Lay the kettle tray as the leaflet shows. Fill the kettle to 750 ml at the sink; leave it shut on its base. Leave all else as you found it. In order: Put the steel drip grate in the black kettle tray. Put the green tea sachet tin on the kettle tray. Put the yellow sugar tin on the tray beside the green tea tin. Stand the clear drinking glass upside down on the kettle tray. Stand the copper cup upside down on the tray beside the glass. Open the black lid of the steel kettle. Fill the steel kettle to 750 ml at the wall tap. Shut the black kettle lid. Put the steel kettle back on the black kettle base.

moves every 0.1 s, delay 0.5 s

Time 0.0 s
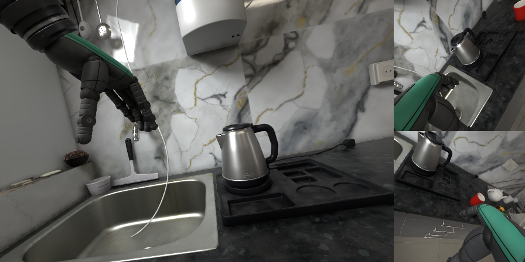C504 R550505269500600500547500588096t515488623i521606624m504606625r487607622l472604602e597500202 L472497313500600501453501412096t515512623i521394624m504394625r487393622l472396602e405512291 E531484

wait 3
R500501500e501497498 L500501500e497498499
Re502494496 Le494496497
Re502492494 Le492494496
Re502492494 Le492494496
Re502491494 Le491493495
Re503489493 L500501501e490491495
R501501500e503487492 Le489490494
R500501500e502486491 Le488489493
Re502486491 Le488488492
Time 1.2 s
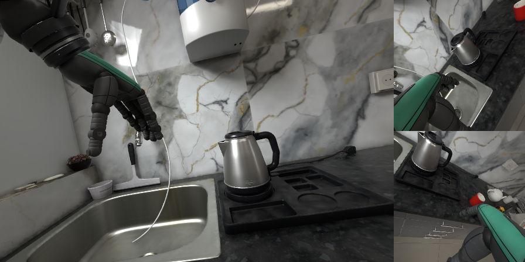C503 R552511271500600500547500588096t515488623i521606624m504606625r487607622l472604602e599503202 L473502316500600501453501412096t515512623i521394624m504394625r487393622l472396602e404516293 E531484

Re501484490 Le488487491
Re501483490 Le488486491
Re501483491 Le488486491
Re501483491 Le488485491
Re501483491 Le489485490
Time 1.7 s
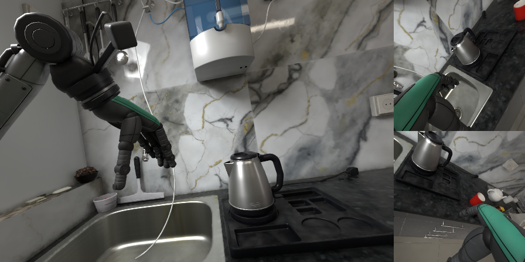C499 R556524277500600500548500588096t515488623i521606624m504606625r487607622l472604602e603509203 L478515323500600501452501412096t515512623i521394624m504394625r487393622l472396602e402523297 E531484

Re500484492 Le490485491
Re500485493 Le491486492
R500500499e500485494 L500500499e492486493
Re500483494 Le491485492
Re499481493 Le491483491
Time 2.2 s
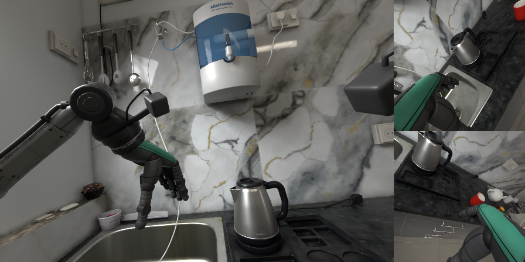C496 R560539284500600500549500587096t515488623i521606624m504606625r487607622l472604602e607516205 L483531331500600501451501413096t515512623i521394624m504394625r487393622l472396602e401531300 E531484

Re499482494 Le491483491
Re499483495 Le492483492
R500500500e499483495 L500500500e493483492
Re499484496 Le494484493
Re499484497 Le494485494
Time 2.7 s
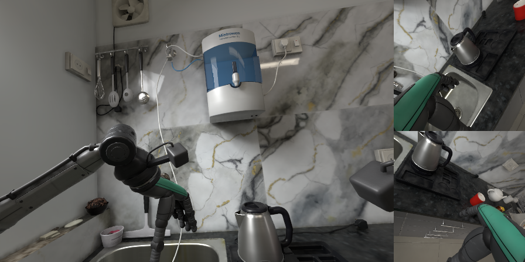C493 R564553290500600500550500587096t515488623i521606624m504606625r487607622l472604602e611521207 L487545337500600501450500413096t515512623i521394624m504394625r487393622l472396602e401537303 E531484

R500499500e499483497 Le494483493
Re499485497 L500499500e495484494
Re499489498 Le496488496
R500499500e500491499 L500499500e497492497
R500498500e500492499 Le498493497
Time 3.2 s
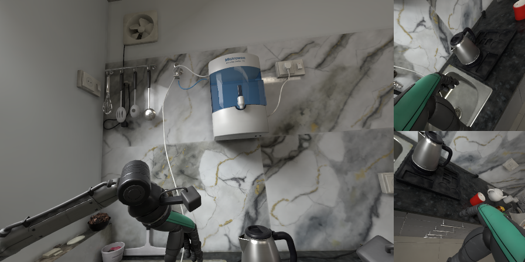C490 R568567295500600500550500586096t515488623i521606624m504606625r487607622l472604602e613525210 L491558343500600501450500413096t515512623i521394624m504394625r487393622l472396602e401542306 E531484

Re500494499
hold
hold
hold
hold
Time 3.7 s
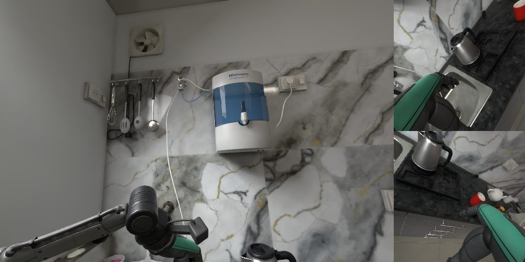C488 R570575299500600500550500586096t515488623i521606624m504606625r487607622l472604602e615528213 L493567346500600501450501414096t515512623i521394624m504394625r487393622l472396602e401544307 E531484

hold
hold
E491506
E468521
E435544
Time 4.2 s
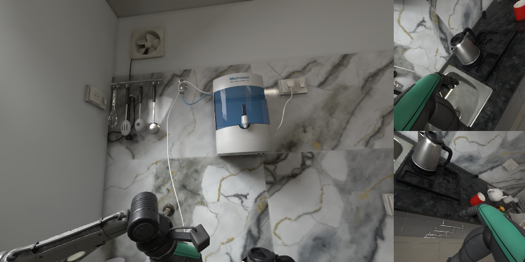C488 R570576299500600500550500586096t515488623i521606624m504606625r487607622l472604602e615529213 L493568347500600501450501414096t515512623i521394624m504394625r487393622l472396602e401545307 E531484

E401567
E374585
E359595
E357596
E369588
E395571
E431547
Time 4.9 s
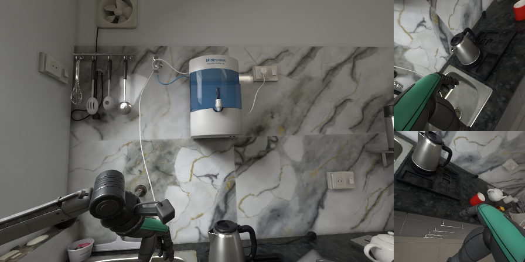C499 R549572314499600500525500597096t515488623i521606624m504606625r487607622l472604602e616525244 L462564339500600501475501403096t515512623i521394624m504394625r487393622l472396602e384540275 E515495

hold
hold
hold
hold
hold
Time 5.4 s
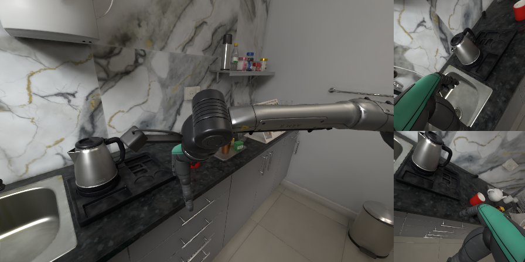C525 R484562324500600500458500591096t515488623i521606624m504606625r487607622l472604602e580514312 L401553289499600500542501409096t515512623i521394624m504394625r487393622l472396602e380530190 E476521

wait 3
Li501500500r500513502l500503502
Li502500500m501500500r501546492l502524507
Li502500500m502500500r502560468l506556494
Lm502500500r502547450l507559464
Lr502518457l504535454
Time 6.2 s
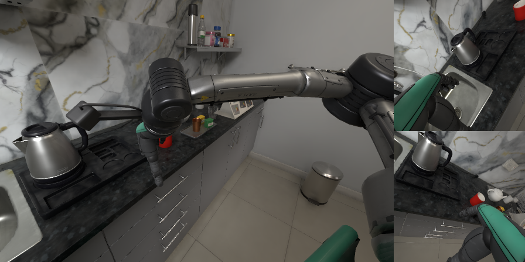C528 R476561323500600500451500587096t515488623i521606624m504606625r487607622l472604602e573513319 L396552280499600500549501413096t515512623i521394624m504394625r487393622l472396602e384529181 E471524

Lr501503478l501507469
Ll500499487
Lr500500498
Lr500500498
Ri501500500r500487501l500497502
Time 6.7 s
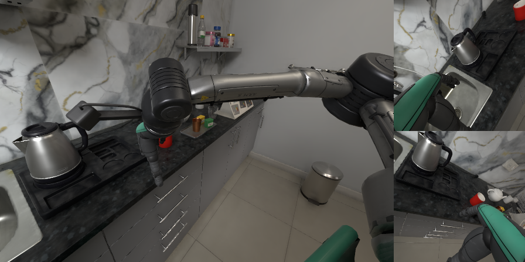C528 R476561323500600500451500587096t515488623i521606624m504606625r487607622l472604602e573513319 L396552280499600500549501413096t515512623i523394624m506394625r490460575l479462573e384529181 E471524

Ri502500500m501500500r500460494l502476507
Ri502500500m502500500r502440468l506444494
Rm502500500r503451451l507441464
Rr502478455l504465454
Rr501496477l501493469
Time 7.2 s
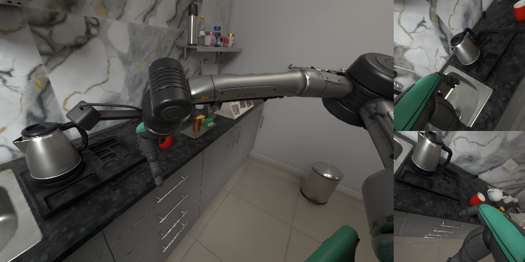C528 R476561323500600500451500587096t515488623i521606624m504606625r487603622l472604603e573513319 L396552280499600500549501413096t515512623i523394624m506394625r490460566l479461560e384529181 E471524

Rl500501487
Rr500500498l500501496
Rl501500498 B501499500
Rr500501499l501500499 B503496500
B506491500
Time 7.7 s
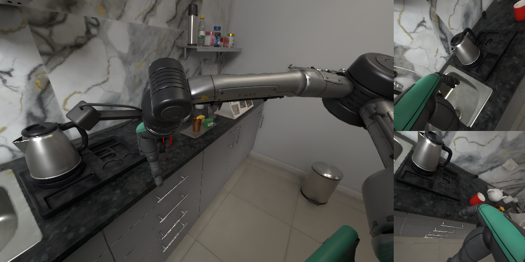C528 R476561323500600500451500587096t515488623i523606624m506606625r490540569l478538565e573513319 L396552280499600500549501413096t515512623i523394624m506394625r490460566l479461560e384529181 E471524

Rl500500499 B508487500
B511483500
B514479500
B517474500
B519471500
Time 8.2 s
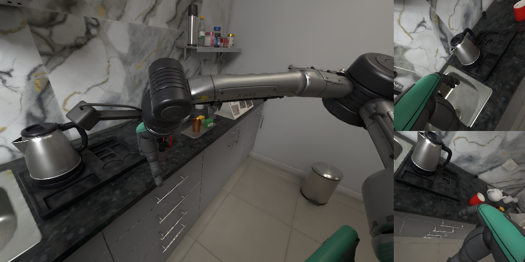C528 R476560323500600500451500587096t515488623i523606624m506606625r490540566l479539560e573513319 L396552280499600501549501413096t515512623i523394624m506394625r490460566l479461560e384529181 E471524

B522467500
B524463500
B526460501
B528457501
B531453500
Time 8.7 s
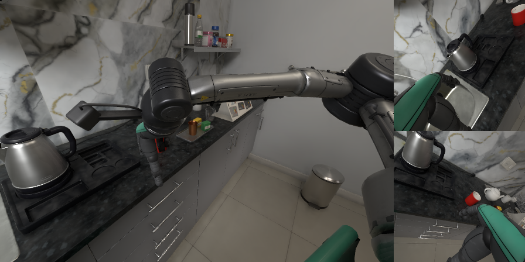C528 R476561323500600500451500587096t515488623i523606624m506606625r490540566l479539560e573513319 L396552280499600500549501413096t515512623i523394624m506394625r490460566l479461560e384529181 E471524

B533450500
B534448500
L501500501 B536445500
B538443500
B539441501
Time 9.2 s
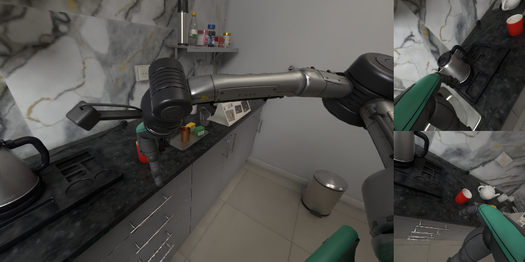C528 R476561323500600500451500587096t515488623i523606624m506606625r490540566l479539560e572513316 L396552280499600501549501413096t515512623i523394624m506394625r490460566l479461560e383529178 E471524

B539440501
B541438500
B542436500
B542435500
B543435500
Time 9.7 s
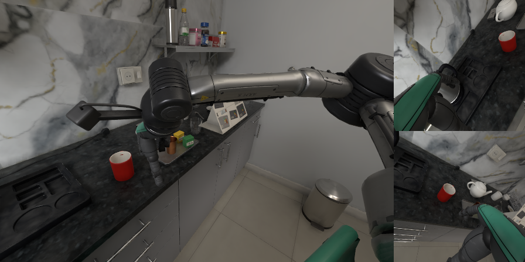C528 R476561323500600500451500587096t515488623i523606624m506606625r490540566l479539560e573513319 L396552280499600500549501413096t515512623i523394624m506394625r490460566l479461560e384529181 E471524

B543435500
B543434501
B543435501
B543435500
B542436500
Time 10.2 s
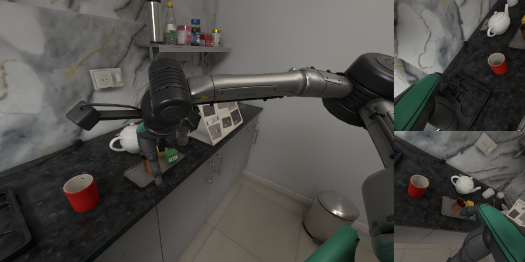C528 R476561323500600500451500587096t515488623i523606624m506606625r490540566l479539560e573513318 L396552280499600500549501413096t515512623i523394624m506394625r490460566l479461560e384529180 E471524

B541437500
B541438501
B540439500
B539442500
B537444500
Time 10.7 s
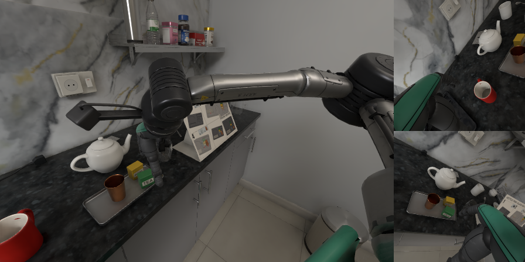C528 R476561323500600500451500587096t515488623i523606624m506606625r490540566l479539560e573513318 L396552280499600500549501413096t515512623i523394624m506394625r490460566l479461560e384529180 E471524

B535446501
B534448501
B532451500
B530454500
B528458500
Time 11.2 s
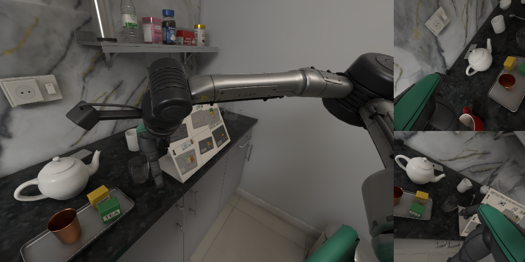C528 R476561323500600500451500587096t515488623i523606624m506606625r490540566l479539560e573513318 L396552280499600500549501413096t515512623i523394624m506394625r490460566l479461560e384529180 E471524

B526461500
B523464500
B521468500
B519472500
B516476500
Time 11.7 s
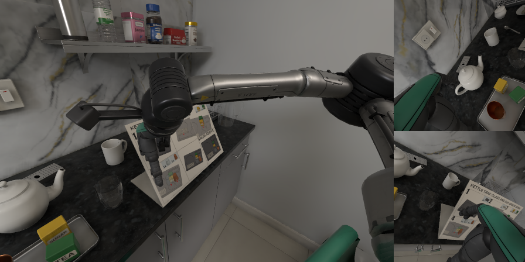C528 R476561322499600500451500587096t515488623i523606624m506606625r490540566l479539560e573513318 L396552280499600500549501413096t515512623i523394624m506394625r490460566l479461560e383529180 E471524

B513480500
B510484500
B508488500
B505492500
hold
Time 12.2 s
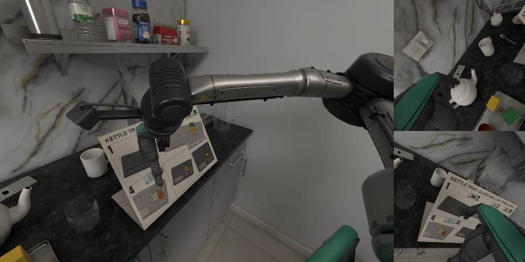C528 R476561322499600500451500587096t515488623i523606624m506606625r490540566l479539560e573513318 L396552280499600500549501413096t515512623i523394624m506394625r490460566l479461560e384529180 E471524

hold
hold
hold
hold
hold
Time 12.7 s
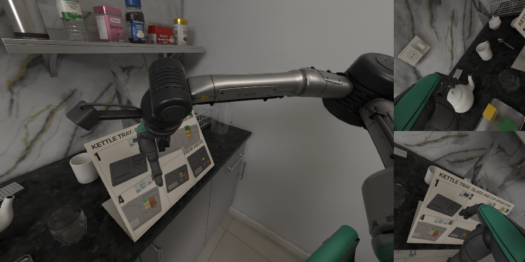C528 R476561322499600500451500587096t515488623i523606624m506606625r490540566l479539560e573513318 L396552280499600500549501413096t515512623i523394624m506394625r490460566l479461560e384529180 E471524

E507501
E530507
E561516
E589523
E599526
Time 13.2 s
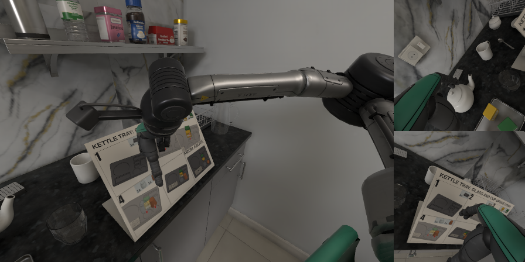C528 R476561323500600500451500587096t515488623i523606624m506606625r490540566l479539560e573513318 L396552280499600500549501413096t515512623i523394624m506394625r490460566l479461560e384529180 E471524

E586522
E556514
hold
hold
hold
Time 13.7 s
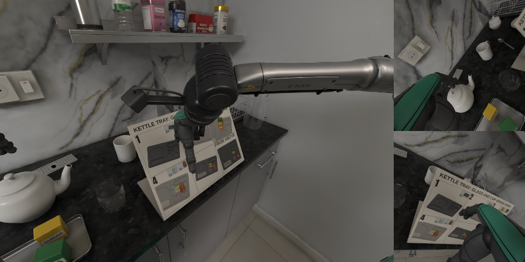C533 R505559326500600500479500598096t515488623i523606624m506606625r490540566l479539560e597511294 L417550310499600501521501402096t515512623i523394624m506394625r490460566l479461560e375527218 E489529

hold
hold
hold
L494503511500498500500t500497501i500506501m500503500
L488506521500495500500t500495501i500507501m500505500
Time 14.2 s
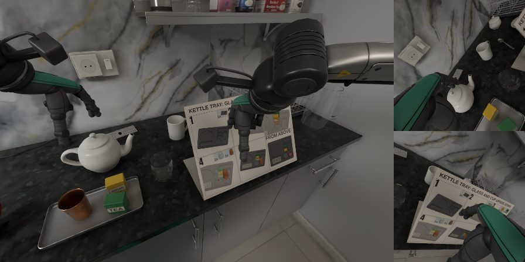C536 R524558324500600500498500600096t515488623i523606624m506606625r490540566l479539560e608510274 L434549325499600501502501400096t515512623i523394624m506394625r490460566l479461560e376526243 E500531

L486507527500494500500m500505500
L486508528500493500500t500496501i501500500m500501500
L484512531500492500500t500492502i500503501m500503501r500500499l500499499
L481516535501490500500t500498500i501500500m500502500r499500500
L479520540501488500500t500496500i500503500m500503500r500500499
L477523543501488500500t500491501i500505501m500505500r500500497l501500498e510494521
L476524544501488500500t500503500i500498500m501500500r500500501l501500501e512495524
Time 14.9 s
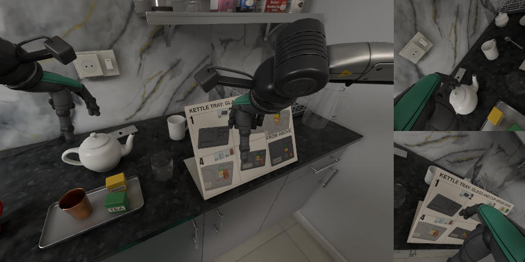C536 R524558324500600500498500600096t515488623i523606624m506606625r490540566l479539560e608510274 L429552335500600500510500400092t515507624i523401625m506399625r490460566l479461560e377525248 E500531

L476522544501489500500t500505499m500499500r500500501
L477523544501489500500
L477524544501488501500
L477524544501488501500
L477524543501488500500
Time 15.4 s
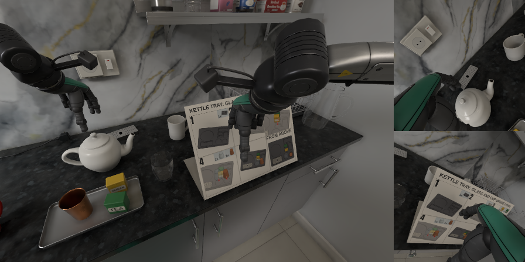C536 R524558324500600500498500600096t515488623i523606624m506606625r490540566l479539560e608510274 L418562353500600500527500404078t515498626i524405626m506403626r490460564l479461558e381523258 E500531

L479524540501488500500e527505530
L482525535501489500500
L485527530501492501500
L487530525501494501500
L490532519502496501500
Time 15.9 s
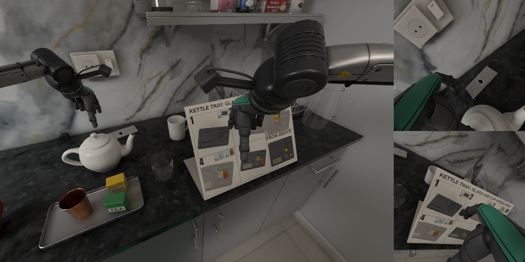C536 R524558324500600500498500600096t515488623i523606624m506606625r490540566l479539560e608510275 L406574376500600499546499411088t515505624i524401626m506402626r490460566l479461560e392526274 E500531

L493534514501497500500
L494535511501497500500
L495532509501497500500
L497520505
L499507502
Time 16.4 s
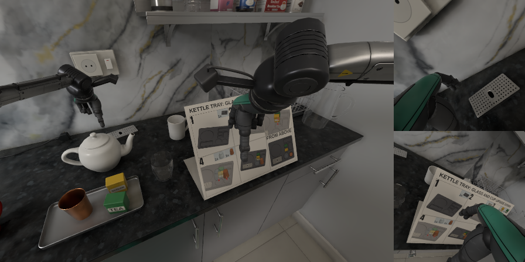C536 R524558324500600500498500600096t515488623i523606624m506606625r490540566l479539560e608510274 L397588392500600499559499419088t515505624i524401626m506402626r490460566l479461560e405533288 E500531

hold
hold
hold
L500500500
L500505498
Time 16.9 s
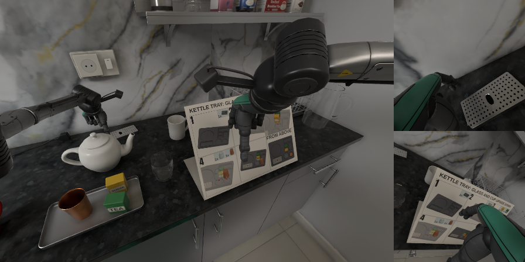C536 R524558324500600500498500600096t515488623i523606624m506606625r490540566l479539560e608510274 L395603396500600499562499421088t515505624i524401626m506402626r490460566l479461560e413541292 E500531

L501513494
L500519493500501500500
L500521496
L500519499
L501514500
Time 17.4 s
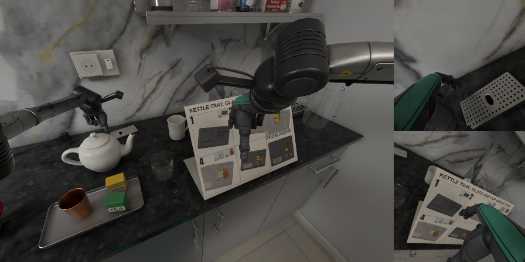C536 R524558324499600500498500600096t515488623i523606624m506606625r490540566l479539560e608510274 L394604395500600500562500421088t515505624i524401626m506402626r490460566l479461560e413541292 E500531

L501509500
hold
L500501499
hold
Lt500494500i500505500m500505500
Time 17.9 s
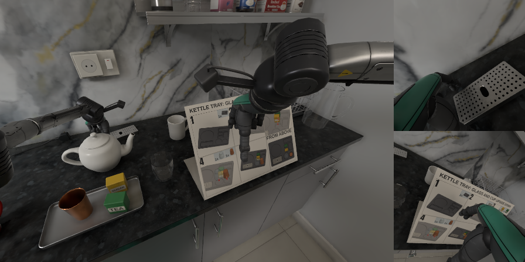C536 R524558324500600500498500600096t515488623i523606624m506606625r490540566l479539560e608510274 L395613394500600500561500421088t515505624i524401626m506402626r490460566l479461560e412545291 E500531

Lt500489500i500510500m500511500
Lt500488500i500510500m500511500
Lt500489500i500510500m500512500
Lt500489500i500510500m500511500
Lt500499500i500498500m500500499
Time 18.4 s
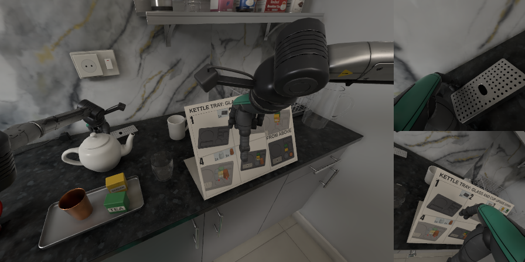C536 R524558324500600500498500600096t515488623i523606624m506606625r490540566l479539560e608510274 L395614394500600500561500421085t515503624i524403626m506403626r490460566l479461560e412546291 E500531

Lt500484499i499503500m500505499r500500499l500500498
Lt501468495i499511499m500513497r500500497
Lt503459491i498519498m500520495l500500497
Lt503461491i499519498m500521495r500500497
L500492500t503459490i499522498m499524495r500500497l501499498
L500479500m499523495r500500497l501499498e495486499
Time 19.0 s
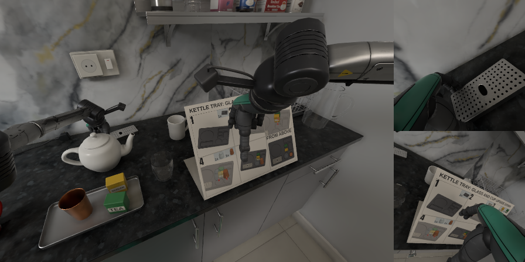C536 R524558324500600500498500600096t515488623i523606624m506606625r490540566l479539560e608510274 L395614394500600500561500421063t515492624i524413626m506414625r490460566l479460559e412546291 E500531

L500466500r500500497l501499498e492478497
L501459498i498520497r500500497l500500498
L502455496500501500500
L503450495500502500500r500499498l500500498
L504448494500503500500
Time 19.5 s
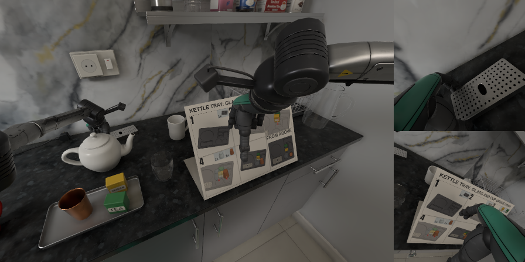C536 R524558324500600500498500600096t515488623i523606624m506606625r490540566l479539560e608510274 L395612394500600500561500421060t515490625i524414626m506415625r490460561l479460556e411543291 E500531

L505448493
L507452489499503500500t503458489r499499499l500499499
L510458484499503500500e487479487
L513467478500507500500e482482482
L517475472500512499500r500499499l500500499
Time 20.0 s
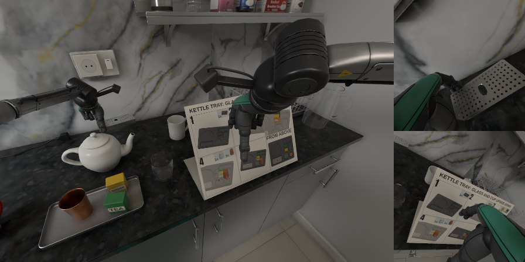C536 R524558324500600500498500600096t515488623i523606624m506606625r490540566l479539560e608510274 L396589393500600500560500420060t515490625i523415625m506415625r490459558l479459553e404531287 E500531

L522485465499516499500
L525492460499518499500
L528497456499518499500
L529499454499518499500
L529501455499518499500e480504469
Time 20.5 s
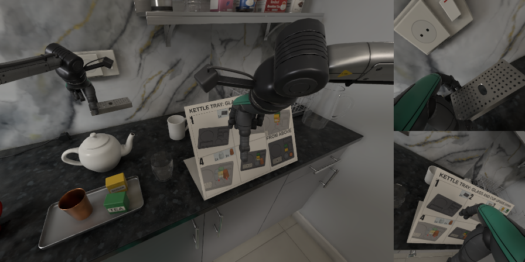C536 R524558324499600500498500600096t515488623i523606624m506606625r490540566l479539560e607510274 L401568385499600501553501415060t515490625i523415625m506415625r490458557l478458552e396522278 E500531

L527503458499519500500
L526507461499518499500
L524515463499515499500
L520526468499512499500
L515539476499510499500
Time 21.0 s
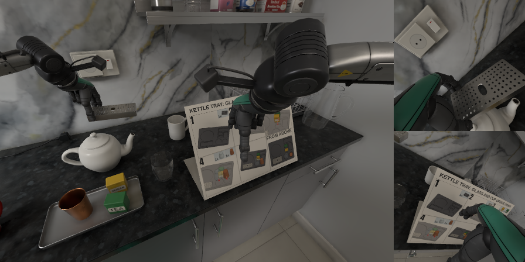C536 R524558324499600500498500600096t515488623i523606624m506606625r490540566l479539560e608510274 L415565364499600500524501403060t515490625i523415625m506415625r490458556l478459551e383524261 E500531

L510537485499506499500
L505521493t503459490i499520498m500522495r500499500
L502505499500501499500
L500500500
hold
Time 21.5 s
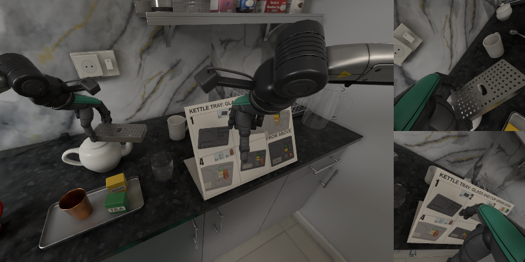C536 R524558324499600500498500600096t515488623i523606624m506606625r490540566l479539560e608510275 L427573345499600500497500400060t515490625i523415625m506415625r490458556l478459551e377530251 E500531

hold
B500502501
B498507505
Lt502460490 B496515510
B493523515
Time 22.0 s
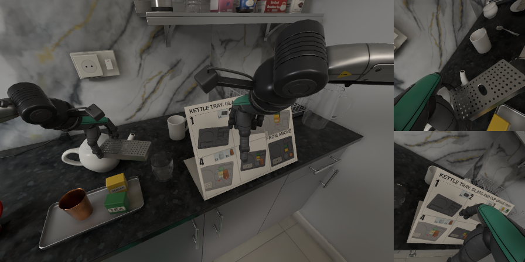C536 R524558324499600500498500600096t515488623i523606624m506606625r490540566l479539560e608510274 L429581343500600500493500400060t515490625i524415625m506415625r490457556l478459551e377532249 E500531

B491530520
B489536525
B487542528
B486546530
B485548532
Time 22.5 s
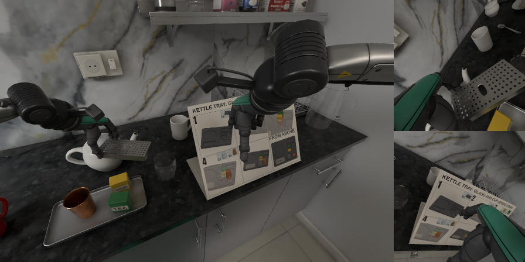C536 R524558324499600500498500600096t515488623i523606624m506606625r490540566l479539560e604510274 L429581343500600500493500400060t515490625i524415625m506415625r490457556l478459551e374532248 E500531

B485549534
B484549534
B485547532
B486544530
B488540527
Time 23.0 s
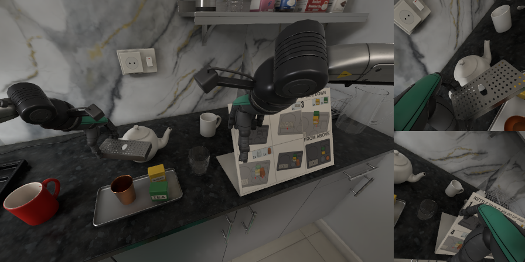C536 R524558324499600500498500600096t515488623i523606624m506606625r490540566l479539560e604510275 L429581343500600500493500400060t515490625i524415625m506415625r490457556l478459551e374532247 E500531

B490535523
B492528518
B494520514
B496512509
L504498500500500501500 B499506504
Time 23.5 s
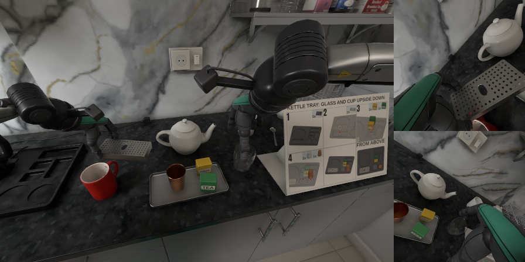C536 R524558324500600500498500600096t515488623i523606624m506606625r490540566l479539560e606510275 L429581343501600500493500400060t515490625i524415625m506415625r490457556l478459551e375532248 E500531

B500507504
B500515509
B500525515
Lt504460490m499521496 B500534521
B500542526
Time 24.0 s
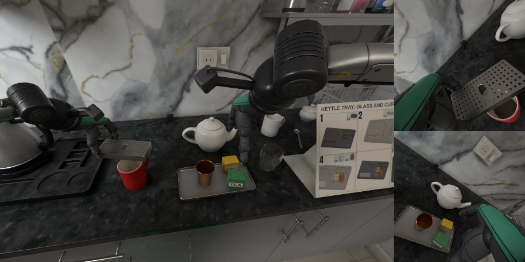C536 R524558324500600500498500600096t515488623i523606624m506606625r490540566l479539560e608510275 L429581343501600500493500400060t515490625i524415625m506415625r490457556l478459551e377532250 E500531

B499548530
B499552532
B499555534
B499556535
B499555535
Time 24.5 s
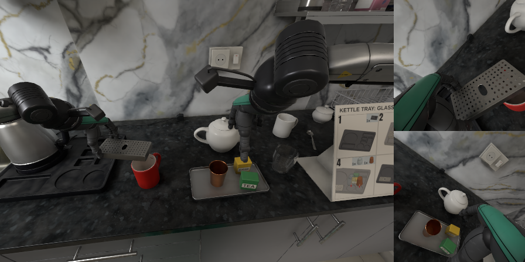C536 R524558324499600500498500600096t515488623i523606624m506606625r490540566l479539560e604510275 L429581343499600500493500400060t515490625i524415625m506415625r490457556l478459551e374531248 E500531

L499500499 B499553533
B500549530
B500542526
B500534522
B500526516
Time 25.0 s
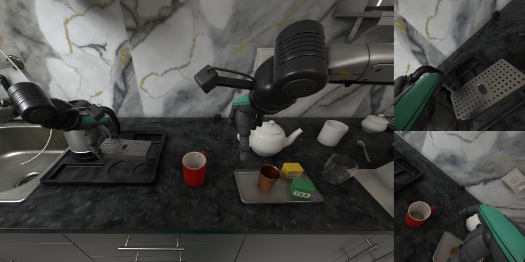C536 R524558324500600500498500600096t515488623i523606624m506606625r490540566l479539560e604510276 L429581343500600500493500400060t516490625i523414625m505415625r490457556l478459551e374532248 E500531

Lt502460490 B500516510
hold
hold
hold
hold
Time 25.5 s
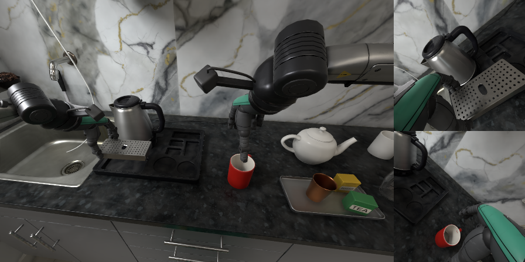C536 R524558324500600500498500600096t515488623i523606624m506606625r490540566l479539560e607510275 L429581343500600500493500400060t516490625i523414625m505415625r490457556l478459551e376532249 E500531

hold
R501500499i500498501 L496503498
R521506497500502500500t500506501i500491501m500494500 L489516490499502498500
R542513494500504500500t500511501i500486501m500488500 L482531482499504496500
R553516491500505500500t500512501i500488500m500488500 L482539481
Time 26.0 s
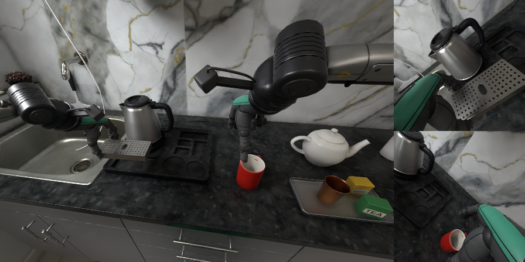C536 R524558324499600500498500600096t515488623i523606624m506606625r490540566l479539560e607510274 L429581343500600500493500400060t516490625i523414625m505415625r490457556l478459551e376532249 E500531

R553515491500505500500t500512500i501490500m500488500 L487536485500502498500
R552516492500504500500t500512500i501496500m500488500 L493523492
R551516493499504499500t500506500i500496500m500495500 L497509498t501460490
R552516493499505499500t500505500i500496500m500495500
R552516493500505499500t500509500i499495500m500496500r500500499l500500499
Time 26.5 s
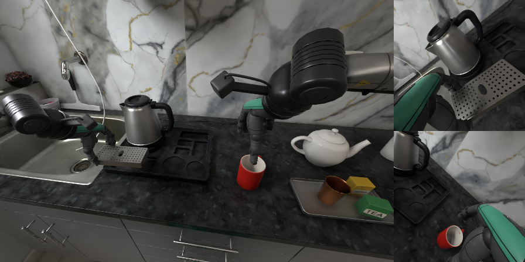C536 R535562323499600500502500600084t515496624i523593626m506597625r490540566l479539560e618517265 L424590338503600499490499401060t516490625i523414625m505415625r490457556l478459551e374536241 E500531

R552516492500505500500t500501500i500499500m500498500r500499500l501500500
R552516491500505500500t500507500i500496500m500496500r500500499
R552515492500505499500t500497500i500501500m500501500r500500501l500500501e499527455
R552516493500504499500i500501500m500501500
R551516494500504500500
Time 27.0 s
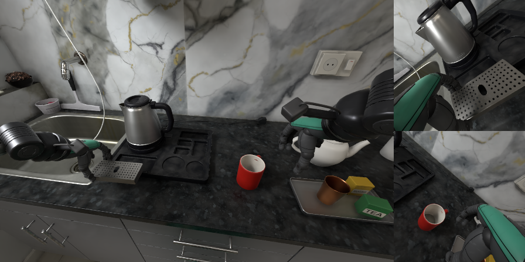C536 R563570320499600500510500599060t515509624i524584626m506585625r490540566l479539559e629533241 L422598335504600499488499401060t514490625i523415625m505414625r490457556l478459551e374537239 E500531

R552517492499505500500
R551515492500505499500e491514474
R549515493500505499500e492513478
R546515493500505499500e493509482
R544517493500504499500e494505484
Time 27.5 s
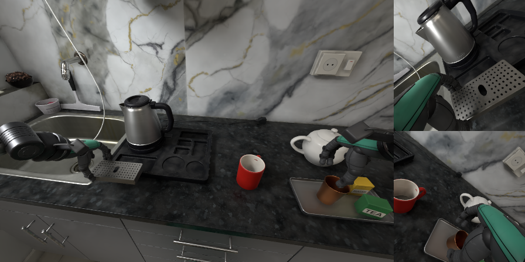C536 R590578317500600500518500598057t515511624i524583626m506583625r490540567l479539560e629546218 L422598335504600499489499401060t514490625i523415625m505414625r490457556l478459551e374537239 E500531

R539520495500503500500e495504487
R533523495500502500500e496503492
R520516497e497503494
R508507498
hold
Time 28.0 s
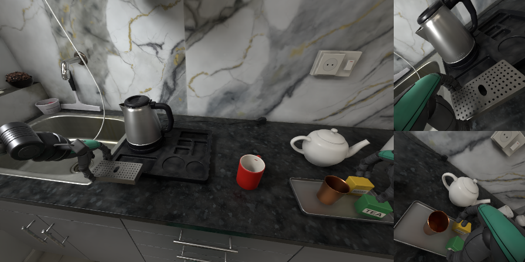C536 R616586313500600500527500596058t515510624i524583626m506583625r490540567l479539560e625551206 L422598335504600499489499401060t514490625i523415625m505414625r490457556l478459551e374537239 E500531

Lt504461490
hold
hold
L502502517
L504505533
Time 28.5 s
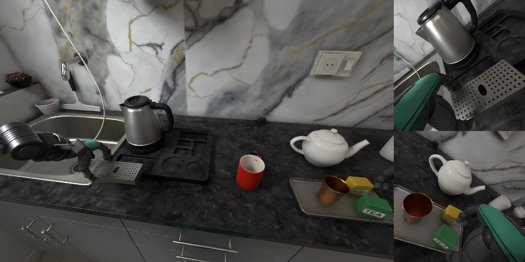C536 R627595312500600500529500596058t515510624i524583626m506583625r490540567l479539560e624553204 L422598335504600499489499401060t514490625i523415625m505414625r490457556l478459551e374537239 E500531

L506507541
L505508540
L504510533
L503512524e511498524
L502514514
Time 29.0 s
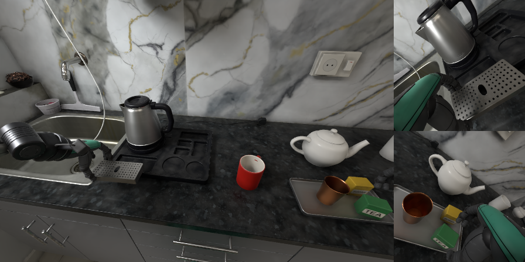C536 R627594312500600500529500596058t515510624i524583626m506583625r490540567l479539560e624553204 L422599340504600499489499401060t515490624i523415625m505415625r490457556l478459551e375536246 E500531

L501514507
L500510502
L500504501
hold
hold
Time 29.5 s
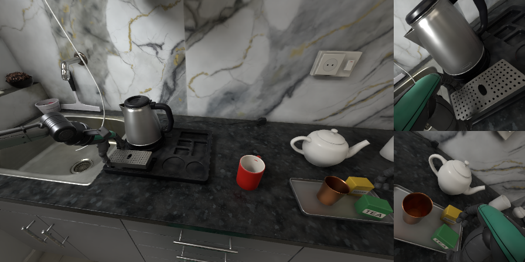C536 R627594312500600500529500596058t515510624i524583626m506583625r490540567l479539560e624553204 L424605357504600498488499401060t515490624i523415625m505415625r490457556l478459551e381535260 E500531

hold
L500501501
L500502502500501500500
L500504502
L500505501
L501505500
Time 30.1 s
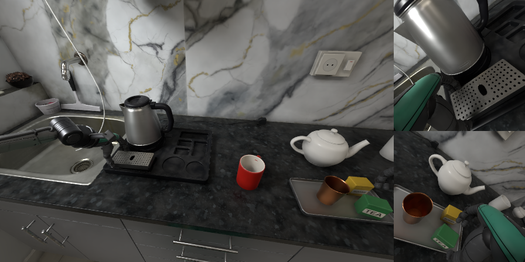C536 R627594312500600500529500596058t515510624i524583626m506583625r490540567l479539560e624553204 L424608358504600499488499401060t515490624i523415625m505415625r490457556l478459551e382536261 E500531

L500504500
L500506500
L500500500
hold
hold
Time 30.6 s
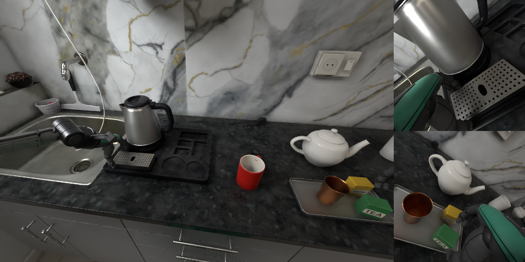C536 R627594312500600500529500596058t515510624i524583626m506583625r490540567l479539560e624553204 L424610358504600499487499401060t515490624i523415625m505415625r490457556l478459551e382537263 E500531

hold
hold
hold
hold
L500501500t503461491i499518498m500520496
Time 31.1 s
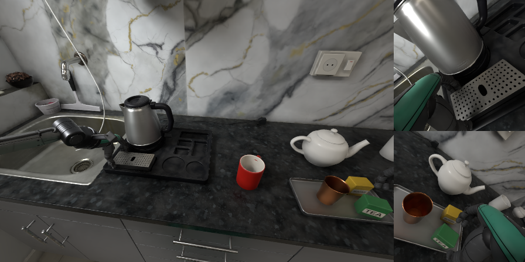C536 R627594312500600500529500596058t515510624i524583626m506583625r490540567l479539560e624553204 L424610358504600498488499401060t515491624i523415625m505415625r490457556l478459551e382537263 E500531

L500502499
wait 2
L499502500
L499501500
L500500500
hold
L500499500
L501499499
L501500500
L501501501
L501502501
L500503500
hold
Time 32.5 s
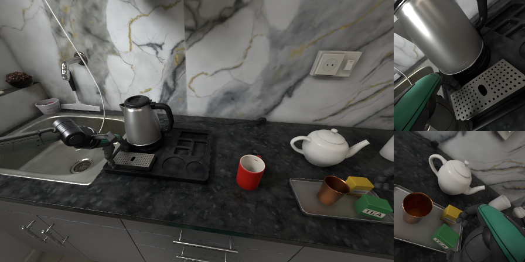C536 R627594312500600500529500596058t515510624i524583626m506583625r490540567l479539560e624553204 L424610358504600498488499401060t515491624i523415625m506415625r490457556l478459551e382537262 E500531

L500502500
L499501499
hold
L498500499
L497499499
hold
L500498501
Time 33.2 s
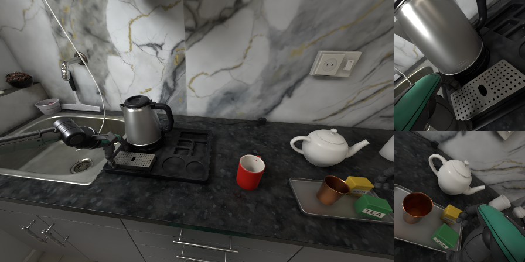C536 R627594312500600500529500596058t515510624i524583626m506583625r490540567l479539560e624553204 L424610358504600498488499401060t515491624i523415625m506415625r490457556l478459551e382537263 E500531

L501498502
L500499502
L500501500
L500503500
L500503500
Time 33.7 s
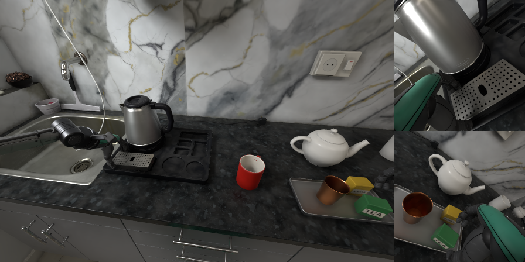C536 R627594312500600500529500596058t515510624i524583626m506583625r490540567l479539560e624553204 L424610358504600498488499401060t515491624i523415625m506415625r490457556l478459551e382537262 E500531

L500504500
L499503499
L500502500
L500501501
hold
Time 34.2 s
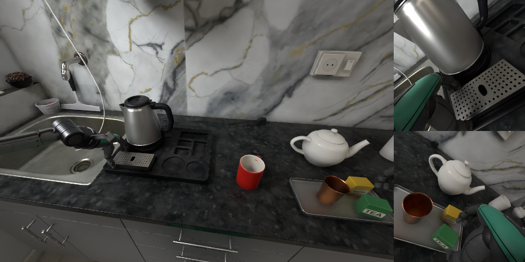C536 R627594312500600500529500596058t515510624i524583626m506583625r490540567l479539560e624553204 L424610359504600499488499401060t515491624i523415625m506415625r490457556l478459551e382537263 E500531

L501500501
L502500500
L502500501
L501498500
L500498499
hold
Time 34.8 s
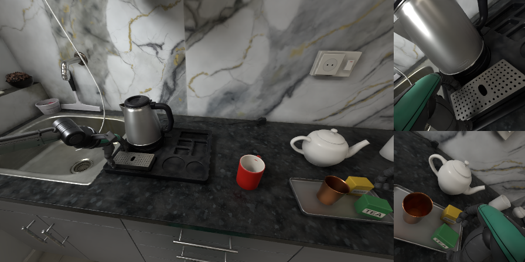C536 R627594312500600500529500596058t515510624i524583626m506583625r490540567l479539560e624553204 L424610359504600498488499401060t515491624i523415625m506415625r490457556l478459551e382537263 E500531

L500502499
L500503500
L500504500
hold
L500501498
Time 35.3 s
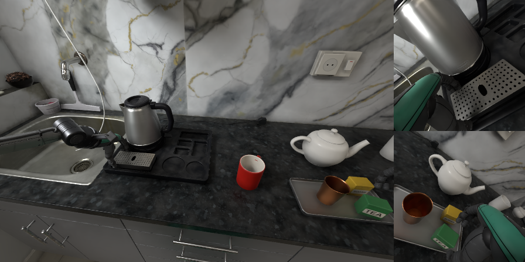C536 R627594312500600500529500596058t515510624i524583626m506583625r490540567l479539560e624553204 L424610359504600499488499401060t515490624i523415625m506415625r490457556l478459551e382537263 E500531

L500499497
L500500498
L500501499t503461490i499520498m500522495
L500502500
L500503499
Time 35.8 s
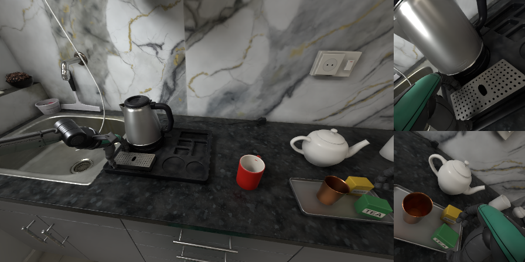C536 R627594312500600500529500596058t515510624i524583626m506583625r490540567l479539560e624553203 L425611359504600499487499401060t515490624i523415625m506415626r490457556l478459551e382537263 E500531

L500503499
L500503500
L500504500
L500504499500499500500
Lt503461491i499519498m499520496
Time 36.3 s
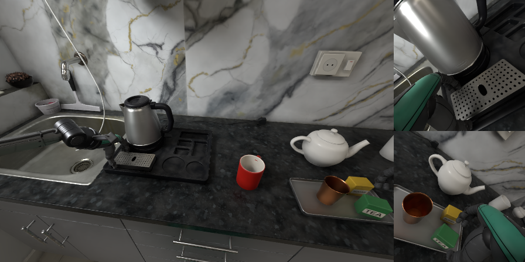C536 R627594312500600500529500596058t515510624i524583626m506583625r490540567l479539560e624553204 L425611359504600499488499401060t515490624i524415625m506415625r490457556l478459551e382537263 E500531

L500503499501500500500
L499503499501500500500
hold
L500502499
L499501499
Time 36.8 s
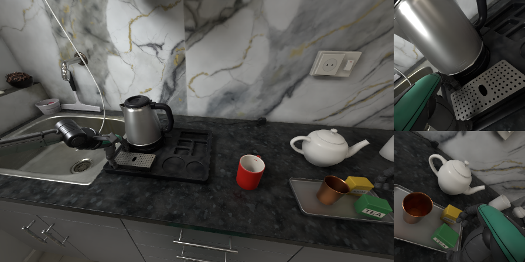C536 R627594312500600500529500596058t515510624i524583626m506583625r490540567l479539560e624553204 L425611359504600499488500401060t515490624i524415625m506415625r490457556l478459551e382538263 E500531

hold
L499500499
L501499499
L501500499
L500499498
hold
L500500498
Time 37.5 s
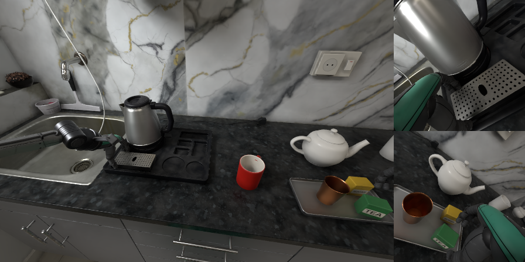C536 R627594312500600500529500596058t515510624i524583626m506583625r490540567l479539560e624553204 L425611359504600501488501401060t515490624i524415625m506415625r490457556l478459551e382538263 E500531

L500501499
L500502500
L500503500
L500503499
L500504499
L499503499
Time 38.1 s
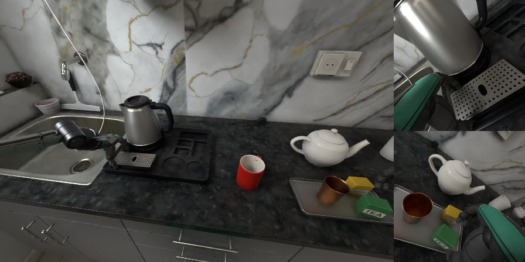C536 R627594312500600500529500596058t515510624i524583626m506583625r490540567l479539560e624553204 L425611359504600500488501401060t515490624i524415625m506415625r490457556l478459551e382538262 E500531

L498502498
L497501498
L497500499
L499500499
hold
L500501499
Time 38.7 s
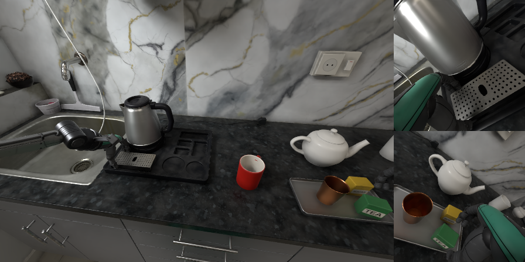C536 R627594312500600500529500596058t515510624i524583626m506583625r490540567l479539560e624553204 L425611359504600501488501401060t515490624i524415625m506415625r490457556l478459551e382538263 E500531

L500502500
L500503499
hold
L499502500
L500501500
hold
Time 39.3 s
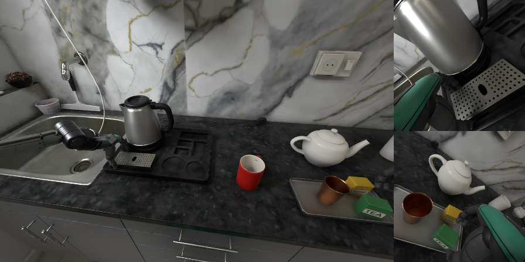C536 R627594312500600500529500596058t515510624i524583626m506583625r490540567l479539560e624553204 L425611359504600501488501401060t516490624i524415625m506415625r490457556l478459551e382538263 E500531

hold
L500502500
L500503500
hold
L501502500
L501501501
hold
L502500501
L503500500
hold
L502498499
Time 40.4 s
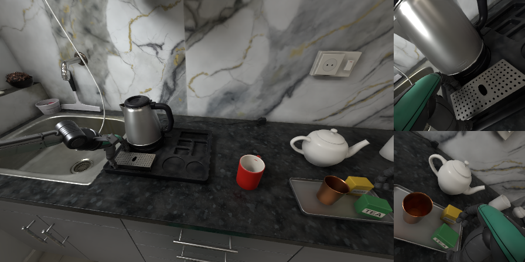C536 R627594312500600500529500596058t515510624i524583626m506583625r490540567l479539560e624553204 L425611359503600501488501401060t515491624i524415625m505415625r490457556l478459551e382538263 E500531

hold
L502500499
L501501500
L501502500
L501503500
L500503500
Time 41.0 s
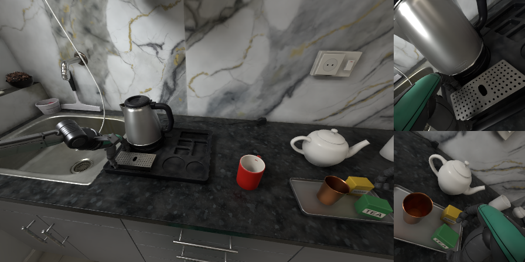C536 R627594312500600500529500596058t515510624i524583626m506583625r490540567l479539560e624553204 L425611359503600500489501401060t515490624i524415625m505415625r490457556l478459551e382538263 E500531

L500504500
hold
L500502499
L500501498
hold
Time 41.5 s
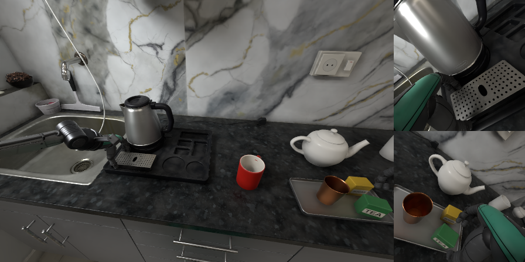C536 R627594312500600500529500596058t515510624i524583626m506583625r490540567l479539560e624553204 L425611359503600501488502401060t514491624i524415625m505415625r490457556l478459551e382538263 E500531

L500502499
L500503499
hold
L500504499
L499503498
L498502496
hold
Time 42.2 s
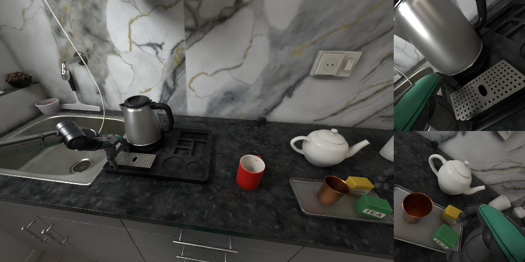C536 R627594312500600500529500596058t515510624i524583626m506583625r490540567l479539560e624553204 L425611359503600501488501401060t514490624i524415625m505415625r490457556l478459551e382538263 E500531

L497500497
L498500498
L499502499i498521498m500522496
hold
L499503499t503460490
hold
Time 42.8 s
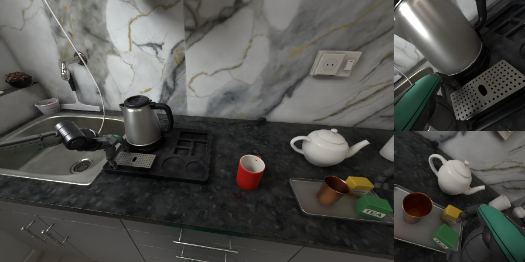C536 R627594312500600500529500596058t515510624i524583626m506583625r490540567l479539560e624553203 L425611359504600501488502401060t515490624i524414625m506414625r490457556l478459551e382538262 E500531

hold
L497502499
L496502498
L496501499
L497500500
L498501500
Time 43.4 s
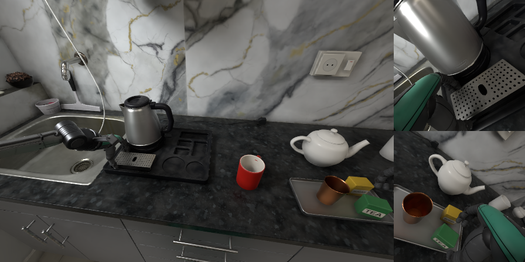C536 R627594312500600500529500596058t515510624i524583626m506583625r490540567l479539560e624553204 L425611359504600501488501401060t515490624i523414626m506414625r490457556l478459551e382538263 E500531

hold
L500502500
L500503500
hold
L499502500
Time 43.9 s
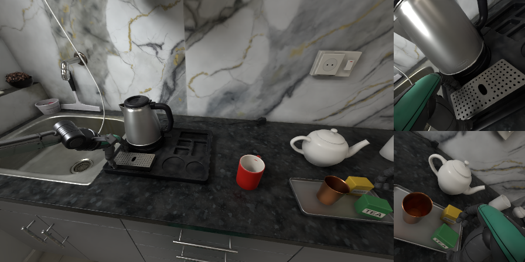C536 R627594312500600500529500596058t515510624i524583626m506583625r490540567l479539560e624553204 L424611359504600501488501401060t516490624i523414626m506415625r490457556l478459551e382538262 E500531

L499501501
L500501502
L500500502
L500500502
L501500502
L502499502
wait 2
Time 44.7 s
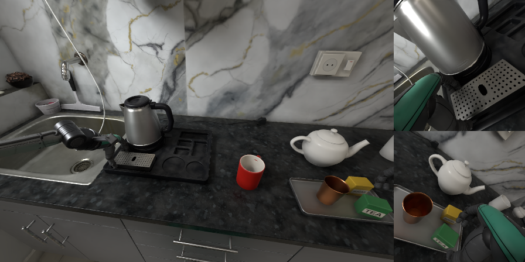C536 R627594312500600500529500596058t515510624i524583626m506583625r490540567l479539560e624553204 L424611359503600501488501401060t515490624i523415626m506415625r490457556l478459551e382538263 E500531

L501501501
L501502501
L501503500t503460491i499519498
hold
L500504500
Lt503461491i499518498m500520496
L500504499
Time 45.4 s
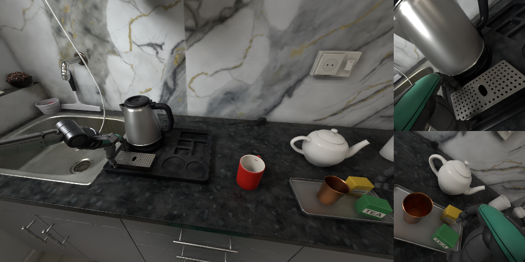C536 R627594312500600500529500596058t515510624i524583626m506583625r490540567l479539560e624553204 L425611360503600500488501401060t514491624i523415626m506415626r490457556l478459551e383538263 E500531

hold
hold
L501503499
L501502499
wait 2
L500503499
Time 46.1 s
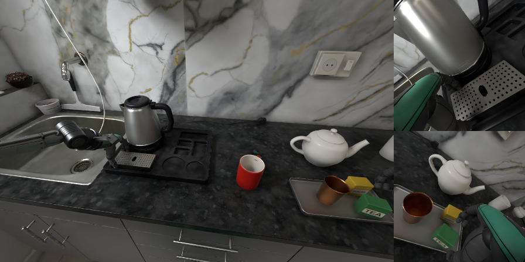C536 R627594312500600500529500596058t515510624i524583626m506583625r490540567l479539560e624553204 L425611360503600501488502401060t514491624i524415626m506415625r490457556l478459551e382539263 E500531

L500504499
Lt504460491
L502502499
L503502498
hold
L502501498
L502501497
L501500497
L502499498
L502500499
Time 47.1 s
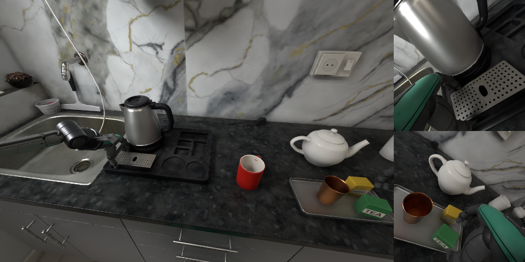C536 R627594312500600500529500596058t515510624i524583626m506583625r490540567l479539560e624553204 L425611360503600501488502401060t515491624i524415626m506415625r490457556l478459551e382539263 E500531

L501501500
L501502500
L501503500t505461491
L501504500
hold
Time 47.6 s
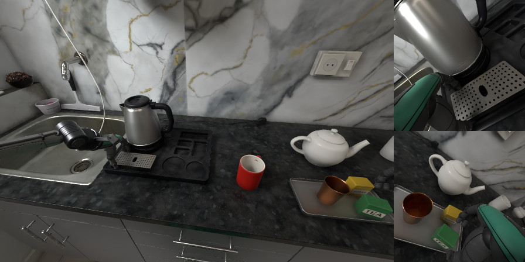C536 R627594312500600500529500596058t515510624i524583626m506583625r490540567l479539560e624553204 L426611359503600501489501401060t514491624i524415626m506415625r490457556l478459551e382539263 E500531

hold
R505511503500505500500t500501500r500500499 L501503499t503475497i499511500m500512499
R509521504500509500500t500508500i500496500m500496500l500500499 L501503498t500496500i500502500m500502500
R508526504500508500500t500502500i500498500m500498500 Lt500501500i500499500m500499500
R504524502t500507499i500496499m500496499e501500503 L501504497t500502500i500499500m500499500
R501520500t500498500i500499500m500499500e500502502 Lt501502500i500499500m500499500
R500514499t500501500i500498500m500498500e499504500 L500502496t501503500i500498500m500498500
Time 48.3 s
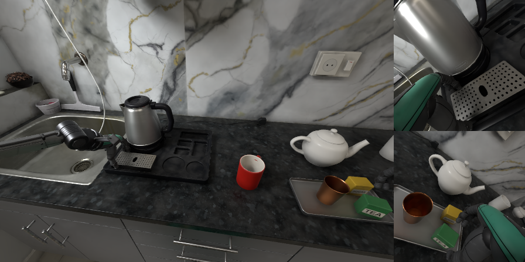C536 R627594312500600500529500596058t515510624i524583626m506583625r490540567l479539560e624553204 L425611360503600501488502401060t514491624i524415626m506415625r490457556l478459551e382539263 E500531

R500507499t500506500i500493500m500493500e500500501 L500493495t502511500i500493500m501494501r500502502l500501502
R500500500t500511500i500488500m500488500 L500483494t502513499i500491499m501492500r500503504l500501503
R500485500t500511500i500488500m500488500 L498472490r500502506l501503504
R499471500t500502500i500499500m500499500e499502499 L498468488t500502500i500500499m500500499l501501505
R495462502t501516496i499494498m500495497r500500498l501500499e501500503 L498479491t500497501i500504500m500504500
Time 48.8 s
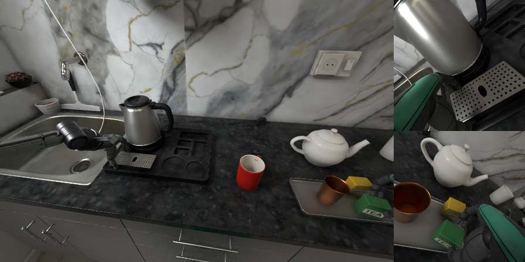C536 R630606313500600500538500593049t515516624i524580625m506579625r490540566l478539559e625553205 L425611359504600501488501401064t513491624i524412626m506412625r490457556l478459551e382539263 E500531

R490458506t503531489i498488496m500488494r500500497l501500497e503498508 L499492497t500496501i500505501r500500502l500499503
R482457511499499500500t504536485i498482494m499483493r500500497e506496515 Lt500497500r500500502l500500502
R476454515500498500500t504534486r500500497l501500497 Lt500498500r500500502
R468463517t504535486i498480494m499481493r500500497 Lr500500502l501500501
R463470520500498500500r500500497l501501498 Lr500500502l501500501
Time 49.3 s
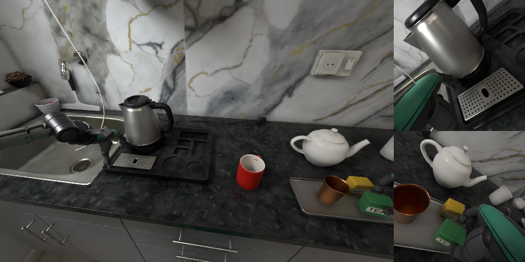C536 R630600313500600500538500593033t515523625i524570626m506570625r490540566l478539559e625552205 L425600355504600501489501401081t515502624i524405625m506406625r490460562l478461556e379536257 E500531

R459482522500497500500t503536485r500500497l500500498
R457489524500497500500
R454496525500497500500r500501498l500501498
R452498526500497500500
R451500527500497500500
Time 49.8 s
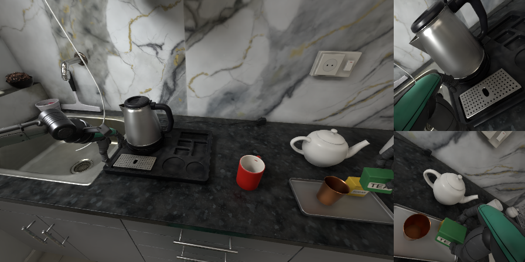C536 R618579320500600500536500593029t516526624i523570625m505569625r490540561l479539555e628547217 L425600354504600500488501401074t515498624i523409626m506408625r490460565l479461559e379536257 E500531

R451499527500497500500r499501499l500501499
R450500527500497501500
R450499527501497501500e484476547
R451499527501497500500r500501499l500501499
R451498527501497500500
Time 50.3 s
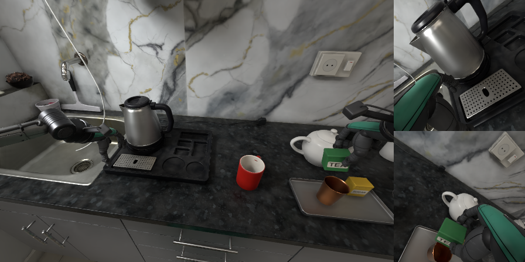C536 R594575332501600500531500595029t515526624i523569625m505569625r491541558l479540552e630536238 L425600355504600500488501401074t515498624i523409626m506408625r490460566l479461560e379536257 E500531

R450500526500497500500
R451500526501497500500
R451499527501497500500
R450499527501497501500e463488537
R450499527501496501500
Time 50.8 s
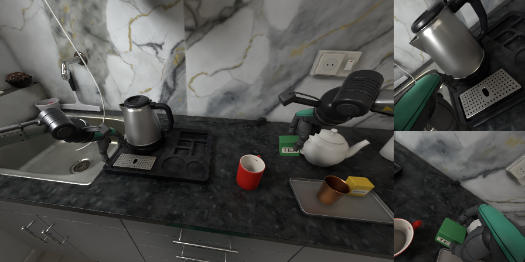C536 R568575346501600499526500597029t515526624i523569625m505569625r490542556l478542551e620524263 L425599354504600500488501401074t515498624i523409626m506408625r490460566l479461560e379536257 E500531

R451498527501496500500
R451500526500497500500
R451500527501497500500
R453501526501497500500
R456503524501497500500
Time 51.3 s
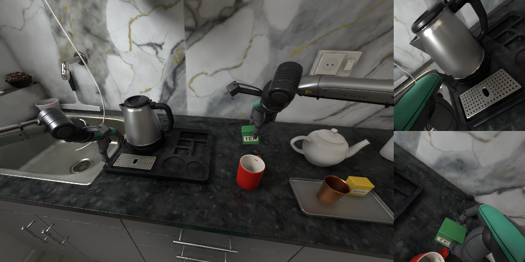C536 R539575361500600500519500598029t515526624i523569625m505569625r490542556l478542551e601518284 L425599354504600500488501401074t515498624i523409626m506408625r490460566l479461560e379536257 E500531

R461507522501497501500
R465513520
R471519517501499500500t502536485m500482493r500501500
R475524515501499500500
R479527513501499500500
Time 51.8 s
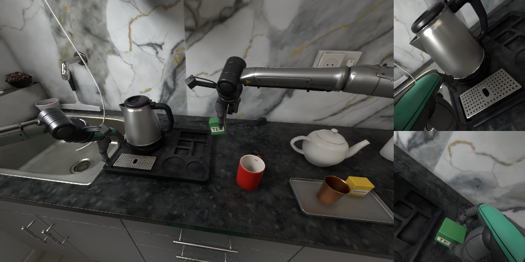C536 R515576372501600499515501599029t515526624i523569625m505569625r490542556l478542551e577519297 L425599354504600500488501401074t515498624i523409626m506408625r490460566l479461560e379536257 E500531

R483527511501499500500
R490517507
hold
hold
hold
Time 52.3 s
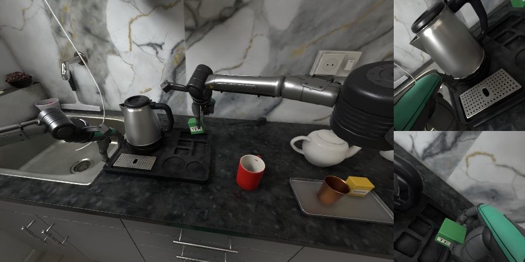C536 R497587382500600499512501599029t514526624i523569625m506570625r490543556l478542551e559527301 L425599354504600500488501401074t515498624i523409626m506408625r490460566l479461560e379536257 E500531

R501500500
R500501500500500501500
R496504502500500506500
R491508503499501511500
R490511503499502514500
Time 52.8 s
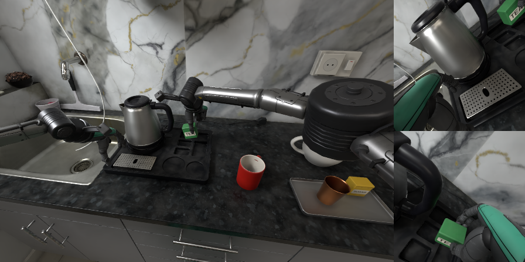C536 R494591384500600500511500599029t514526624i523569625m506570625r490543556l478542551e555530302 L425599354504600500488501401074t515498624i523409626m506408625r490460566l479461560e379536257 E500531

R490511503499502514500
R492512503499501511500
R494514503500501506500
R496515501
R498514500500500501500
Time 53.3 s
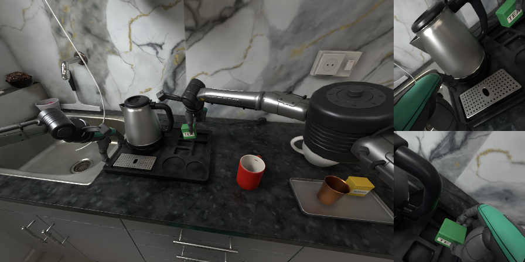C536 R492594384490599499512503599029t514526624i523569625m506570625r490543556l478542551e556533302 L425599354504600500488501401074t515498624i523409626m506408625r490460566l479461560e379536257 E500531

R499509500
hold
hold
hold
R500500500
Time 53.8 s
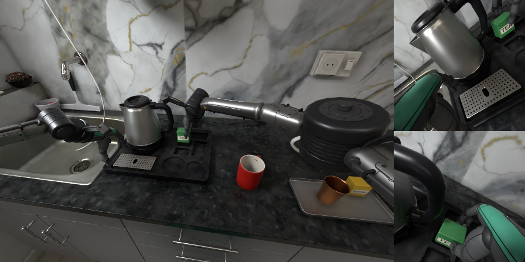C536 R488601386477597498513505599029t514526624i523569625m506570625r490543556l478542551e556539302 L425599354504600500488501401074t515498624i523409626m506408625r490460566l479461560e379536257 E500531

R501501501
R501503502
R501504501
R500505500t504535485
R500505500
R500505500
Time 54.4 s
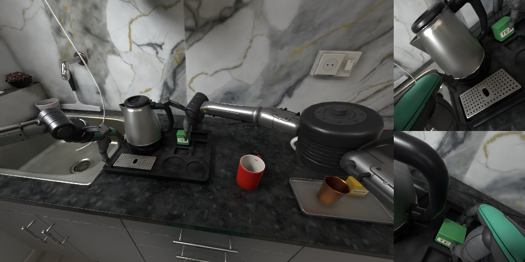C536 R488603386476597498513506599029t514526624i523569625m506570625r490543556l478542551e555539302 L425599354504600500488501401074t515498624i523409626m506408625r490460566l479461560e379536257 E500531

R500505500
R500505500
R500505500t504536485
R500505500
R500505499
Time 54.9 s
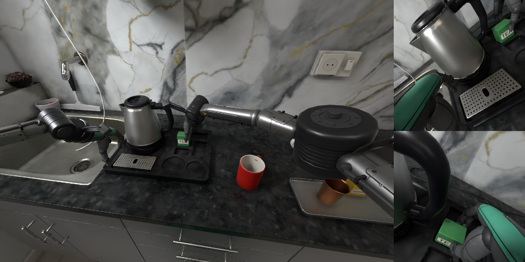C536 R488605386476597498513506599029t514526624i523569625m506570625r490543556l478542551e554541302 L425599354504600500488501401074t515498624i523409626m506408625r490460566l479461560e379536257 E500531

R501505499
R500500500
hold
R500500500
hold
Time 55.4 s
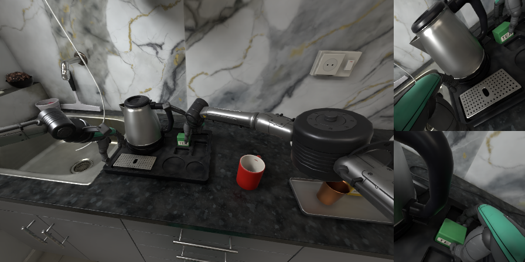C536 R487607387476597498513505599029t514526624i523569625m506569625r490543556l478542551e554542302 L425599354504600500488501401074t515498624i523409626m506408625r490460566l479461560e379536257 E500531

hold
hold
Rt503526491i499486496m500487496
Rt501508498i500496499m500496499
Rt500499500i500501500m500501500
Rt500499500i500502500
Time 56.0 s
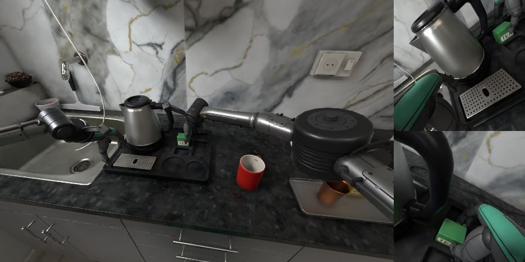C536 R488607387476597498513505599029t514526624i523569625m506570625r490543556l478542551e554542302 L425599354504600500488501401074t515498624i523409626m506408625r490460566l479461560e379536257 E500531

Rt500499500i500502500m500502500
Rt500499500i500502500m500502500
Rt500493500i500506500m500506500r500499502l500499501
Rt500494500i500504500l500498504
Rt501496500i500502500m500503500r500498506l501497504
Rt501500500m500499500r500499504l501499505
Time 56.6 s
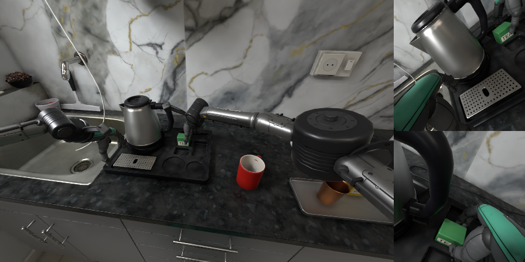C536 R488607387476597498513505599034t514522624i524571625m506572625r490543556l478542551e554542302 L425599354504600500488501401074t515498624i523409626m506408625r490460566l479461560e379536257 E500531

R500496499
R501482499r500500502l500500503
R503469499t500496500i500504500m500504500
R512466496500500499500t500493500i500508500m500508500r500500502l500500502
R523473490500500498500r500500502
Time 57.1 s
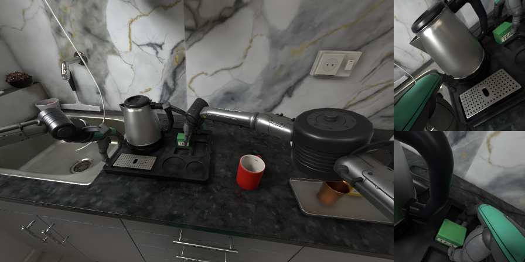C536 R488607387476597498513506599044t515517624i524576625m506577625r490541561l479539555e554542302 L425599354504600500488501401074t515498624i523409626m506408625r490460566l479461560e379536257 E500531

R538481485500500498500r500500502
R548488481500499497500i500501500
R553491480499499497500
R552492479499499497500
R552493478499499496500
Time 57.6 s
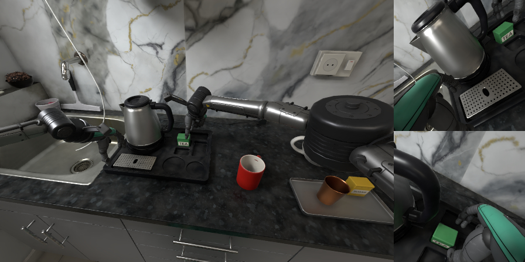C536 R492595385478597498513505599056t515512624i524582625m506582625r490541564l479539559e562535302 L425600354504600500488501401074t515498624i523409626m506408625r490460566l479461560e380536257 E500531

R552494478499499496500
R553496479499499496500
R553498479499499496500
R553500479499500496500
R553500479500500495500
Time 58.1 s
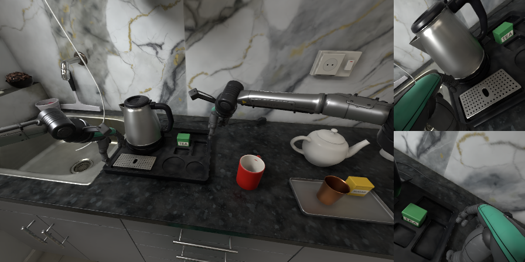C536 R518590375483599499512503599058t515511624i524583625m506583625r490541565l479540559e588529295 L425599354504600500488501401074t515498624i523409626m506408625r490460566l479461560e379536257 E500531

R553500478500499495500e532499466
R552500478499499495500
R552500479499499496500
R552501479499499496500
R552500479500499496500
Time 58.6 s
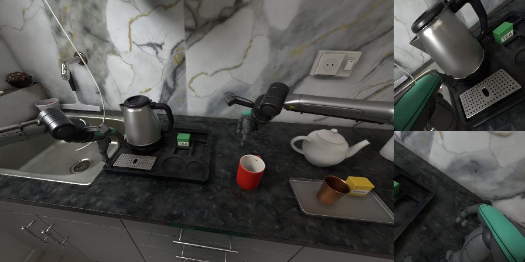C536 R546589364490600499512502599058t515511624i524583625m506583625r490541565l479540559e608528280 L425599354504600500488501401074t515498624i523409626m506408625r490460566l479461560e379536257 E500531

R552500479500499495500
R552501479500500495500
R550502479499500496500
R545503481499500497500
R539504484
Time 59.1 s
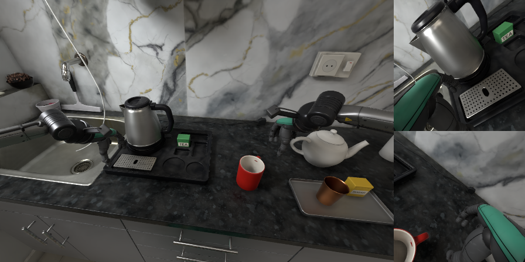C536 R574589354498600499510501599058t515511624i524583625m506583625r490541565l479540559e623531261 L425600355504600500488501401074t515498624i523409626m506408625r490460566l479461560e379536257 E500531

R536504486500500499500
R535504486500500499500
R535505486
R534506486500499499500e500509479
R534506486e499510480
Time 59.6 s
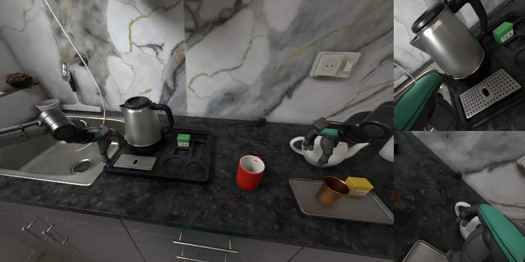C536 R599591345504600499510500600058t515511624i524583625m506583625r490541565l479540559e629536243 L425600355504600500488501401074t515498624i523409626m506408625r490460566l479461560e379536257 E500531

R534506487500500499500
R535505487
R531506487499500499500
R519503492500500499500
R506501497
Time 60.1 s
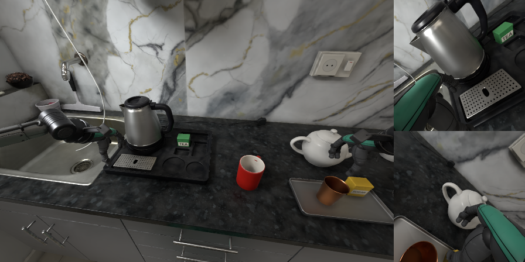C536 R617593337506600499509500600058t515511624i524583625m506583625r490541565l479540559e630540230 L425600354504600500488501401074t515498624i523409626m506408625r490460566l479461560e379536257 E500531

hold
hold
R501509497
R503518494
R503522495
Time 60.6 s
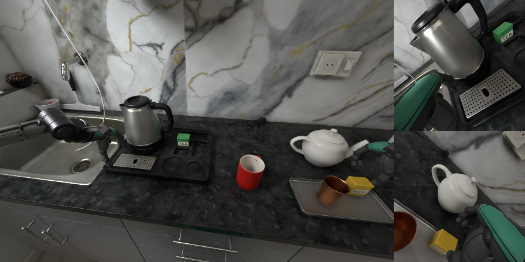C536 R630595333507600500509500600058t515511624i524583625m506583625r490541565l479540559e630541225 L425599354504600500488501401074t515498624i523409626m506408625r490460566l479461560e379536257 E500531

R501520498
R500516500
R500511500
R499506500
hold
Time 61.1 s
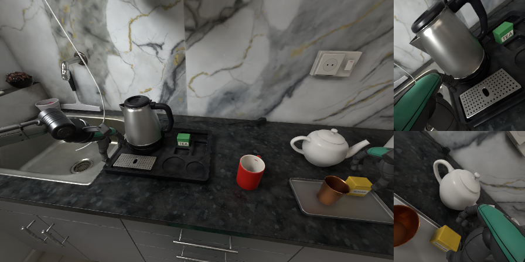C536 R630602331507600499509500600058t515511624i524583625m506583625r490541565l479540559e630542224 L425599354504600500488501401074t515498624i523409626m506408625r490460566l479461560e379536257 E500531

hold
Rt500504500i500497500m500498500
Rt500509500i500491500m500492500
Rt500512500i500488500m500488500
Rt500511500i500488500m500488500
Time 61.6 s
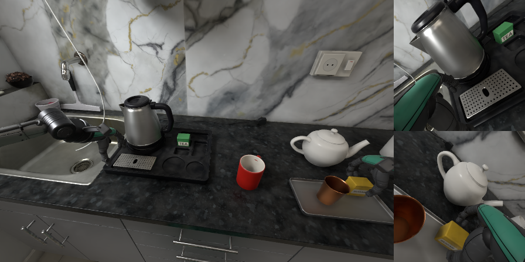C536 R630606332507600499509500600058t515511624i524583625m506583625r490541565l479540559e630541225 L425599354504600500488501401074t515498624i523409626m506408625r490460566l479461560e379536257 E500531

Rt500510500i500489500m500489500
Rt500507500i500495500m500496500
Rt501505499i499497499m500498499
Rt502521494i498491497m500492496r500500498l500500498
Rt504534487i498484495m499485494r500500497
Rt504536485i498481494m499483493l501500497
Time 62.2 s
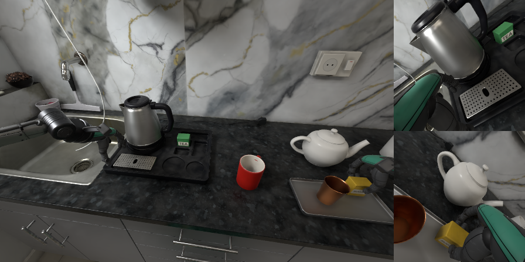C536 R630606331507600500509500600033t515523624i524570625m506571625r490541565l479540559e630541224 L425599354504600500488501401074t515498624i523409626m506408625r490460566l479461560e379536257 E500531

R500497500t504537484i498478493m499480492r500500497
R500486500r500500497l501501498
R499473500l500500498e499504496
R495464501i497479493r500500497l500500498
R491459503
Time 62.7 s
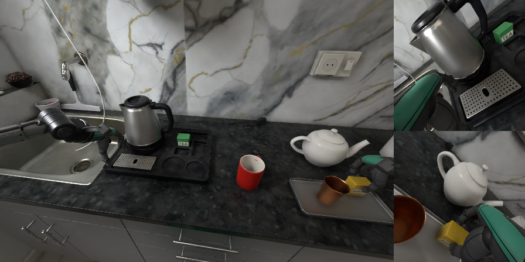C536 R630606331507600499509500600029t515525624i524569625m506569625r490541563l478540557e630541224 L425599354504600500488501401074t515498624i523409626m506408625r490460566l479461560e379536257 E500531

R483456506t503535486i497480494m500482493r500501497l500501498
R476456508t503534487i497481494m500483493l500501498
R468462511t503533487r499501498
R462470512t503532488i498482494m499484494r499501499l500501499
R458480513500501500500t503531489i498482495l500501499
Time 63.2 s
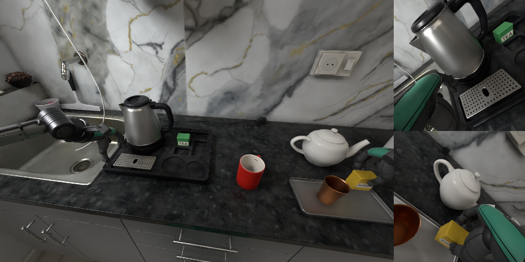C536 R629594332507600500509499600028t515525624i524568625m506569625r491541559l479540554e630542223 L425599354504600500488501401074t515498624i523409626m506408625r490460566l479461560e379536257 E500531

R456488514i498483495r500502499
R453494515t503530489
R450498516t503530490
R448499516t503529490m499485495e493484536 Le500500501
R447499516t503530490
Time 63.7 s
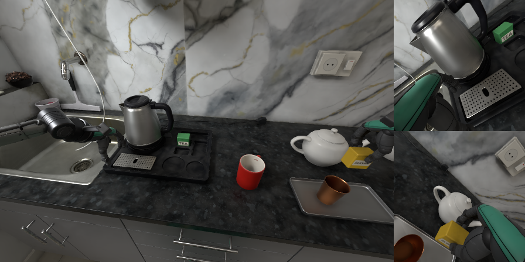C536 R614575336507600500509500600029t515525624i524568625m507569625r490542556l478541551e630538232 L425599354504600500488501401074t515498624i523409626m506408625r490460566l479461560e379536257 E500531

R448498516
R448501516t503531489m499484494
R448500517
R448500516e476485541
R448499516t503533488i498482494m499484493
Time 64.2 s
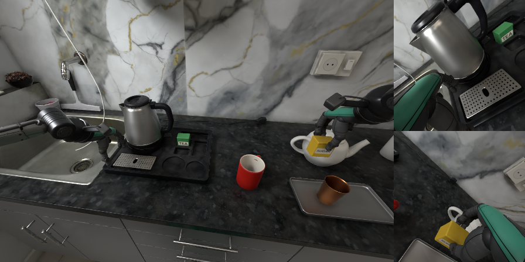C536 R588574344507600499510500599029t515525624i524568626m507569625r490543556l478542551e627531249 L425599354504600500488501401074t515498624i523409626m506408625r490460566l479461560e379536257 E500531

R448498516
R448499516
R448499516t503534487m499483493
R448500516501501500500i498482494
R447499516
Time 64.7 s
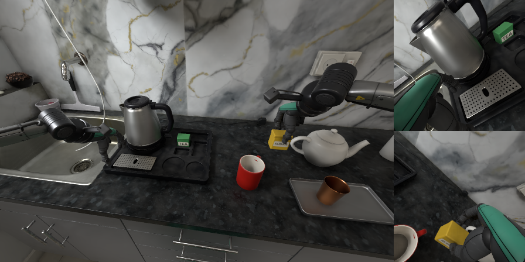C536 R561574352507600499510500599029t515524624i524568626m506568625r490543556l478542551e616524270 L425600354504600500488501401074t515498624i523409626m506408625r490460566l479461560e379536257 E500531

R447499516e455495528
R448500516e454495524
R452501515
R455504514
R459509512
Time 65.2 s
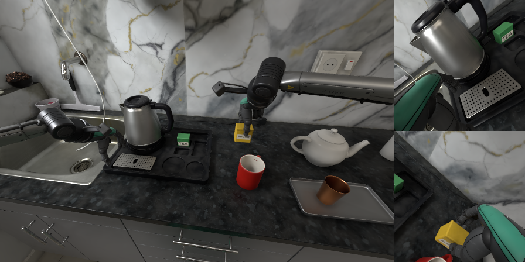C536 R533574360507600499511500599029t515524624i524568625m505568625r490543556l478542551e596521289 L425599354504600500488501401074t515498624i523409626m506408625r490460566l479461560e379536257 E500531

R463513511
R469519510
R474524509
R478527507
R481526506
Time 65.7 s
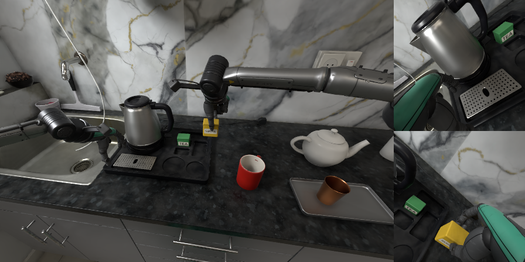C536 R507575367507600499511500599029t515524624i524568625m505568625r490543556l478542551e572521299 L425599354504600500488501401074t515498624i523409626m506408625r490460566l479461560e379536257 E500531

R488517503
R496506501
hold
hold
hold
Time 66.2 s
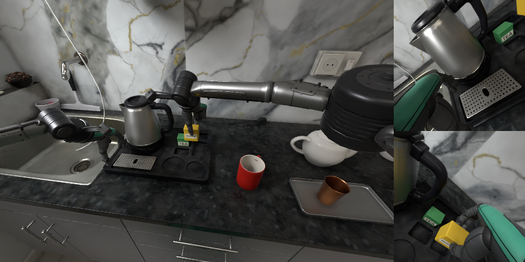C536 R492587372507600499511501599029t515524624i524568625m505568625r490543556l478542551e557528301 L425599354504600500488501401074t515498624i523409626m506408625r490460566l479461560e379536257 E500531

R489508500502500499500
R480516499503500498500
R480519498
R488516499
R495515500501500500500
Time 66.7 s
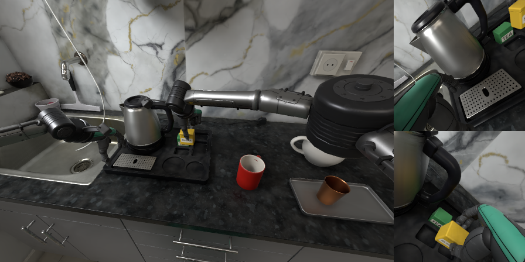C536 R490590372507600499511500599029t515524624i524568625m505568625r490543556l478542551e556529302 L425599354504600500488501401074t515498624i523409626m506408625r490460566l479461560e379536257 E500531

R499514500
R500509500
hold
hold
hold
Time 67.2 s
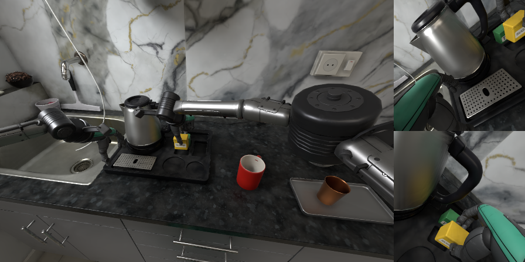C536 R483597372509600502511497599029t515524624i524568625m505568625r490543556l478542551e548534301 L425600354504600500488501401074t515498624i523409626m506408625r490460566l479461560e380536257 E500531

hold
hold
hold
hold
R501499499
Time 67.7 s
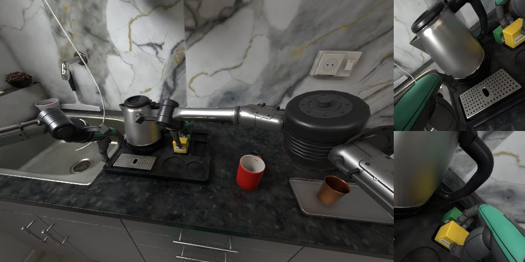C536 R483601372509600502511497599029t515524624i524568625m505568625r490543556l478542551e547535301 L425599354504600500488501401074t515498624i523409626m506408625r490460566l479461560e379536257 E500531

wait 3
R499500500
R498501501
R498502501
R499503501
R499504500
R499505500
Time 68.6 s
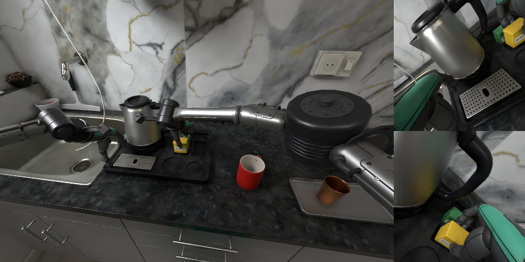C536 R483601372509600502511497599029t515524624i524568625m505568625r490543556l478542551e548535301 L425599354504600500488501401074t515498624i523409626m506408625r490460566l479461560e379536257 E500531

R500504499e502508500
R500504499e503510500
R500503500
R500502500
hold
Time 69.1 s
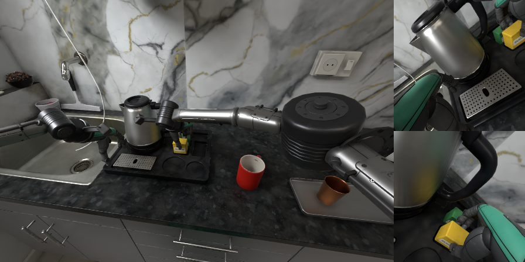C536 R482603373509600502511497599029t515524624i524568625m505568625r490543556l478542551e546536301 L425599354504600500488501401074t515498624i523409626m506408625r490460566l479461560e379536257 E500531

hold
hold
Rt501518495i499490497m500491497
R500499499t500501500i500499500m500499500
Rt500499500i500501500m500501500
R500500498t500499500i500502500m500502500
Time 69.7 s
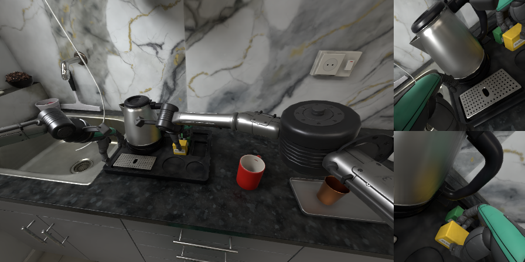C536 R482604373509600502511497599029t515524624i524568625m505568625r490543556l478542551e547539301 L425599354504600500488501401074t515498624i523409626m506408625r490460566l479461560e379536257 E500531

Rt500499500i500502500m500502500
R501499498t500498500i500502500m500503500
R501499498t500494500i500506500m500507500r500498504l500499503
R500497498t500496500i500505500
R500486497t500498500m501502500r500498507l501498506
R501474494t500499500i500502500m501501500r500500504l500499503
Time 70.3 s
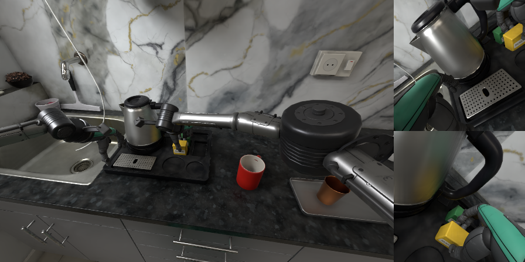C536 R482604372509600503511497599035t515521624i524571626m505571625r490543556l478542551e547539301 L425599354504600500488501401074t515498624i523409626m506408625r490460566l479461560e379536257 E500531

R508469489t500494500i500507500m501506500r500500503l500500503
R518471485500501500500t500488500i500512500m500512500r500500502l500500502
R534479485499503500500t500484500i500516500m500516500r500500502
R547487486499504499500t500483500i500515500m500517500r500500502
R554492486499504499500t500485500i500513500m500514500l501500501
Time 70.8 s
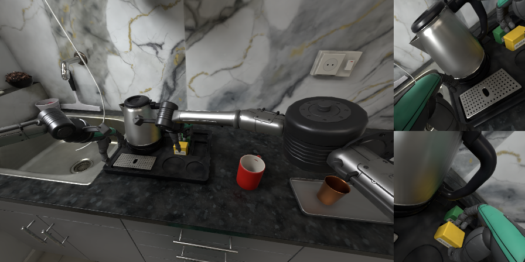C536 R483599370509600503511496599045t515517624i524577626m506577625r490541562l478540556e549535302 L425599354504600500488501401074t515498624i523409626m506408625r490460566l479461560e379536257 E500531

R555493486499503500500t501491499i500508499r500499501
R555494486498504500500r500499501l500499501
R555494486498504500500l500499501
R555495486499504499500
R556495486499504499500
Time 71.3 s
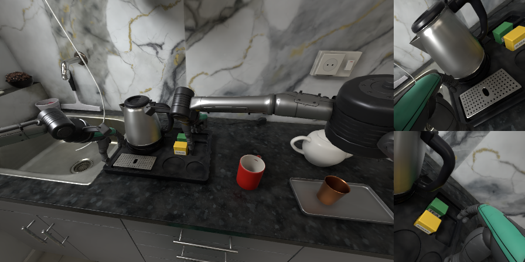C536 R504588363509600503516496599094t514492624i524601626m507601626r490541565l479540559e569528300 L425599354504600500488501401074t515498624i523409626m506408625r490460566l479461560e379536257 E500531

R556497486499504499500
R556498486499505500500
R555498486499505500500
R554499486498505500500
R554499486499505500500
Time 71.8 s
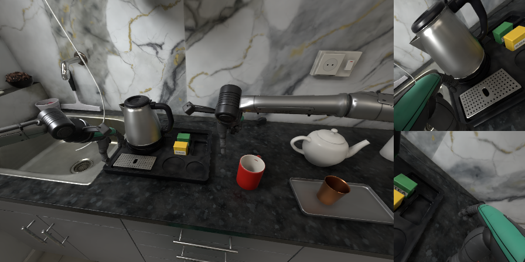C536 R529585357509600501522497598096t515491624i524603625m507602626r490540566l479539560e594525291 L425599354504600500488501401074t515498624i523409626m506408625r490460566l479461560e379536257 E500531

R555499486499505499500
R555499486499505499500
R555500486499505499500
R554500486499505500500
R554499486499505500500
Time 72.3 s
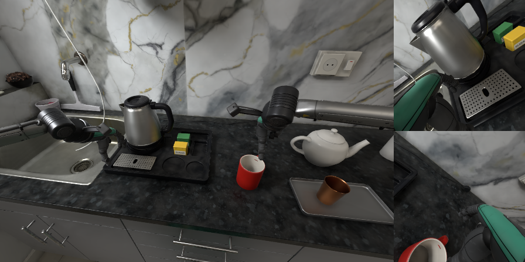C536 R558585350509600499530498595096t515491624i524603625m507602626r490540566l479539560e614527274 L425599354504600500488501401074t515498624i523409626m506408625r490460566l479461560e379536257 E500531

R554499486499505500500
R555499486499505499500
R555500486499505499500
R554500486500504500500
R553501486500504500500
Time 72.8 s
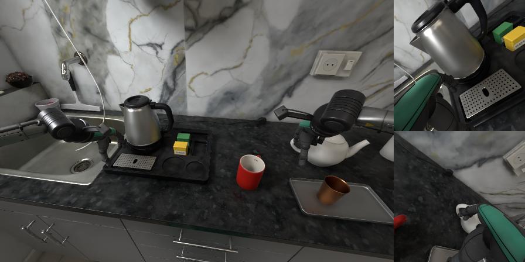C536 R587584343509600497538499592096t515491624i524603625m507602626r490540566l479539560e626532254 L425599354504600500488501401074t515498624i523409626m506408625r490460566l479461560e379536257 E500531

R551501487500504500500
R545502489500503499500
R539503490499502499500
R536503491e499506487
R536503491500501500500e499506488
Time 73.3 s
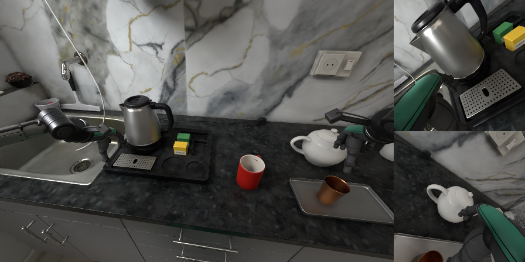C536 R615585336509600496546500589096t515491624i524603625m506602626r490540566l479539560e630537236 L425599354504600500488501401074t515498624i523409626m506408625r490460566l479461560e379536257 E500531

R536504491e498507489
R536504491500502500500
R536505490
R536505490
R536504491
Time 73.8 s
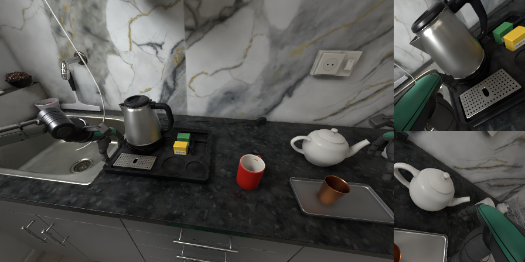C536 R637586331509599495549500587096t515491624i524603625m506602626r490540566l479539560e630539227 L425599354504600500488501401074t515498624i523409626m506408625r490460566l479461560e379536257 E500531

R535504491500501499500
R535505491
R534505491500501500500
R522502494501501500500
R508500498
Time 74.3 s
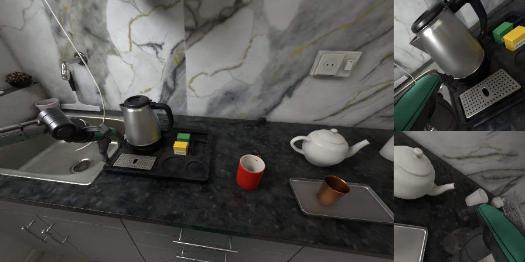C536 R656588327509599494550500586096t515491624i524603625m506602626r490540566l479539560e630541224 L425599354504600500488501401074t515498624i523409626m506408625r490460566l479461560e379536257 E500531

hold
hold
hold
hold
R499500500
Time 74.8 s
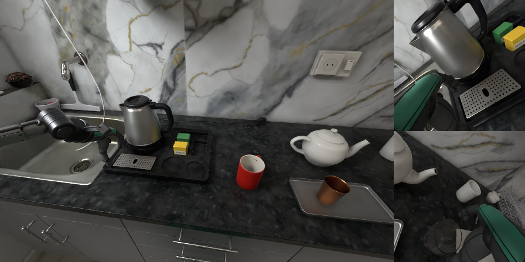C536 R669590324509599495551500586096t515491624i524603625m506602626r490540566l479539560e630541223 L425599354504600500488501401074t515498624i523409626m506408625r490460566l479461560e379536257 E500531

hold
hold
hold
R498510501
R496519502
R496522501
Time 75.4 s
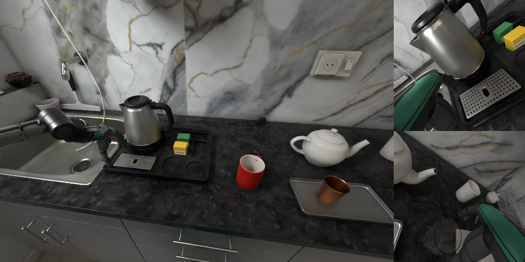C536 R668590324509599495552500586096t515491624i524603625m506602626r490540566l479539560e630541223 L425599354504600500488501401074t515498624i523409626m506408625r490460566l479461560e379536257 E500531

R498519501500500500500
R500516500
R500511500
R500506499
hold
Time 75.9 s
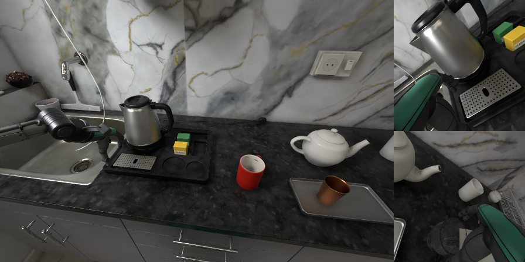C536 R667596325509599495552500586096t515491624i524603625m506602626r490540566l479539560e630541224 L425599354504600500488501401074t515498624i523409626m506408625r490460566l479461560e379536257 E500531

hold
Rt500505501i500495501m500498500
Rt500510501i500490501m500492500
Rt499513500i500487500m500489500
Rt499510500i500490500m500489500
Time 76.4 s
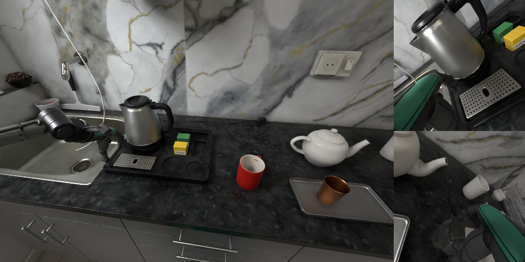C536 R667602325509599495552500586096t515491624i524603625m506602626r490540566l479539560e630541225 L425599354504600500488501401074t515498624i523409626m506408625r490460566l479461560e379536257 E500531

Rt500510500i500491500m500489500
Ri499497501m500497500r500500499l500500499
Rt501523499i499490500m500493499r500500497l501500497
Rt502538495i498482499m500486497
R500497500t503538494i498481499m499484497r500500497l501501497
R500486500t503540492i498476498m499480496r500500497l501500497e499504499
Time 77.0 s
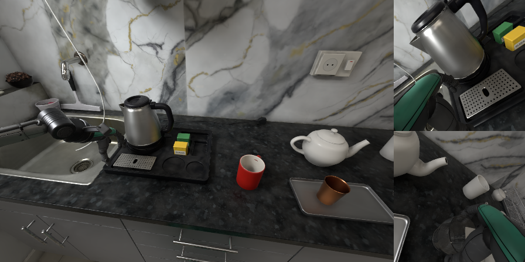C536 R667602325509599495552500586071t515504625i524590626m506590626r490540566l479539560e630541225 L425599354504600500488501401074t515498624i523409626m506408625r490460566l479461560e379536257 E500531

R498472501m500480496r500500497l500500498
R491465502500500503500r500500497l500500498
R483466502500500506500r500500497l500500498
R477474503500500507500
R473482503500500508500r500501498l500501498 L502497499500500499500t500503500i500497500m500497500
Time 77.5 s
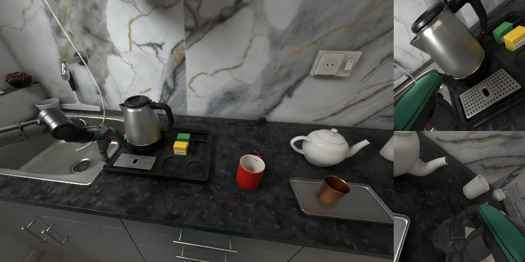C536 R667601325509599494552500586066t515507625i524589626m506588625r490540562l479539556e630541224 L425599354504600500488501401074t515498624i523409626m506408625r490460566l479461560e379536257 E500531

R472487503500500508500 L515483496498498493500t500507500i500492500m500493500
R471487503501500509500 L526468493495495487500
R466488504501500512500r499501499l500501499 L526470493494494484500
R460489504501500516500 L519481495494495483500
R453489506500500518500e499502504 L515488496493495482500
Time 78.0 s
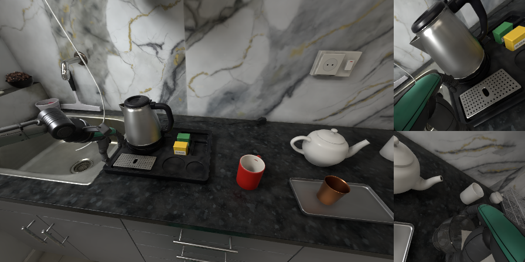C536 R660586325501600495552504586066t515507625i524589626m506588625r491540558l479539553e630541224 L425599354504600500488501401074t515498624i523409626m506408625r490460566l479461560e379536257 E500531

R449489506500500518500r500502499l500501500 L514488497493494482500
R447490507501500518500 L516488496494494483500
R448491506501501519500 L519487494494494483500
R448491506501501519500 L521486493494494483500
R448491505501500519500 L521486494494495483500
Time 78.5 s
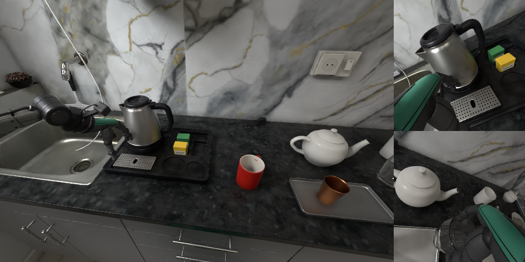C536 R641581327480598496550514586066t515507625i524589626m506588625r490541557l478541551e630541224 L437588352528596494496495400089t515505624i524401626m506402625r490460566l479461560e379535257 E500531

R447491505501500518500 L521487495494495483500e500498500
R447491506501500518500 L521488494494494483500
R447491507501500519500 L521487494494494483500
R448492506501500519500 L521487493494494483500
R447492506501501519500 L522487493494495483500
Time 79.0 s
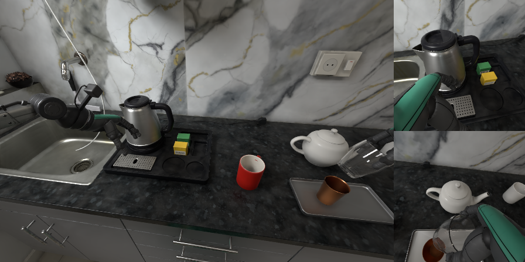C536 R609575330447585496542530586066t514507625i524589626m506588625r490543556l478542551e630540226 L449580349560579488504483402089t515505624i524401626m506402625r490460566l479461560e379536256 E500531

R447492506501501518500 L522487493494495482500
R447492506501500518500 L521488493493494482500
R447492506501500519500 L521488493493494483500
R446492506501501519500 L521489494494494483500
R446492506501501519500 L520489494494494483500
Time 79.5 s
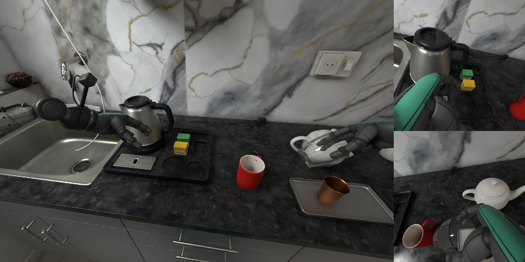C536 R584571332425566497532540586066t514507625i524589626m506588625r490543556l478542551e630539230 L460574346580559488507472404089t515505624i524401626m506402625r490460566l479461560e378536255 E500531

R447493506501501518500t505539492 L518491494494494483500
R448493506501501518500 L519492494494494483500
R450494505502501518500e496494526 L529491491494495483500
R454496505502500518500e494494528 L537489490495495484500
R461497505501501513500t504538493i498477498m500481497e493494527 L527492492497497490500
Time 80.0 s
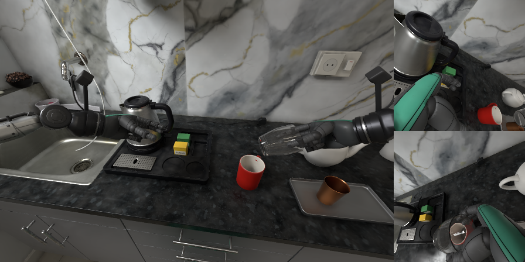C536 R555565335408538497518548586066t514507625i524589626m506588625r490543556l478542551e630537238 L472566343595530493506460409089t515505624i524401626m506402625r490460566l479461560e378538254 E500531

R466500504500501508500t503537493i498478498m500482497e492496526 L511498496
R466498504501501505500t503536494
R468498503501500504500t503535494i498479498m500483497
R480499502t503534494
hold
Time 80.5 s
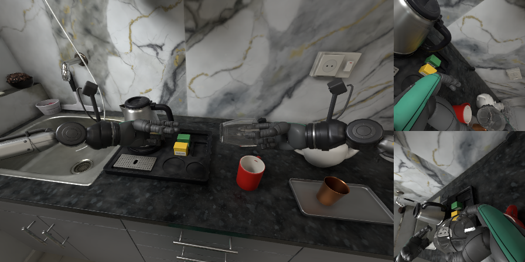C536 R527562338400506498501550586066t515507625i524589626m506588625r490543556l478542551e627535251 L487561339600500500500450413089t515505624i524401626m506402625r490460566l479461560e380538258 E500531

R501499500t503533495i498480499m500484498
R501499499t503535494i498479498m500483497
Rt503537493i499478498m500482497
Rt503538493 L501499500
L512497501500502503500e506484512
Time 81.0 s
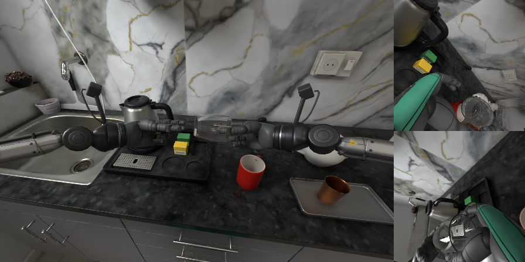C536 R515561339400501498499550587066t515507625i524589625m506588625r490543556l478542551e623532260 L488560339600500501500450413089t515505624i524401626m506402625r490460566l479461560e380538258 E500531

Rt503536493 L523496501500504507500e512474521
Rt503534494i498480498m501484497 L529496501500503506500e516470524
R501499500500500501500t502533495i498480499m501484498 L528499500500501503500e517472522
Rt502531496i498481499m500485498 L523500498
Rt502530496i498482499m500486498 L516501498
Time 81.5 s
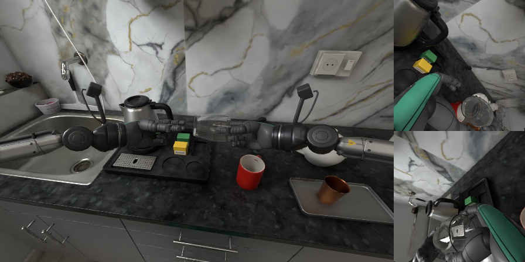C536 R515560338400501498499550587066t515507625i524589625m506588625r490543556l478542551e623532260 L488560339600500500500450413089t515505624i524401626m506402625r490460566l479461560e381536260 E500531

Rt503529496 L508500499
Ri499483499
hold
Rt503534495i498480499m500484498 Lt500497500i500501500m500503500
Rt503535494i498479498m500483497 Lt500491500i500507500m500508500
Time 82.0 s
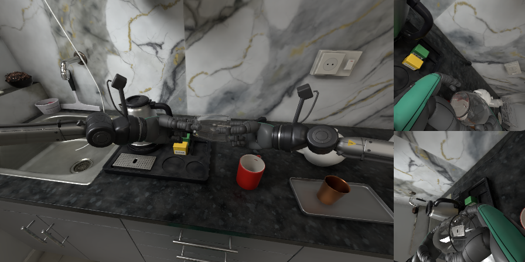C536 R515560338400500498498550587067t515507625i524589625m506588625r490543556l478542551e623532260 L501559339600507496500450413089t515505624i524401626m506402625r490460566l479461560e388526270 E500531

Rt503534495i498480499 Lt500488500i500510500m500512500
Rt503533495m500484498 Lt500488500i500510499m500512500
Rt503532495i499481499m501485498 Lt500488500i500509499m500512500
Rt502531496 Lt500490500i500511500m500507500
Rt503533495 Lt500495500i500502501m500503500
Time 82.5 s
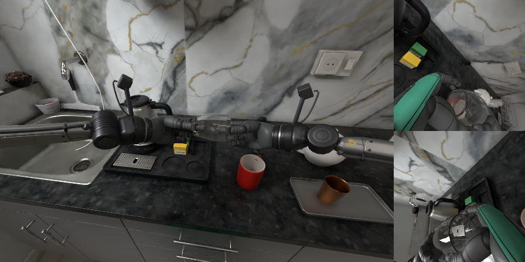C536 R515560338400500498498550587067t515507625i524589625m506588625r490543556l478542551e623532260 L502559339600506497501450413085t515503624i523402626m506403625r490460566l479461560e388528270 E500531

Rt503534495i498480499m500484498 Lt501479498i499508500m500510498r500500497l500500498
Rt503535494 Lt503465492i499515498m499517495
Rm500483497 Lt503461490i499519498m499520495r500500497l501500497
Lt504460489i498521497m499523494r500500497
Rt503533495m500484498 Lr500500497l501500498
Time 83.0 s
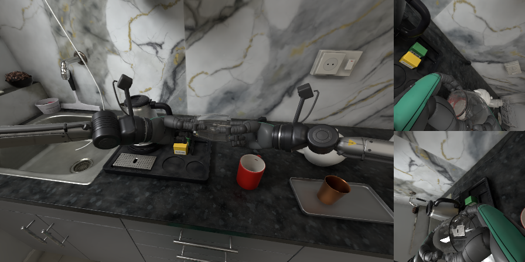C536 R515560338400500498498550587067t515507625i524589625m507588625r490543556l478542551e623532260 L502559339600507497501450413059t515490625i524416626m507416626r490460566l479461560e388528270 E500531

Lr500500497l500500498
Rt502531496i498481499m500485498 Lr500500497l500500498
hold
Rt501523498i499486500m500489499 Lt503462489i499521497m500522495r500499497l500499498
Rt500508500i500495500m500496500
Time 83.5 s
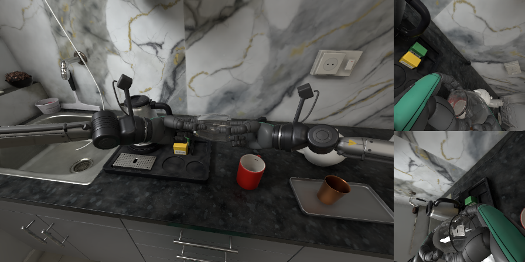C536 R515560338400500498498550587066t515507625i524589625m506588625r490543556l478542551e623532260 L502559339600506497501450413055t515487625i524416626m506416625r490460562l479461556e388528270 E500531

Rt500499500i500501500m500501500
Ri500501500m500501500 Lt503463490i498519497m500521495r499499499l500499498
Rt500499500i500502500m500502500 Lt503464491m500520495
Rt501498500i500502500m500502500 Lt503465491r500499499l500499499
Rt501494500i500505500m501505500r500499501l500499501 Li499518498r500498499
Rt501489500i500506501m501510500r500500503l500500503 Lt503466492
Rt500492500i500507500m501508500r500499504l500499504
Ri500502500m500503500r500498507l501497504
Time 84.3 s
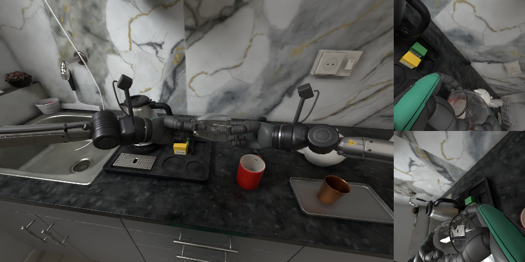C536 R515560338400500498498550587071t514504624i523591625m505590625r490543556l478542551e623532260 L502559339600506497501450413055t515487625i523417625m506417625r490459557l478459551e388528270 E500531

R503500500l501498504
R518500500t500501500r500499504l501499504
R535501499500500499500t500502500i500498500m500498500r500500503 L500499500500500501500
R542502497500500496500t500504501i500499500 L496501503502502507500
R539503496501499492500t500517502i500493501m500492500r500500499l500500499 L491504505505504513500
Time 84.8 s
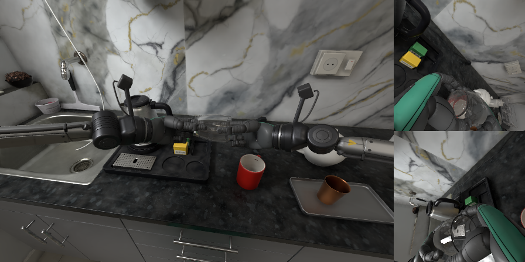C536 R515560338400500498498550587090t515494625i523599626m506600625r490541561l478540555e623532260 L502559339600507497501450413055t515487625i524417625m506417625r490457556l478458551e388528270 E500531

R533504495501499487500t500502500i500499500m500499500r499500500l500500501 L487504507507505516500
R529506495501499484500t500511501i500494501m500494500r500500499l500500499 L487506506506506516500
R527507494501498482500t500493498i500502499m500502500r500500501l500500501 L487505507506506516500
R528508494502498482500t500503500i500499500m500497500r501500500l501500500 L488505507506506516500
R529508494502498482500t500493499i500503499m500503500r500500501 L489505506506506517500
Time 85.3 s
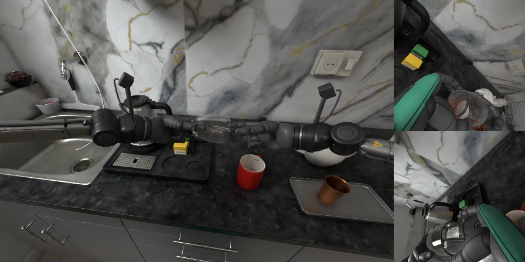C536 R530561338400506498501549587080t515501626i523596626m506596626r490540566l479539559e627537249 L500560340599516495503453412055t515487625i524417625m506417625r490457556l478458551e389522270 E500531

R529508493501498482500t500495499 L490505506506506517500m500519496
R528507493501498482500 L489506506506505517500
R527507493502498482500 L489506506506505516500e506488503
R526508493502498481500 L489506507506505516500
R526508493502498481500 L490506506506506516500
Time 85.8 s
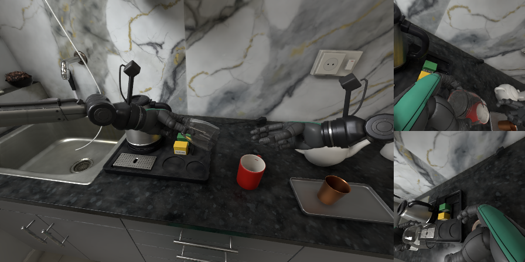C536 R546566335407536496513544589075t515503625i523594626m506593626r490540566l479539559e629537240 L494565343588545488506463407055t515487625i524417625m506417625r490457556l478458551e389522271 E500531

R527509493501498482500 L489507506506506517500
R527508494501498482500 L490506506507505517500
R527508494501498482500 L491505505507505516500
R526509493501499482500 L491505505506505516500
R526509492502498482500 L491506505506505517500
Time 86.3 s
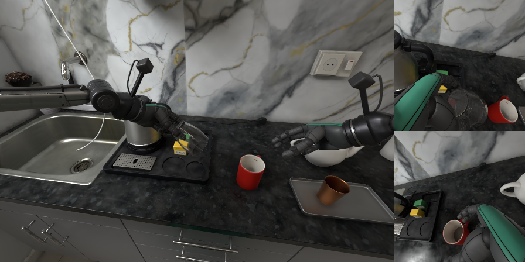C536 R561572332424564496524535591082t515498624i523595625m506595626r490540566l479539559e630537235 L487570347570570486506475403055t515487625i524417625m506416625r490457556l478458551e392517273 E500531

R526509493502498482500 L492506504506506517500e512486505
R526509493501498482500 L493505503506506516500e512487505
R525508493501499482500e499504494 L494505503506505516500
R523508494502498481500e499505494 L494506503506505517500
R521509494502498482500e499504495 L492508504506506517500
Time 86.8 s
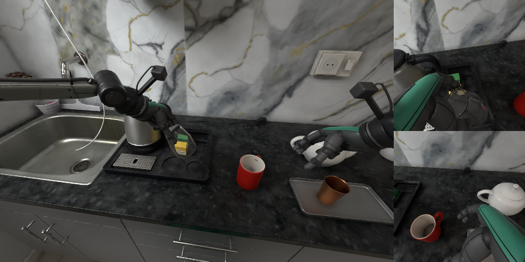C536 R576578329448585496531523592082t515498624i523595625m506595626r490540566l479539559e630538230 L481574350544589489502487401055t515487625i524417625m506416625r490457556l478458551e396513275 E500531

R522509494501498483500e500502494 L485516508506506516500e505501506
R524513493501499483500 L478527510505504514500e499513507
R526518493501499486500 L483521508503502508500
R527523492501499489500 L492508504501501503500
R518516495
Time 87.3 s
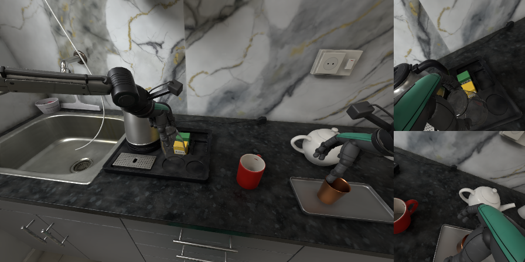C536 R590582326478598498533509594082t515498624i523595625m506595626r490540566l479539559e630539226 L476577352515599496494497400055t515487625i524417625m506417626r490457556l478458551e402507278 E500531

R508506497500500498500 L501498499
hold
hold
hold
hold
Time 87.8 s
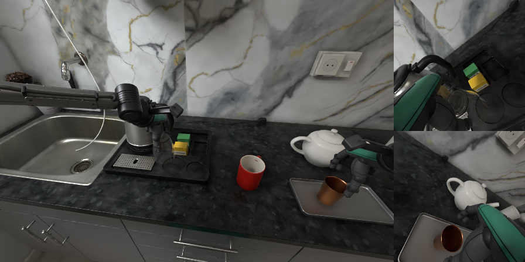C536 R603592323500600500533500595082t515498624i523595625m506595626r490540566l479539559e630541221 L469586355501600500490500400055t516487625i524417625m506417626r490457556l478458551e402512280 E500531

hold
hold
hold
L513507500498500498500
L524516500496500497500
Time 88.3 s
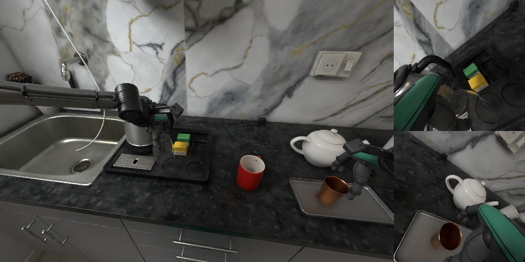C536 R603592323500600500533500594082t515498624i523595625m506595626r490540566l479539559e630541221 L469586355501600500490500400055t516487625i524417625m506417626r490457556l478458551e402512280 E500531

L522521499496500498500
L511519500
L502511499
L499504499
hold
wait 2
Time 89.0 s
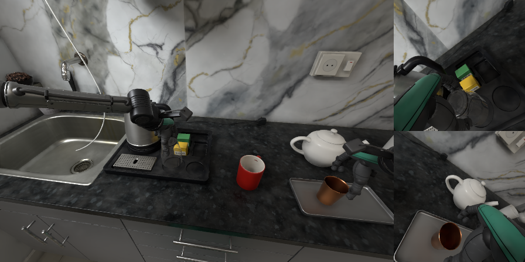C536 R603592323500600500533500594082t515498624i523595625m506595626r490540566l479539559e629541221 L477593355504600495490496401055t516487625i524417625m506417626r490457556l478458551e407515285 E500531

L500501500
L499503500
L498505500
L498505501
L498505502e502500501
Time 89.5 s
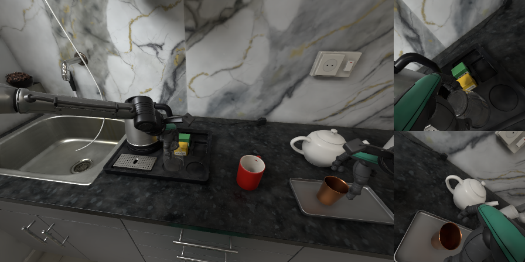C536 R603592323500600500533500594082t515498624i523595625m506595626r490540566l479539559e630541221 L477595355504600496490496401055t516487625i524417625m506417626r490457556l478458551e407516286 E500531

L499504502
L499504501
L499506500
L498508500
L499500500
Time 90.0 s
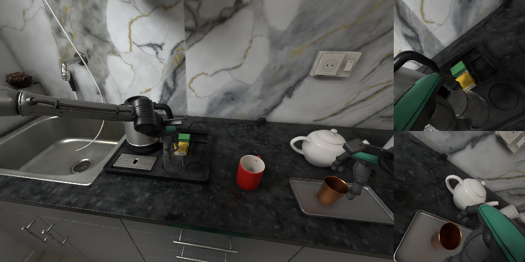C536 R603592323500600500533500594082t515498624i523595625m506595626r490540566l479539559e630541221 L476597356504600496490496401055t516487625i524417625m506417626r490457556l478458551e408517286 E500531

hold
hold
hold
hold
hold
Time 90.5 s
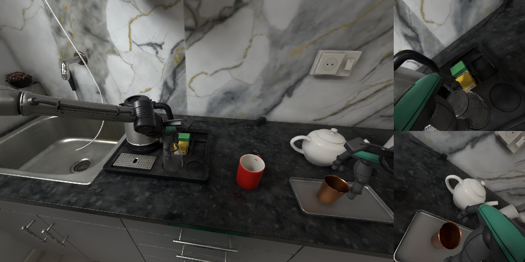C536 R603591323500600500533500594082t515498624i523595625m506595626r490540566l479539559e630541221 L476597356504600497490497401056t516488625i524417625m507417625r490457556l478458551e408516286 E500531

R501509502 Lt502477496i498511499m500512498
R501519503 L499498500t500495500i500503500m500503500
R501523502 L500485500t500501500i500499500m500499500
R500519501 L500471499500499499500
R500515499 L501466497499499497500t500500499i500498500m500499500
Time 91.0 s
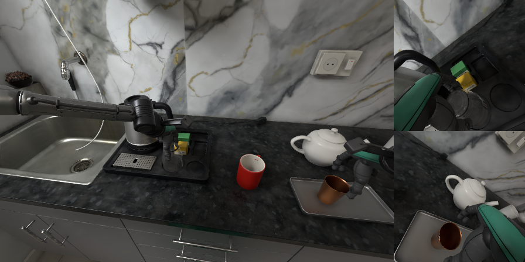C536 R603592323500600500533500594082t515498624i523595625m506595626r490540566l479539559e630541221 L476597356504600496490497401055t516488625i524417625m507417625r490457556l478458551e408516286 E500531

R500511499t500503500i500497500m500498500 L502471495498498494500t500504500i500496500m500496500r500501502l500501501e494491492
R500506499t500509500i500492500m500492500 L501479496496496490500t500509500i500491500m500491500r500502504l500502504e490496491
R500500500t500512500i500488500m500488500 L501486497495495486500i500493500m500493500r500503505l500501503e486504491
R500486500t500512500i500488500m500488500 L500490497494495484500t499504500i500498500m500497500r500501506l501501505e483508490
R498473501t500511500i500488500m500488500 L501490495495494483500t499500500m500501500e483508489
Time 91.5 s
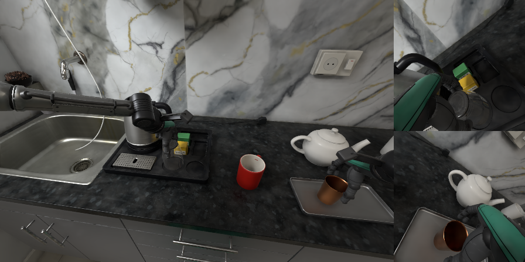C536 R604600324500600499533501594082t515498624i523595625m506595626r490540566l479539559e630541222 L476589356505600496491497400058t516490625i524416625m507416625r490457556l478458551e406514283 E500531

R492469501500500503500t500503500i500498500m500498499 L501490494495494483500r500500504l501501504e485508490
R485473503499501508500t501518498i499492499m500494498r500500498l500500499 L501491493494494484500i500501500l500500502
R477478505499501513500t503533493i499485498m500488496r500500497l500500497 L502490494494495484500l500500502
R470483507498501517500t503539490i498480497m500483496r500500497 L502491494495495484500r500500501
R465486508498502519500r500500497l501500497 L502492494495494483500
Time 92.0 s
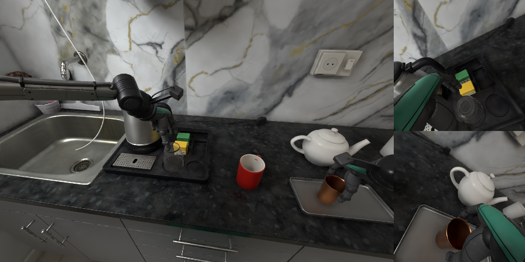C536 R604599323500600500533500594056t515511624i523582625m506582626r490540566l479539559e630541222 L478580353527596490497490401074t515498625i524408626m507408625r490460562l478460556e399515278 E500531

R464486508498502519500t504540488i498476495m499480495r500500497 L502491493494494483500
R464486507499502519500r500500497l501501498 L501491493494494484500
R465486507499502519500t504538489i498477496m500481495r500500497l500500498 L502491493495494484500
R465487507499502519500t504536490i498479497m500483496l500500498 L502492494495494484500
R465487507498501519500t504533491i498480497m500485496r500501497l500501498 L503492493495495483500
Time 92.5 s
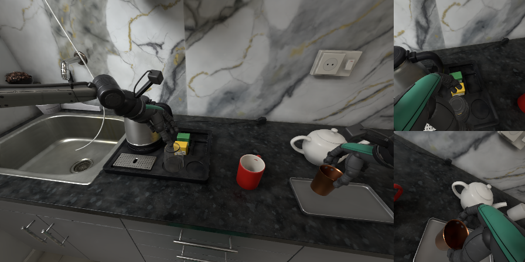C536 R592587326480598498533509594051t515514624i524581625m506579625r490540563l479539556e630539226 L480575350555583486503482402072t515497625i524410626m507410626r490460566l478461560e392520273 E500531

R465487507498501519500t503530493i498482497m500486497 L503492493495495483500
R464488507499502519500t503528494i498483497m500487497l500501499 L502492493494494484500e491507490
R464488507499502519500t502527494r499501499l500501499 L502492493494494484500e493505491
R464488507499502519500t502526495i499484498m500488498 L503492493495494484500
R464488507499502519500r500501499l500501499 L503493493495494484500
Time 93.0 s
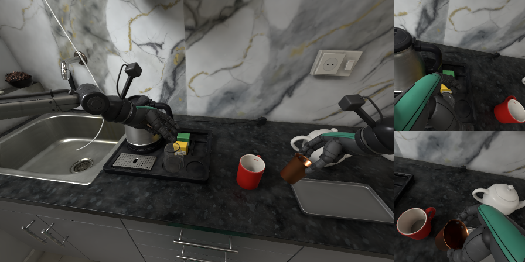C536 R572580329448585496531523592051t515514624i524581626m506579625r490540559l479539553e630538233 L482570347578561487507471404072t515497625i524410626m507410626r490460566l478461560e386526268 E500531

R464488507499502519500t502528494m500488497r500501499 L503492493495495483500
R464488507498502519500 L503492493495495483500
R463488507498502519500t503530493i498483497m500487496r500501499e497495518 L503492492494494484500
R463488507499502519500t503532492i498481497m500486496e497495518 L504492492494494484500
R463488506499502519500t503533492m500485496e495496519 L504493493495495485500
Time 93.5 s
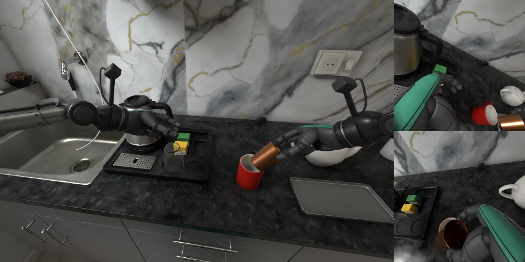C536 R550572333421561495523537590051t515513624i524581625m506579625r490542557l478542551e629536241 L484564343594532492506460409072t515497625i524410626m507410626r490460566l478461560e383529263 E500531

R463490506499502519500 L502497496497497490500
R463489507499502519500 L501497498
R463489507499502519500
R465490506499502518500
R478493504499501512500
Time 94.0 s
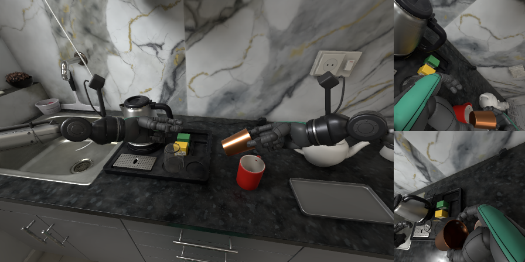C536 R532566336406534496512545588051t515514624i524581625m506579625r490543556l478542551e627535250 L486560340600506500502451413072t515497625i524410626m507410626r490460566l478461560e380534259 E500531

R492498501t503532493i498482497m499486497
hold
hold
hold
hold
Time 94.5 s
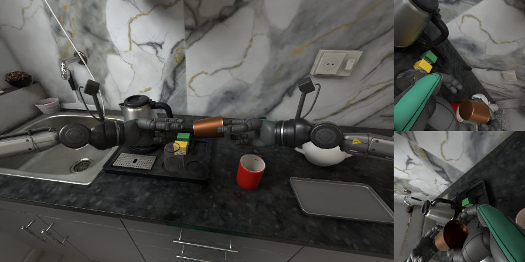C536 R513559339400502498499550587051t515514624i524581625m506578625r490543555l478542551e622535262 L487559339600500501501450414072t515497625i524410626m507410626r490460566l478461560e380534258 E500531

hold
hold
L514503499500498496500
L526506499500497493500
L528504499
L521501500
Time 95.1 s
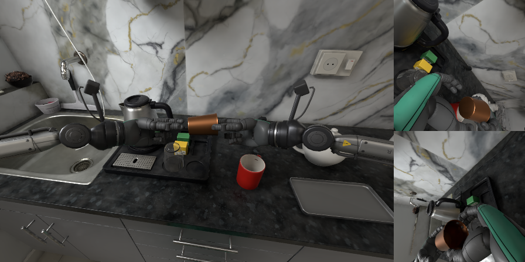C536 R512559339400500498499550587051t515514624i523581625m505578625r490543555l478542551e622535262 L487559339600500501501450414072t515497625i524410626m507410626r490460566l478461560e380535258 E500531

L511500500
R499499499
hold
Lt500498500i500502500m500503500
Lt500493500i500508500m500508500
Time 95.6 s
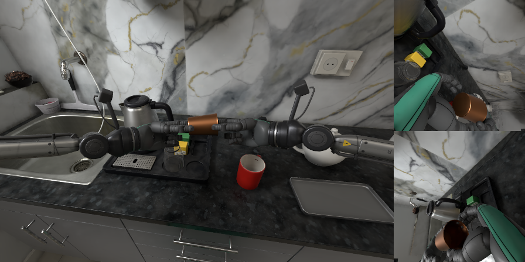C536 R512559339400500498499550587051t515514624i523581625m505578625r490543555l478542551e622535261 L497560339600493503499450413072t515497625i524410626m507410626r490460566l478461560e386524267 E500531

Lt500489500i500511500m500512500
L501499500t500489500i500511500m500512500
Rt502531493m501487497 Lt500490500i500512500m500511500
Lt500491500i500505500m500506500
Lt501496499m500503499
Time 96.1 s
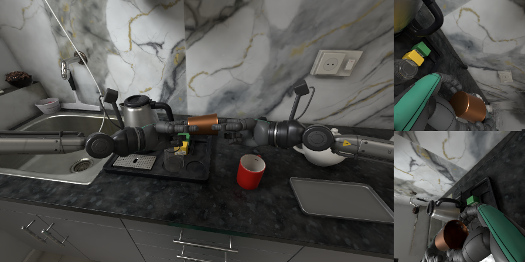C536 R512559339400500498499550587051t515514624i523581625m505578625r490543555l478542551e622535262 L498560339600493504500450414066t515495625i524413626m507413626r490460566l478461560e388522268 E500531

Lt502480496i498510498m499509497r500500498l500500498
Lt503466491i498517496m499516494r500500497l501500497
Lt504462488i498520495m499518493r500500497
Lt504460487i498523494m500520493r500500497l501499497
Lr500500497
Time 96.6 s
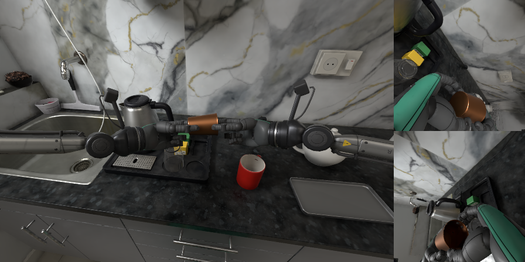C536 R512559339400500498499550587051t515514624i524581625m506579625r490543555l478542551e622535262 L498560339600493504500450413045t515485625i524424626m507425626r490460566l478461560e388522268 E500531

Lt504461487r500500497l500500498
Lt504465490i497519496m499517495r500500497l500500498
Rt504530493 Lt503474494i498515497m499513496l500500498
Rt503523496i499487498m500490498 Lt503477495i498514498m499512497r500499497l500499498
Rt501508500i499496500m500497500 Lt503475494i498515497m499513496l500499498
Rt499500500i500501500m500501500 Lt503473494
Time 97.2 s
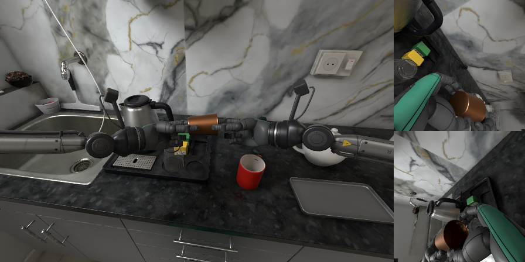C536 R512559339400500498499550587051t514514624i524581625m507579625r490543555l478542551e622535262 L498560339600493503500450414042t515483624i525425625m507427625r490460561l479460555e388522268 E500531

Rt499499500i500501500m500501500 Lt503472493i498516496m500514495r500499499l500499499
Rt499499500i500502500m500502500 Lt503471493
Rt500498500i500502500m500502500 Lr499499499
Rt500494500i500505500m500506500r500499501l500499501 Lr499499499
Rt500490500i500510500m500510500r500499502
Rt500492500i500507500r500500505l500499504
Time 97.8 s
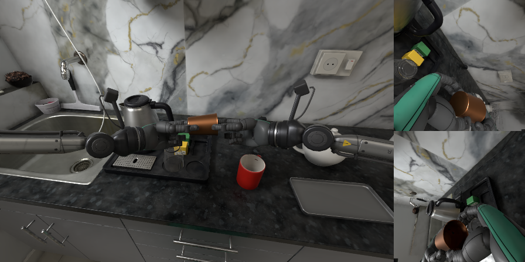C536 R512559339400500498499550587057t515511625i524583625m506581625r490543555l478542551e622535262 L498560339600493504500450413043t515484624i524425625m506427625r490458556l478458551e388522268 E500531

Rt500497500i500502500r500499504l501497505
R502500500r500498507l501499506
R515500500r500499505
R529500500t501496500i500504500m500504500r500500504l500500503 L500500500500500501500
R537501500t501491500i500510500m500510500 L500502502502502506500
R539501502t500487498i500513499m500514500 L501503504504504512500
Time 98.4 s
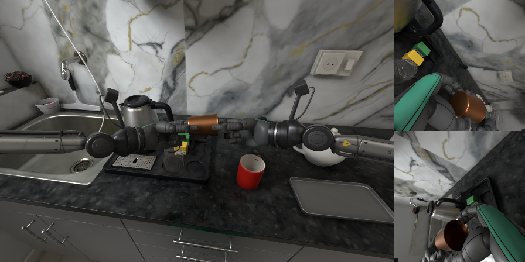C536 R512559339400500498499550587075t514502625i524592626m506591625r490542560l478540554e622535262 L498560339600493504500450414043t515484624i524425625m506427625r490458556l478458551e388522268 E500531

R540504506 L501504506505506516500
R541506508i500504499 L500504507506506517500
R541507510 L500505507506505517500
R539507510 L500505507506505517500
R525504506 L501504506506506517500
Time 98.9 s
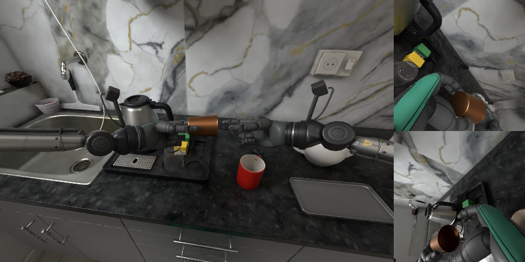C536 R526559340400500499499550587094t515493624i524602625m507601626r490541566l478539559e626540252 L498561340600502501501452412043t515484624i524425625m506427625r490458556l478458551e389520269 E500531

R510501502 L501504506506506517500
L500504506506505516500
L500505506505505516500
L501505506505505517500e515488506
L502504506506506517500
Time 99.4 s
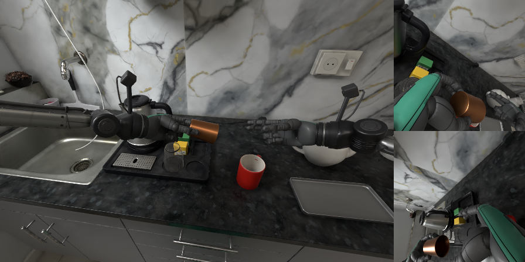C536 R545562344400500498499550587096t515488623i524606624m507606625r490541566l478539559e628541246 L498565343594532492505462408043t515484624i524425625m506427625r490458556l478458551e395510272 E500531

L502504506506506516500e513492506
L502505505506505516500e513495507
L502505504506505517500e512496507
L502505504506506517500e512498508
L502504505506506516500e512499508
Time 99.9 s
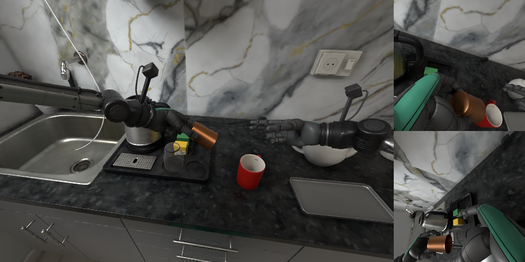C536 R545562344400500498499550587096t515488623i524606624m507606625r490541566l478539559e628541246 L497569346579560488506473404043t515484624i524425625m506427625r490458556l478458551e403502275 E500531

L502505504505505516500e512500508
L502505503505505517500e512501508
L502504503506505517500e512501508
L503505503506506516500e514501509
L503504504506506516500e516498508
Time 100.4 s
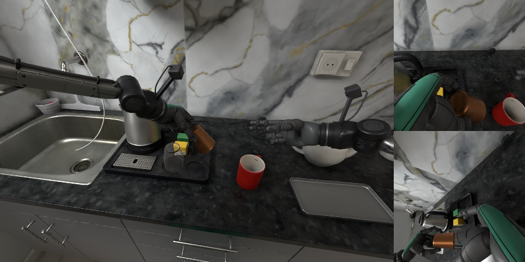C536 R545562345400500498499550587096t515488623i524606624m507606625r490541566l478539559e628541246 L497573349557582488502485401043t515484624i524425625m506427625r490458556l478458551e409501279 E500531

L503507504506506516500e518500509
L503511506506505516500e518505511
L502520508506505517500
L502523509505505516500
L501516506503503510500t502468492i498517496m499514496r500499500
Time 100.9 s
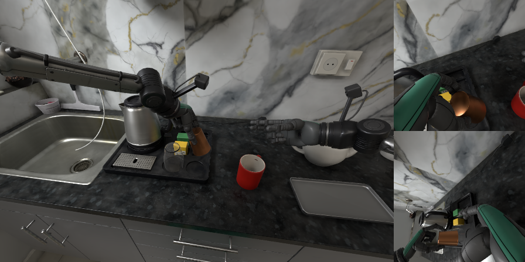C536 R545562345400500498499550587096t515488623i524606624m507606625r490541566l478539559e628541246 L497576351529596493496494400043t515484624i524425625m506427625r490458556l478458551e416501283 E500531

L501506502t502470492
Li498516497
L499499499t503471493m500514496
hold
hold
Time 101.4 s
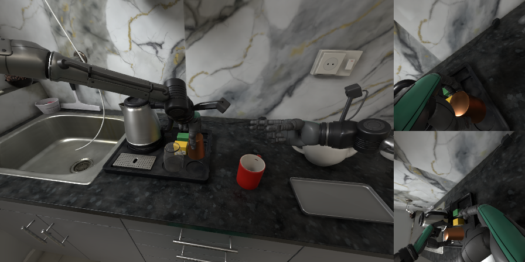C536 R545562344400500498499550587096t515488623i524606624m507606625r490541566l478539559e628541246 L498584355502600500488500401042t515484624i524425625m506427625r490457556l478458551e426503289 E500531

hold
hold
hold
hold
hold
hold
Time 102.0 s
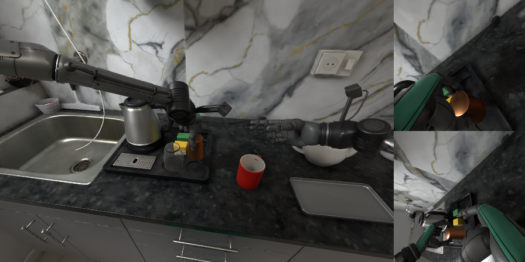C536 R545562344400500498499550587096t515488623i524606624m507606625r490541566l478539559e628541246 L498585355502600500488500401043t515484624i524425626m506427626r490457556l478458551e426503289 E500531

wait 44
Li498517496
hold
hold
hold
hold
hold
hold
hold
hold
hold
hold
hold
hold
hold
hold
hold
hold
hold
hold
hold
hold
hold
hold
hold
hold
L500514492499500500500e494511504
L499528485498500499500e492519507
L499531487t504469492i498518495m500515495
L499523494t503471493i498517496m500514496
L500513498
hold
hold
hold
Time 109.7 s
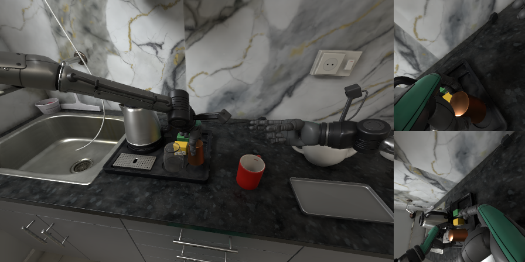C536 R545562345400500498499550587096t515488623i524606624m507606625r490541566l478539559e628541246 L497592351503600498488499401042t515484624i524425626m506427626r490457556l478458551e424509291 E500531

hold
hold
hold
hold
hold
hold
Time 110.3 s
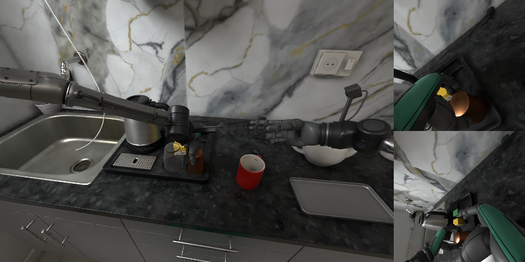C536 R545562344400500498499550587096t515488623i524606624m507606625r490541566l478539559e628541246 L497597351503600498488499401042t515484624i524425625m507427626r490457556l478458551e425510292 E500531

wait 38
L499500501
L498502502
L498503503
L498504503
L498504502
L499505501
L500505501e496509502
L500505500e495513503
L499506500t502469493m500514495
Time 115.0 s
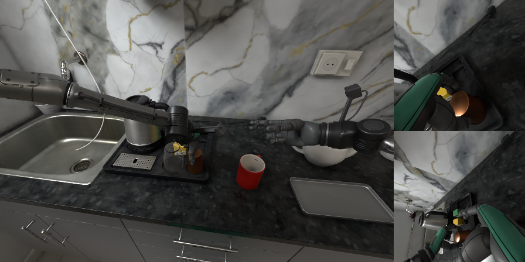C536 R545562344400500498499550587096t515488623i524606624m507606625r490541566l478539559e628541246 L497598352503600498488499401042t515484624i524425625m507427626r490457556l478458551e425511292 E500531

L500500500t502464490i497519495m499516494e502498500
L499499500t503462489i497520495m499517494
hold
hold
hold
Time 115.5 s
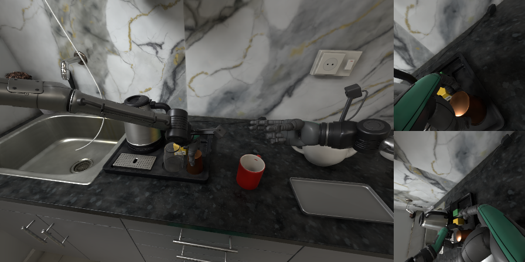C536 R545562345400500498499550587096t515488623i524606624m507606625r490541566l478539559e628541247 L497600353503600499488499401043t515485624i524426625m507428625r490457556l478458551e423515293 E500531

hold
Lt503467491i498517496m500514495
Lt502470493i499516497m500513496
hold
hold
hold
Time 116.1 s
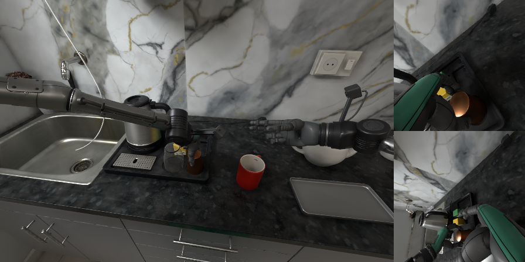C536 R545562345400500498499550587096t515488623i524606624m507606625r490541566l478539559e628541246 L496600352503600498488499401042t515484625i523426625m506428625r490457556l478458551e424514293 E500531

hold
hold
hold
Li498515496
Lt503471493
hold
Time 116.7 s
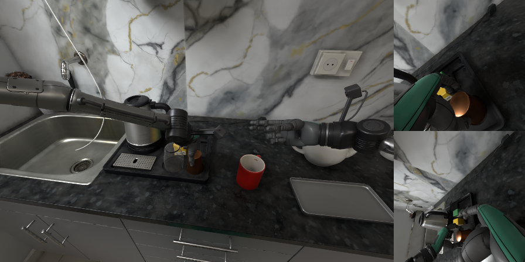C536 R545562345400500498499550587096t515488623i524606624m507606625r490541566l478539559e628541246 L496600352503600498488499401043t514485624i524426625m506428625r490457556l478458551e424514293 E500531

Lt503470493
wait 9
Rt504502501i500502499
Rt530520503i500509496m500507499r500499504l500500501
Rt555549492i502525486m499520495r499504529l500498511
Rt553576471i502533478m498534487r494542553l493518538
Rt519586455i502527477m498531484r491595532l483561539
Rt487567461m499523483r492591503l480581510
Rt478538475m500512489r500553481l488558490 Lt504469493i498516497
Rt491511492i500500499m500504496r501515488l496519489
Rt497502499i499486509m500492507r501505495l497504496
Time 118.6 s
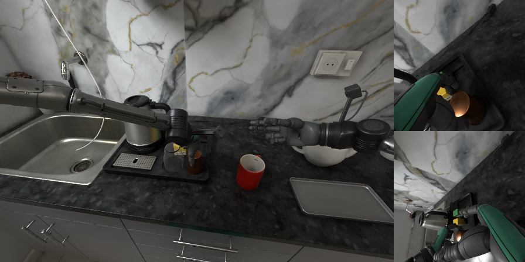C536 R545562345400500498499550587086t561521621i525623616m506621623r491540587l479537568e628541246 L496600352503600498488499401043t514485624i524426625m506428625r490457556l478458551e424514293 E500531

Rt502497503i498463512m500469516r502487508l500495503
Rt503496503i498452505m500450510r503460512l505477508
Rt504495504i498460493m500452500r504450504l509461504
Rt503497502m500467492r502461495l507465497
Rt502499500r501481494l504480494
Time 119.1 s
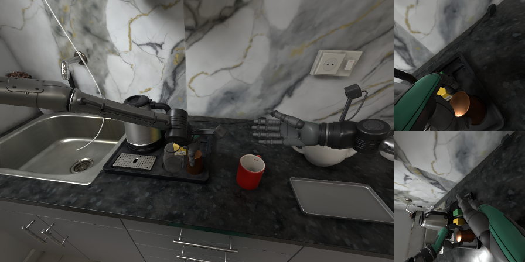C536 R545562345400500498499550587028t561601575i526638603m505651604r482639603l459616592e628541246 L496600352503600498488499401043t515485625i524426626m506428625r490457556l478458551e424514293 E500531

Rt500499500i500498498r500492497
Rr500496498l501495497
R492501505502501500500 Lt501483497i499509498m500507498
R476504515505502499500 Lt500498500i500501500m500501500
R462507522508502498500 L499493500t500501500i500499500m500499500
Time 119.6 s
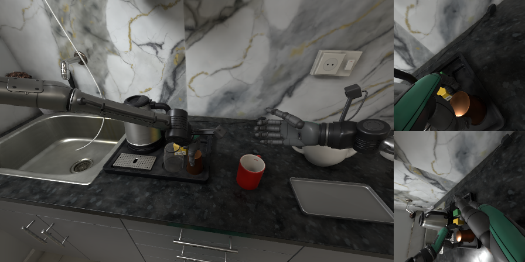C536 R545562345400500498499550587000t564596579i523581606m505586612r486583608l467573594e628541246 L496600352503600498488499401043t515485625i524426626m506428625r490457556l478458551e424514293 E500531

R456508526509503498500 L499479500t500501500i500498500m500499500
R456507526510503498500 L498466502m500499500
R456506525510503498500 L494461504500500499500t500501500i500498500m500498500
R457507525510504498500 L488460506499500497500t500504500i500494500m500492500r500502503l501502502e483486487
R457508526510504498500 L479458511499499494500t500509500i500489500m500487500r500503504l500501503e476489484
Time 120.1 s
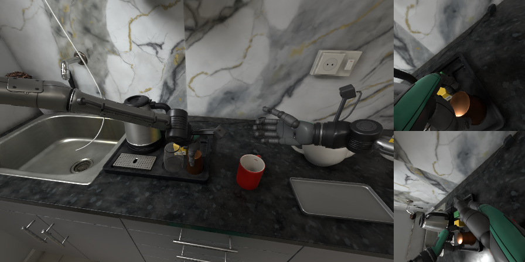C536 R539563349400501500500546589000t564595579i523580605m505584611r486579606l468568591e625544254 L496600352503600498488499401045t515486625i524425626m506427626r490457556l478458551e423514293 E500531

R456508526510504498500 L474457515499499492500t500512500i500486500m500484500r500502507l500502506e474494484
R456508526509504498500 L471459517499499492500t500515500i500484500m500483500e473499484
R457507526509504498500 L469463517499499492500t500516498i499485499m500483499r500501503l500500503e474503485
R458507526510503498500 L467467518500499490500t500512498i499490499m500487499r500500502l501500502e475506486
R459508524510503498500 L464472520499499488500i500493499r500500502e475511487
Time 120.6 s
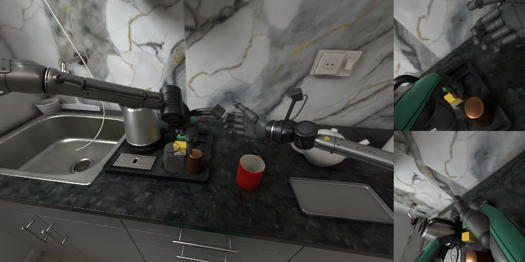C536 R516567362400503505506529595000t564595579i523580605m505584611r486579606l468568591e614549273 L493582354506600498488499401054t515489625i524419626m506421626r490458558l478459552e416507287 E500531

R463508522509504498500 L460478522499499486500e476515488
R465510521509504498500 L457483524499499483500r500500501l500500501
R464514522507503498500e455530511 L455487525498499482500
R469516519505502499500e458531505 L455490525498498482500
R484510510e476517502 L456492524499498483500
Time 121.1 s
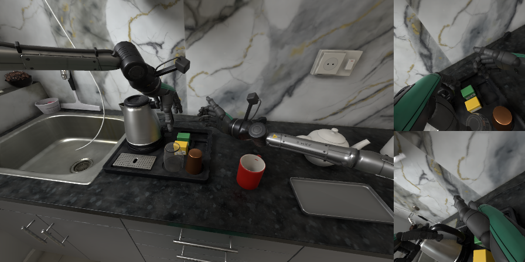C536 R494571375401505511511512599000t564595579i523580605m505584611r486579606l468568591e596555288 L478562363522597498490500400096t515511623i523396625m507395625r490460564l478461558e403509279 E500531

R497504503e493504501 L459494523499498485500
R502500501e500499501 L461495522500499488500
Re500499500 L464498520500499491500
L466502519500499494500
L468503519500500496500
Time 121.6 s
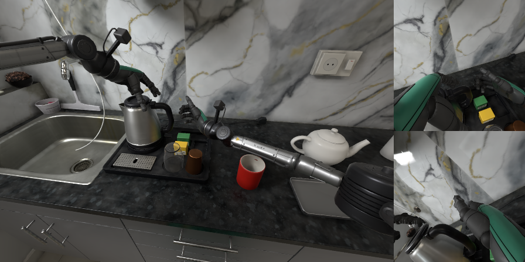C536 R477577385401505515515500599000t564595579i523580605m505584611r486579606l468568591e577567292 L456555375550586496492499400096t515512623i524396625m507394625r490460566l478461559e394520275 E500531

L469505518500500497500
L476503514500499498500
L487502508
L497500502
L500499499500500500500
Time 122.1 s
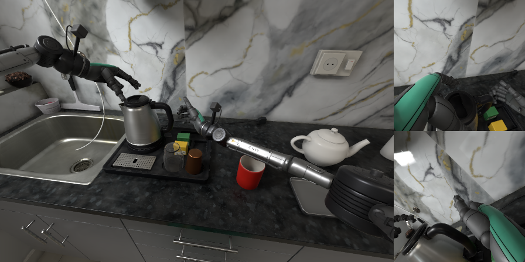C536 R477578385401505516516500599000t564595579i523580605m505584611r486579606l468568591e577567293 L435554386565576496494500400096t515512623i524396625m507394625r490460566l478461559e397528281 E500531

hold
hold
Li499499499
Li497499499m499515500
Li495498499m498543488
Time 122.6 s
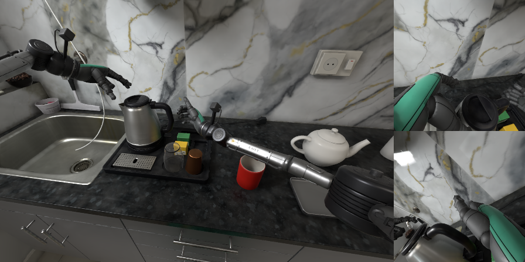C536 R477578385401505516516500599000t564595579i523580605m505584611r486579606l468568591e577567293 L428555390567574496494500400096t515512623i524396625m507394625r490460566l478461559e402529285 E500531

Li493496498m499556464
Lm501540456
Lm501517468
Lm501504487
Lm500501493
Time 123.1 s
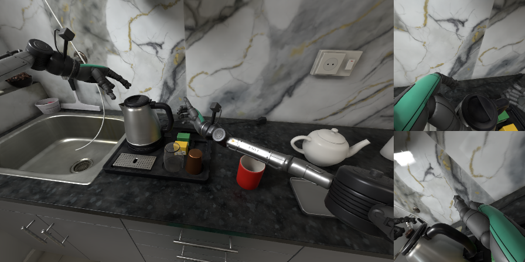C536 R477578385401505516516500599000t564595579i523580605m505584611r486579606l468568591e577567293 L428555390567574496494500400090t515512623i521398625m505415623r490460566l478461559e402529285 E500531

Li500498499
R501499497500499497500
R505500491501496491500
R510500486502494485500
R511501483502492483500
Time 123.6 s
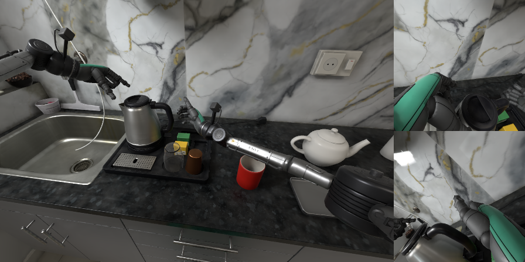C536 R477578385401505516516500599000t564595579i523580605m505584611r486579606l468568591e577567293 L428554390567574496494500400071t515512623i515397624m506456577r490460566l478461559e402529285 E500531

R511501484502492483500
R509502483502492483500 L500500500
R509501484502492483500
R509501484502492483500
R509501484502492483500
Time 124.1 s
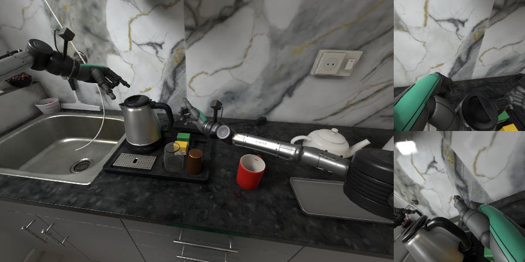C536 R480579379403525508507495600000t564595579i523580605m505584611r486579606l468568591e584553295 L428554390567574496494500400070t515512623i515399625m506456574r490460566l478461559e402529285 E500531

R509501483502492482500
R508501483502492482500
R507501483502492483500
R507501484502492483500
R508501485502492483500
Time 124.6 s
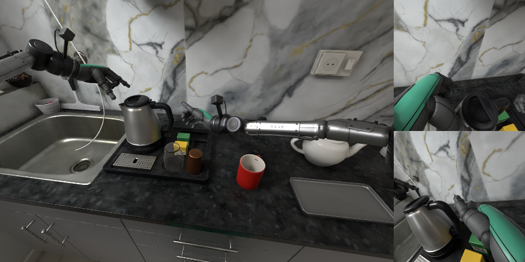C536 R485581371413550498492491599000t564595579i523580605m505584611r486579606l468568591e588533295 L428555390567574496494500400070t515512623i515399625m506456574r490460566l478461559e402529285 E500531

R507501486502492483500
R506502486502492483500
R505501487502493483500e489480496
R504501488502493483500
R506503485502492483500e491485496
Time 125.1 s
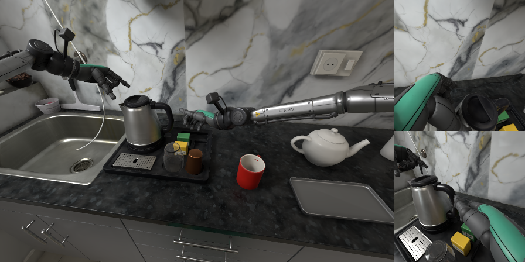C536 R490583363433574490476491597000t564595579i523580605m505584611r486579606l468568591e585514293 L428555390567574496494500400070t515512623i515399625m506456574r490460566l478461559e402529285 E500531

R510509477502492483500e496485493
R511511476502494486500e500488493
R507506486e501494496
Re501498499
hold
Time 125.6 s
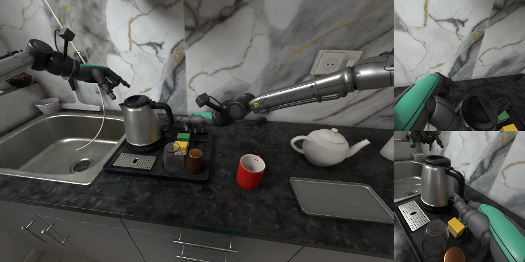C536 R494585356460591487461497592000t564595579i523580605m505584611r486579606l468568591e580504290 L428555390567574496494500400070t515512623i515399625m506456574r490460566l478461559e402529285 E500531

hold
Rt502499502i500501502
Rt511483512i500505510m500502503r500496499
Rt508453530i500514518m501509508r501482492l502492498
Rt483425540i501522515m501514511r502468478l505480489
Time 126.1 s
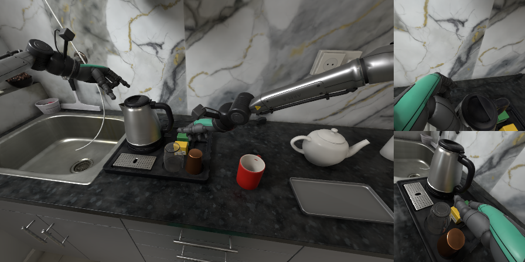C536 R498588349472595487456500590000t564595579i523580605m505584611r486579606l468568591e580501288 L428555390567574496494500400070t515512623i515399625m506456574r490460566l478461559e402529285 E500531

Rt446418531i501515508m501514509r503470468l508474477
Ri500505502m501512506r502482474l507480475
Rt464468500i500502500r501494486l507492484
Rt487485497m500503501r501499494
Rt494492498r500499495l502500496
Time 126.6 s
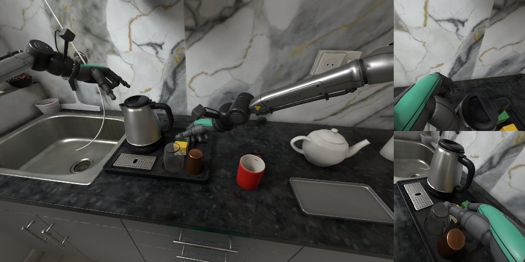C536 R498588349472595487456500590031t571550610i523598623m505594620r488558596l472559587e580501288 L428555390567574496494500400070t515512623i515399625m506456574r490460566l478461559e402529285 E500531

R500501500t498505501i500495501m500495500
R501505500499500502500t499513501i500489501m500490500r500499498
R501509501499500503500i500490500m500489500l500500499e508513504
R502511501499500504500t500509500i500493499m500489500e511516504
R502510501500500504500i500499499m500496500e509515504
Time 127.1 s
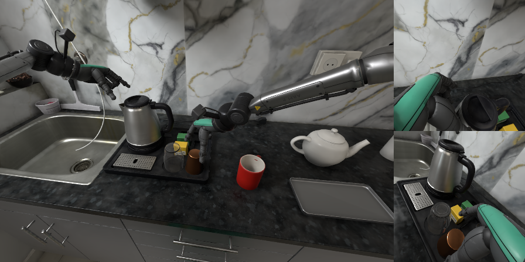C536 R498588349472595487456500590096t516489623i524605625m506606626r490541568l478539562e580501288 L428555390567574496494500400070t515512623i515399625m506456574r490460566l478461559e402529285 E500531

R501509501500500503500i500497500m500496500e508513503
R501509501499500503500t500502498i500496500m500495500
R501510501499500503500t500501500i500496500
R501509501500500503500t500504500i500496500m500496500e507513502
R500508500t500507500m500497499e505511502
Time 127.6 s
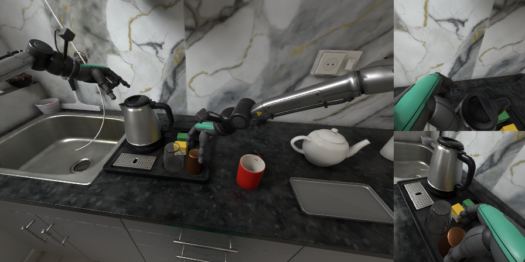C536 R498592350467593485456499590072t515504626i523591626m506592626r490540566l478539560e583506290 L428555390567574496494500400070t515512623i515399625m506456574r490460566l478461559e402529285 E500531

R500508499t500499500i500499500m500499500e503509502
R500507499t500503500i500498500m500497500e501507502
R500506500t500499500i500499500m501500500e502506501
R500503500m500501500
Rm500501500
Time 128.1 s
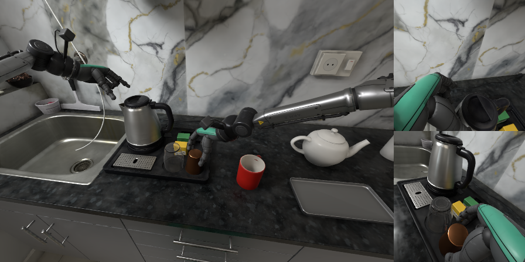C536 R498597350463592485456498590062t515508625i523586626m506586625r490540566l478539560e587513291 L428555390567574496494500400070t515512623i515399625m506456574r490460566l478461559e402529285 E500531

hold
Rt500504500i500496500m500495500
Rt500510500i500490500m500489500
Rt500511500i500489500m500488500
Rt500510500i500489500m500501500
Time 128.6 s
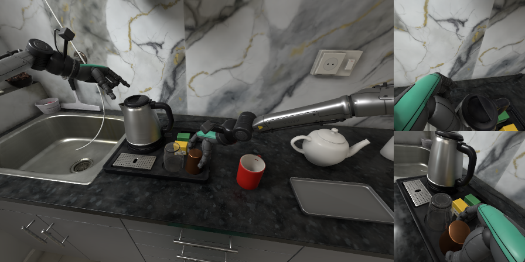C536 R498599350463592485456498590061t515509625i523585626m506585625r490540566l478539560e587515292 L428554390567574496494500400070t515512623i515399625m506456574r490460566l478461559e402529285 E500531

Rt500504499i500498499m500497499
Rt501519496i499491498m500489497r500501498l500500498
Rt502533490i498483496m500482495r500500497l501500497
Rt503539487i498480495m499481494r500500497
Rt503539487i498478495m499479494r500500497l501501497
Rm499478493r500500497
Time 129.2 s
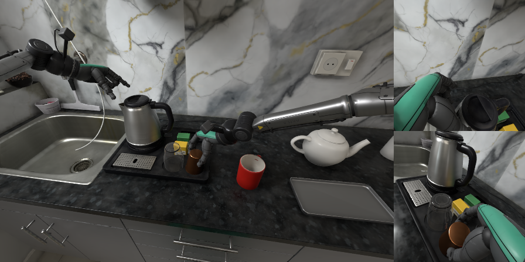C536 R498599350463592485456497590047t515515625i524576626m506579626r490540566l478539560e587515292 L428554390567574496494500400070t515512623i515399625m506456574r490460566l478461559e402529285 E500531

Rr500500497l500500498
Rt503537488i498479495m500480494r500500497l500500498
Rt502529493i498484497m500484496l500500498
R500499500500500499500t502528493m500485496r500501497l500501498
R499497500500500497500l500501498
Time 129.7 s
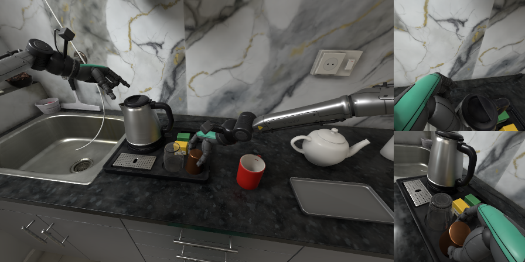C536 R498599350463592485456498590043t515518624i524576625m506577625r490540562l479540556e587515292 L428554390567574496494500400070t515512623i515399625m506456574r490460566l478461559e402529285 E500531

R499496500500500495500e498500501
R498496500500500494500r500501499l500501499e498500501
R499498500500500494500e497499501
R498498500501500494500e495499502
R499499500501500495500r499502499
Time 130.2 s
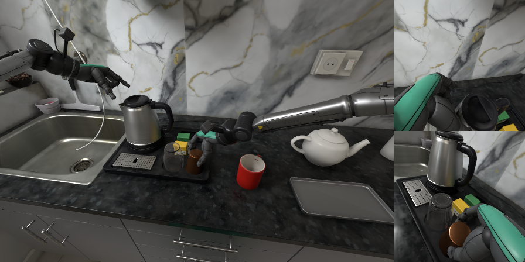C536 R498599350464592485456498590044t515517625i524576626m506577625r490541557l478541552e586515292 L428554390567574496494500400070t515512623i515399625m506456574r490460566l478461559e402529285 E500531

hold
hold
hold
R500500500e501504501
R500501501e504508501
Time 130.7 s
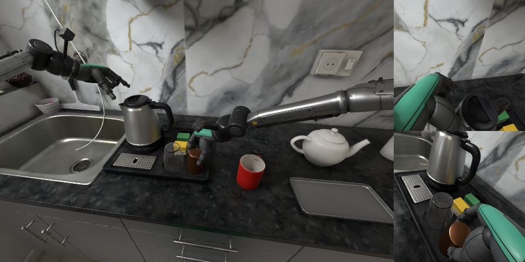C536 R498598350474595485456502590044t515517625i524575626m506577625r490542556l478542551e585515293 L428555390567574496494500400070t515512623i515399625m506456574r490460566l478461559e402529285 E500531

R500503501e503510502
R500504500e502509502
R500503500
R500504499
R500503499
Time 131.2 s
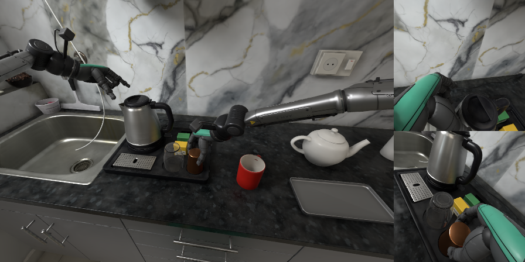C536 R498599351475596486456502590044t515517625i524575626m506577625r490543556l478542551e585516293 L428555390567574496494500400070t515512623i515399625m506456574r490460566l478461559e402529285 E500531

R500504499
R501505500t503531491i498483496m500484495
R500500500t504536488i498481495m500481494
Rt503538488i498480495
R500500500m499481494
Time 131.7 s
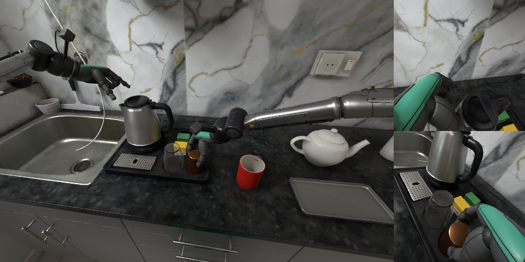C536 R498601351475596486456502590044t515517625i524575626m506577625r490543556l478542551e586519294 L428555390567574496494500400070t515512623i515399625m506456574r490460566l478461559e402530285 E500531

hold
hold
hold
Rt503533490i498483496m500483495
Rt501514498i499493499m500493499
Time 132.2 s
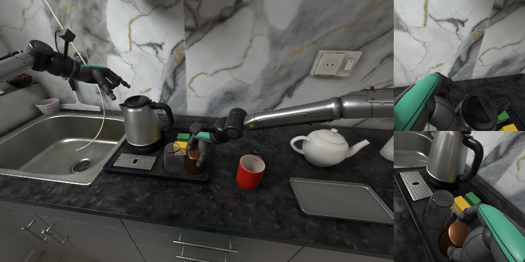C536 R498601351475596486456502590044t516517624i524575625m506576625r490543556l478542551e586519294 L428555390567574496494500400070t515512623i515399625m506456574r490460566l478461559e402530285 E500531

Rt500499500i500501500m499500500
Rt500499500i500501500m500501500
Rt500499500i500502500m500502500
Rt500499500i500502500m500502500
Rt500496500i500504500m500504500
Rt500491500i500509500m500509500r500499502l500500503
Rt499494500i499507500m500507500r500498506l501498505
Rm500503500r500499504l501497504
R500498499t500501500r500499506l501498504
R500487500t500501500m500499500r500499505l500499504
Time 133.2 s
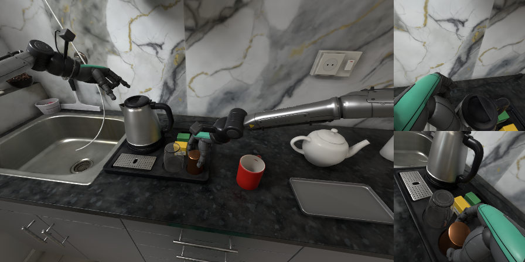C536 R498601351475596486456502590050t516514625i524578626m506579625r490543556l478542551e586519294 L428555390567574496494500400070t515512623i515399625m506456574r490460566l478461559e402530285 E500531

R500473501t500498500i500503500m500502500r500498503l500500503
R499468503499501502500t500492500i500508500m500508500r500500502
R498473507499502505500t500492500i500508500r500500501
R498481511499504510500
R498488512498506514500
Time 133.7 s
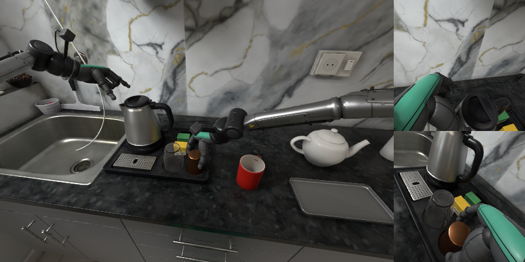C536 R498600351475596485456502590063t515508625i524586626m506586625r490541563l479539557e586518293 L428555390567574496494500400070t515512623i515399625m506456574r490460566l478461559e402530285 E500531

R497493514497507516500
R496494515498507516500
R496495516498507516500
R496495516498507517500
R496496516498507517500
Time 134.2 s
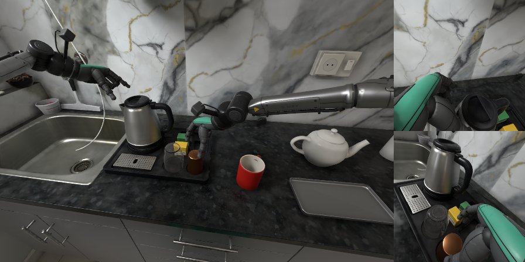C536 R497587354465593485460499592079t515500625i524594626m506594625r490540566l478539559e590518292 L428555390567574496494500400070t515512623i515399625m506456574r490460566l478461559e402530285 E500531

R496495516498507517500
R496495516498507517500
R496496515498507516500
R495496515499507516500
R495495515499507517500
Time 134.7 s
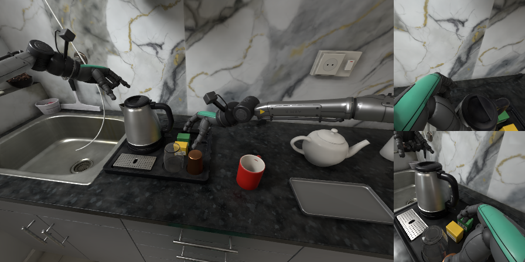C536 R493584362438578487473494596080t515499625i524594626m506594625r490540566l478539559e593528292 L428555390567574496494500400070t515512623i515399625m506456574r490460566l478461559e402530285 E500531

R495496514498507517500
R496497514498507517500
R495497513498507517500
R496498512498507516500
R496498511498507516500
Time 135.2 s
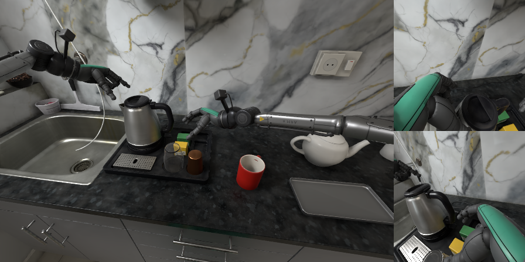C536 R490580371417556493487492599080t515499625i524594626m506594625r490540566l478539559e593540293 L428555390567574496494500400070t515512623i515399625m506456574r490460566l478461559e402529285 E500531

R495499510498507517500
R492500516498507517500
R489502524498507516500
R492504520499506511500
R497503509499503505500
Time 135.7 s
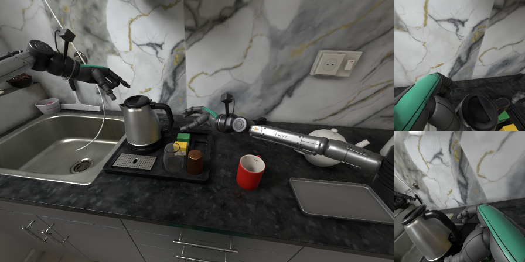C536 R487578379404527503502495600080t515499625i524594626m506594625r490540566l478539559e590557291 L428555390567574496494500400070t515512623i515399625m506456574r490460566l478461559e402529285 E500531

hold
hold
hold
hold
R499500500t502501500i500502499
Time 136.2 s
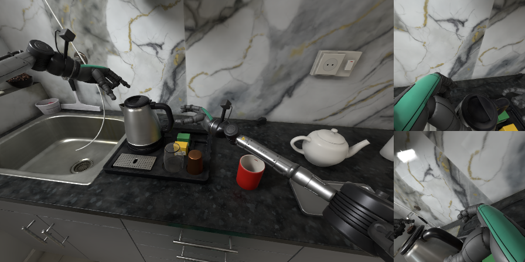C536 R484578387401505512512500599080t515499625i524594626m506594625r490540566l478539559e576576288 L428555390567574496494500400070t515512623i515399625m506456574r490460566l478461559e402529285 E500531

Rt526516501i501513496m500508500r500500502l501500501
Rt551542490i502527490m500525498r500502524l500500512
Rt553567472i502535482m499539491r496536552l494515536
Rt523577456i502529481m498543482r493589538l484555540
Rt488564460i501517487m498528484r493593508l481577515
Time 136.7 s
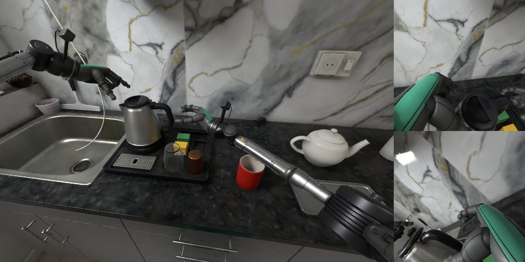C536 R484578387401505512512500599080t515499625i524594626m506594625r490540566l478539559e576576288 L428555390567574496494500400070t515512623i515399625m506456574r490460566l478461559e402530285 E500531

Ri500509492m499513490r498559483l485562489
Rt492513490i500504496m500505494r500516490
Rt496504497i499490506m500496502r501502498l500508493
Rt502498502i498465513m500474512r501486507l502497502
Rt503496504i497450506m500452511r503463509l506477511
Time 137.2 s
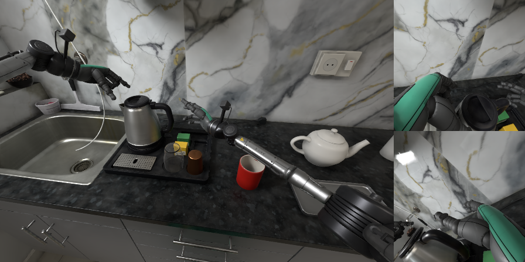C536 R484578387401505512512500599045t575579591i526635605m505642613r484603621l467574605e576576288 L428555390567574496494500400070t515512623i515399625m506456574r490460566l478461559e402530285 E500531

Rt505495503i498458496m500450499r503453502l508459507
Rt502497502m500466494r502463495l507461497
Rt502497501r501479492l504475492
Ri500497498m500494498l501490495
hold
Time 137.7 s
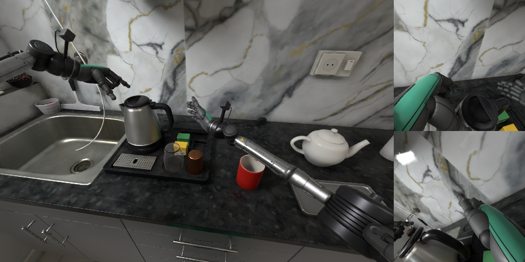C536 R484578387401505512512500599006t560601576i525614613m505630616r484627611l460616592e576576288 L428555390567574496494500400070t515512623i515399625m506456574r490460566l478461559e402530285 E500531

R495499500
R482498501500501500500
R470497502
R465498503
R466499504
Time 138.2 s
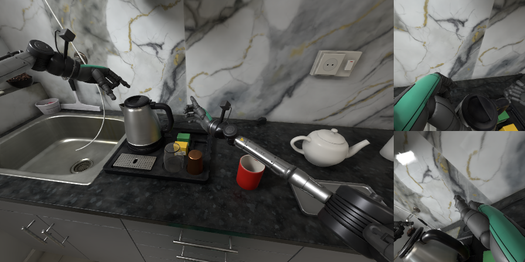C536 R484578387401505512512500599000t564596579i523581605m505585612r487578606l468569591e576576288 L428555390567574496494500400070t515512623i515399625m506456574r490460566l478461559e402530285 E500531

R469500503
R473500501
R480501497
R486500494
R491499490
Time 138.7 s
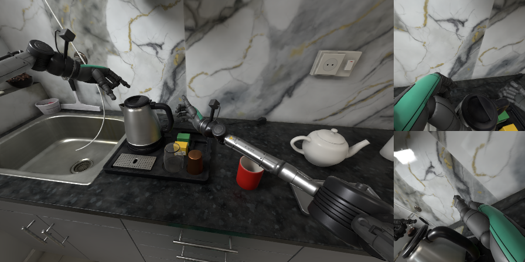C536 R472577388401505513513500599000t564596579i523581605m505585611r487578606l468569591e567573292 L428555390567574496494500400070t515512623i515399625m506456574r490460566l478461559e402529285 E500531

R495501490
hold
R499501498500500500500
Ri500495498m500494498r500495498
Ri499487493m500485492r501487492
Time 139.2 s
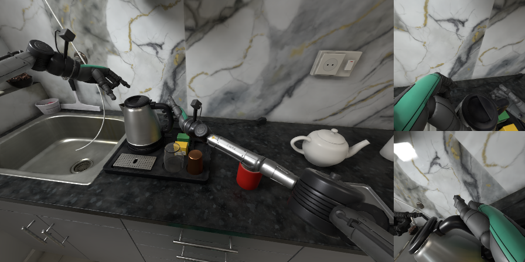C536 R460577386401505513513500599000t564596579i523581605m505585611r487578606l468569591e562568295 L428555390567574496494500400070t515512623i515399625m506456574r490460566l478461559e402530285 E500531

Ri499487493m500486492r501487492
Ri500489492m500488491r501488491
Ri500490491m500489490r500490490
Ri500492490m500490489r500491490
Ri500493490m500492489r500493489
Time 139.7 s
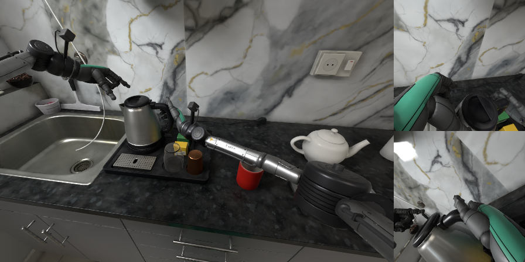C536 R459577385401505513513500599000t564596579i523574602m505577608r487572603l468569591e563567296 L428555390567574496494500400070t515512623i515399625m506456574r490460566l478461559e402530285 E500531

Ri500494490m500494489
Ri500501502m501493488r500501503
Ri500503504m500493488
Rt500500501i500500499m500497495r500500499l501495496
Ri500499498m500500499r500499498l501494495
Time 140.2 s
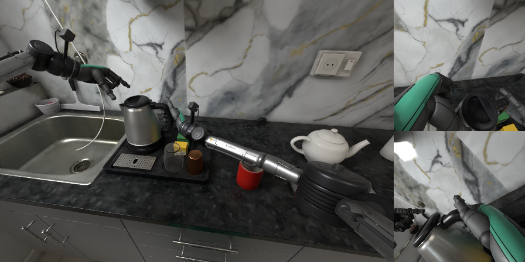C536 R459577385401505513513500599000t564596579i522559588m504560592r488556588l468569591e563567296 L428555390567574496494500400070t515512623i515399625m506456574r490460566l478461559e402530285 E500531

Ri500499498m500500499r500499498
Ri500498497r500498497l500496498
Rm500499497l500496498
Ri500498496r500498497l500496497
R500500501i500498497m500499497r500498497l501497498
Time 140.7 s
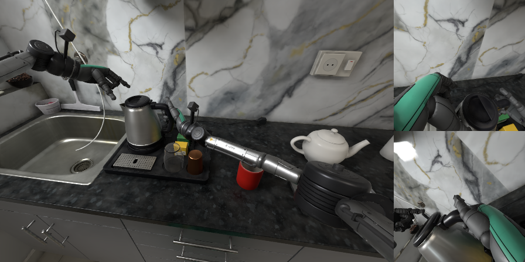C536 R459577385401505513513500599000t565595580i522556585m505551578r488554585l469565588e563567296 L428555390567574496494500400070t515512623i515399625m506456574r490460566l478461559e402530285 E500531

R500500502i500498497m500499497
R500500502i500498497m500499497r500499497
R499500502m500499497r500499497l500498499
R499500503i500498497m500499497r500499497
Rm500499497r500499497
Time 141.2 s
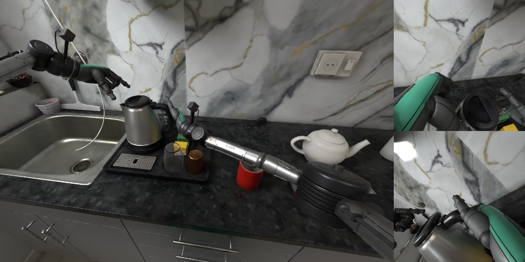C536 R459577385401505513513500599000t566595580i522554583m505550577r488552582l469560585e562567295 L428555390567574496494500400070t515512623i515399625m506456574r490460566l478461559e402529285 E500531

R499500502i500499497m500500497r500499497l500499499
R498500502i500499497m500500497l500499499
R498500502i500499497m500500497r500499497l500499499
R498500502i500499497m500500497l500499499
R498501502i500499497m500500497r500499497l500499499
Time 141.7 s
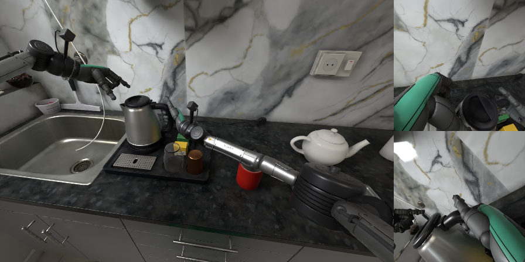C536 R459577386401505514514500599000t566595580i522551581m505547574r488550577l470557584e560568295 L428555390567574496494500400070t515512623i515399625m506456574r490460566l478461559e402529285 E500531

Ri500499497m500500497l500499499
Ri500499497m500500497r500499497l500499499
Ri500499497m500500497l500499499
Ri500499497m500500497l500499499
Ri500499497m500500497r500499497l500499499
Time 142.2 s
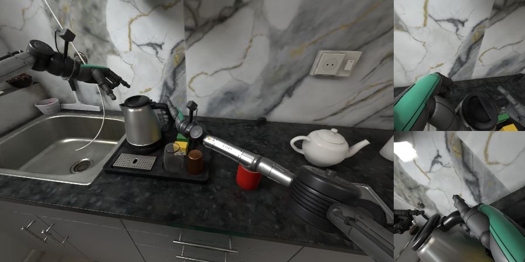C536 R458577387401504514514500599000t566595579i522550579m505546572r488549575l470556582e558570294 L428555390567574496494500400070t515512623i515399625m506456574r490460566l478461559e402529285 E500531

Ri500499497m500500497l500499499 L505506497500497500500
Ri500499497m500500497l500499499 L512515493500494500500
Ri500499497m500500497l500499499 L515518492500495500500
Ri500499497m500500497r500499497 L513514495
Ri500499497m500500497l500499499 L511512498500499500500
Ri500499497m500500497 L510512499
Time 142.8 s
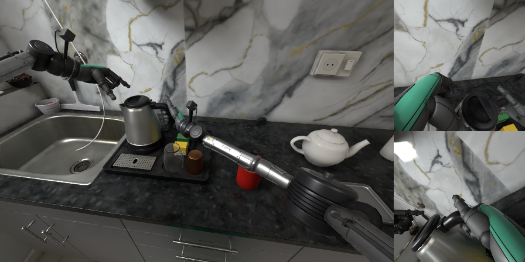C536 R458577387401504514514500599000t567595579i522547577m505545571r488547573l470555581e558570294 L428555390567574496495500400070t515512623i515399625m506456574r490460566l478461559e401530284 E500531

Ri500499497m500500496l500499499 L507508499
Ri500499497r500500497
Ri500499497l500499499
Ri500499497m500500497r500500497 L500499500t500498500i499501500
Ri500499497r500500497l500499499 Lt500493501i499506500
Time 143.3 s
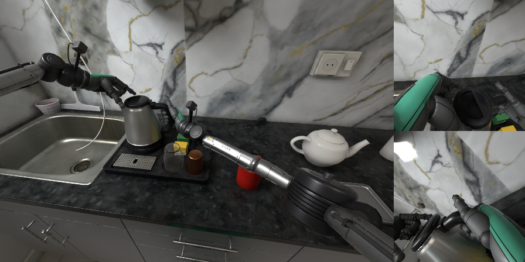C536 R458577387401504514514500599000t567595579i522545575m505544569r488546572l470553580e558570294 L436563388567575500501500400070t515512623i515399625m506456574r490460566l478461559e395532280 E500531

Ri500499497m500500497 Lt500488501i500510500
Ri500499497m500500496r500500497l500499499 Lt500488501i500501499
Ri500499497r500500497 Lt500491502i500502500m500500499l501500499
Ri500500497l500499499 Lt501476503i501520503m500500497r500499498l501500498
Ri500500497m500500497r500500497 Lt502461500i502537501r500500497l501500497
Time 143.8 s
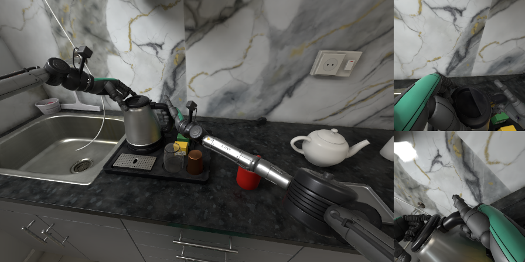C536 R458577387401504514514500599000t567595579i522544573m505542567r488545571l470552579e558570294 L436564388567575500501500400064t515509623i515403626m506456574r490460566l478461559e395532280 E500531

Ri500500497l500499499 Lt503459498i503539499m500500497r500500497
Rm500500497r500500497 Lt503459497i503539498m501500497r500500497l501500497
Ri500500497m500501496r500500497 Lm501500497r500500497
Rl500499499 Lm500500497r500500497l500500498
Ri500500497m500500497r500500497 Lm500500497r500500497l500500498
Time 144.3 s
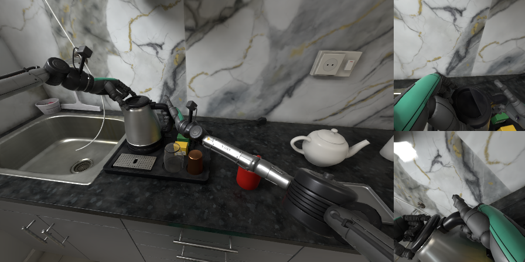C536 R458577387401504514514500599000t567595579i522543572m505541566r488544570l470551579e558571294 L436564388567574500501500400054t514501625i514407627m506456572r490460564l479461558e395532280 E500531

Rm500500497
Ri501500497r500500497l501499499 Lm500500497r500499498l500499498
Rm500501496 L503498500500500504500
Ri500500497r500500497 L503495500500500508500
Rl500499499 L504492501500500511500m500499498r500499499l500499499
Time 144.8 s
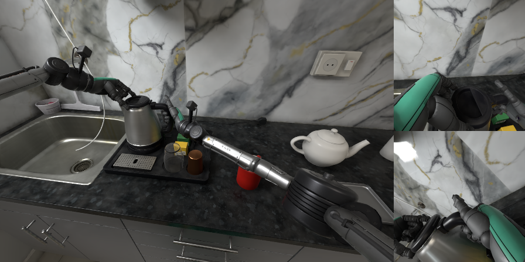C536 R458577387401504514514500599000t567595579i522542571m505541565r488543569l470550578e558571294 L436564388567574501501500400054t514501625i514408627m506456567r490460559l479461554e395532280 E500531

Ri500500497 L504490500500500512500
Rr500500497 L505488500501500512500
Ri500500497m500501497l500499499 L504488500501500512500t505460497r499499499
L506490499500501514500e509481503
Ri500500497r500500497l500499499 L507490500500501516500
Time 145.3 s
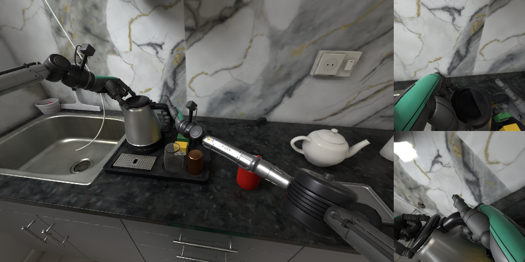C536 R458577387401504514514500599000t567595579i522541570m505540563r488542568l471549577e558571294 L437563388558582500501499400054t513500625i514408627m506455563r490459557l478459552e396529280 E500531

Rm500501497 L509489500500500518500
Ri500500497l500499499 L509490500500500518500
Rr500500497 L510490500500500518500
Ri500500496m500501496 L511490500500500518500
Rl500499499 L513489500500500517500
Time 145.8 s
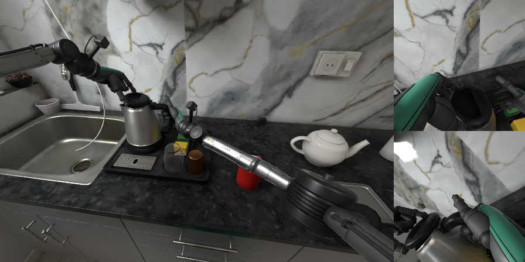C536 R458577387401504514514500599000t567595579i522541570m505540563r488541567l471548577e558571294 L437559388539592500500500400054t514500625i514408627m506455563r490458556l478459551e400521281 E500531

Rr500500497 L516488500500500516500
L518488499500500515500e524481506
Ri500500497l500499499 L519490499500500515500
Rr500500497 L520492500500500515500
L521495500499500515500t507460497r500499499
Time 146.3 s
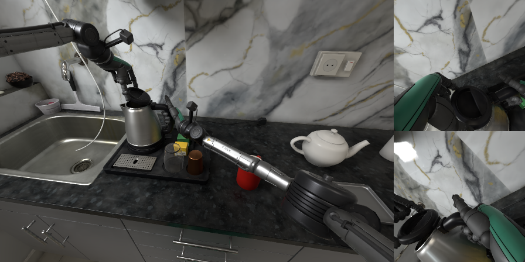C536 R458577387401504514514500599000t567594579i522540569m505539562r488540566l471547576e558571294 L441553388506600500501500400054t513500625i514408627m506455563r490458556l478459551e407512284 E500531

Ri500500496l500499499 L522497500499500514500
L522499499499500514500
L516502500499500510500
Rm500501496r500500497l500499498 L508504500
R499501503
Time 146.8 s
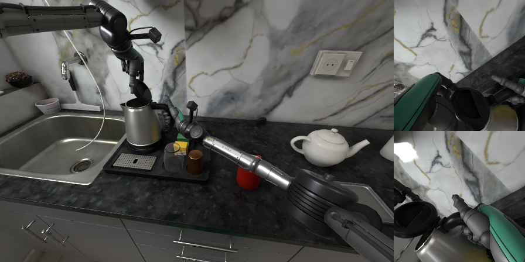C536 R458577387401504514514500599000t567594579i522540569m505539562r488540565l471546576e558571294 L448547388482598501501501400054t512500625i513408627m506455563r490458556l478459551e419504287 E500531

Lt505459496i504531497
Lt504465498i503526499
Rr500500497 Lt503468499i504524499m500501502
Ri500500496 Lt502480501i503511501m499505515r500500501
Lt501496501i505495500m498485548r500501504l500500501
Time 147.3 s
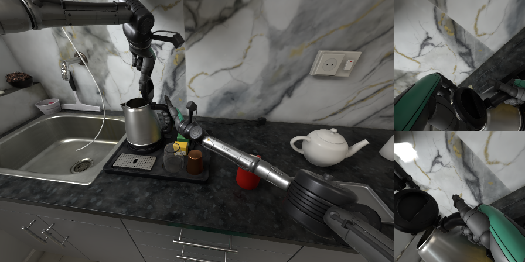C536 R458577387401504514514500599000t567594579i522539568m505539561r488539564l472545575e558571294 L453545388469595500501501400050t515500625i513414628m506455563r490457556l478459551e427503289 E500531

Rm500501496 Lt500508499i508487498m499452557r500503505l501501503
L501507501t500510498i507486497m499436543r500500506l500501505
Rr500501497 L501512501499501500500t500510497i506487497m500444523r500501506
Rl500499498 Lt500506498m502444515
Rr500501497 Lm502474501r500501503l500500502
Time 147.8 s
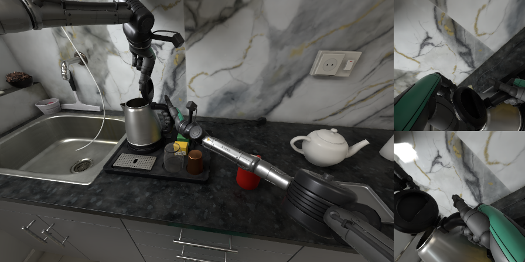C536 R458577387401504514514500599000t567594579i522539567m505539561r489539563l472545575e558571294 L453545388469595500502501400049t515500625i514411628m506460582r490458557l478459551e427503289 E500531

Ri501500496m500501497 L500500501m501495500
Rm500501497 Lm500503501
Rr500501497 Ll501500501
Rm500501496l500499498
hold
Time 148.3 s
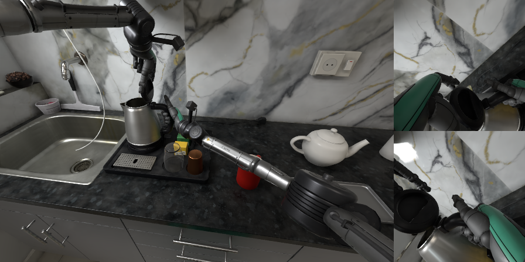C536 R458577387401504514514500599000t567594579i522538566m505538559r489538562l472544574e558571293 L453547388469595500501500400096t515512623i523394624m506391624r490460565l478460557e427503289 E500531

Rr500501497 Ll500501501
Ri500501496
hold
Rr500501497
hold
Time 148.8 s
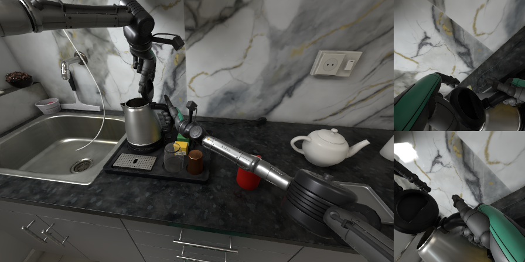C536 R458577387401503514514500599000t568594579i522537565m505537558r489538561l472543573e558571293 L453547388469595500501500400096t515512623i523394624m506393625r490460566l479460558e427503289 E500531

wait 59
L492495500503495495500
R500501501 L483491501505491489500
R497496501499500500500 L478489501507489486500
R495492502500500501500 L478489500507489486500
R494489502500499502500 L479489500507489487500e480496489
R495487502500499503500m500502497r500501497l500499498 L479489500507488487500
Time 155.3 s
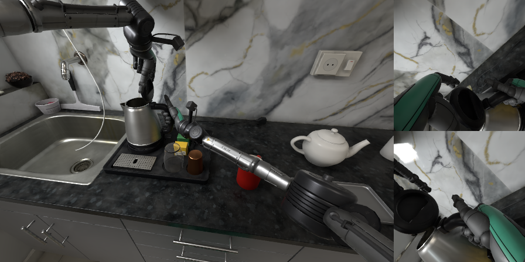C536 R458577387401503514514500599000t568594579i522537565m505537558r489537561l472543573e557571293 L452546388472596501503502400096t515512623i523394624m506393625r490460566l478461559e426503288 E500531

R498482501500500505500i500501496 L480490500507488487500
R501477500500500506500r499501497 L480490499507489487500
R505473499500500507500i500501496l500499498 L480489500507489487500
R509471498501500508500r500501498 L481490500506489487500
R520474495501502506500r500501498 L488494499504493492500
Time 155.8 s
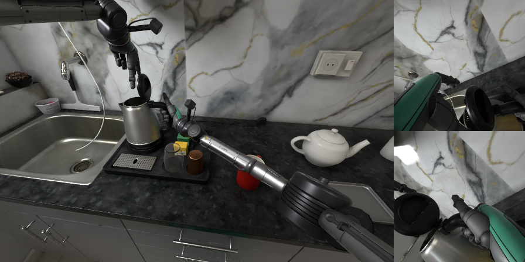C536 R456574387401500513513500599000t567594580i522537565m505537557r489537559l472543571e554574292 L442542389495599510525511404096t515512623i523394624m506393625r490460566l478461559e415502283 E500531

R533480492500504503500r500501498l500500498e549473509 L496498498502497496500t500492502i500503501m500503500
R547486491500506502500r500501497e557473503 L502500499503496495500t500486502i500508501m500509500
R552490488500506501500i500501496m500502499e554481495 L504502499505492491500t500484501i500511501m500512500
R553491488500506500500l500500499 L502504498506490488500t500489500i500512500m500512500
R552489488500506500500 L501504497506489487500t500490500i500511500m500512500e492500494
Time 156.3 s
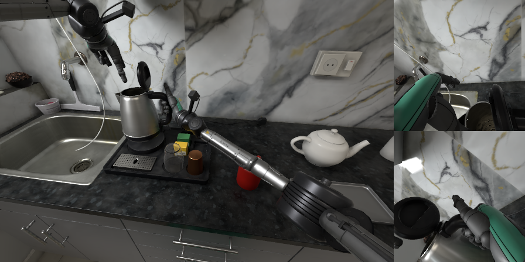C536 R459561387402489514514500599000t567594580i522537564m505537556r488536556l472542569e560570294 L434537390513597522544514412096t515512623i523394624m506393625r490460566l478461559e406503278 E500531

R551489487501506500500r499501497l500500499 L501504497506489488500t500494500i500511500m500512500e494499494
R551488488501506500500l500500499 L502504498506489488500i501500500m500500499
R552490488500506500500 L503505498506490488500t500487499i500503500m500503499r500500499l501500499
R552488489501506500500l500500499 L503504499507490487500t500499500i500502500m500503500r500499500l501500500
R552490488501506500500 L502505498507489487500t499500500i500504500r500500501
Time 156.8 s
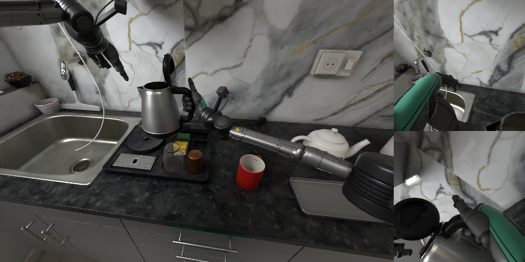C536 R485557382404490526526501597000t567594580i522536564m505536555r489536555l472542567e587557292 L434539390524591533558513420068t515493625i523410625m506410625r490460566l478461559e402504275 E500531

R548490489501506501500l500500499 L503505498506489488500t500501500i500501500m500501500r500500501l500500501
R531492493 L503505498506489488500t501484498i500507500m500506499r500500498l500500499e493511500
R512495497500501501500l500500499 L503505498506490487500t500501500i500502500m500502500r500500499l500500501
L502506499506490487500i500501500l500500501
L501505499506489488500r500500501l500500501
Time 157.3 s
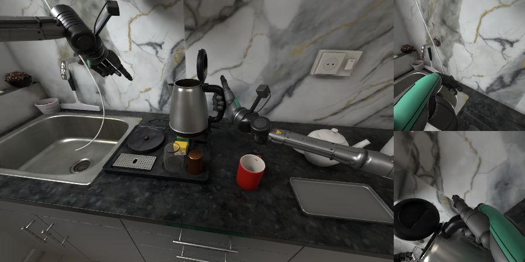C536 R512552377408491537537500593000t567594580i522536563m505536555r488536554l472542566e607551280 L436541390536579549575507434054t515486625i524416626m506417625r490460566l479461559e399505273 E500531

Rl500500499 L503505498507489488500
L504505498507489488500
L504505498506489487500
L503505499506490487500
Rl500500499 L503505499506490488500e498515505
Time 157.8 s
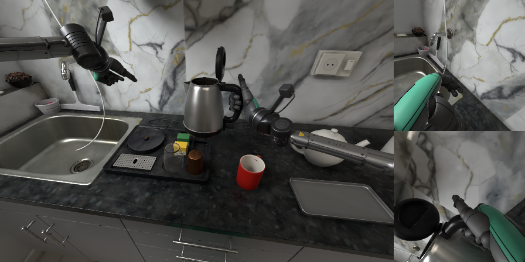C536 R520551376409491540540501591000t567594580i522536563m505536555r488536554l472542566e612550275 L438543390541564565586496450051t515486624i524420626m506420625r490460566l479461560e397510273 E500531

L503505499506490489500e498516505
L502503498504493493500e499512504
L502500499502498497500
R500498499501500501500
L500499499
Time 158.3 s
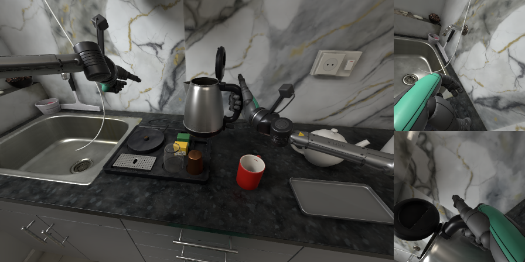C536 R520551376409491540540500591000t567594580i522536563m505536555r488536554l472542565e612550275 L440545391540547579592481465052t515487624i524420626m506420625r490460566l479461560e396515275 E500531

hold
hold
hold
hold
R500497498 L500499498
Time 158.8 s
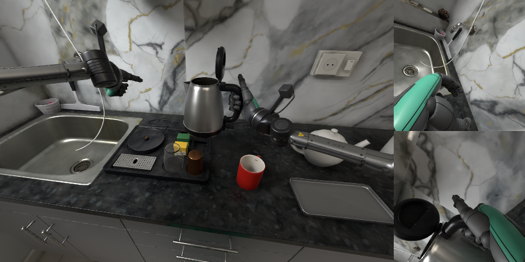C536 R520551376409490540540500592000t567594580i522536563m505536555r488536554l472542565e612551275 L440546391538541583592476470052t515487624i524420626m506420625r490460566l479461560e395518276 E500531

hold
R500497498
hold
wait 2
B500501500
B500505499
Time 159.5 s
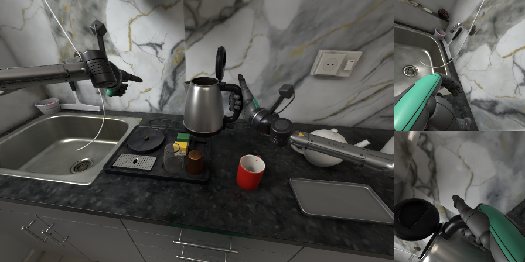C536 R520551376409490540540500591000t567594580i522536563m505536555r488536554l472542565e612550275 L440546390538541583592476469052t515487624i524420626m506420625r490460566l479461560e395518276 E500531

B500511498
B501518496
B501524495
B501530494
B502535494
B502540493
B502545491
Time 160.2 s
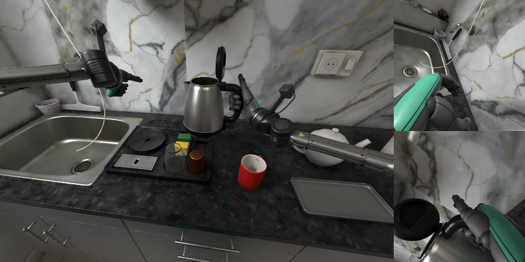C536 R520551376409490540540500591000t567594580i522536563m505536555r488536554l472542565e611550275 L440546390538541583592477469052t515487624i524420626m506420625r490460566l479461560e394518276 E500531

B502550490
B503554489
B503557489
B503561488
B503564488
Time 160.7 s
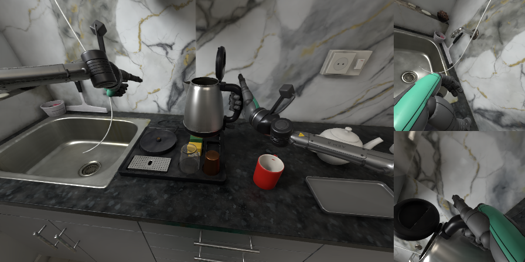C536 R520551376409490540540500591000t567594580i522536563m505536555r488536554l472542565e611550275 L440546390538541583592476470052t515487624i524420626m506420625r490460566l479461560e395518276 E500531

B503566487
B503567487
B503568487
B504568487
B504568487
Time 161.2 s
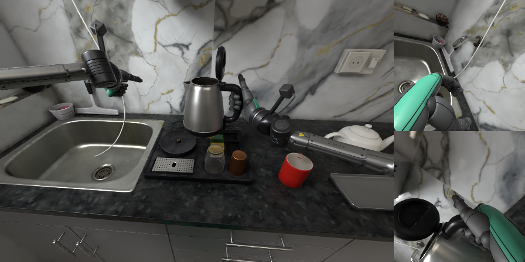C536 R520551376409490540540500591000t567594580i522536563m505536555r488536554l472542565e612550275 L440546390538541583592476469052t515487624i524420626m506420625r490460566l479461560e395518276 E500531

B504567487
B503566487
B503564488
B503562488
B503559489
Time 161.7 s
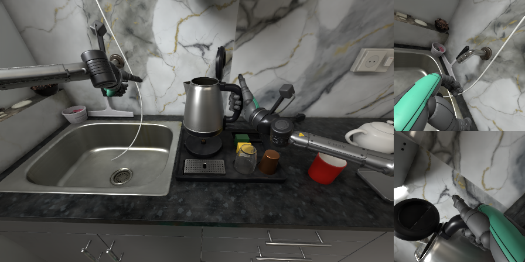C536 R520551376409490540540500591000t567594580i522536563m505536555r488536554l472542565e612550275 L440546390538541583592476469052t515487624i524420626m506420625r490460566l479461560e395518276 E500531

B503555489
B502551490
B502547491
B502542492
B502537493
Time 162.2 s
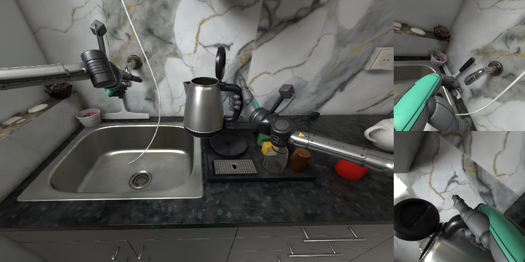C536 R520551376409490540540500591000t567594580i522536563m505536555r488536554l472542565e612550275 L440546390538541583592476469052t515487624i524420626m506420625r490460566l479461560e395518276 E500531

B501532494
B501526495
B501519496
B501513497
B500507499
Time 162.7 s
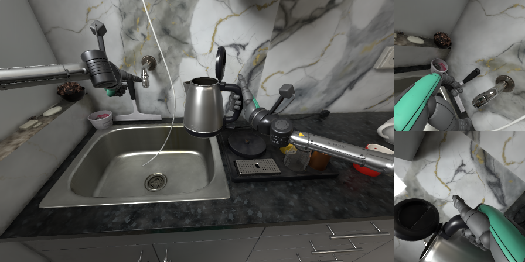C536 R520551376409490540540500591000t567594580i522536563m505536555r488536554l472542565e612550275 L440546390538541583592476469052t515487624i524420626m506420625r490460566l479461560e396518276 E500531

hold
hold
hold
hold
hold
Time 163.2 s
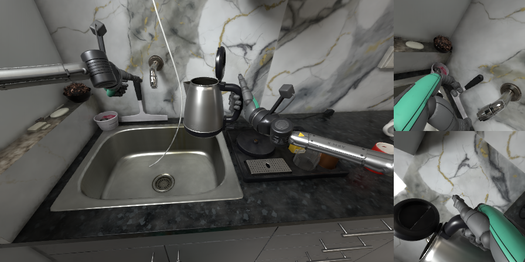C536 R520551376409490540540500591000t567594580i522536563m505536555r488536554l472542565e612550275 L440546390538541583592476469052t515487624i524420626m506420625r490460566l479461560e396518276 E500531

R482508502501501501500 L502501504
R465518505501502501500 L506502508
R455525507501502502500 L507503511
R456524508501502502500l500500499 L505504511500499500500
R456524507501502501500 L506503510e509506510
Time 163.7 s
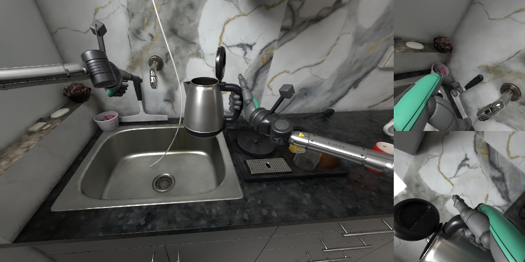C536 R520551376409490540540500591000t567594580i522536563m505536555r488536554l472542565e612550275 L440546390538541583592476469052t515487624i524420626m506420625r490460566l479461560e395518276 E500531

R457523506502503501500 L507502509500499501500e509510511
R457523506 L506502509e510508511
R457523507501502501500 L506503510e511503510
R459522509501503502500 L507503511e511501509
R463520512502503502500 L507503510e511501509
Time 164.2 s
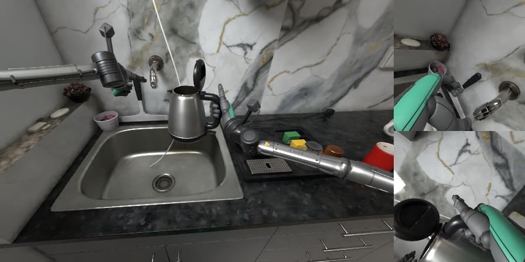C536 R500563380410488543543499590000t567594580i521536563m505536555r488535554l472542565e597560286 L443548396538541583592476470052t515487624i524420626m506420625r490460566l479461560e400519280 E500531

R471516516502502502500 L506502510501499500500e511501509
R480512519501501502500 L506503510
R489508523501501503500 L507503510500499501500
R493507526501501504500 L507502509
R495505528501501504500 L505500505
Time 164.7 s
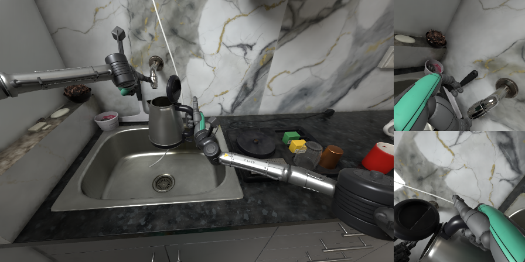C536 R477576385412485546547497588000t567594580i521536563m505536555r488535554l472542565e574569292 L447550402537542583593477471052t515487624i524420626m506420625r490460566l479461560e405522285 E500531

R496505527501500503500r500501497l500500499
R498501517
hold
R501497501
hold
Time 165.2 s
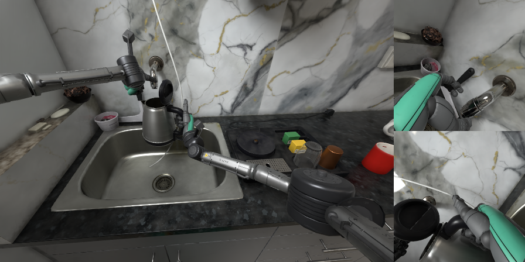C536 R471581397414480546548497588000t567594580i521536563m505536555r488535554l472542565e553569294 L449552407535542584593478472052t515487624i524420626m506420625r490460566l479461560e411523289 E500531

R501498500500501501500l500500499
R500498499
hold
L500499499
L501499500
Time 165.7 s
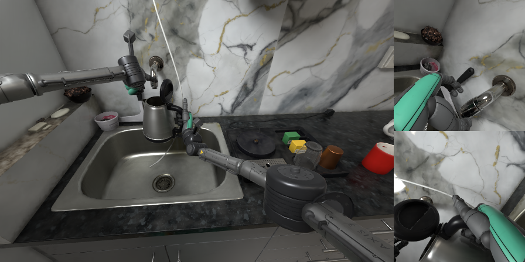C536 R471582402414480546547497588000t567594580i521536563m505536554r488535553l472542565e545567294 L449552407535542584593478472052t515487624i524420626m506420625r490460566l479461560e411523289 E500531

L504503506
L507506512
L508508516
L507506515
L506505512
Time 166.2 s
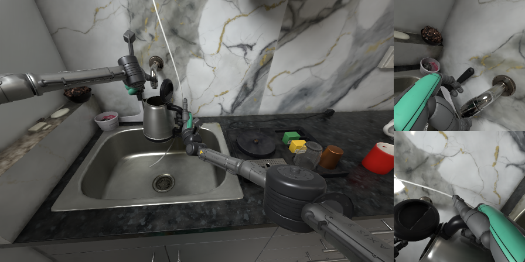C536 R471582402414480547548497588000t567594580i521536563m505536554r488535553l472541565e545568294 L449552407535542584593478472052t515487624i524420626m506420625r490460566l479461560e411523289 E500531

L505504509
L505503508
L504503507
L503501504
hold
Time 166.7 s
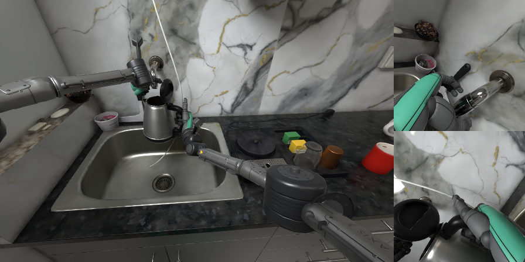C536 R471582402414480547548498588000t567594580i521536563m505536554r488535553l472541565e545568294 L452555415535542584593478472052t515487624i524420626m506420625r490460566l479461560e419526294 E500531

L500499499
Lt500496500i500503500m500502500
Lt500494500i500505500m500505500
Li500505500
Lt500495500i500506500m500505500
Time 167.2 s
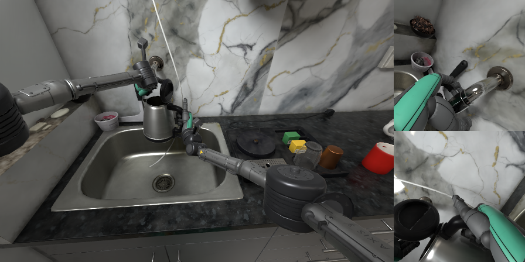C536 R471582402414480547548498588000t567594580i521536563m505536554r488535553l472541565e545568294 L454557418535542584593478472052t515487624i524420626m506420625r490460566l479461560e423528296 E500531

Lt500496500i500506500m500505500
Lt500496500i500506500m500505500
Lt500496500i500506500m500505500
Lt500496500i500506500m500504500
Lt500495500i500506500m500505500
Lt500495500i500506500m500504500
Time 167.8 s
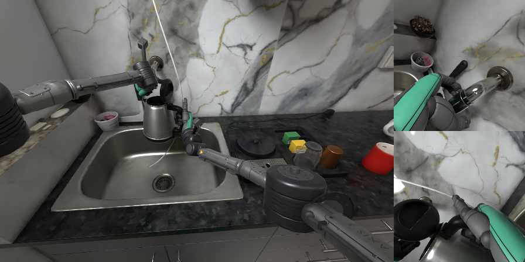C536 R471582402414480547548497588000t567594580i521536563m505536554r488535553l472541565e545568294 L454557418535542584593478472038t515480625i524427626m506426625r490460566l479461560e423528296 E500531

Lt500495500i500506500m500505500
Lt500495500i500506500m500505500
Lt500500499i500506499m500505500
Li500502499m500505500
Lm500505500
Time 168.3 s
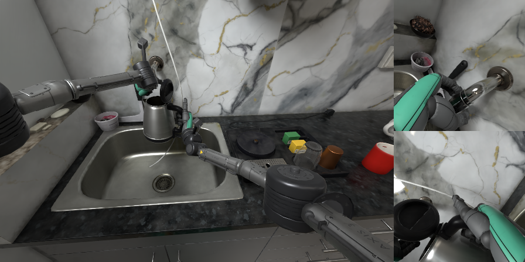C536 R471582402414480547548497588000t567594580i521536563m505536554r488535553l472541565e545568294 L454557418535542584593478472023t515474625i524436626m506434625r490460566l479461560e423528296 E500531

Lm500505500
Lm500505500
Lm500505500
Lm500500499
Lt501485496i498507497m500505496r500500498l500500498
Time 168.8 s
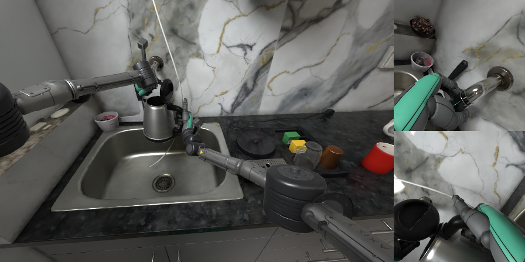C536 R471582402414480547548497588000t567594580i521536563m505536554r488535553l472541565e545568294 L454557418535542584593478472015t515472624i524442625m506441625r490460566l479461560e423528296 E500531

Lt503471490i497514495m499511493r500500497
Lt504464484i497518492m499516490r500500497l501500497
Lt504468485r500500497
Li496518492m499515492r500500497l501499497
Lt503471487m500512494r500500497
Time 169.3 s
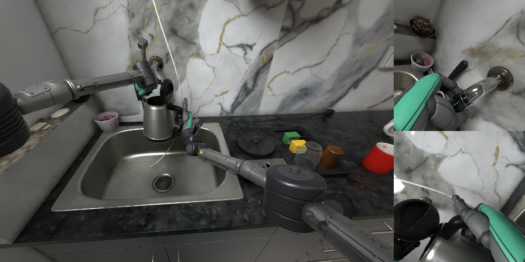C536 R471582402414480547548497588000t567594580i521536563m505536554r488535553l472541565e545568294 L454557418535542584593478472010t515470623i524443625m506446624r490460566l479461559e423528296 E500531

Lt502471486r500500497l500500498
Lm499509494r500499497l500500498
L497494495
L495492491501502500500t502470486r500499498l500499498e488493495
L492490486501504499500
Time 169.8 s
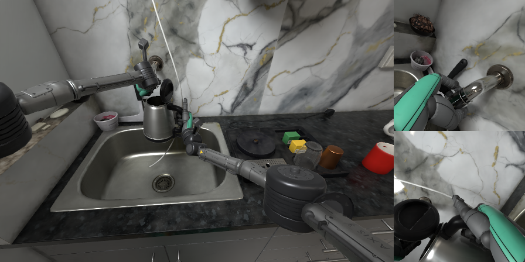C536 R471582402414480547548498588000t567594580i521536563m505536554r488535553l472541565e545568294 L455558418535542584593477472001t517465622i529447623m506452622r490460561l479460555e424528295 E500531

L491489485502507498500t503469485i492514494m503511493r499499499
L490489485502509496500
L489490486502511494500r500499499l500499499
L488490488501512493500
L487491488502513493500
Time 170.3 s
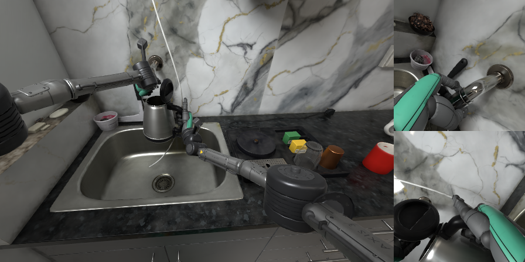C537 R471582401414480547548498588000t567594580i521536563m505536554r488535553l472541565e545567292 L454557417539541582592475469001t517465622i528446624m502451623r490459557l478459552e421527293 E500531

L486491489502513493500
L485491489502512493500
L484492490502512493500e484502492
L483492491502512492500e486502492
L482492491502512492500
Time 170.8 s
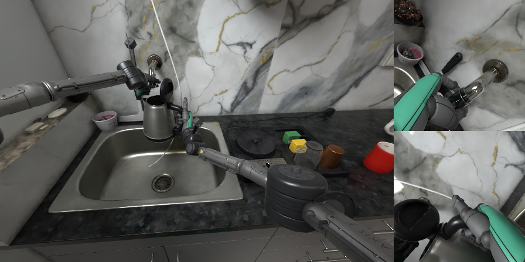C536 R470582401414480547548498588000t567594580i521536563m505536554r488535553l472541565e545567292 L455557416560535572580467450002t517464622i525444624m504450623r490458556l478458551e413529290 E500531

L482493492502511493500
L481493493502511493500
L480493494502512492500
L480494495502512492500
L479494496502512492500
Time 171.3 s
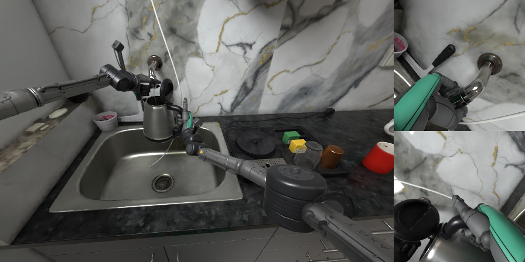C536 R470582401414479547548498588000t567594580i521536563m505536554r488535553l472541565e544567293 L456557416578526557562459433002t517464622i525444624m504450623r490458556l478458551e409532289 E500531

L478494497502511493500
L478495498502509494500
L477495499502507494500
L477496500502505495500
L478497497502504496500e539484513
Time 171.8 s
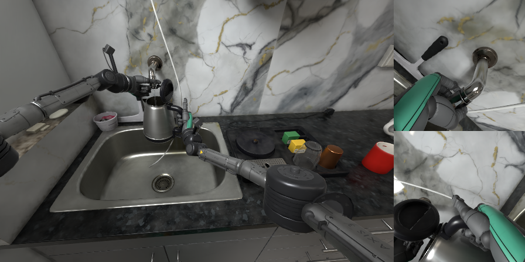C536 R470582402414479547548498588000t567594580i521536563m505536554r488535553l472541565e544568293 L456557416590516540543454422001t516464622i525444624m504451623r490458556l478458551e413542292 E500531

Le526486507
L478497496501500498500
hold
L478497496
hold
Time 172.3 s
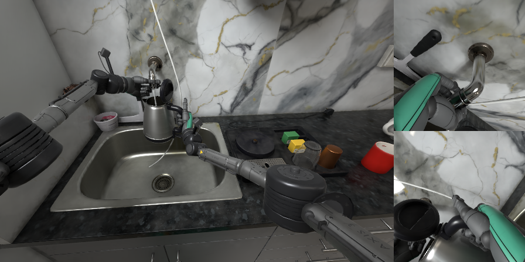C536 R470582402414479547548498588000t567594580i521536563m505536554r488535553l472541565e544568294 L456557417596508527527453416001t515465622i524445624m504452623r490458556l478458551e430541298 E500531

hold
hold
hold
hold
hold
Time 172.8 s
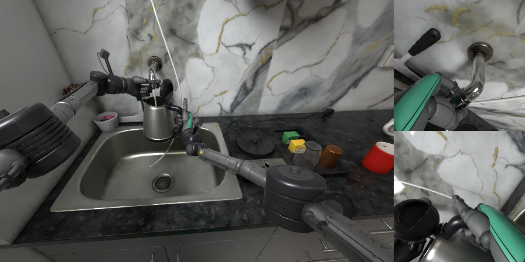C536 R470582402414479547548498588000t567594580i521536563m505536554r488535553l472541565e544568294 L456557416596507526526453416001t515465622i524445624m504452623r490458556l478458551e434540299 E500531

hold
hold
hold
hold
hold
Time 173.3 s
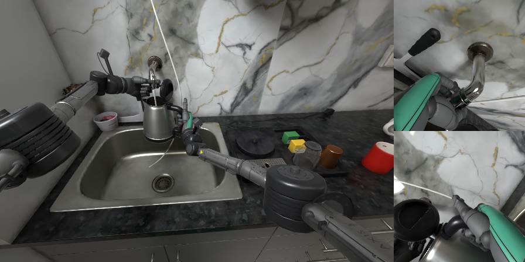C536 R470582402414479547548498588000t567594580i521536563m505536554r488535553l472541565e544568294 L456557416596507526526453416001t515465622i524445624m504452623r490458556l478458551e434540299 E500531

hold
hold
Rl500500499
hold
hold
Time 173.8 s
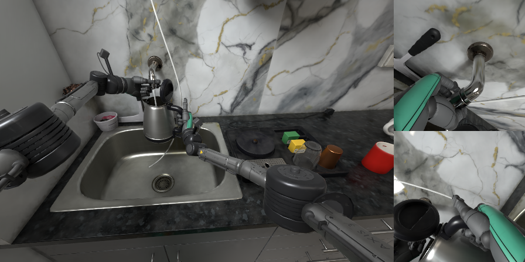C536 R470582402414479547548498588000t567594580i521536563m505536554r488535553l472541565e544568294 L456557416596507526526453416001t515465622i524445624m504452623r490458556l478458551e434540299 E500531

hold
hold
hold
hold
hold
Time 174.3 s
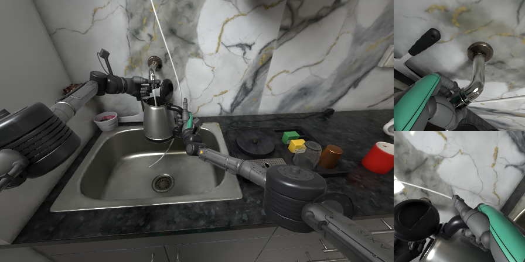C536 R470582402414479547548498588000t567594580i521536563m505536554r488535553l472541564e544568294 L456557416596507526526453416001t515465622i524445624m504452623r490458556l478458551e434540299 E500531

hold
hold
hold
hold
hold
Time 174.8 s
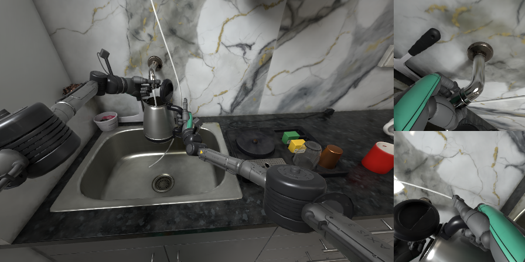C536 R470582402414479547548498588000t567594580i521536563m505536554r488535553l472541564e544568294 L456557416596507526526453416001t515465622i524445624m504452623r490458556l478458551e434540299 E500531

hold
hold
hold
hold
hold
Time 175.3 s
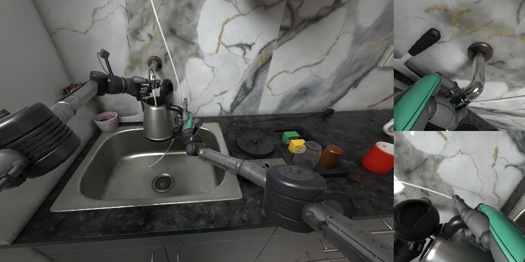C536 R470582402414479547548498588000t567594580i521536563m505536554r488535553l472541564e544568294 L456557416596507526526453416001t515465622i524445624m504452623r490458556l478458551e434540299 E500531

hold
hold
hold
hold
hold
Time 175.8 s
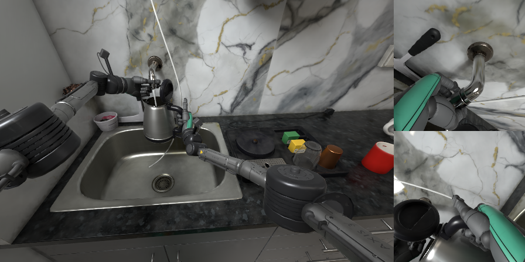C536 R470582402414480547548498588000t567594580i521536563m505536554r488535553l472541564e544568294 L456557416596507526526453416001t515465622i524445624m504452623r490458556l478458551e434540299 E500531

hold
hold
hold
hold
hold
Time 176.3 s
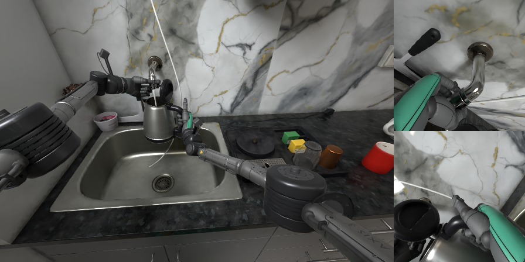C536 R470582402414480547548498588000t567594580i521536563m505536554r488535553l472541564e544568294 L456557416596507526526453416001t515465622i524445624m504452623r490458556l478458551e434540299 E500531

hold
hold
Rl500500499
hold
hold
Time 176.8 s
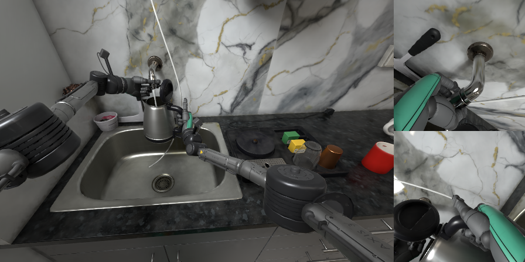C536 R470582402414480547548498588000t567594580i521536563m505536554r488535553l472541564e544568294 L456557416596507526526453416001t515465622i524445624m504452623r490458556l478458551e434540299 E500531

hold
hold
hold
hold
hold
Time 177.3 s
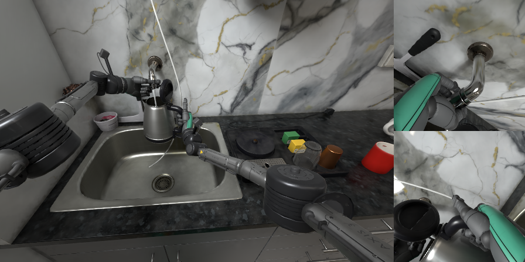C536 R470582402414480547548498588000t567594580i521536563m505536554r488535553l472541564e544568294 L456557416596507526526453416001t515465622i524445624m504452623r490458556l478458551e434540299 E500531

hold
hold
hold
hold
hold
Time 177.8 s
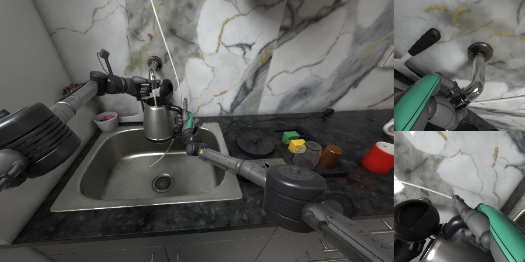C536 R470582402414480547548498588000t567594580i521536563m505536554r488535553l472541564e544568294 L456557416596507526526453416001t515465622i524445624m504452623r490458556l478458551e434540299 E500531

hold
hold
hold
hold
hold
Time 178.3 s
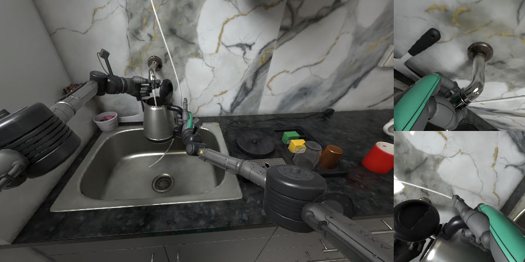C536 R470582402414480547548498588000t567594580i521536563m505536554r488535553l472541564e544568294 L456557416596507526526453416001t515465622i524445624m504452623r490458556l478458551e434540299 E500531

hold
hold
hold
hold
hold
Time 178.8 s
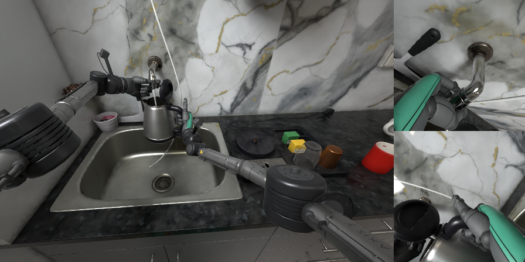C536 R470582402414480547548498588000t567594580i521536563m505536554r488535553l472541564e544568294 L456557416596507526526453416001t515465622i524445624m504452623r490458556l478458551e434540299 E500531

hold
hold
hold
hold
hold
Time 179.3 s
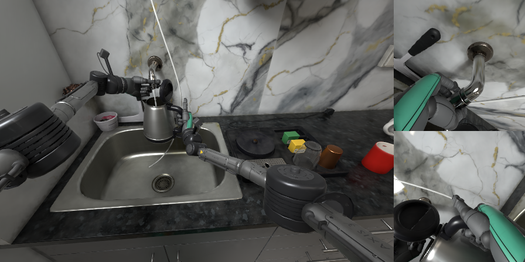C536 R470582402414480547548498588000t567594580i521536563m505536554r488535553l472541564e544568294 L456557416596507526526453416001t515465622i524445624m504452623r490458556l478458551e434540299 E500531

hold
hold
Rl500500499
hold
hold
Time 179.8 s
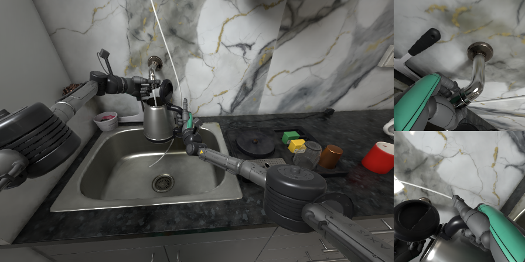C536 R470582402414480547548498588000t567594580i521536563m505536554r488535553l472541564e544568294 L456557416596507526526453416001t515465622i524445624m504452623r490458556l478458551e434540299 E500531

hold
hold
hold
hold
hold
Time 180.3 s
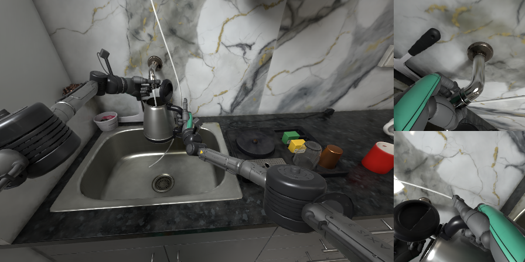C536 R470582402414480547548498588000t567594580i521536563m505536554r488535553l472541564e544568294 L456557416596507526526453416001t515465622i524445624m504452623r490458556l478458551e434540299 E500531

hold
hold
hold
hold
hold
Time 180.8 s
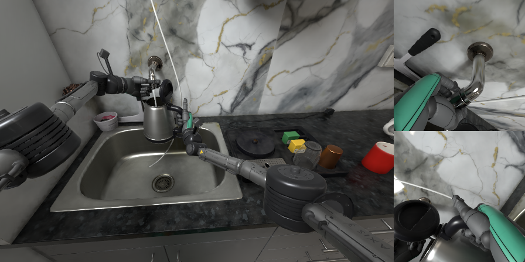C536 R470582402414480547548498588000t567594580i521536563m505536554r488535553l472541564e544568294 L456557416596507526526453416001t515465622i524445624m504452623r490458556l478458551e434540299 E500531

hold
hold
hold
hold
hold
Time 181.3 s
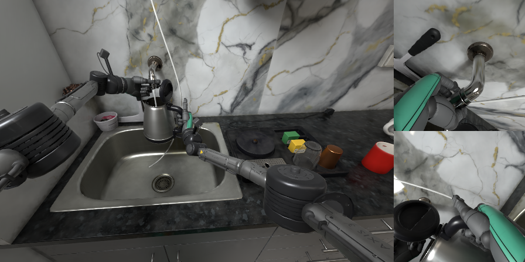C536 R470582402414480547548498588000t566594580i521536563m505536554r488535553l472541564e544568294 L456557416596507526526453416001t515465622i524445624m504452623r490458556l478458551e434540299 E500531

hold
hold
hold
hold
hold
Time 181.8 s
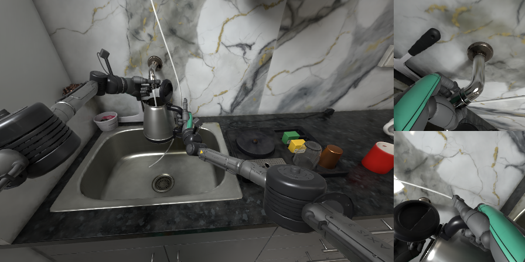C536 R470582402414480547548498588000t566594580i521536563m505536554r488535553l472541564e544568294 L456557416596507526526453416001t515465622i524445624m504452623r490458556l478458551e434540299 E500531

hold
hold
hold
hold
hold
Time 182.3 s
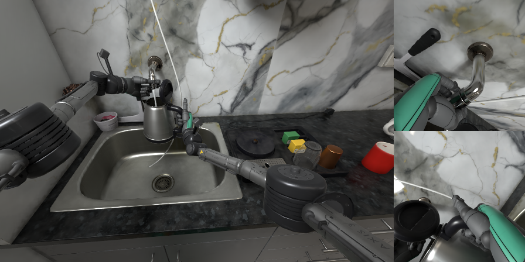C536 R470582402414480547548498588000t566594580i521536563m505536554r488535553l472541564e544568294 L456557416596507526526453416001t515465622i524445624m504452623r490458556l478458551e434540299 E500531

hold
hold
hold
hold
Rl500500499
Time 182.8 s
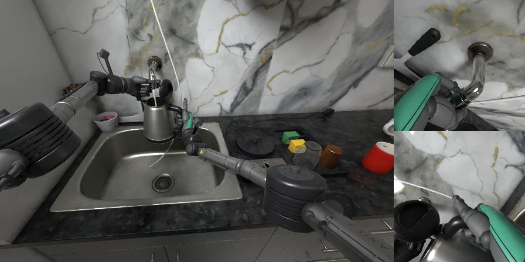C536 R470582402414480547548498588000t566594580i521536563m505536554r488535553l472541564e544568294 L456557416596507526526453416001t515465622i524445624m504452623r490458556l478458551e434540299 E500531

hold
hold
hold
hold
hold
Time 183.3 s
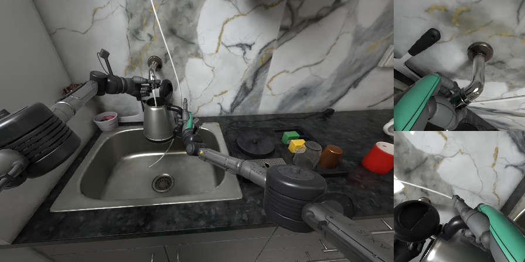C536 R470582402414480547548498588000t566594580i521536563m505536554r488535553l472541564e544568294 L456557416596507526526453416001t515465622i524445624m504452623r490458556l478458551e434540299 E500531

hold
hold
hold
hold
hold
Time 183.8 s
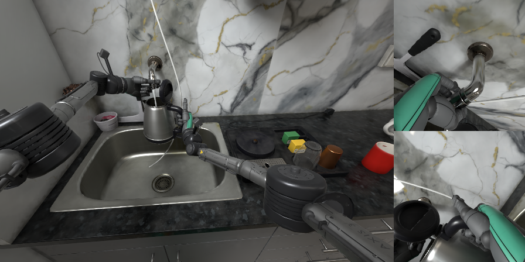C536 R470582402414480547548498588000t566594580i521536563m505536554r488535553l472541564e544568294 L456557416596507526526453416001t515465622i524445624m504452623r490458556l478458551e434540299 E500531

hold
hold
hold
hold
hold
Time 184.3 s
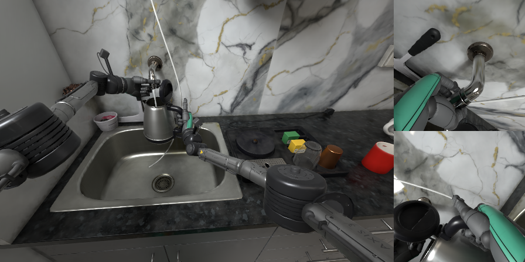C536 R470582402414480547548498588000t566595580i521536563m505536554r488535553l472541564e544568294 L456557416596507526526453416001t515465622i524445624m504452623r490458556l478458551e434540299 E500531

hold
hold
hold
hold
hold
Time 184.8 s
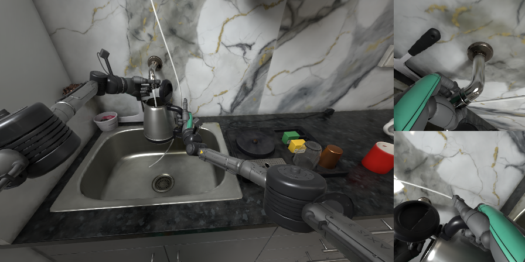C536 R470582402414480547548497588000t566595580i521536563m505536554r488535553l472541564e544568294 L456557416596507526526453416001t515465622i524445624m504452623r490458556l478458551e434540299 E500531

hold
hold
hold
hold
hold
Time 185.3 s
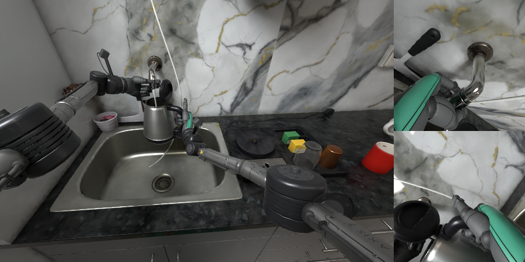C536 R470582402414480547548497588000t566595580i521536563m505536554r488535553l472541564e544568294 L456557416596507526526453416001t515465622i524445624m504452623r490458556l478458551e434540299 E500531

hold
hold
hold
hold
hold
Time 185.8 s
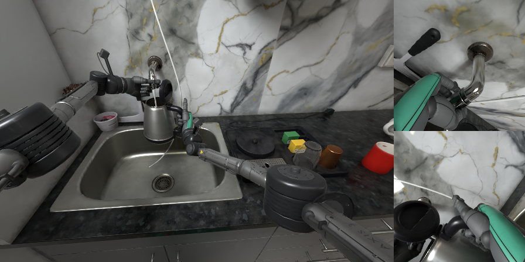C536 R470582402414480547548497588000t566595580i521536564m505536554r488535553l472541564e544568294 L456557416596507526526453416001t515465622i524445624m504452623r490458556l478458551e434540299 E500531

hold
hold
hold
hold
hold
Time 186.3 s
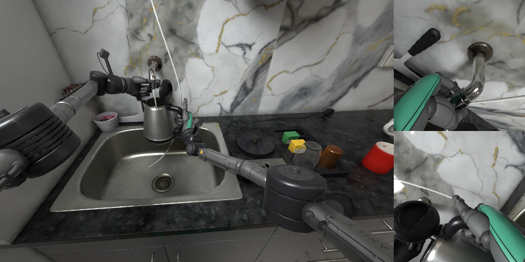C536 R470582402414480547548497588000t566595580i521536564m505536554r488535553l472541564e544568294 L456557416596507526526453416001t515465622i524445624m504452623r490458556l478458551e434540299 E500531

Rl500500499
hold
hold
hold
hold
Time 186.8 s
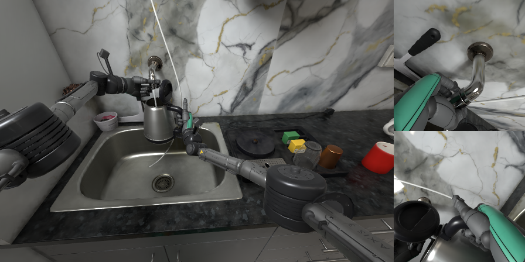C536 R470582402414480547548497588000t566595580i521536564m505536554r488535553l472541564e544568294 L456557416596507526526453416001t515465622i524445624m504452623r490458556l478458551e434540299 E500531

hold
hold
hold
hold
hold
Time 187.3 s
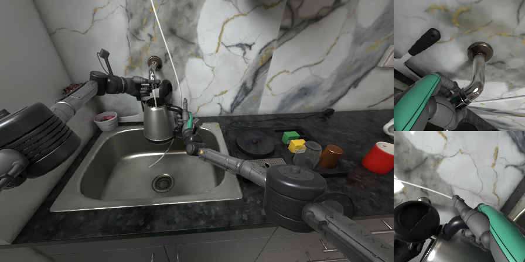C536 R470582402414480547548497588000t566595580i521536564m505536554r488535553l472541564e544568294 L456557416596507526526453416001t515465622i524445624m504452623r490458556l478458551e434540299 E500531

hold
hold
hold
hold
hold
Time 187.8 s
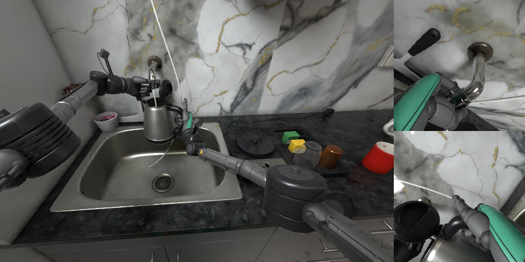C536 R470582402414480547548497588000t566595580i521536564m505536554r488535553l472541564e544568294 L456557416596507526526453416001t515465622i524445624m504452623r490458556l478458551e434540299 E500531

hold
hold
hold
hold
hold
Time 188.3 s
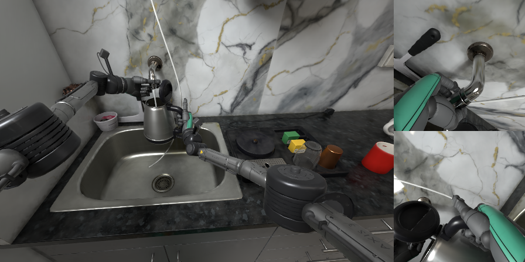C536 R470582402414480547548497588000t566595580i521536564m505536554r488535553l472541564e544568294 L456557416596507526526453416001t515465622i524445624m504452623r490458556l478458551e434540299 E500531

hold
hold
hold
hold
L478496498500497501500
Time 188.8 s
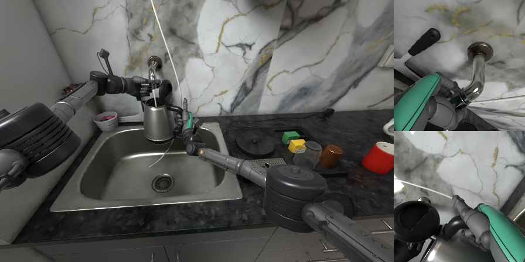C536 R470582402414480547548497588000t566595580i521536564m505536554r488535553l472541564e544568294 L456557416596507526526453416001t515465622i524445624m504452623r490458556l478458551e434540299 E500531

hold
hold
L478497498501498500500
hold
hold
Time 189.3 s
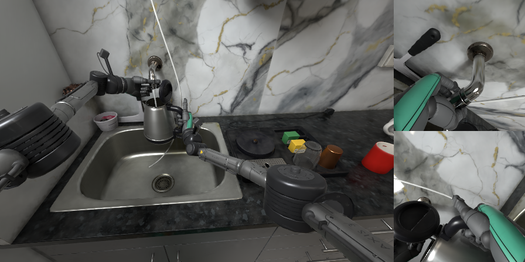C536 R470582402414480547548497588000t566595580i521536564m505536554r488535553l472541564e544568294 L456557416596508526527453416001t515465622i524446624m504452622r490458556l478458551e435539299 E500531

hold
hold
hold
hold
Rl500500499
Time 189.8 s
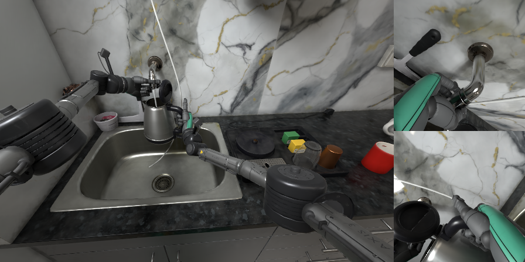C536 R470582402414480547548497588000t566595580i521536564m505536554r488535553l472541564e544568294 L456557416596508527528453416001t515465622i524446624m504452622r490458556l478458551e437538299 E500531

hold
hold
hold
hold
hold
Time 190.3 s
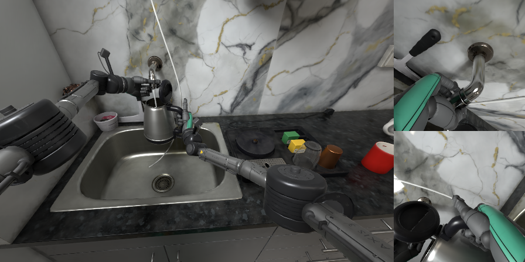C536 R470582402414480547548497588000t566595580i521536564m505536554r488535553l472541564e544568294 L456557416596508527528453416001t515465622i524446624m504452622r490458556l478458551e437538299 E500531

hold
hold
R510496488
R523496476
R533494468501498502500
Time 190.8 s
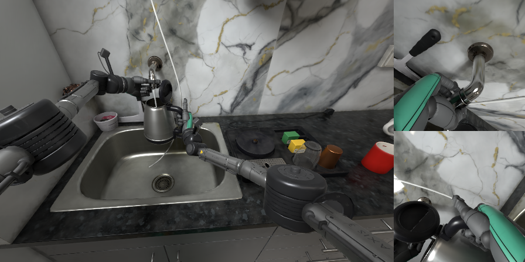C536 R470582402414480547548497588000t566595580i521536564m505536554r488535553l472541563e544568294 L456557416596508527528453416001t515465622i524446624m504452622r490458556l478458551e437538299 E500531

R529491464501494502500
R525488463501492501500
R521487461501491501500
R516487462501488501500
R510488463501485500500
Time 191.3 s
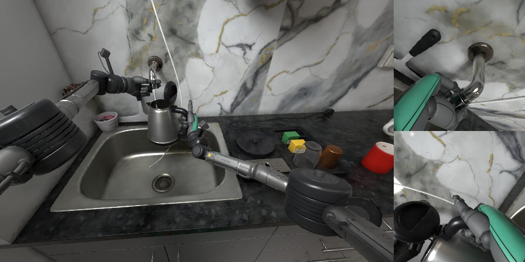C536 R479582394414481547548497588000t566595580i521536564m505536555r488535553l472541563e562571293 L456557416596508527528453416001t515465622i524446624m504452622r490458556l478458551e437538299 E500531

R503488464501482499500
R497488464500481499500
R494488465500480499500e521480495
R494490465500480499500
R495492476500486500500
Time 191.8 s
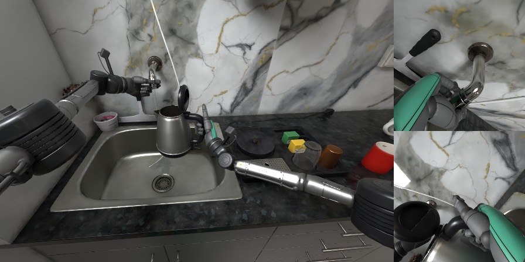C536 R492578376406483531532496595000t566595580i521536564m505536554r488535553l472541563e589568286 L456557416596508527528453416001t515465622i524446624m504452622r490458556l478458551e436538299 E500531

R495494488
Rr500501498l500500499
Ri501502496
hold
Rr500501497
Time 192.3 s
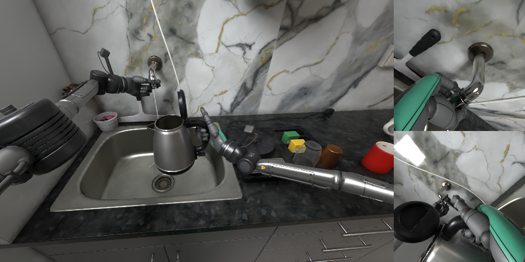C536 R492575359401488501502496600000t566595580i521535564m505536554r488535553l472541563e599559283 L456556416596508527528453416001t515465622i524446624m504452622r490458556l478458551e437538299 E500531

hold
Rl500500499
hold
hold
hold
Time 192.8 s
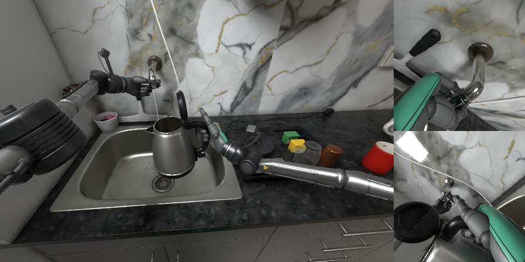C536 R492575358401488500500495600000t566595580i522535564m505536554r489535552l472540563e599558283 L456556416596508527528453416001t515465622i524446624m504452622r490458556l478458551e437538299 E500531

L477496499
L477497500e473506495
Le476505496
Le483503497
L477496500500497500500e474505493
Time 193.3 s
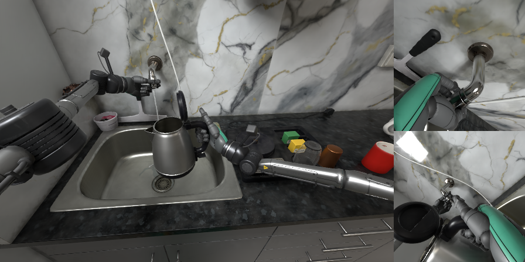C536 R492575358401488500500495600000t566595580i522535564m505536554r489535552l472540563e599558283 L456556416596508527528453416001t515465622i524446624m504452622r490458556l478458551e437538299 E500531

L477496498500495501500e457510488
L478496496500492503500e451509483
L478496496500488505500
L479495495500486507500
L479495495500486507500
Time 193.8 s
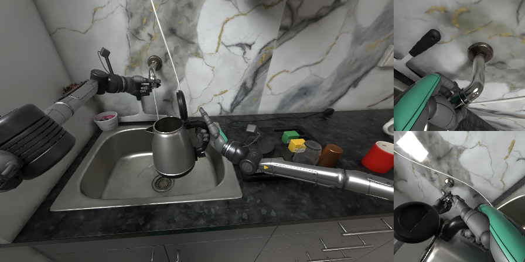C536 R492575358401488500500495600000t566595580i522535564m505536554r489535552l472540563e599558283 L456556417596509528528453416001t514466622i524447623m504453622r490458556l478458551e428541298 E500531

L480495494500486507500
L480495493500485507500
L481494492500485507500
L481494492499486507500
L482494491499486507500
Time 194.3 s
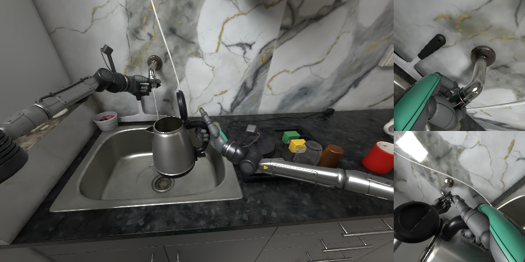C536 R492575358401488500500495600000t565595580i522535564m505536554r489535552l472540563e599558282 L456556416589518543546455423000t515463621i524445624m504451623r490458556l478458551e411541291 E500531

L483494490500485507500
L483493489500485507500
R497494494 L484493489499485507500
L484492488499484507500
L485492487500484507500e504489500
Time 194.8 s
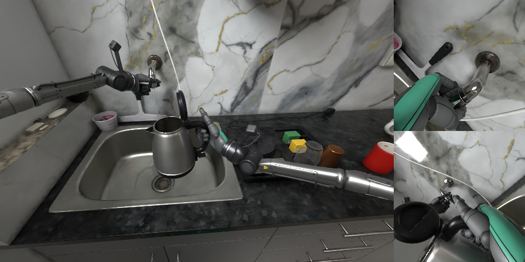C536 R492575358401488500500496600000t566595580i522535564m505536554r489535552l472540563e599558282 L456557416575528560566461436000t516462621i525444624m504451623r490458556l478458551e410529289 E500531

L486491487500485507500
L487491486500485507500
L488491485500484508500
L489490485500484508500
L490490484500485507500
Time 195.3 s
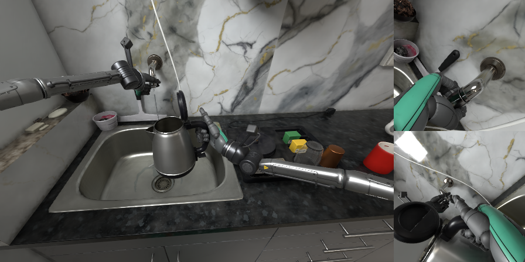C537 R492575358401488500500496600000t566595580i522535564m505536554r489535552l472540563e600558281 L455557416556537575583469454000t516462621i525443624m504450623r490458556l478458551e414524290 E500531

L491490484500486506500
L491490484500490505500
hold
hold
L491489483501497500500
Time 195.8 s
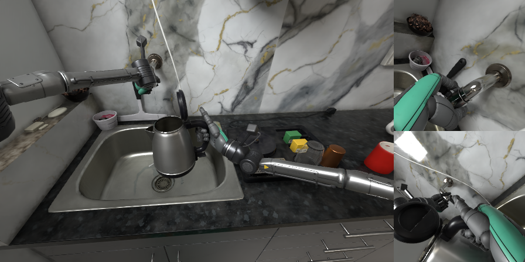C537 R492575357401488500500496600000t566595580i522535564m505536554r489535552l472540563e600558281 L455557416531544585595480476001t516462621i525443624m504450623r490458556l478458551e424523293 E500531

hold
hold
hold
hold
hold
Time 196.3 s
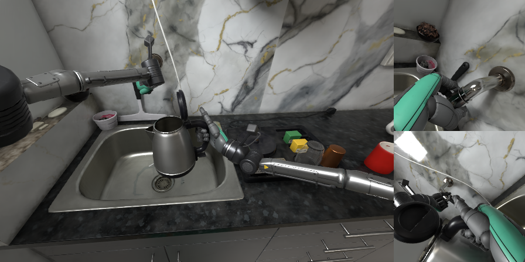C537 R492575357401488500500496600000t566595580i522535564m505536554r489535552l472540563e600558281 L454557416526545586596483480000t516462621i525443624m504450623r490458556l478458551e428523294 E500531

hold
hold
hold
hold
L492490485t502482493i497511496m501508495
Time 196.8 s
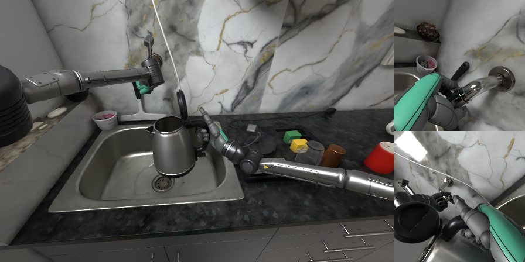C537 R492575357401488500500496600000t566595580i522535564m505536554r489535552l472540563e600558281 L454557416526545586596482480000t516462621i525443624m504450623r490458556l478458551e428523294 E500531

L493491486t500497499i499502499m500502499
L494492487t500501500i500499500m500499500
L495493490i500499500
L497494493t500498499i500499500m500501498
L498496496t500498499m500501498
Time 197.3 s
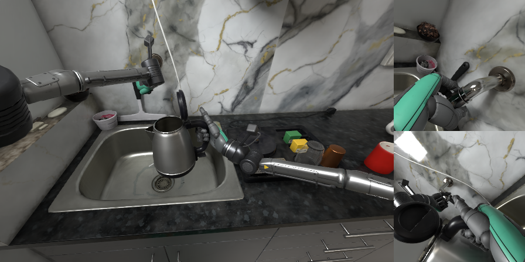C537 R492575357401488500500496600000t566595580i522535564m505536554r489535552l472540563e600558281 L454557417525545586597482480001t516463621i525443625m504450623r490458556l478458551e428523294 E500531

R499494497 L499497497t499505500i500493500m499491499r500501502l500501502
R499494497499500502500 L499497498t499514501i500485500m500480499r500501504l501502503
L500498499t498521501i499484500m502478498l501502505
L501499499t499513501i499491500m503486500r500501506l500501504
R500497499499500503500 L497494487t500503501m502495501
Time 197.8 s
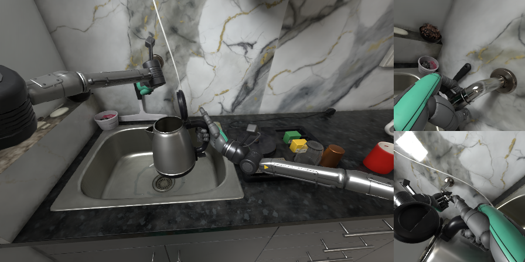C536 R492575358401488500500495600000t566595580i522535564m505536554r489535552l472540563e601558282 L454557417524544586597483482011t517468623i525439625m504445625r490458556l478458551e429524296 E500531

R501496499 L493485474t500492501i499503500m501501502r500501505l500501504e468493490
R502491500500503503500 L490475468500503501500t500487500i500509500m500508501
R503486502500507503500 L491469469499506503500t500486500i500512500m500512500l501500502
R504485503500509504500l500500499 L494464473497510505500t500488500i500512500m500512500
R506486504500509504500 L499462477496512506500t500499500i500501500m500503500
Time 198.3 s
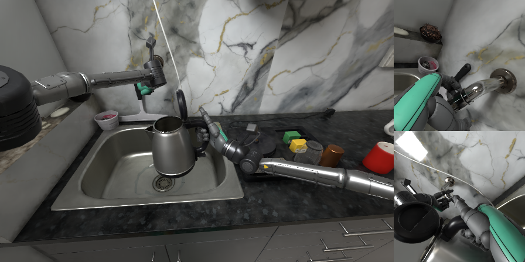C536 R492574358401488500500496600000t566595580i522535564m505536554r489535552l472540563e601558283 L454556416523544586597483483049t515487624i524423625m506422624r490460563l478460557e428523296 E500531

R506486505500509504500 L508467475496513506500t501491497i499505498m500505498r500499499l500500499
R505486504500509503500 L519474470496513506500t500499500i500503500m500503500r500499500l500501500e486482485
R502489501 L527481466496513506500t500498501m500504501l500500501
L532485464496512506500t500501501i500500501m500501501l500500501
L534488463496512506500t501485496i499507498m500507497r500500499l500499499
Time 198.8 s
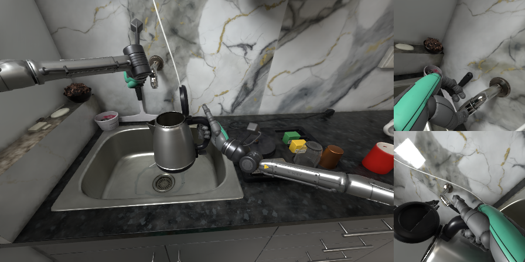C536 R494571361402486511511495599000t566595580i522535564m505536554r489535552l472540563e602562281 L451542402531549582595488472019t515470624i524436625m506435625r490460566l479461560e411517288 E500531

L534488463496512506500t500499500i500501500m500501500r500501500l500500499
R500496499 L534487464496513506500e500487493
L534487464496513506500m500498501
L535487463496512506500
L535488463496512505500
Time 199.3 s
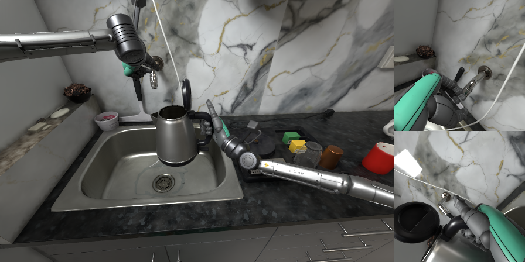C536 R496568363403485518519495598000t565595580i522535564m505536554r489535552l472540563e602562281 L465533386542558570588495452008t515464624i523441625m506440625r491459566l479461560e406510282 E500531

L534492468496512505500
L533498474496510505500e512490502
L531509486498506503500e516493506
L526518496
L512524501
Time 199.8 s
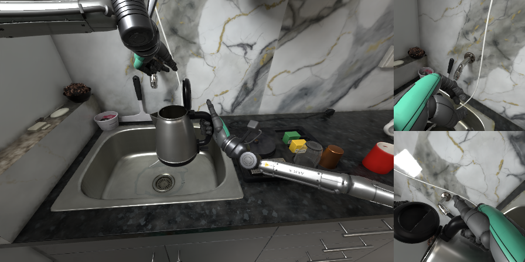C536 R496568363403485518519495598000t566595580i522535564m505536554r489535552l472540563e602562280 L485527365549568554574500433011t515466624i524440625m506440625r491460566l479461559e407504279 E500531

L497524501
Rl500500499 L481518501m500499501
L472512499
L468510499r499499500e476508488
L468510500e475508486
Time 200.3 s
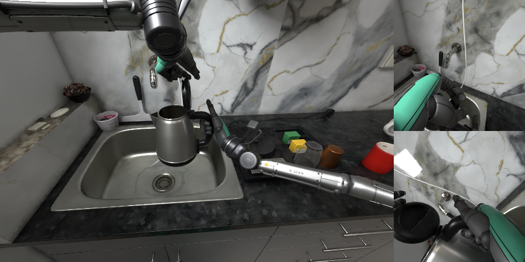C536 R495569362403485518519496598000t565595580i522535564m505536554r489535552l472540563e602562280 L497533361550571549569501427011t515466624i524440625m506440625r491460566l479461559e413503283 E500531

L469512500e476510486
L472517500
L478520499
L483522499
L487523499
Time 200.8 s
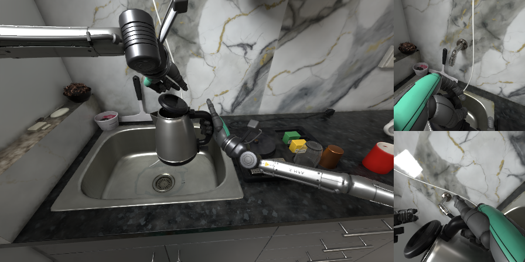C536 R496568363403485518519495598000t565595580i522535564m505536554r489535552l472540563e602562281 L483541362551571548569501427011t515466624i524440625m506439626r490460566l479461559e403508278 E500531

L489522498
L493514498
R500494499500501504500l500500499
hold
hold
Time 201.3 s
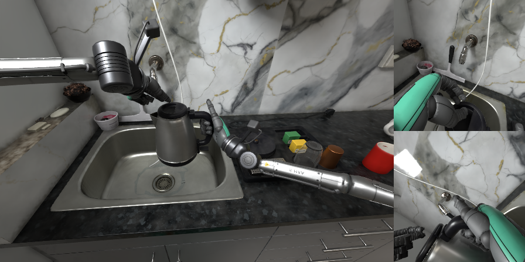C536 R496568362403485518519495598000t565595580i522535564m505536554r489535552l472540563e602562280 L473551362551571548569500427011t515467624i524440625m506439626r490460566l478461559e395514274 E500531

hold
Lm500501499
R499495498
hold
Lm500502500
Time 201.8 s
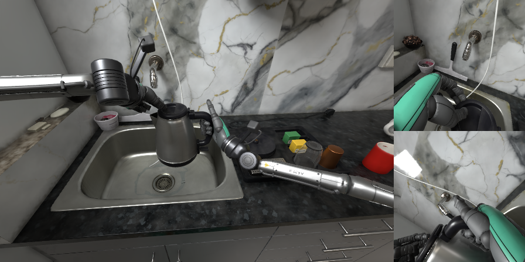C536 R496568363403485519520495598000t565595580i522535564m505536554r489535552l472540562e602562280 L471555362551571548569500427012t515467624i524440625m506439626r490460566l478461559e394516273 E500531

hold
hold
R499495498 L499486496e499493496
R503495499 L497474493500501500500t500503500i500497500m500499500e495491491
R521494501500506502500 L495473492500506499500t500508500i500491500m500492500e491493486
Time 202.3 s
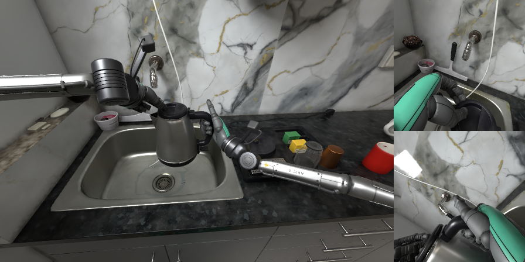C536 R496568362403485519520495598000t565595580i522535564m505536554r489535552l472540562e602562280 L471555362550571548569500427012t515467624i524440625m506439625r490460566l478461559e394516273 E500531

R541493503500511502500 L496482492499512499500t500513500i500487500m500486500e487500484
R553492505499514502500 L496486493499516498500t500516500i500484500m500483500
R554491506500514503500 L497487493500518498500t500518500i500483500m500483500
R553492506500514503500 L497489492500518498500t500516500i500484500m500484500
R552492506500514503500 L496490492500518498500i500490500m500490500
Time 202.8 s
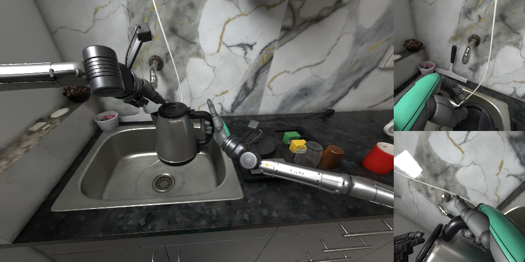C536 R499567363404484521522495597000t565595580i522535564m505536554r489535552l472540562e604561279 L470548361552571546566500425018t515470624i524437625m507437625r490459566l478461559e392514270 E500531

R552491507500514502500 L496489492500518498500
R552491506500514502500 L496490493500517498500
R553491506501514503500 L498493495500511499500t500501500
R552492506501514503500
R549492506501514503500
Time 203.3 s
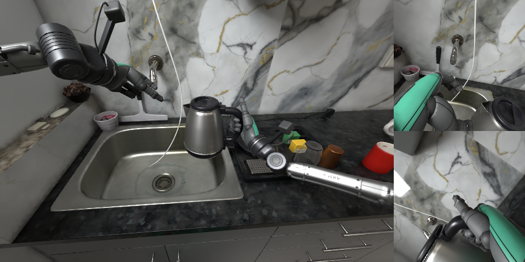C536 R526565368412484545546496589000t565595580i522535564m505536554r489535552l472540562e615557268 L469542357566570527540497409067t515494625i524412626m507412625r490459566l478461559e385518262 E500531

R547493506500514502500
R544495506501513502500
R540498505501511502500
R532503504501508503500
R523508502501505503500
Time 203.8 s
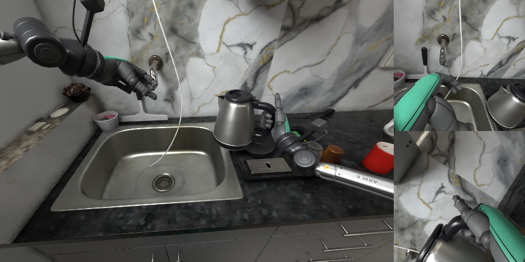C536 R557563373428484567568497573000t565595580i522535564m505536554r489535552l472540562e621552259 L468540355570569516525497403070t515496625i524411625m507411625r490459566l478461559e383520260 E500531

R511506500
R503499499
hold
hold
R499496499502500502500
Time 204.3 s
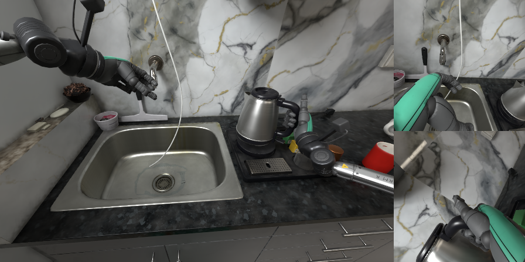C536 R574566377438485577578497562000t565595580i522535564m505536554r489535552l472540562e623551256 L468540355570570516525497403070t515496625i524411625m507411625r490459566l478461559e383520260 E500531

hold
L499498497
hold
hold
hold
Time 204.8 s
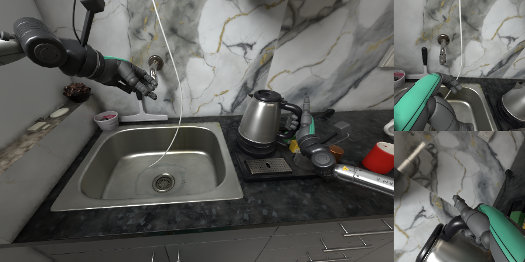C536 R575566377438484577578497562000t565595580i522535564m505536554r489535552l472540562e623552256 L468540355570569516525497403070t515496625i524411625m507411625r490459566l478461559e383520260 E500531

R501501499502500501500e499498503
R504506500
R504509501
R502508500
R499507499
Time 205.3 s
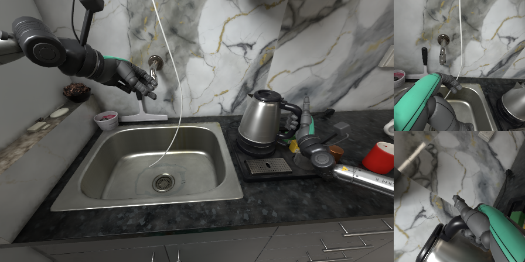C536 R575567377438484577578497562000t565595580i522535564m505536554r489535552l472540562e623552256 L468540354570570516525497403070t515496625i524411625m507411625r490459566l478461559e383520260 E500531

R498504498501500502500
R499503498
R500503498
R500501499
R499500499500500502500
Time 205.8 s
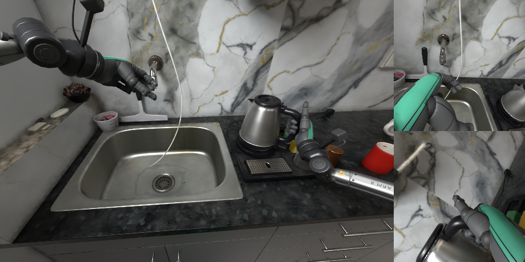C536 R576573378438484577578496562000t565595580i522535564m505536554r489535552l472540562e622553257 L468540354570570516525497403070t515496625i524411625m507411625r490459566l478461559e383520260 E500531

hold
hold
hold
Rl500500498
hold
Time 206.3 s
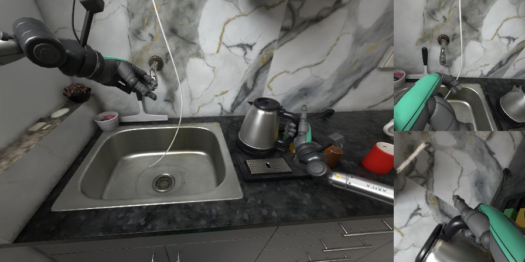C536 R576575378438484577578496562000t565595580i522535564m505536554r489535552l472540562e622554258 L468540355570569516525497403070t515496625i524411625m507411625r490459566l478461559e383520261 E500531

hold
hold
hold
hold
hold
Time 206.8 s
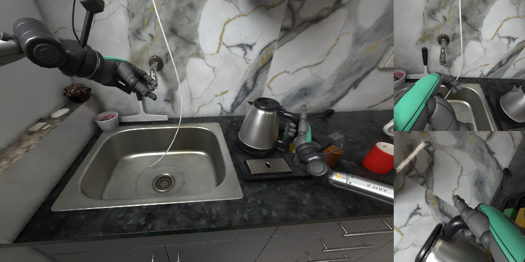C536 R576575378438485577578496562000t565595580i522535564m505536554r489535552l472539562e622554258 L468540355570569516525497403070t515496625i524411625m507411625r490459566l478461559e383520261 E500531

hold
R499499500500500502500
R499498501499500501500
R498498502
R498500502498500499500i500501496m500502497
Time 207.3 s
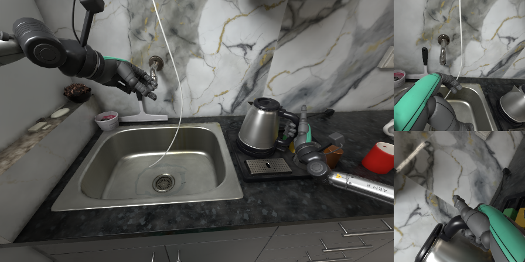C536 R576575378438485577578496562000t565595580i522535564m505536554r489535552l472539562e622554258 L468540355570569516525497403070t515496625i524411625m507411625r490459566l478461559e383520261 E500531

Ri500504500m500504503r499502502l499501499
Ri500509508m500508514r499506512l499504500
Ri501519520m499519533r499516530l499510511
Ri501525524m499527539r500524535l498512515
Ri499524520m503528529r501523526l497510513
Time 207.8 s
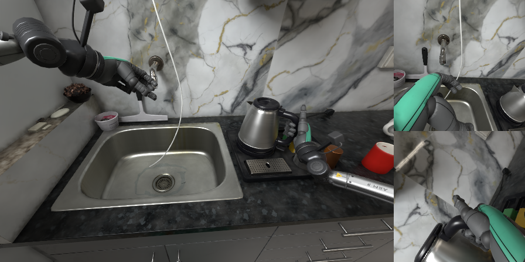C536 R576575378438487577578496562000t565595580i522535563m505535554r489535552l472539562e622554258 L468540355570569516525497403070t515496625i524411625m507411625r490459566l478461559e383520261 E500531

Ri501516511m500512510r501511510l498507507
Rt499501500i500503503m500502501r499501502l500502502
R499499501i500503505m500504505r499504506l500504505
R502498500i500508508m500511508r499510508l499507506
R506497499m500510507r500510507
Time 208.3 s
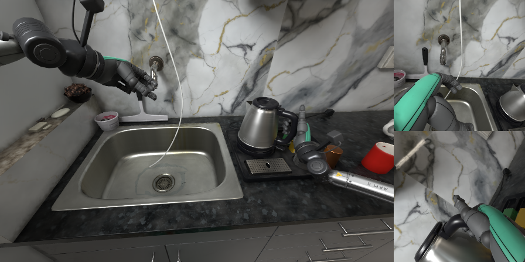C536 R576575378438488577578496562000t565595580i522560590m505561595r488557590l470551577e622553258 L468540355570569516525497403070t515496625i524411625m507411625r490459566l478461559e383520261 E500531

R509496498m500507505r500506504l500505504
R510494496
R512491493
R514488490
R514484488
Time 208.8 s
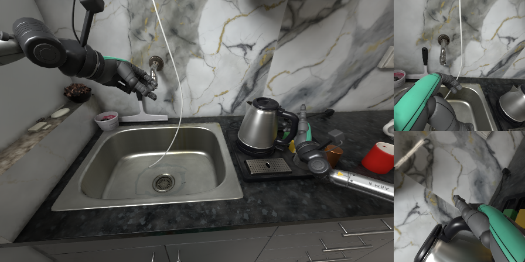C536 R577574378438488577578497562000t564596580i523572601m505573604r487568600l469560585e622553258 L468540355570569516525497403070t515496625i524411625m507411625r490459566l478461559e383520261 E500531

R515480487
R515475486
R516470486
R516465486
R516461485
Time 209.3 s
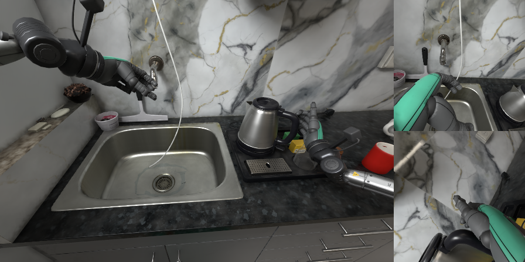C536 R583569374438488577578497562000t564596580i523573602m505576607r487570602l470562588e625549252 L468540355570569516525497403070t515496625i524411625m507411625r490459566l478461559e383520261 E500531

R515459485
R514460486
R509474491
R503490496
hold
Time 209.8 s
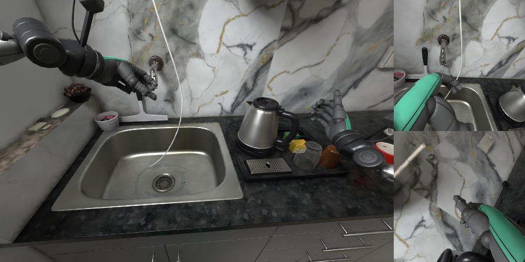C536 R592553367438488577578497562000t564596580i523573602m505576607r487570602l470562588e629541240 L468540355570569516525497403070t515496625i524411625m507411625r490459566l478461559e383520261 E500531

hold
hold
hold
R500501500
R500502501
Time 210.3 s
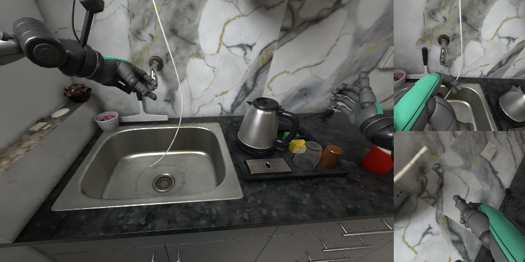C536 R595542363438488577578497562000t564596580i523573602m505576607r487570602l470562588e630536233 L468540355570569516525497403070t515496625i524411625m507411625r490459566l478461559e383520261 E500531

hold
R501500501
hold
hold
hold
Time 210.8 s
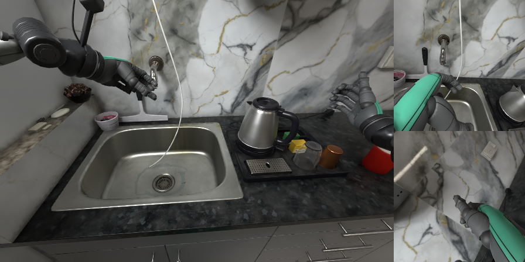C536 R595543364438488577578497562000t564596580i523573602m505576607r487570602l470562588e630537233 L468540355570569516525497403070t515496625i524411625m507411625r490459566l478461559e383520261 E500531

hold
hold
hold
hold
hold
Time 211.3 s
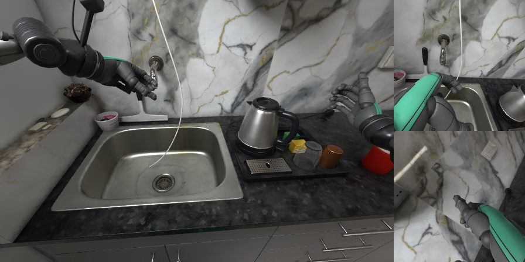C536 R596543364438488577578497562000t564596580i523573602m505576607r487570602l470562588e630537233 L468540355570569516525497403070t515496625i524411625m507411625r490459566l478461559e383520261 E500531

hold
hold
hold
hold
hold
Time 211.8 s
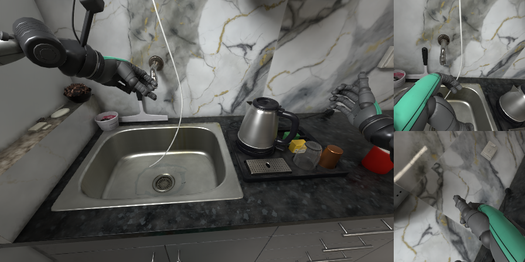C536 R596543364438488577578497562000t564596580i523573602m505576607r487570602l470562588e630537233 L468540355570569516525497403070t515496625i524411625m507411625r490459566l478461559e383520261 E500531

hold
hold
hold
hold
hold
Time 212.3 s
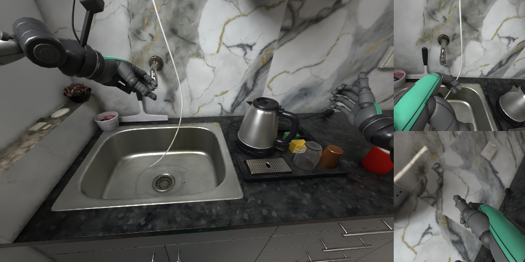C536 R596543364438488577578497562000t564596580i523573602m505576607r487570602l470562588e630537233 L468540355570569516525497403070t515496625i524411625m507411625r490459566l478461559e383520261 E500531

done
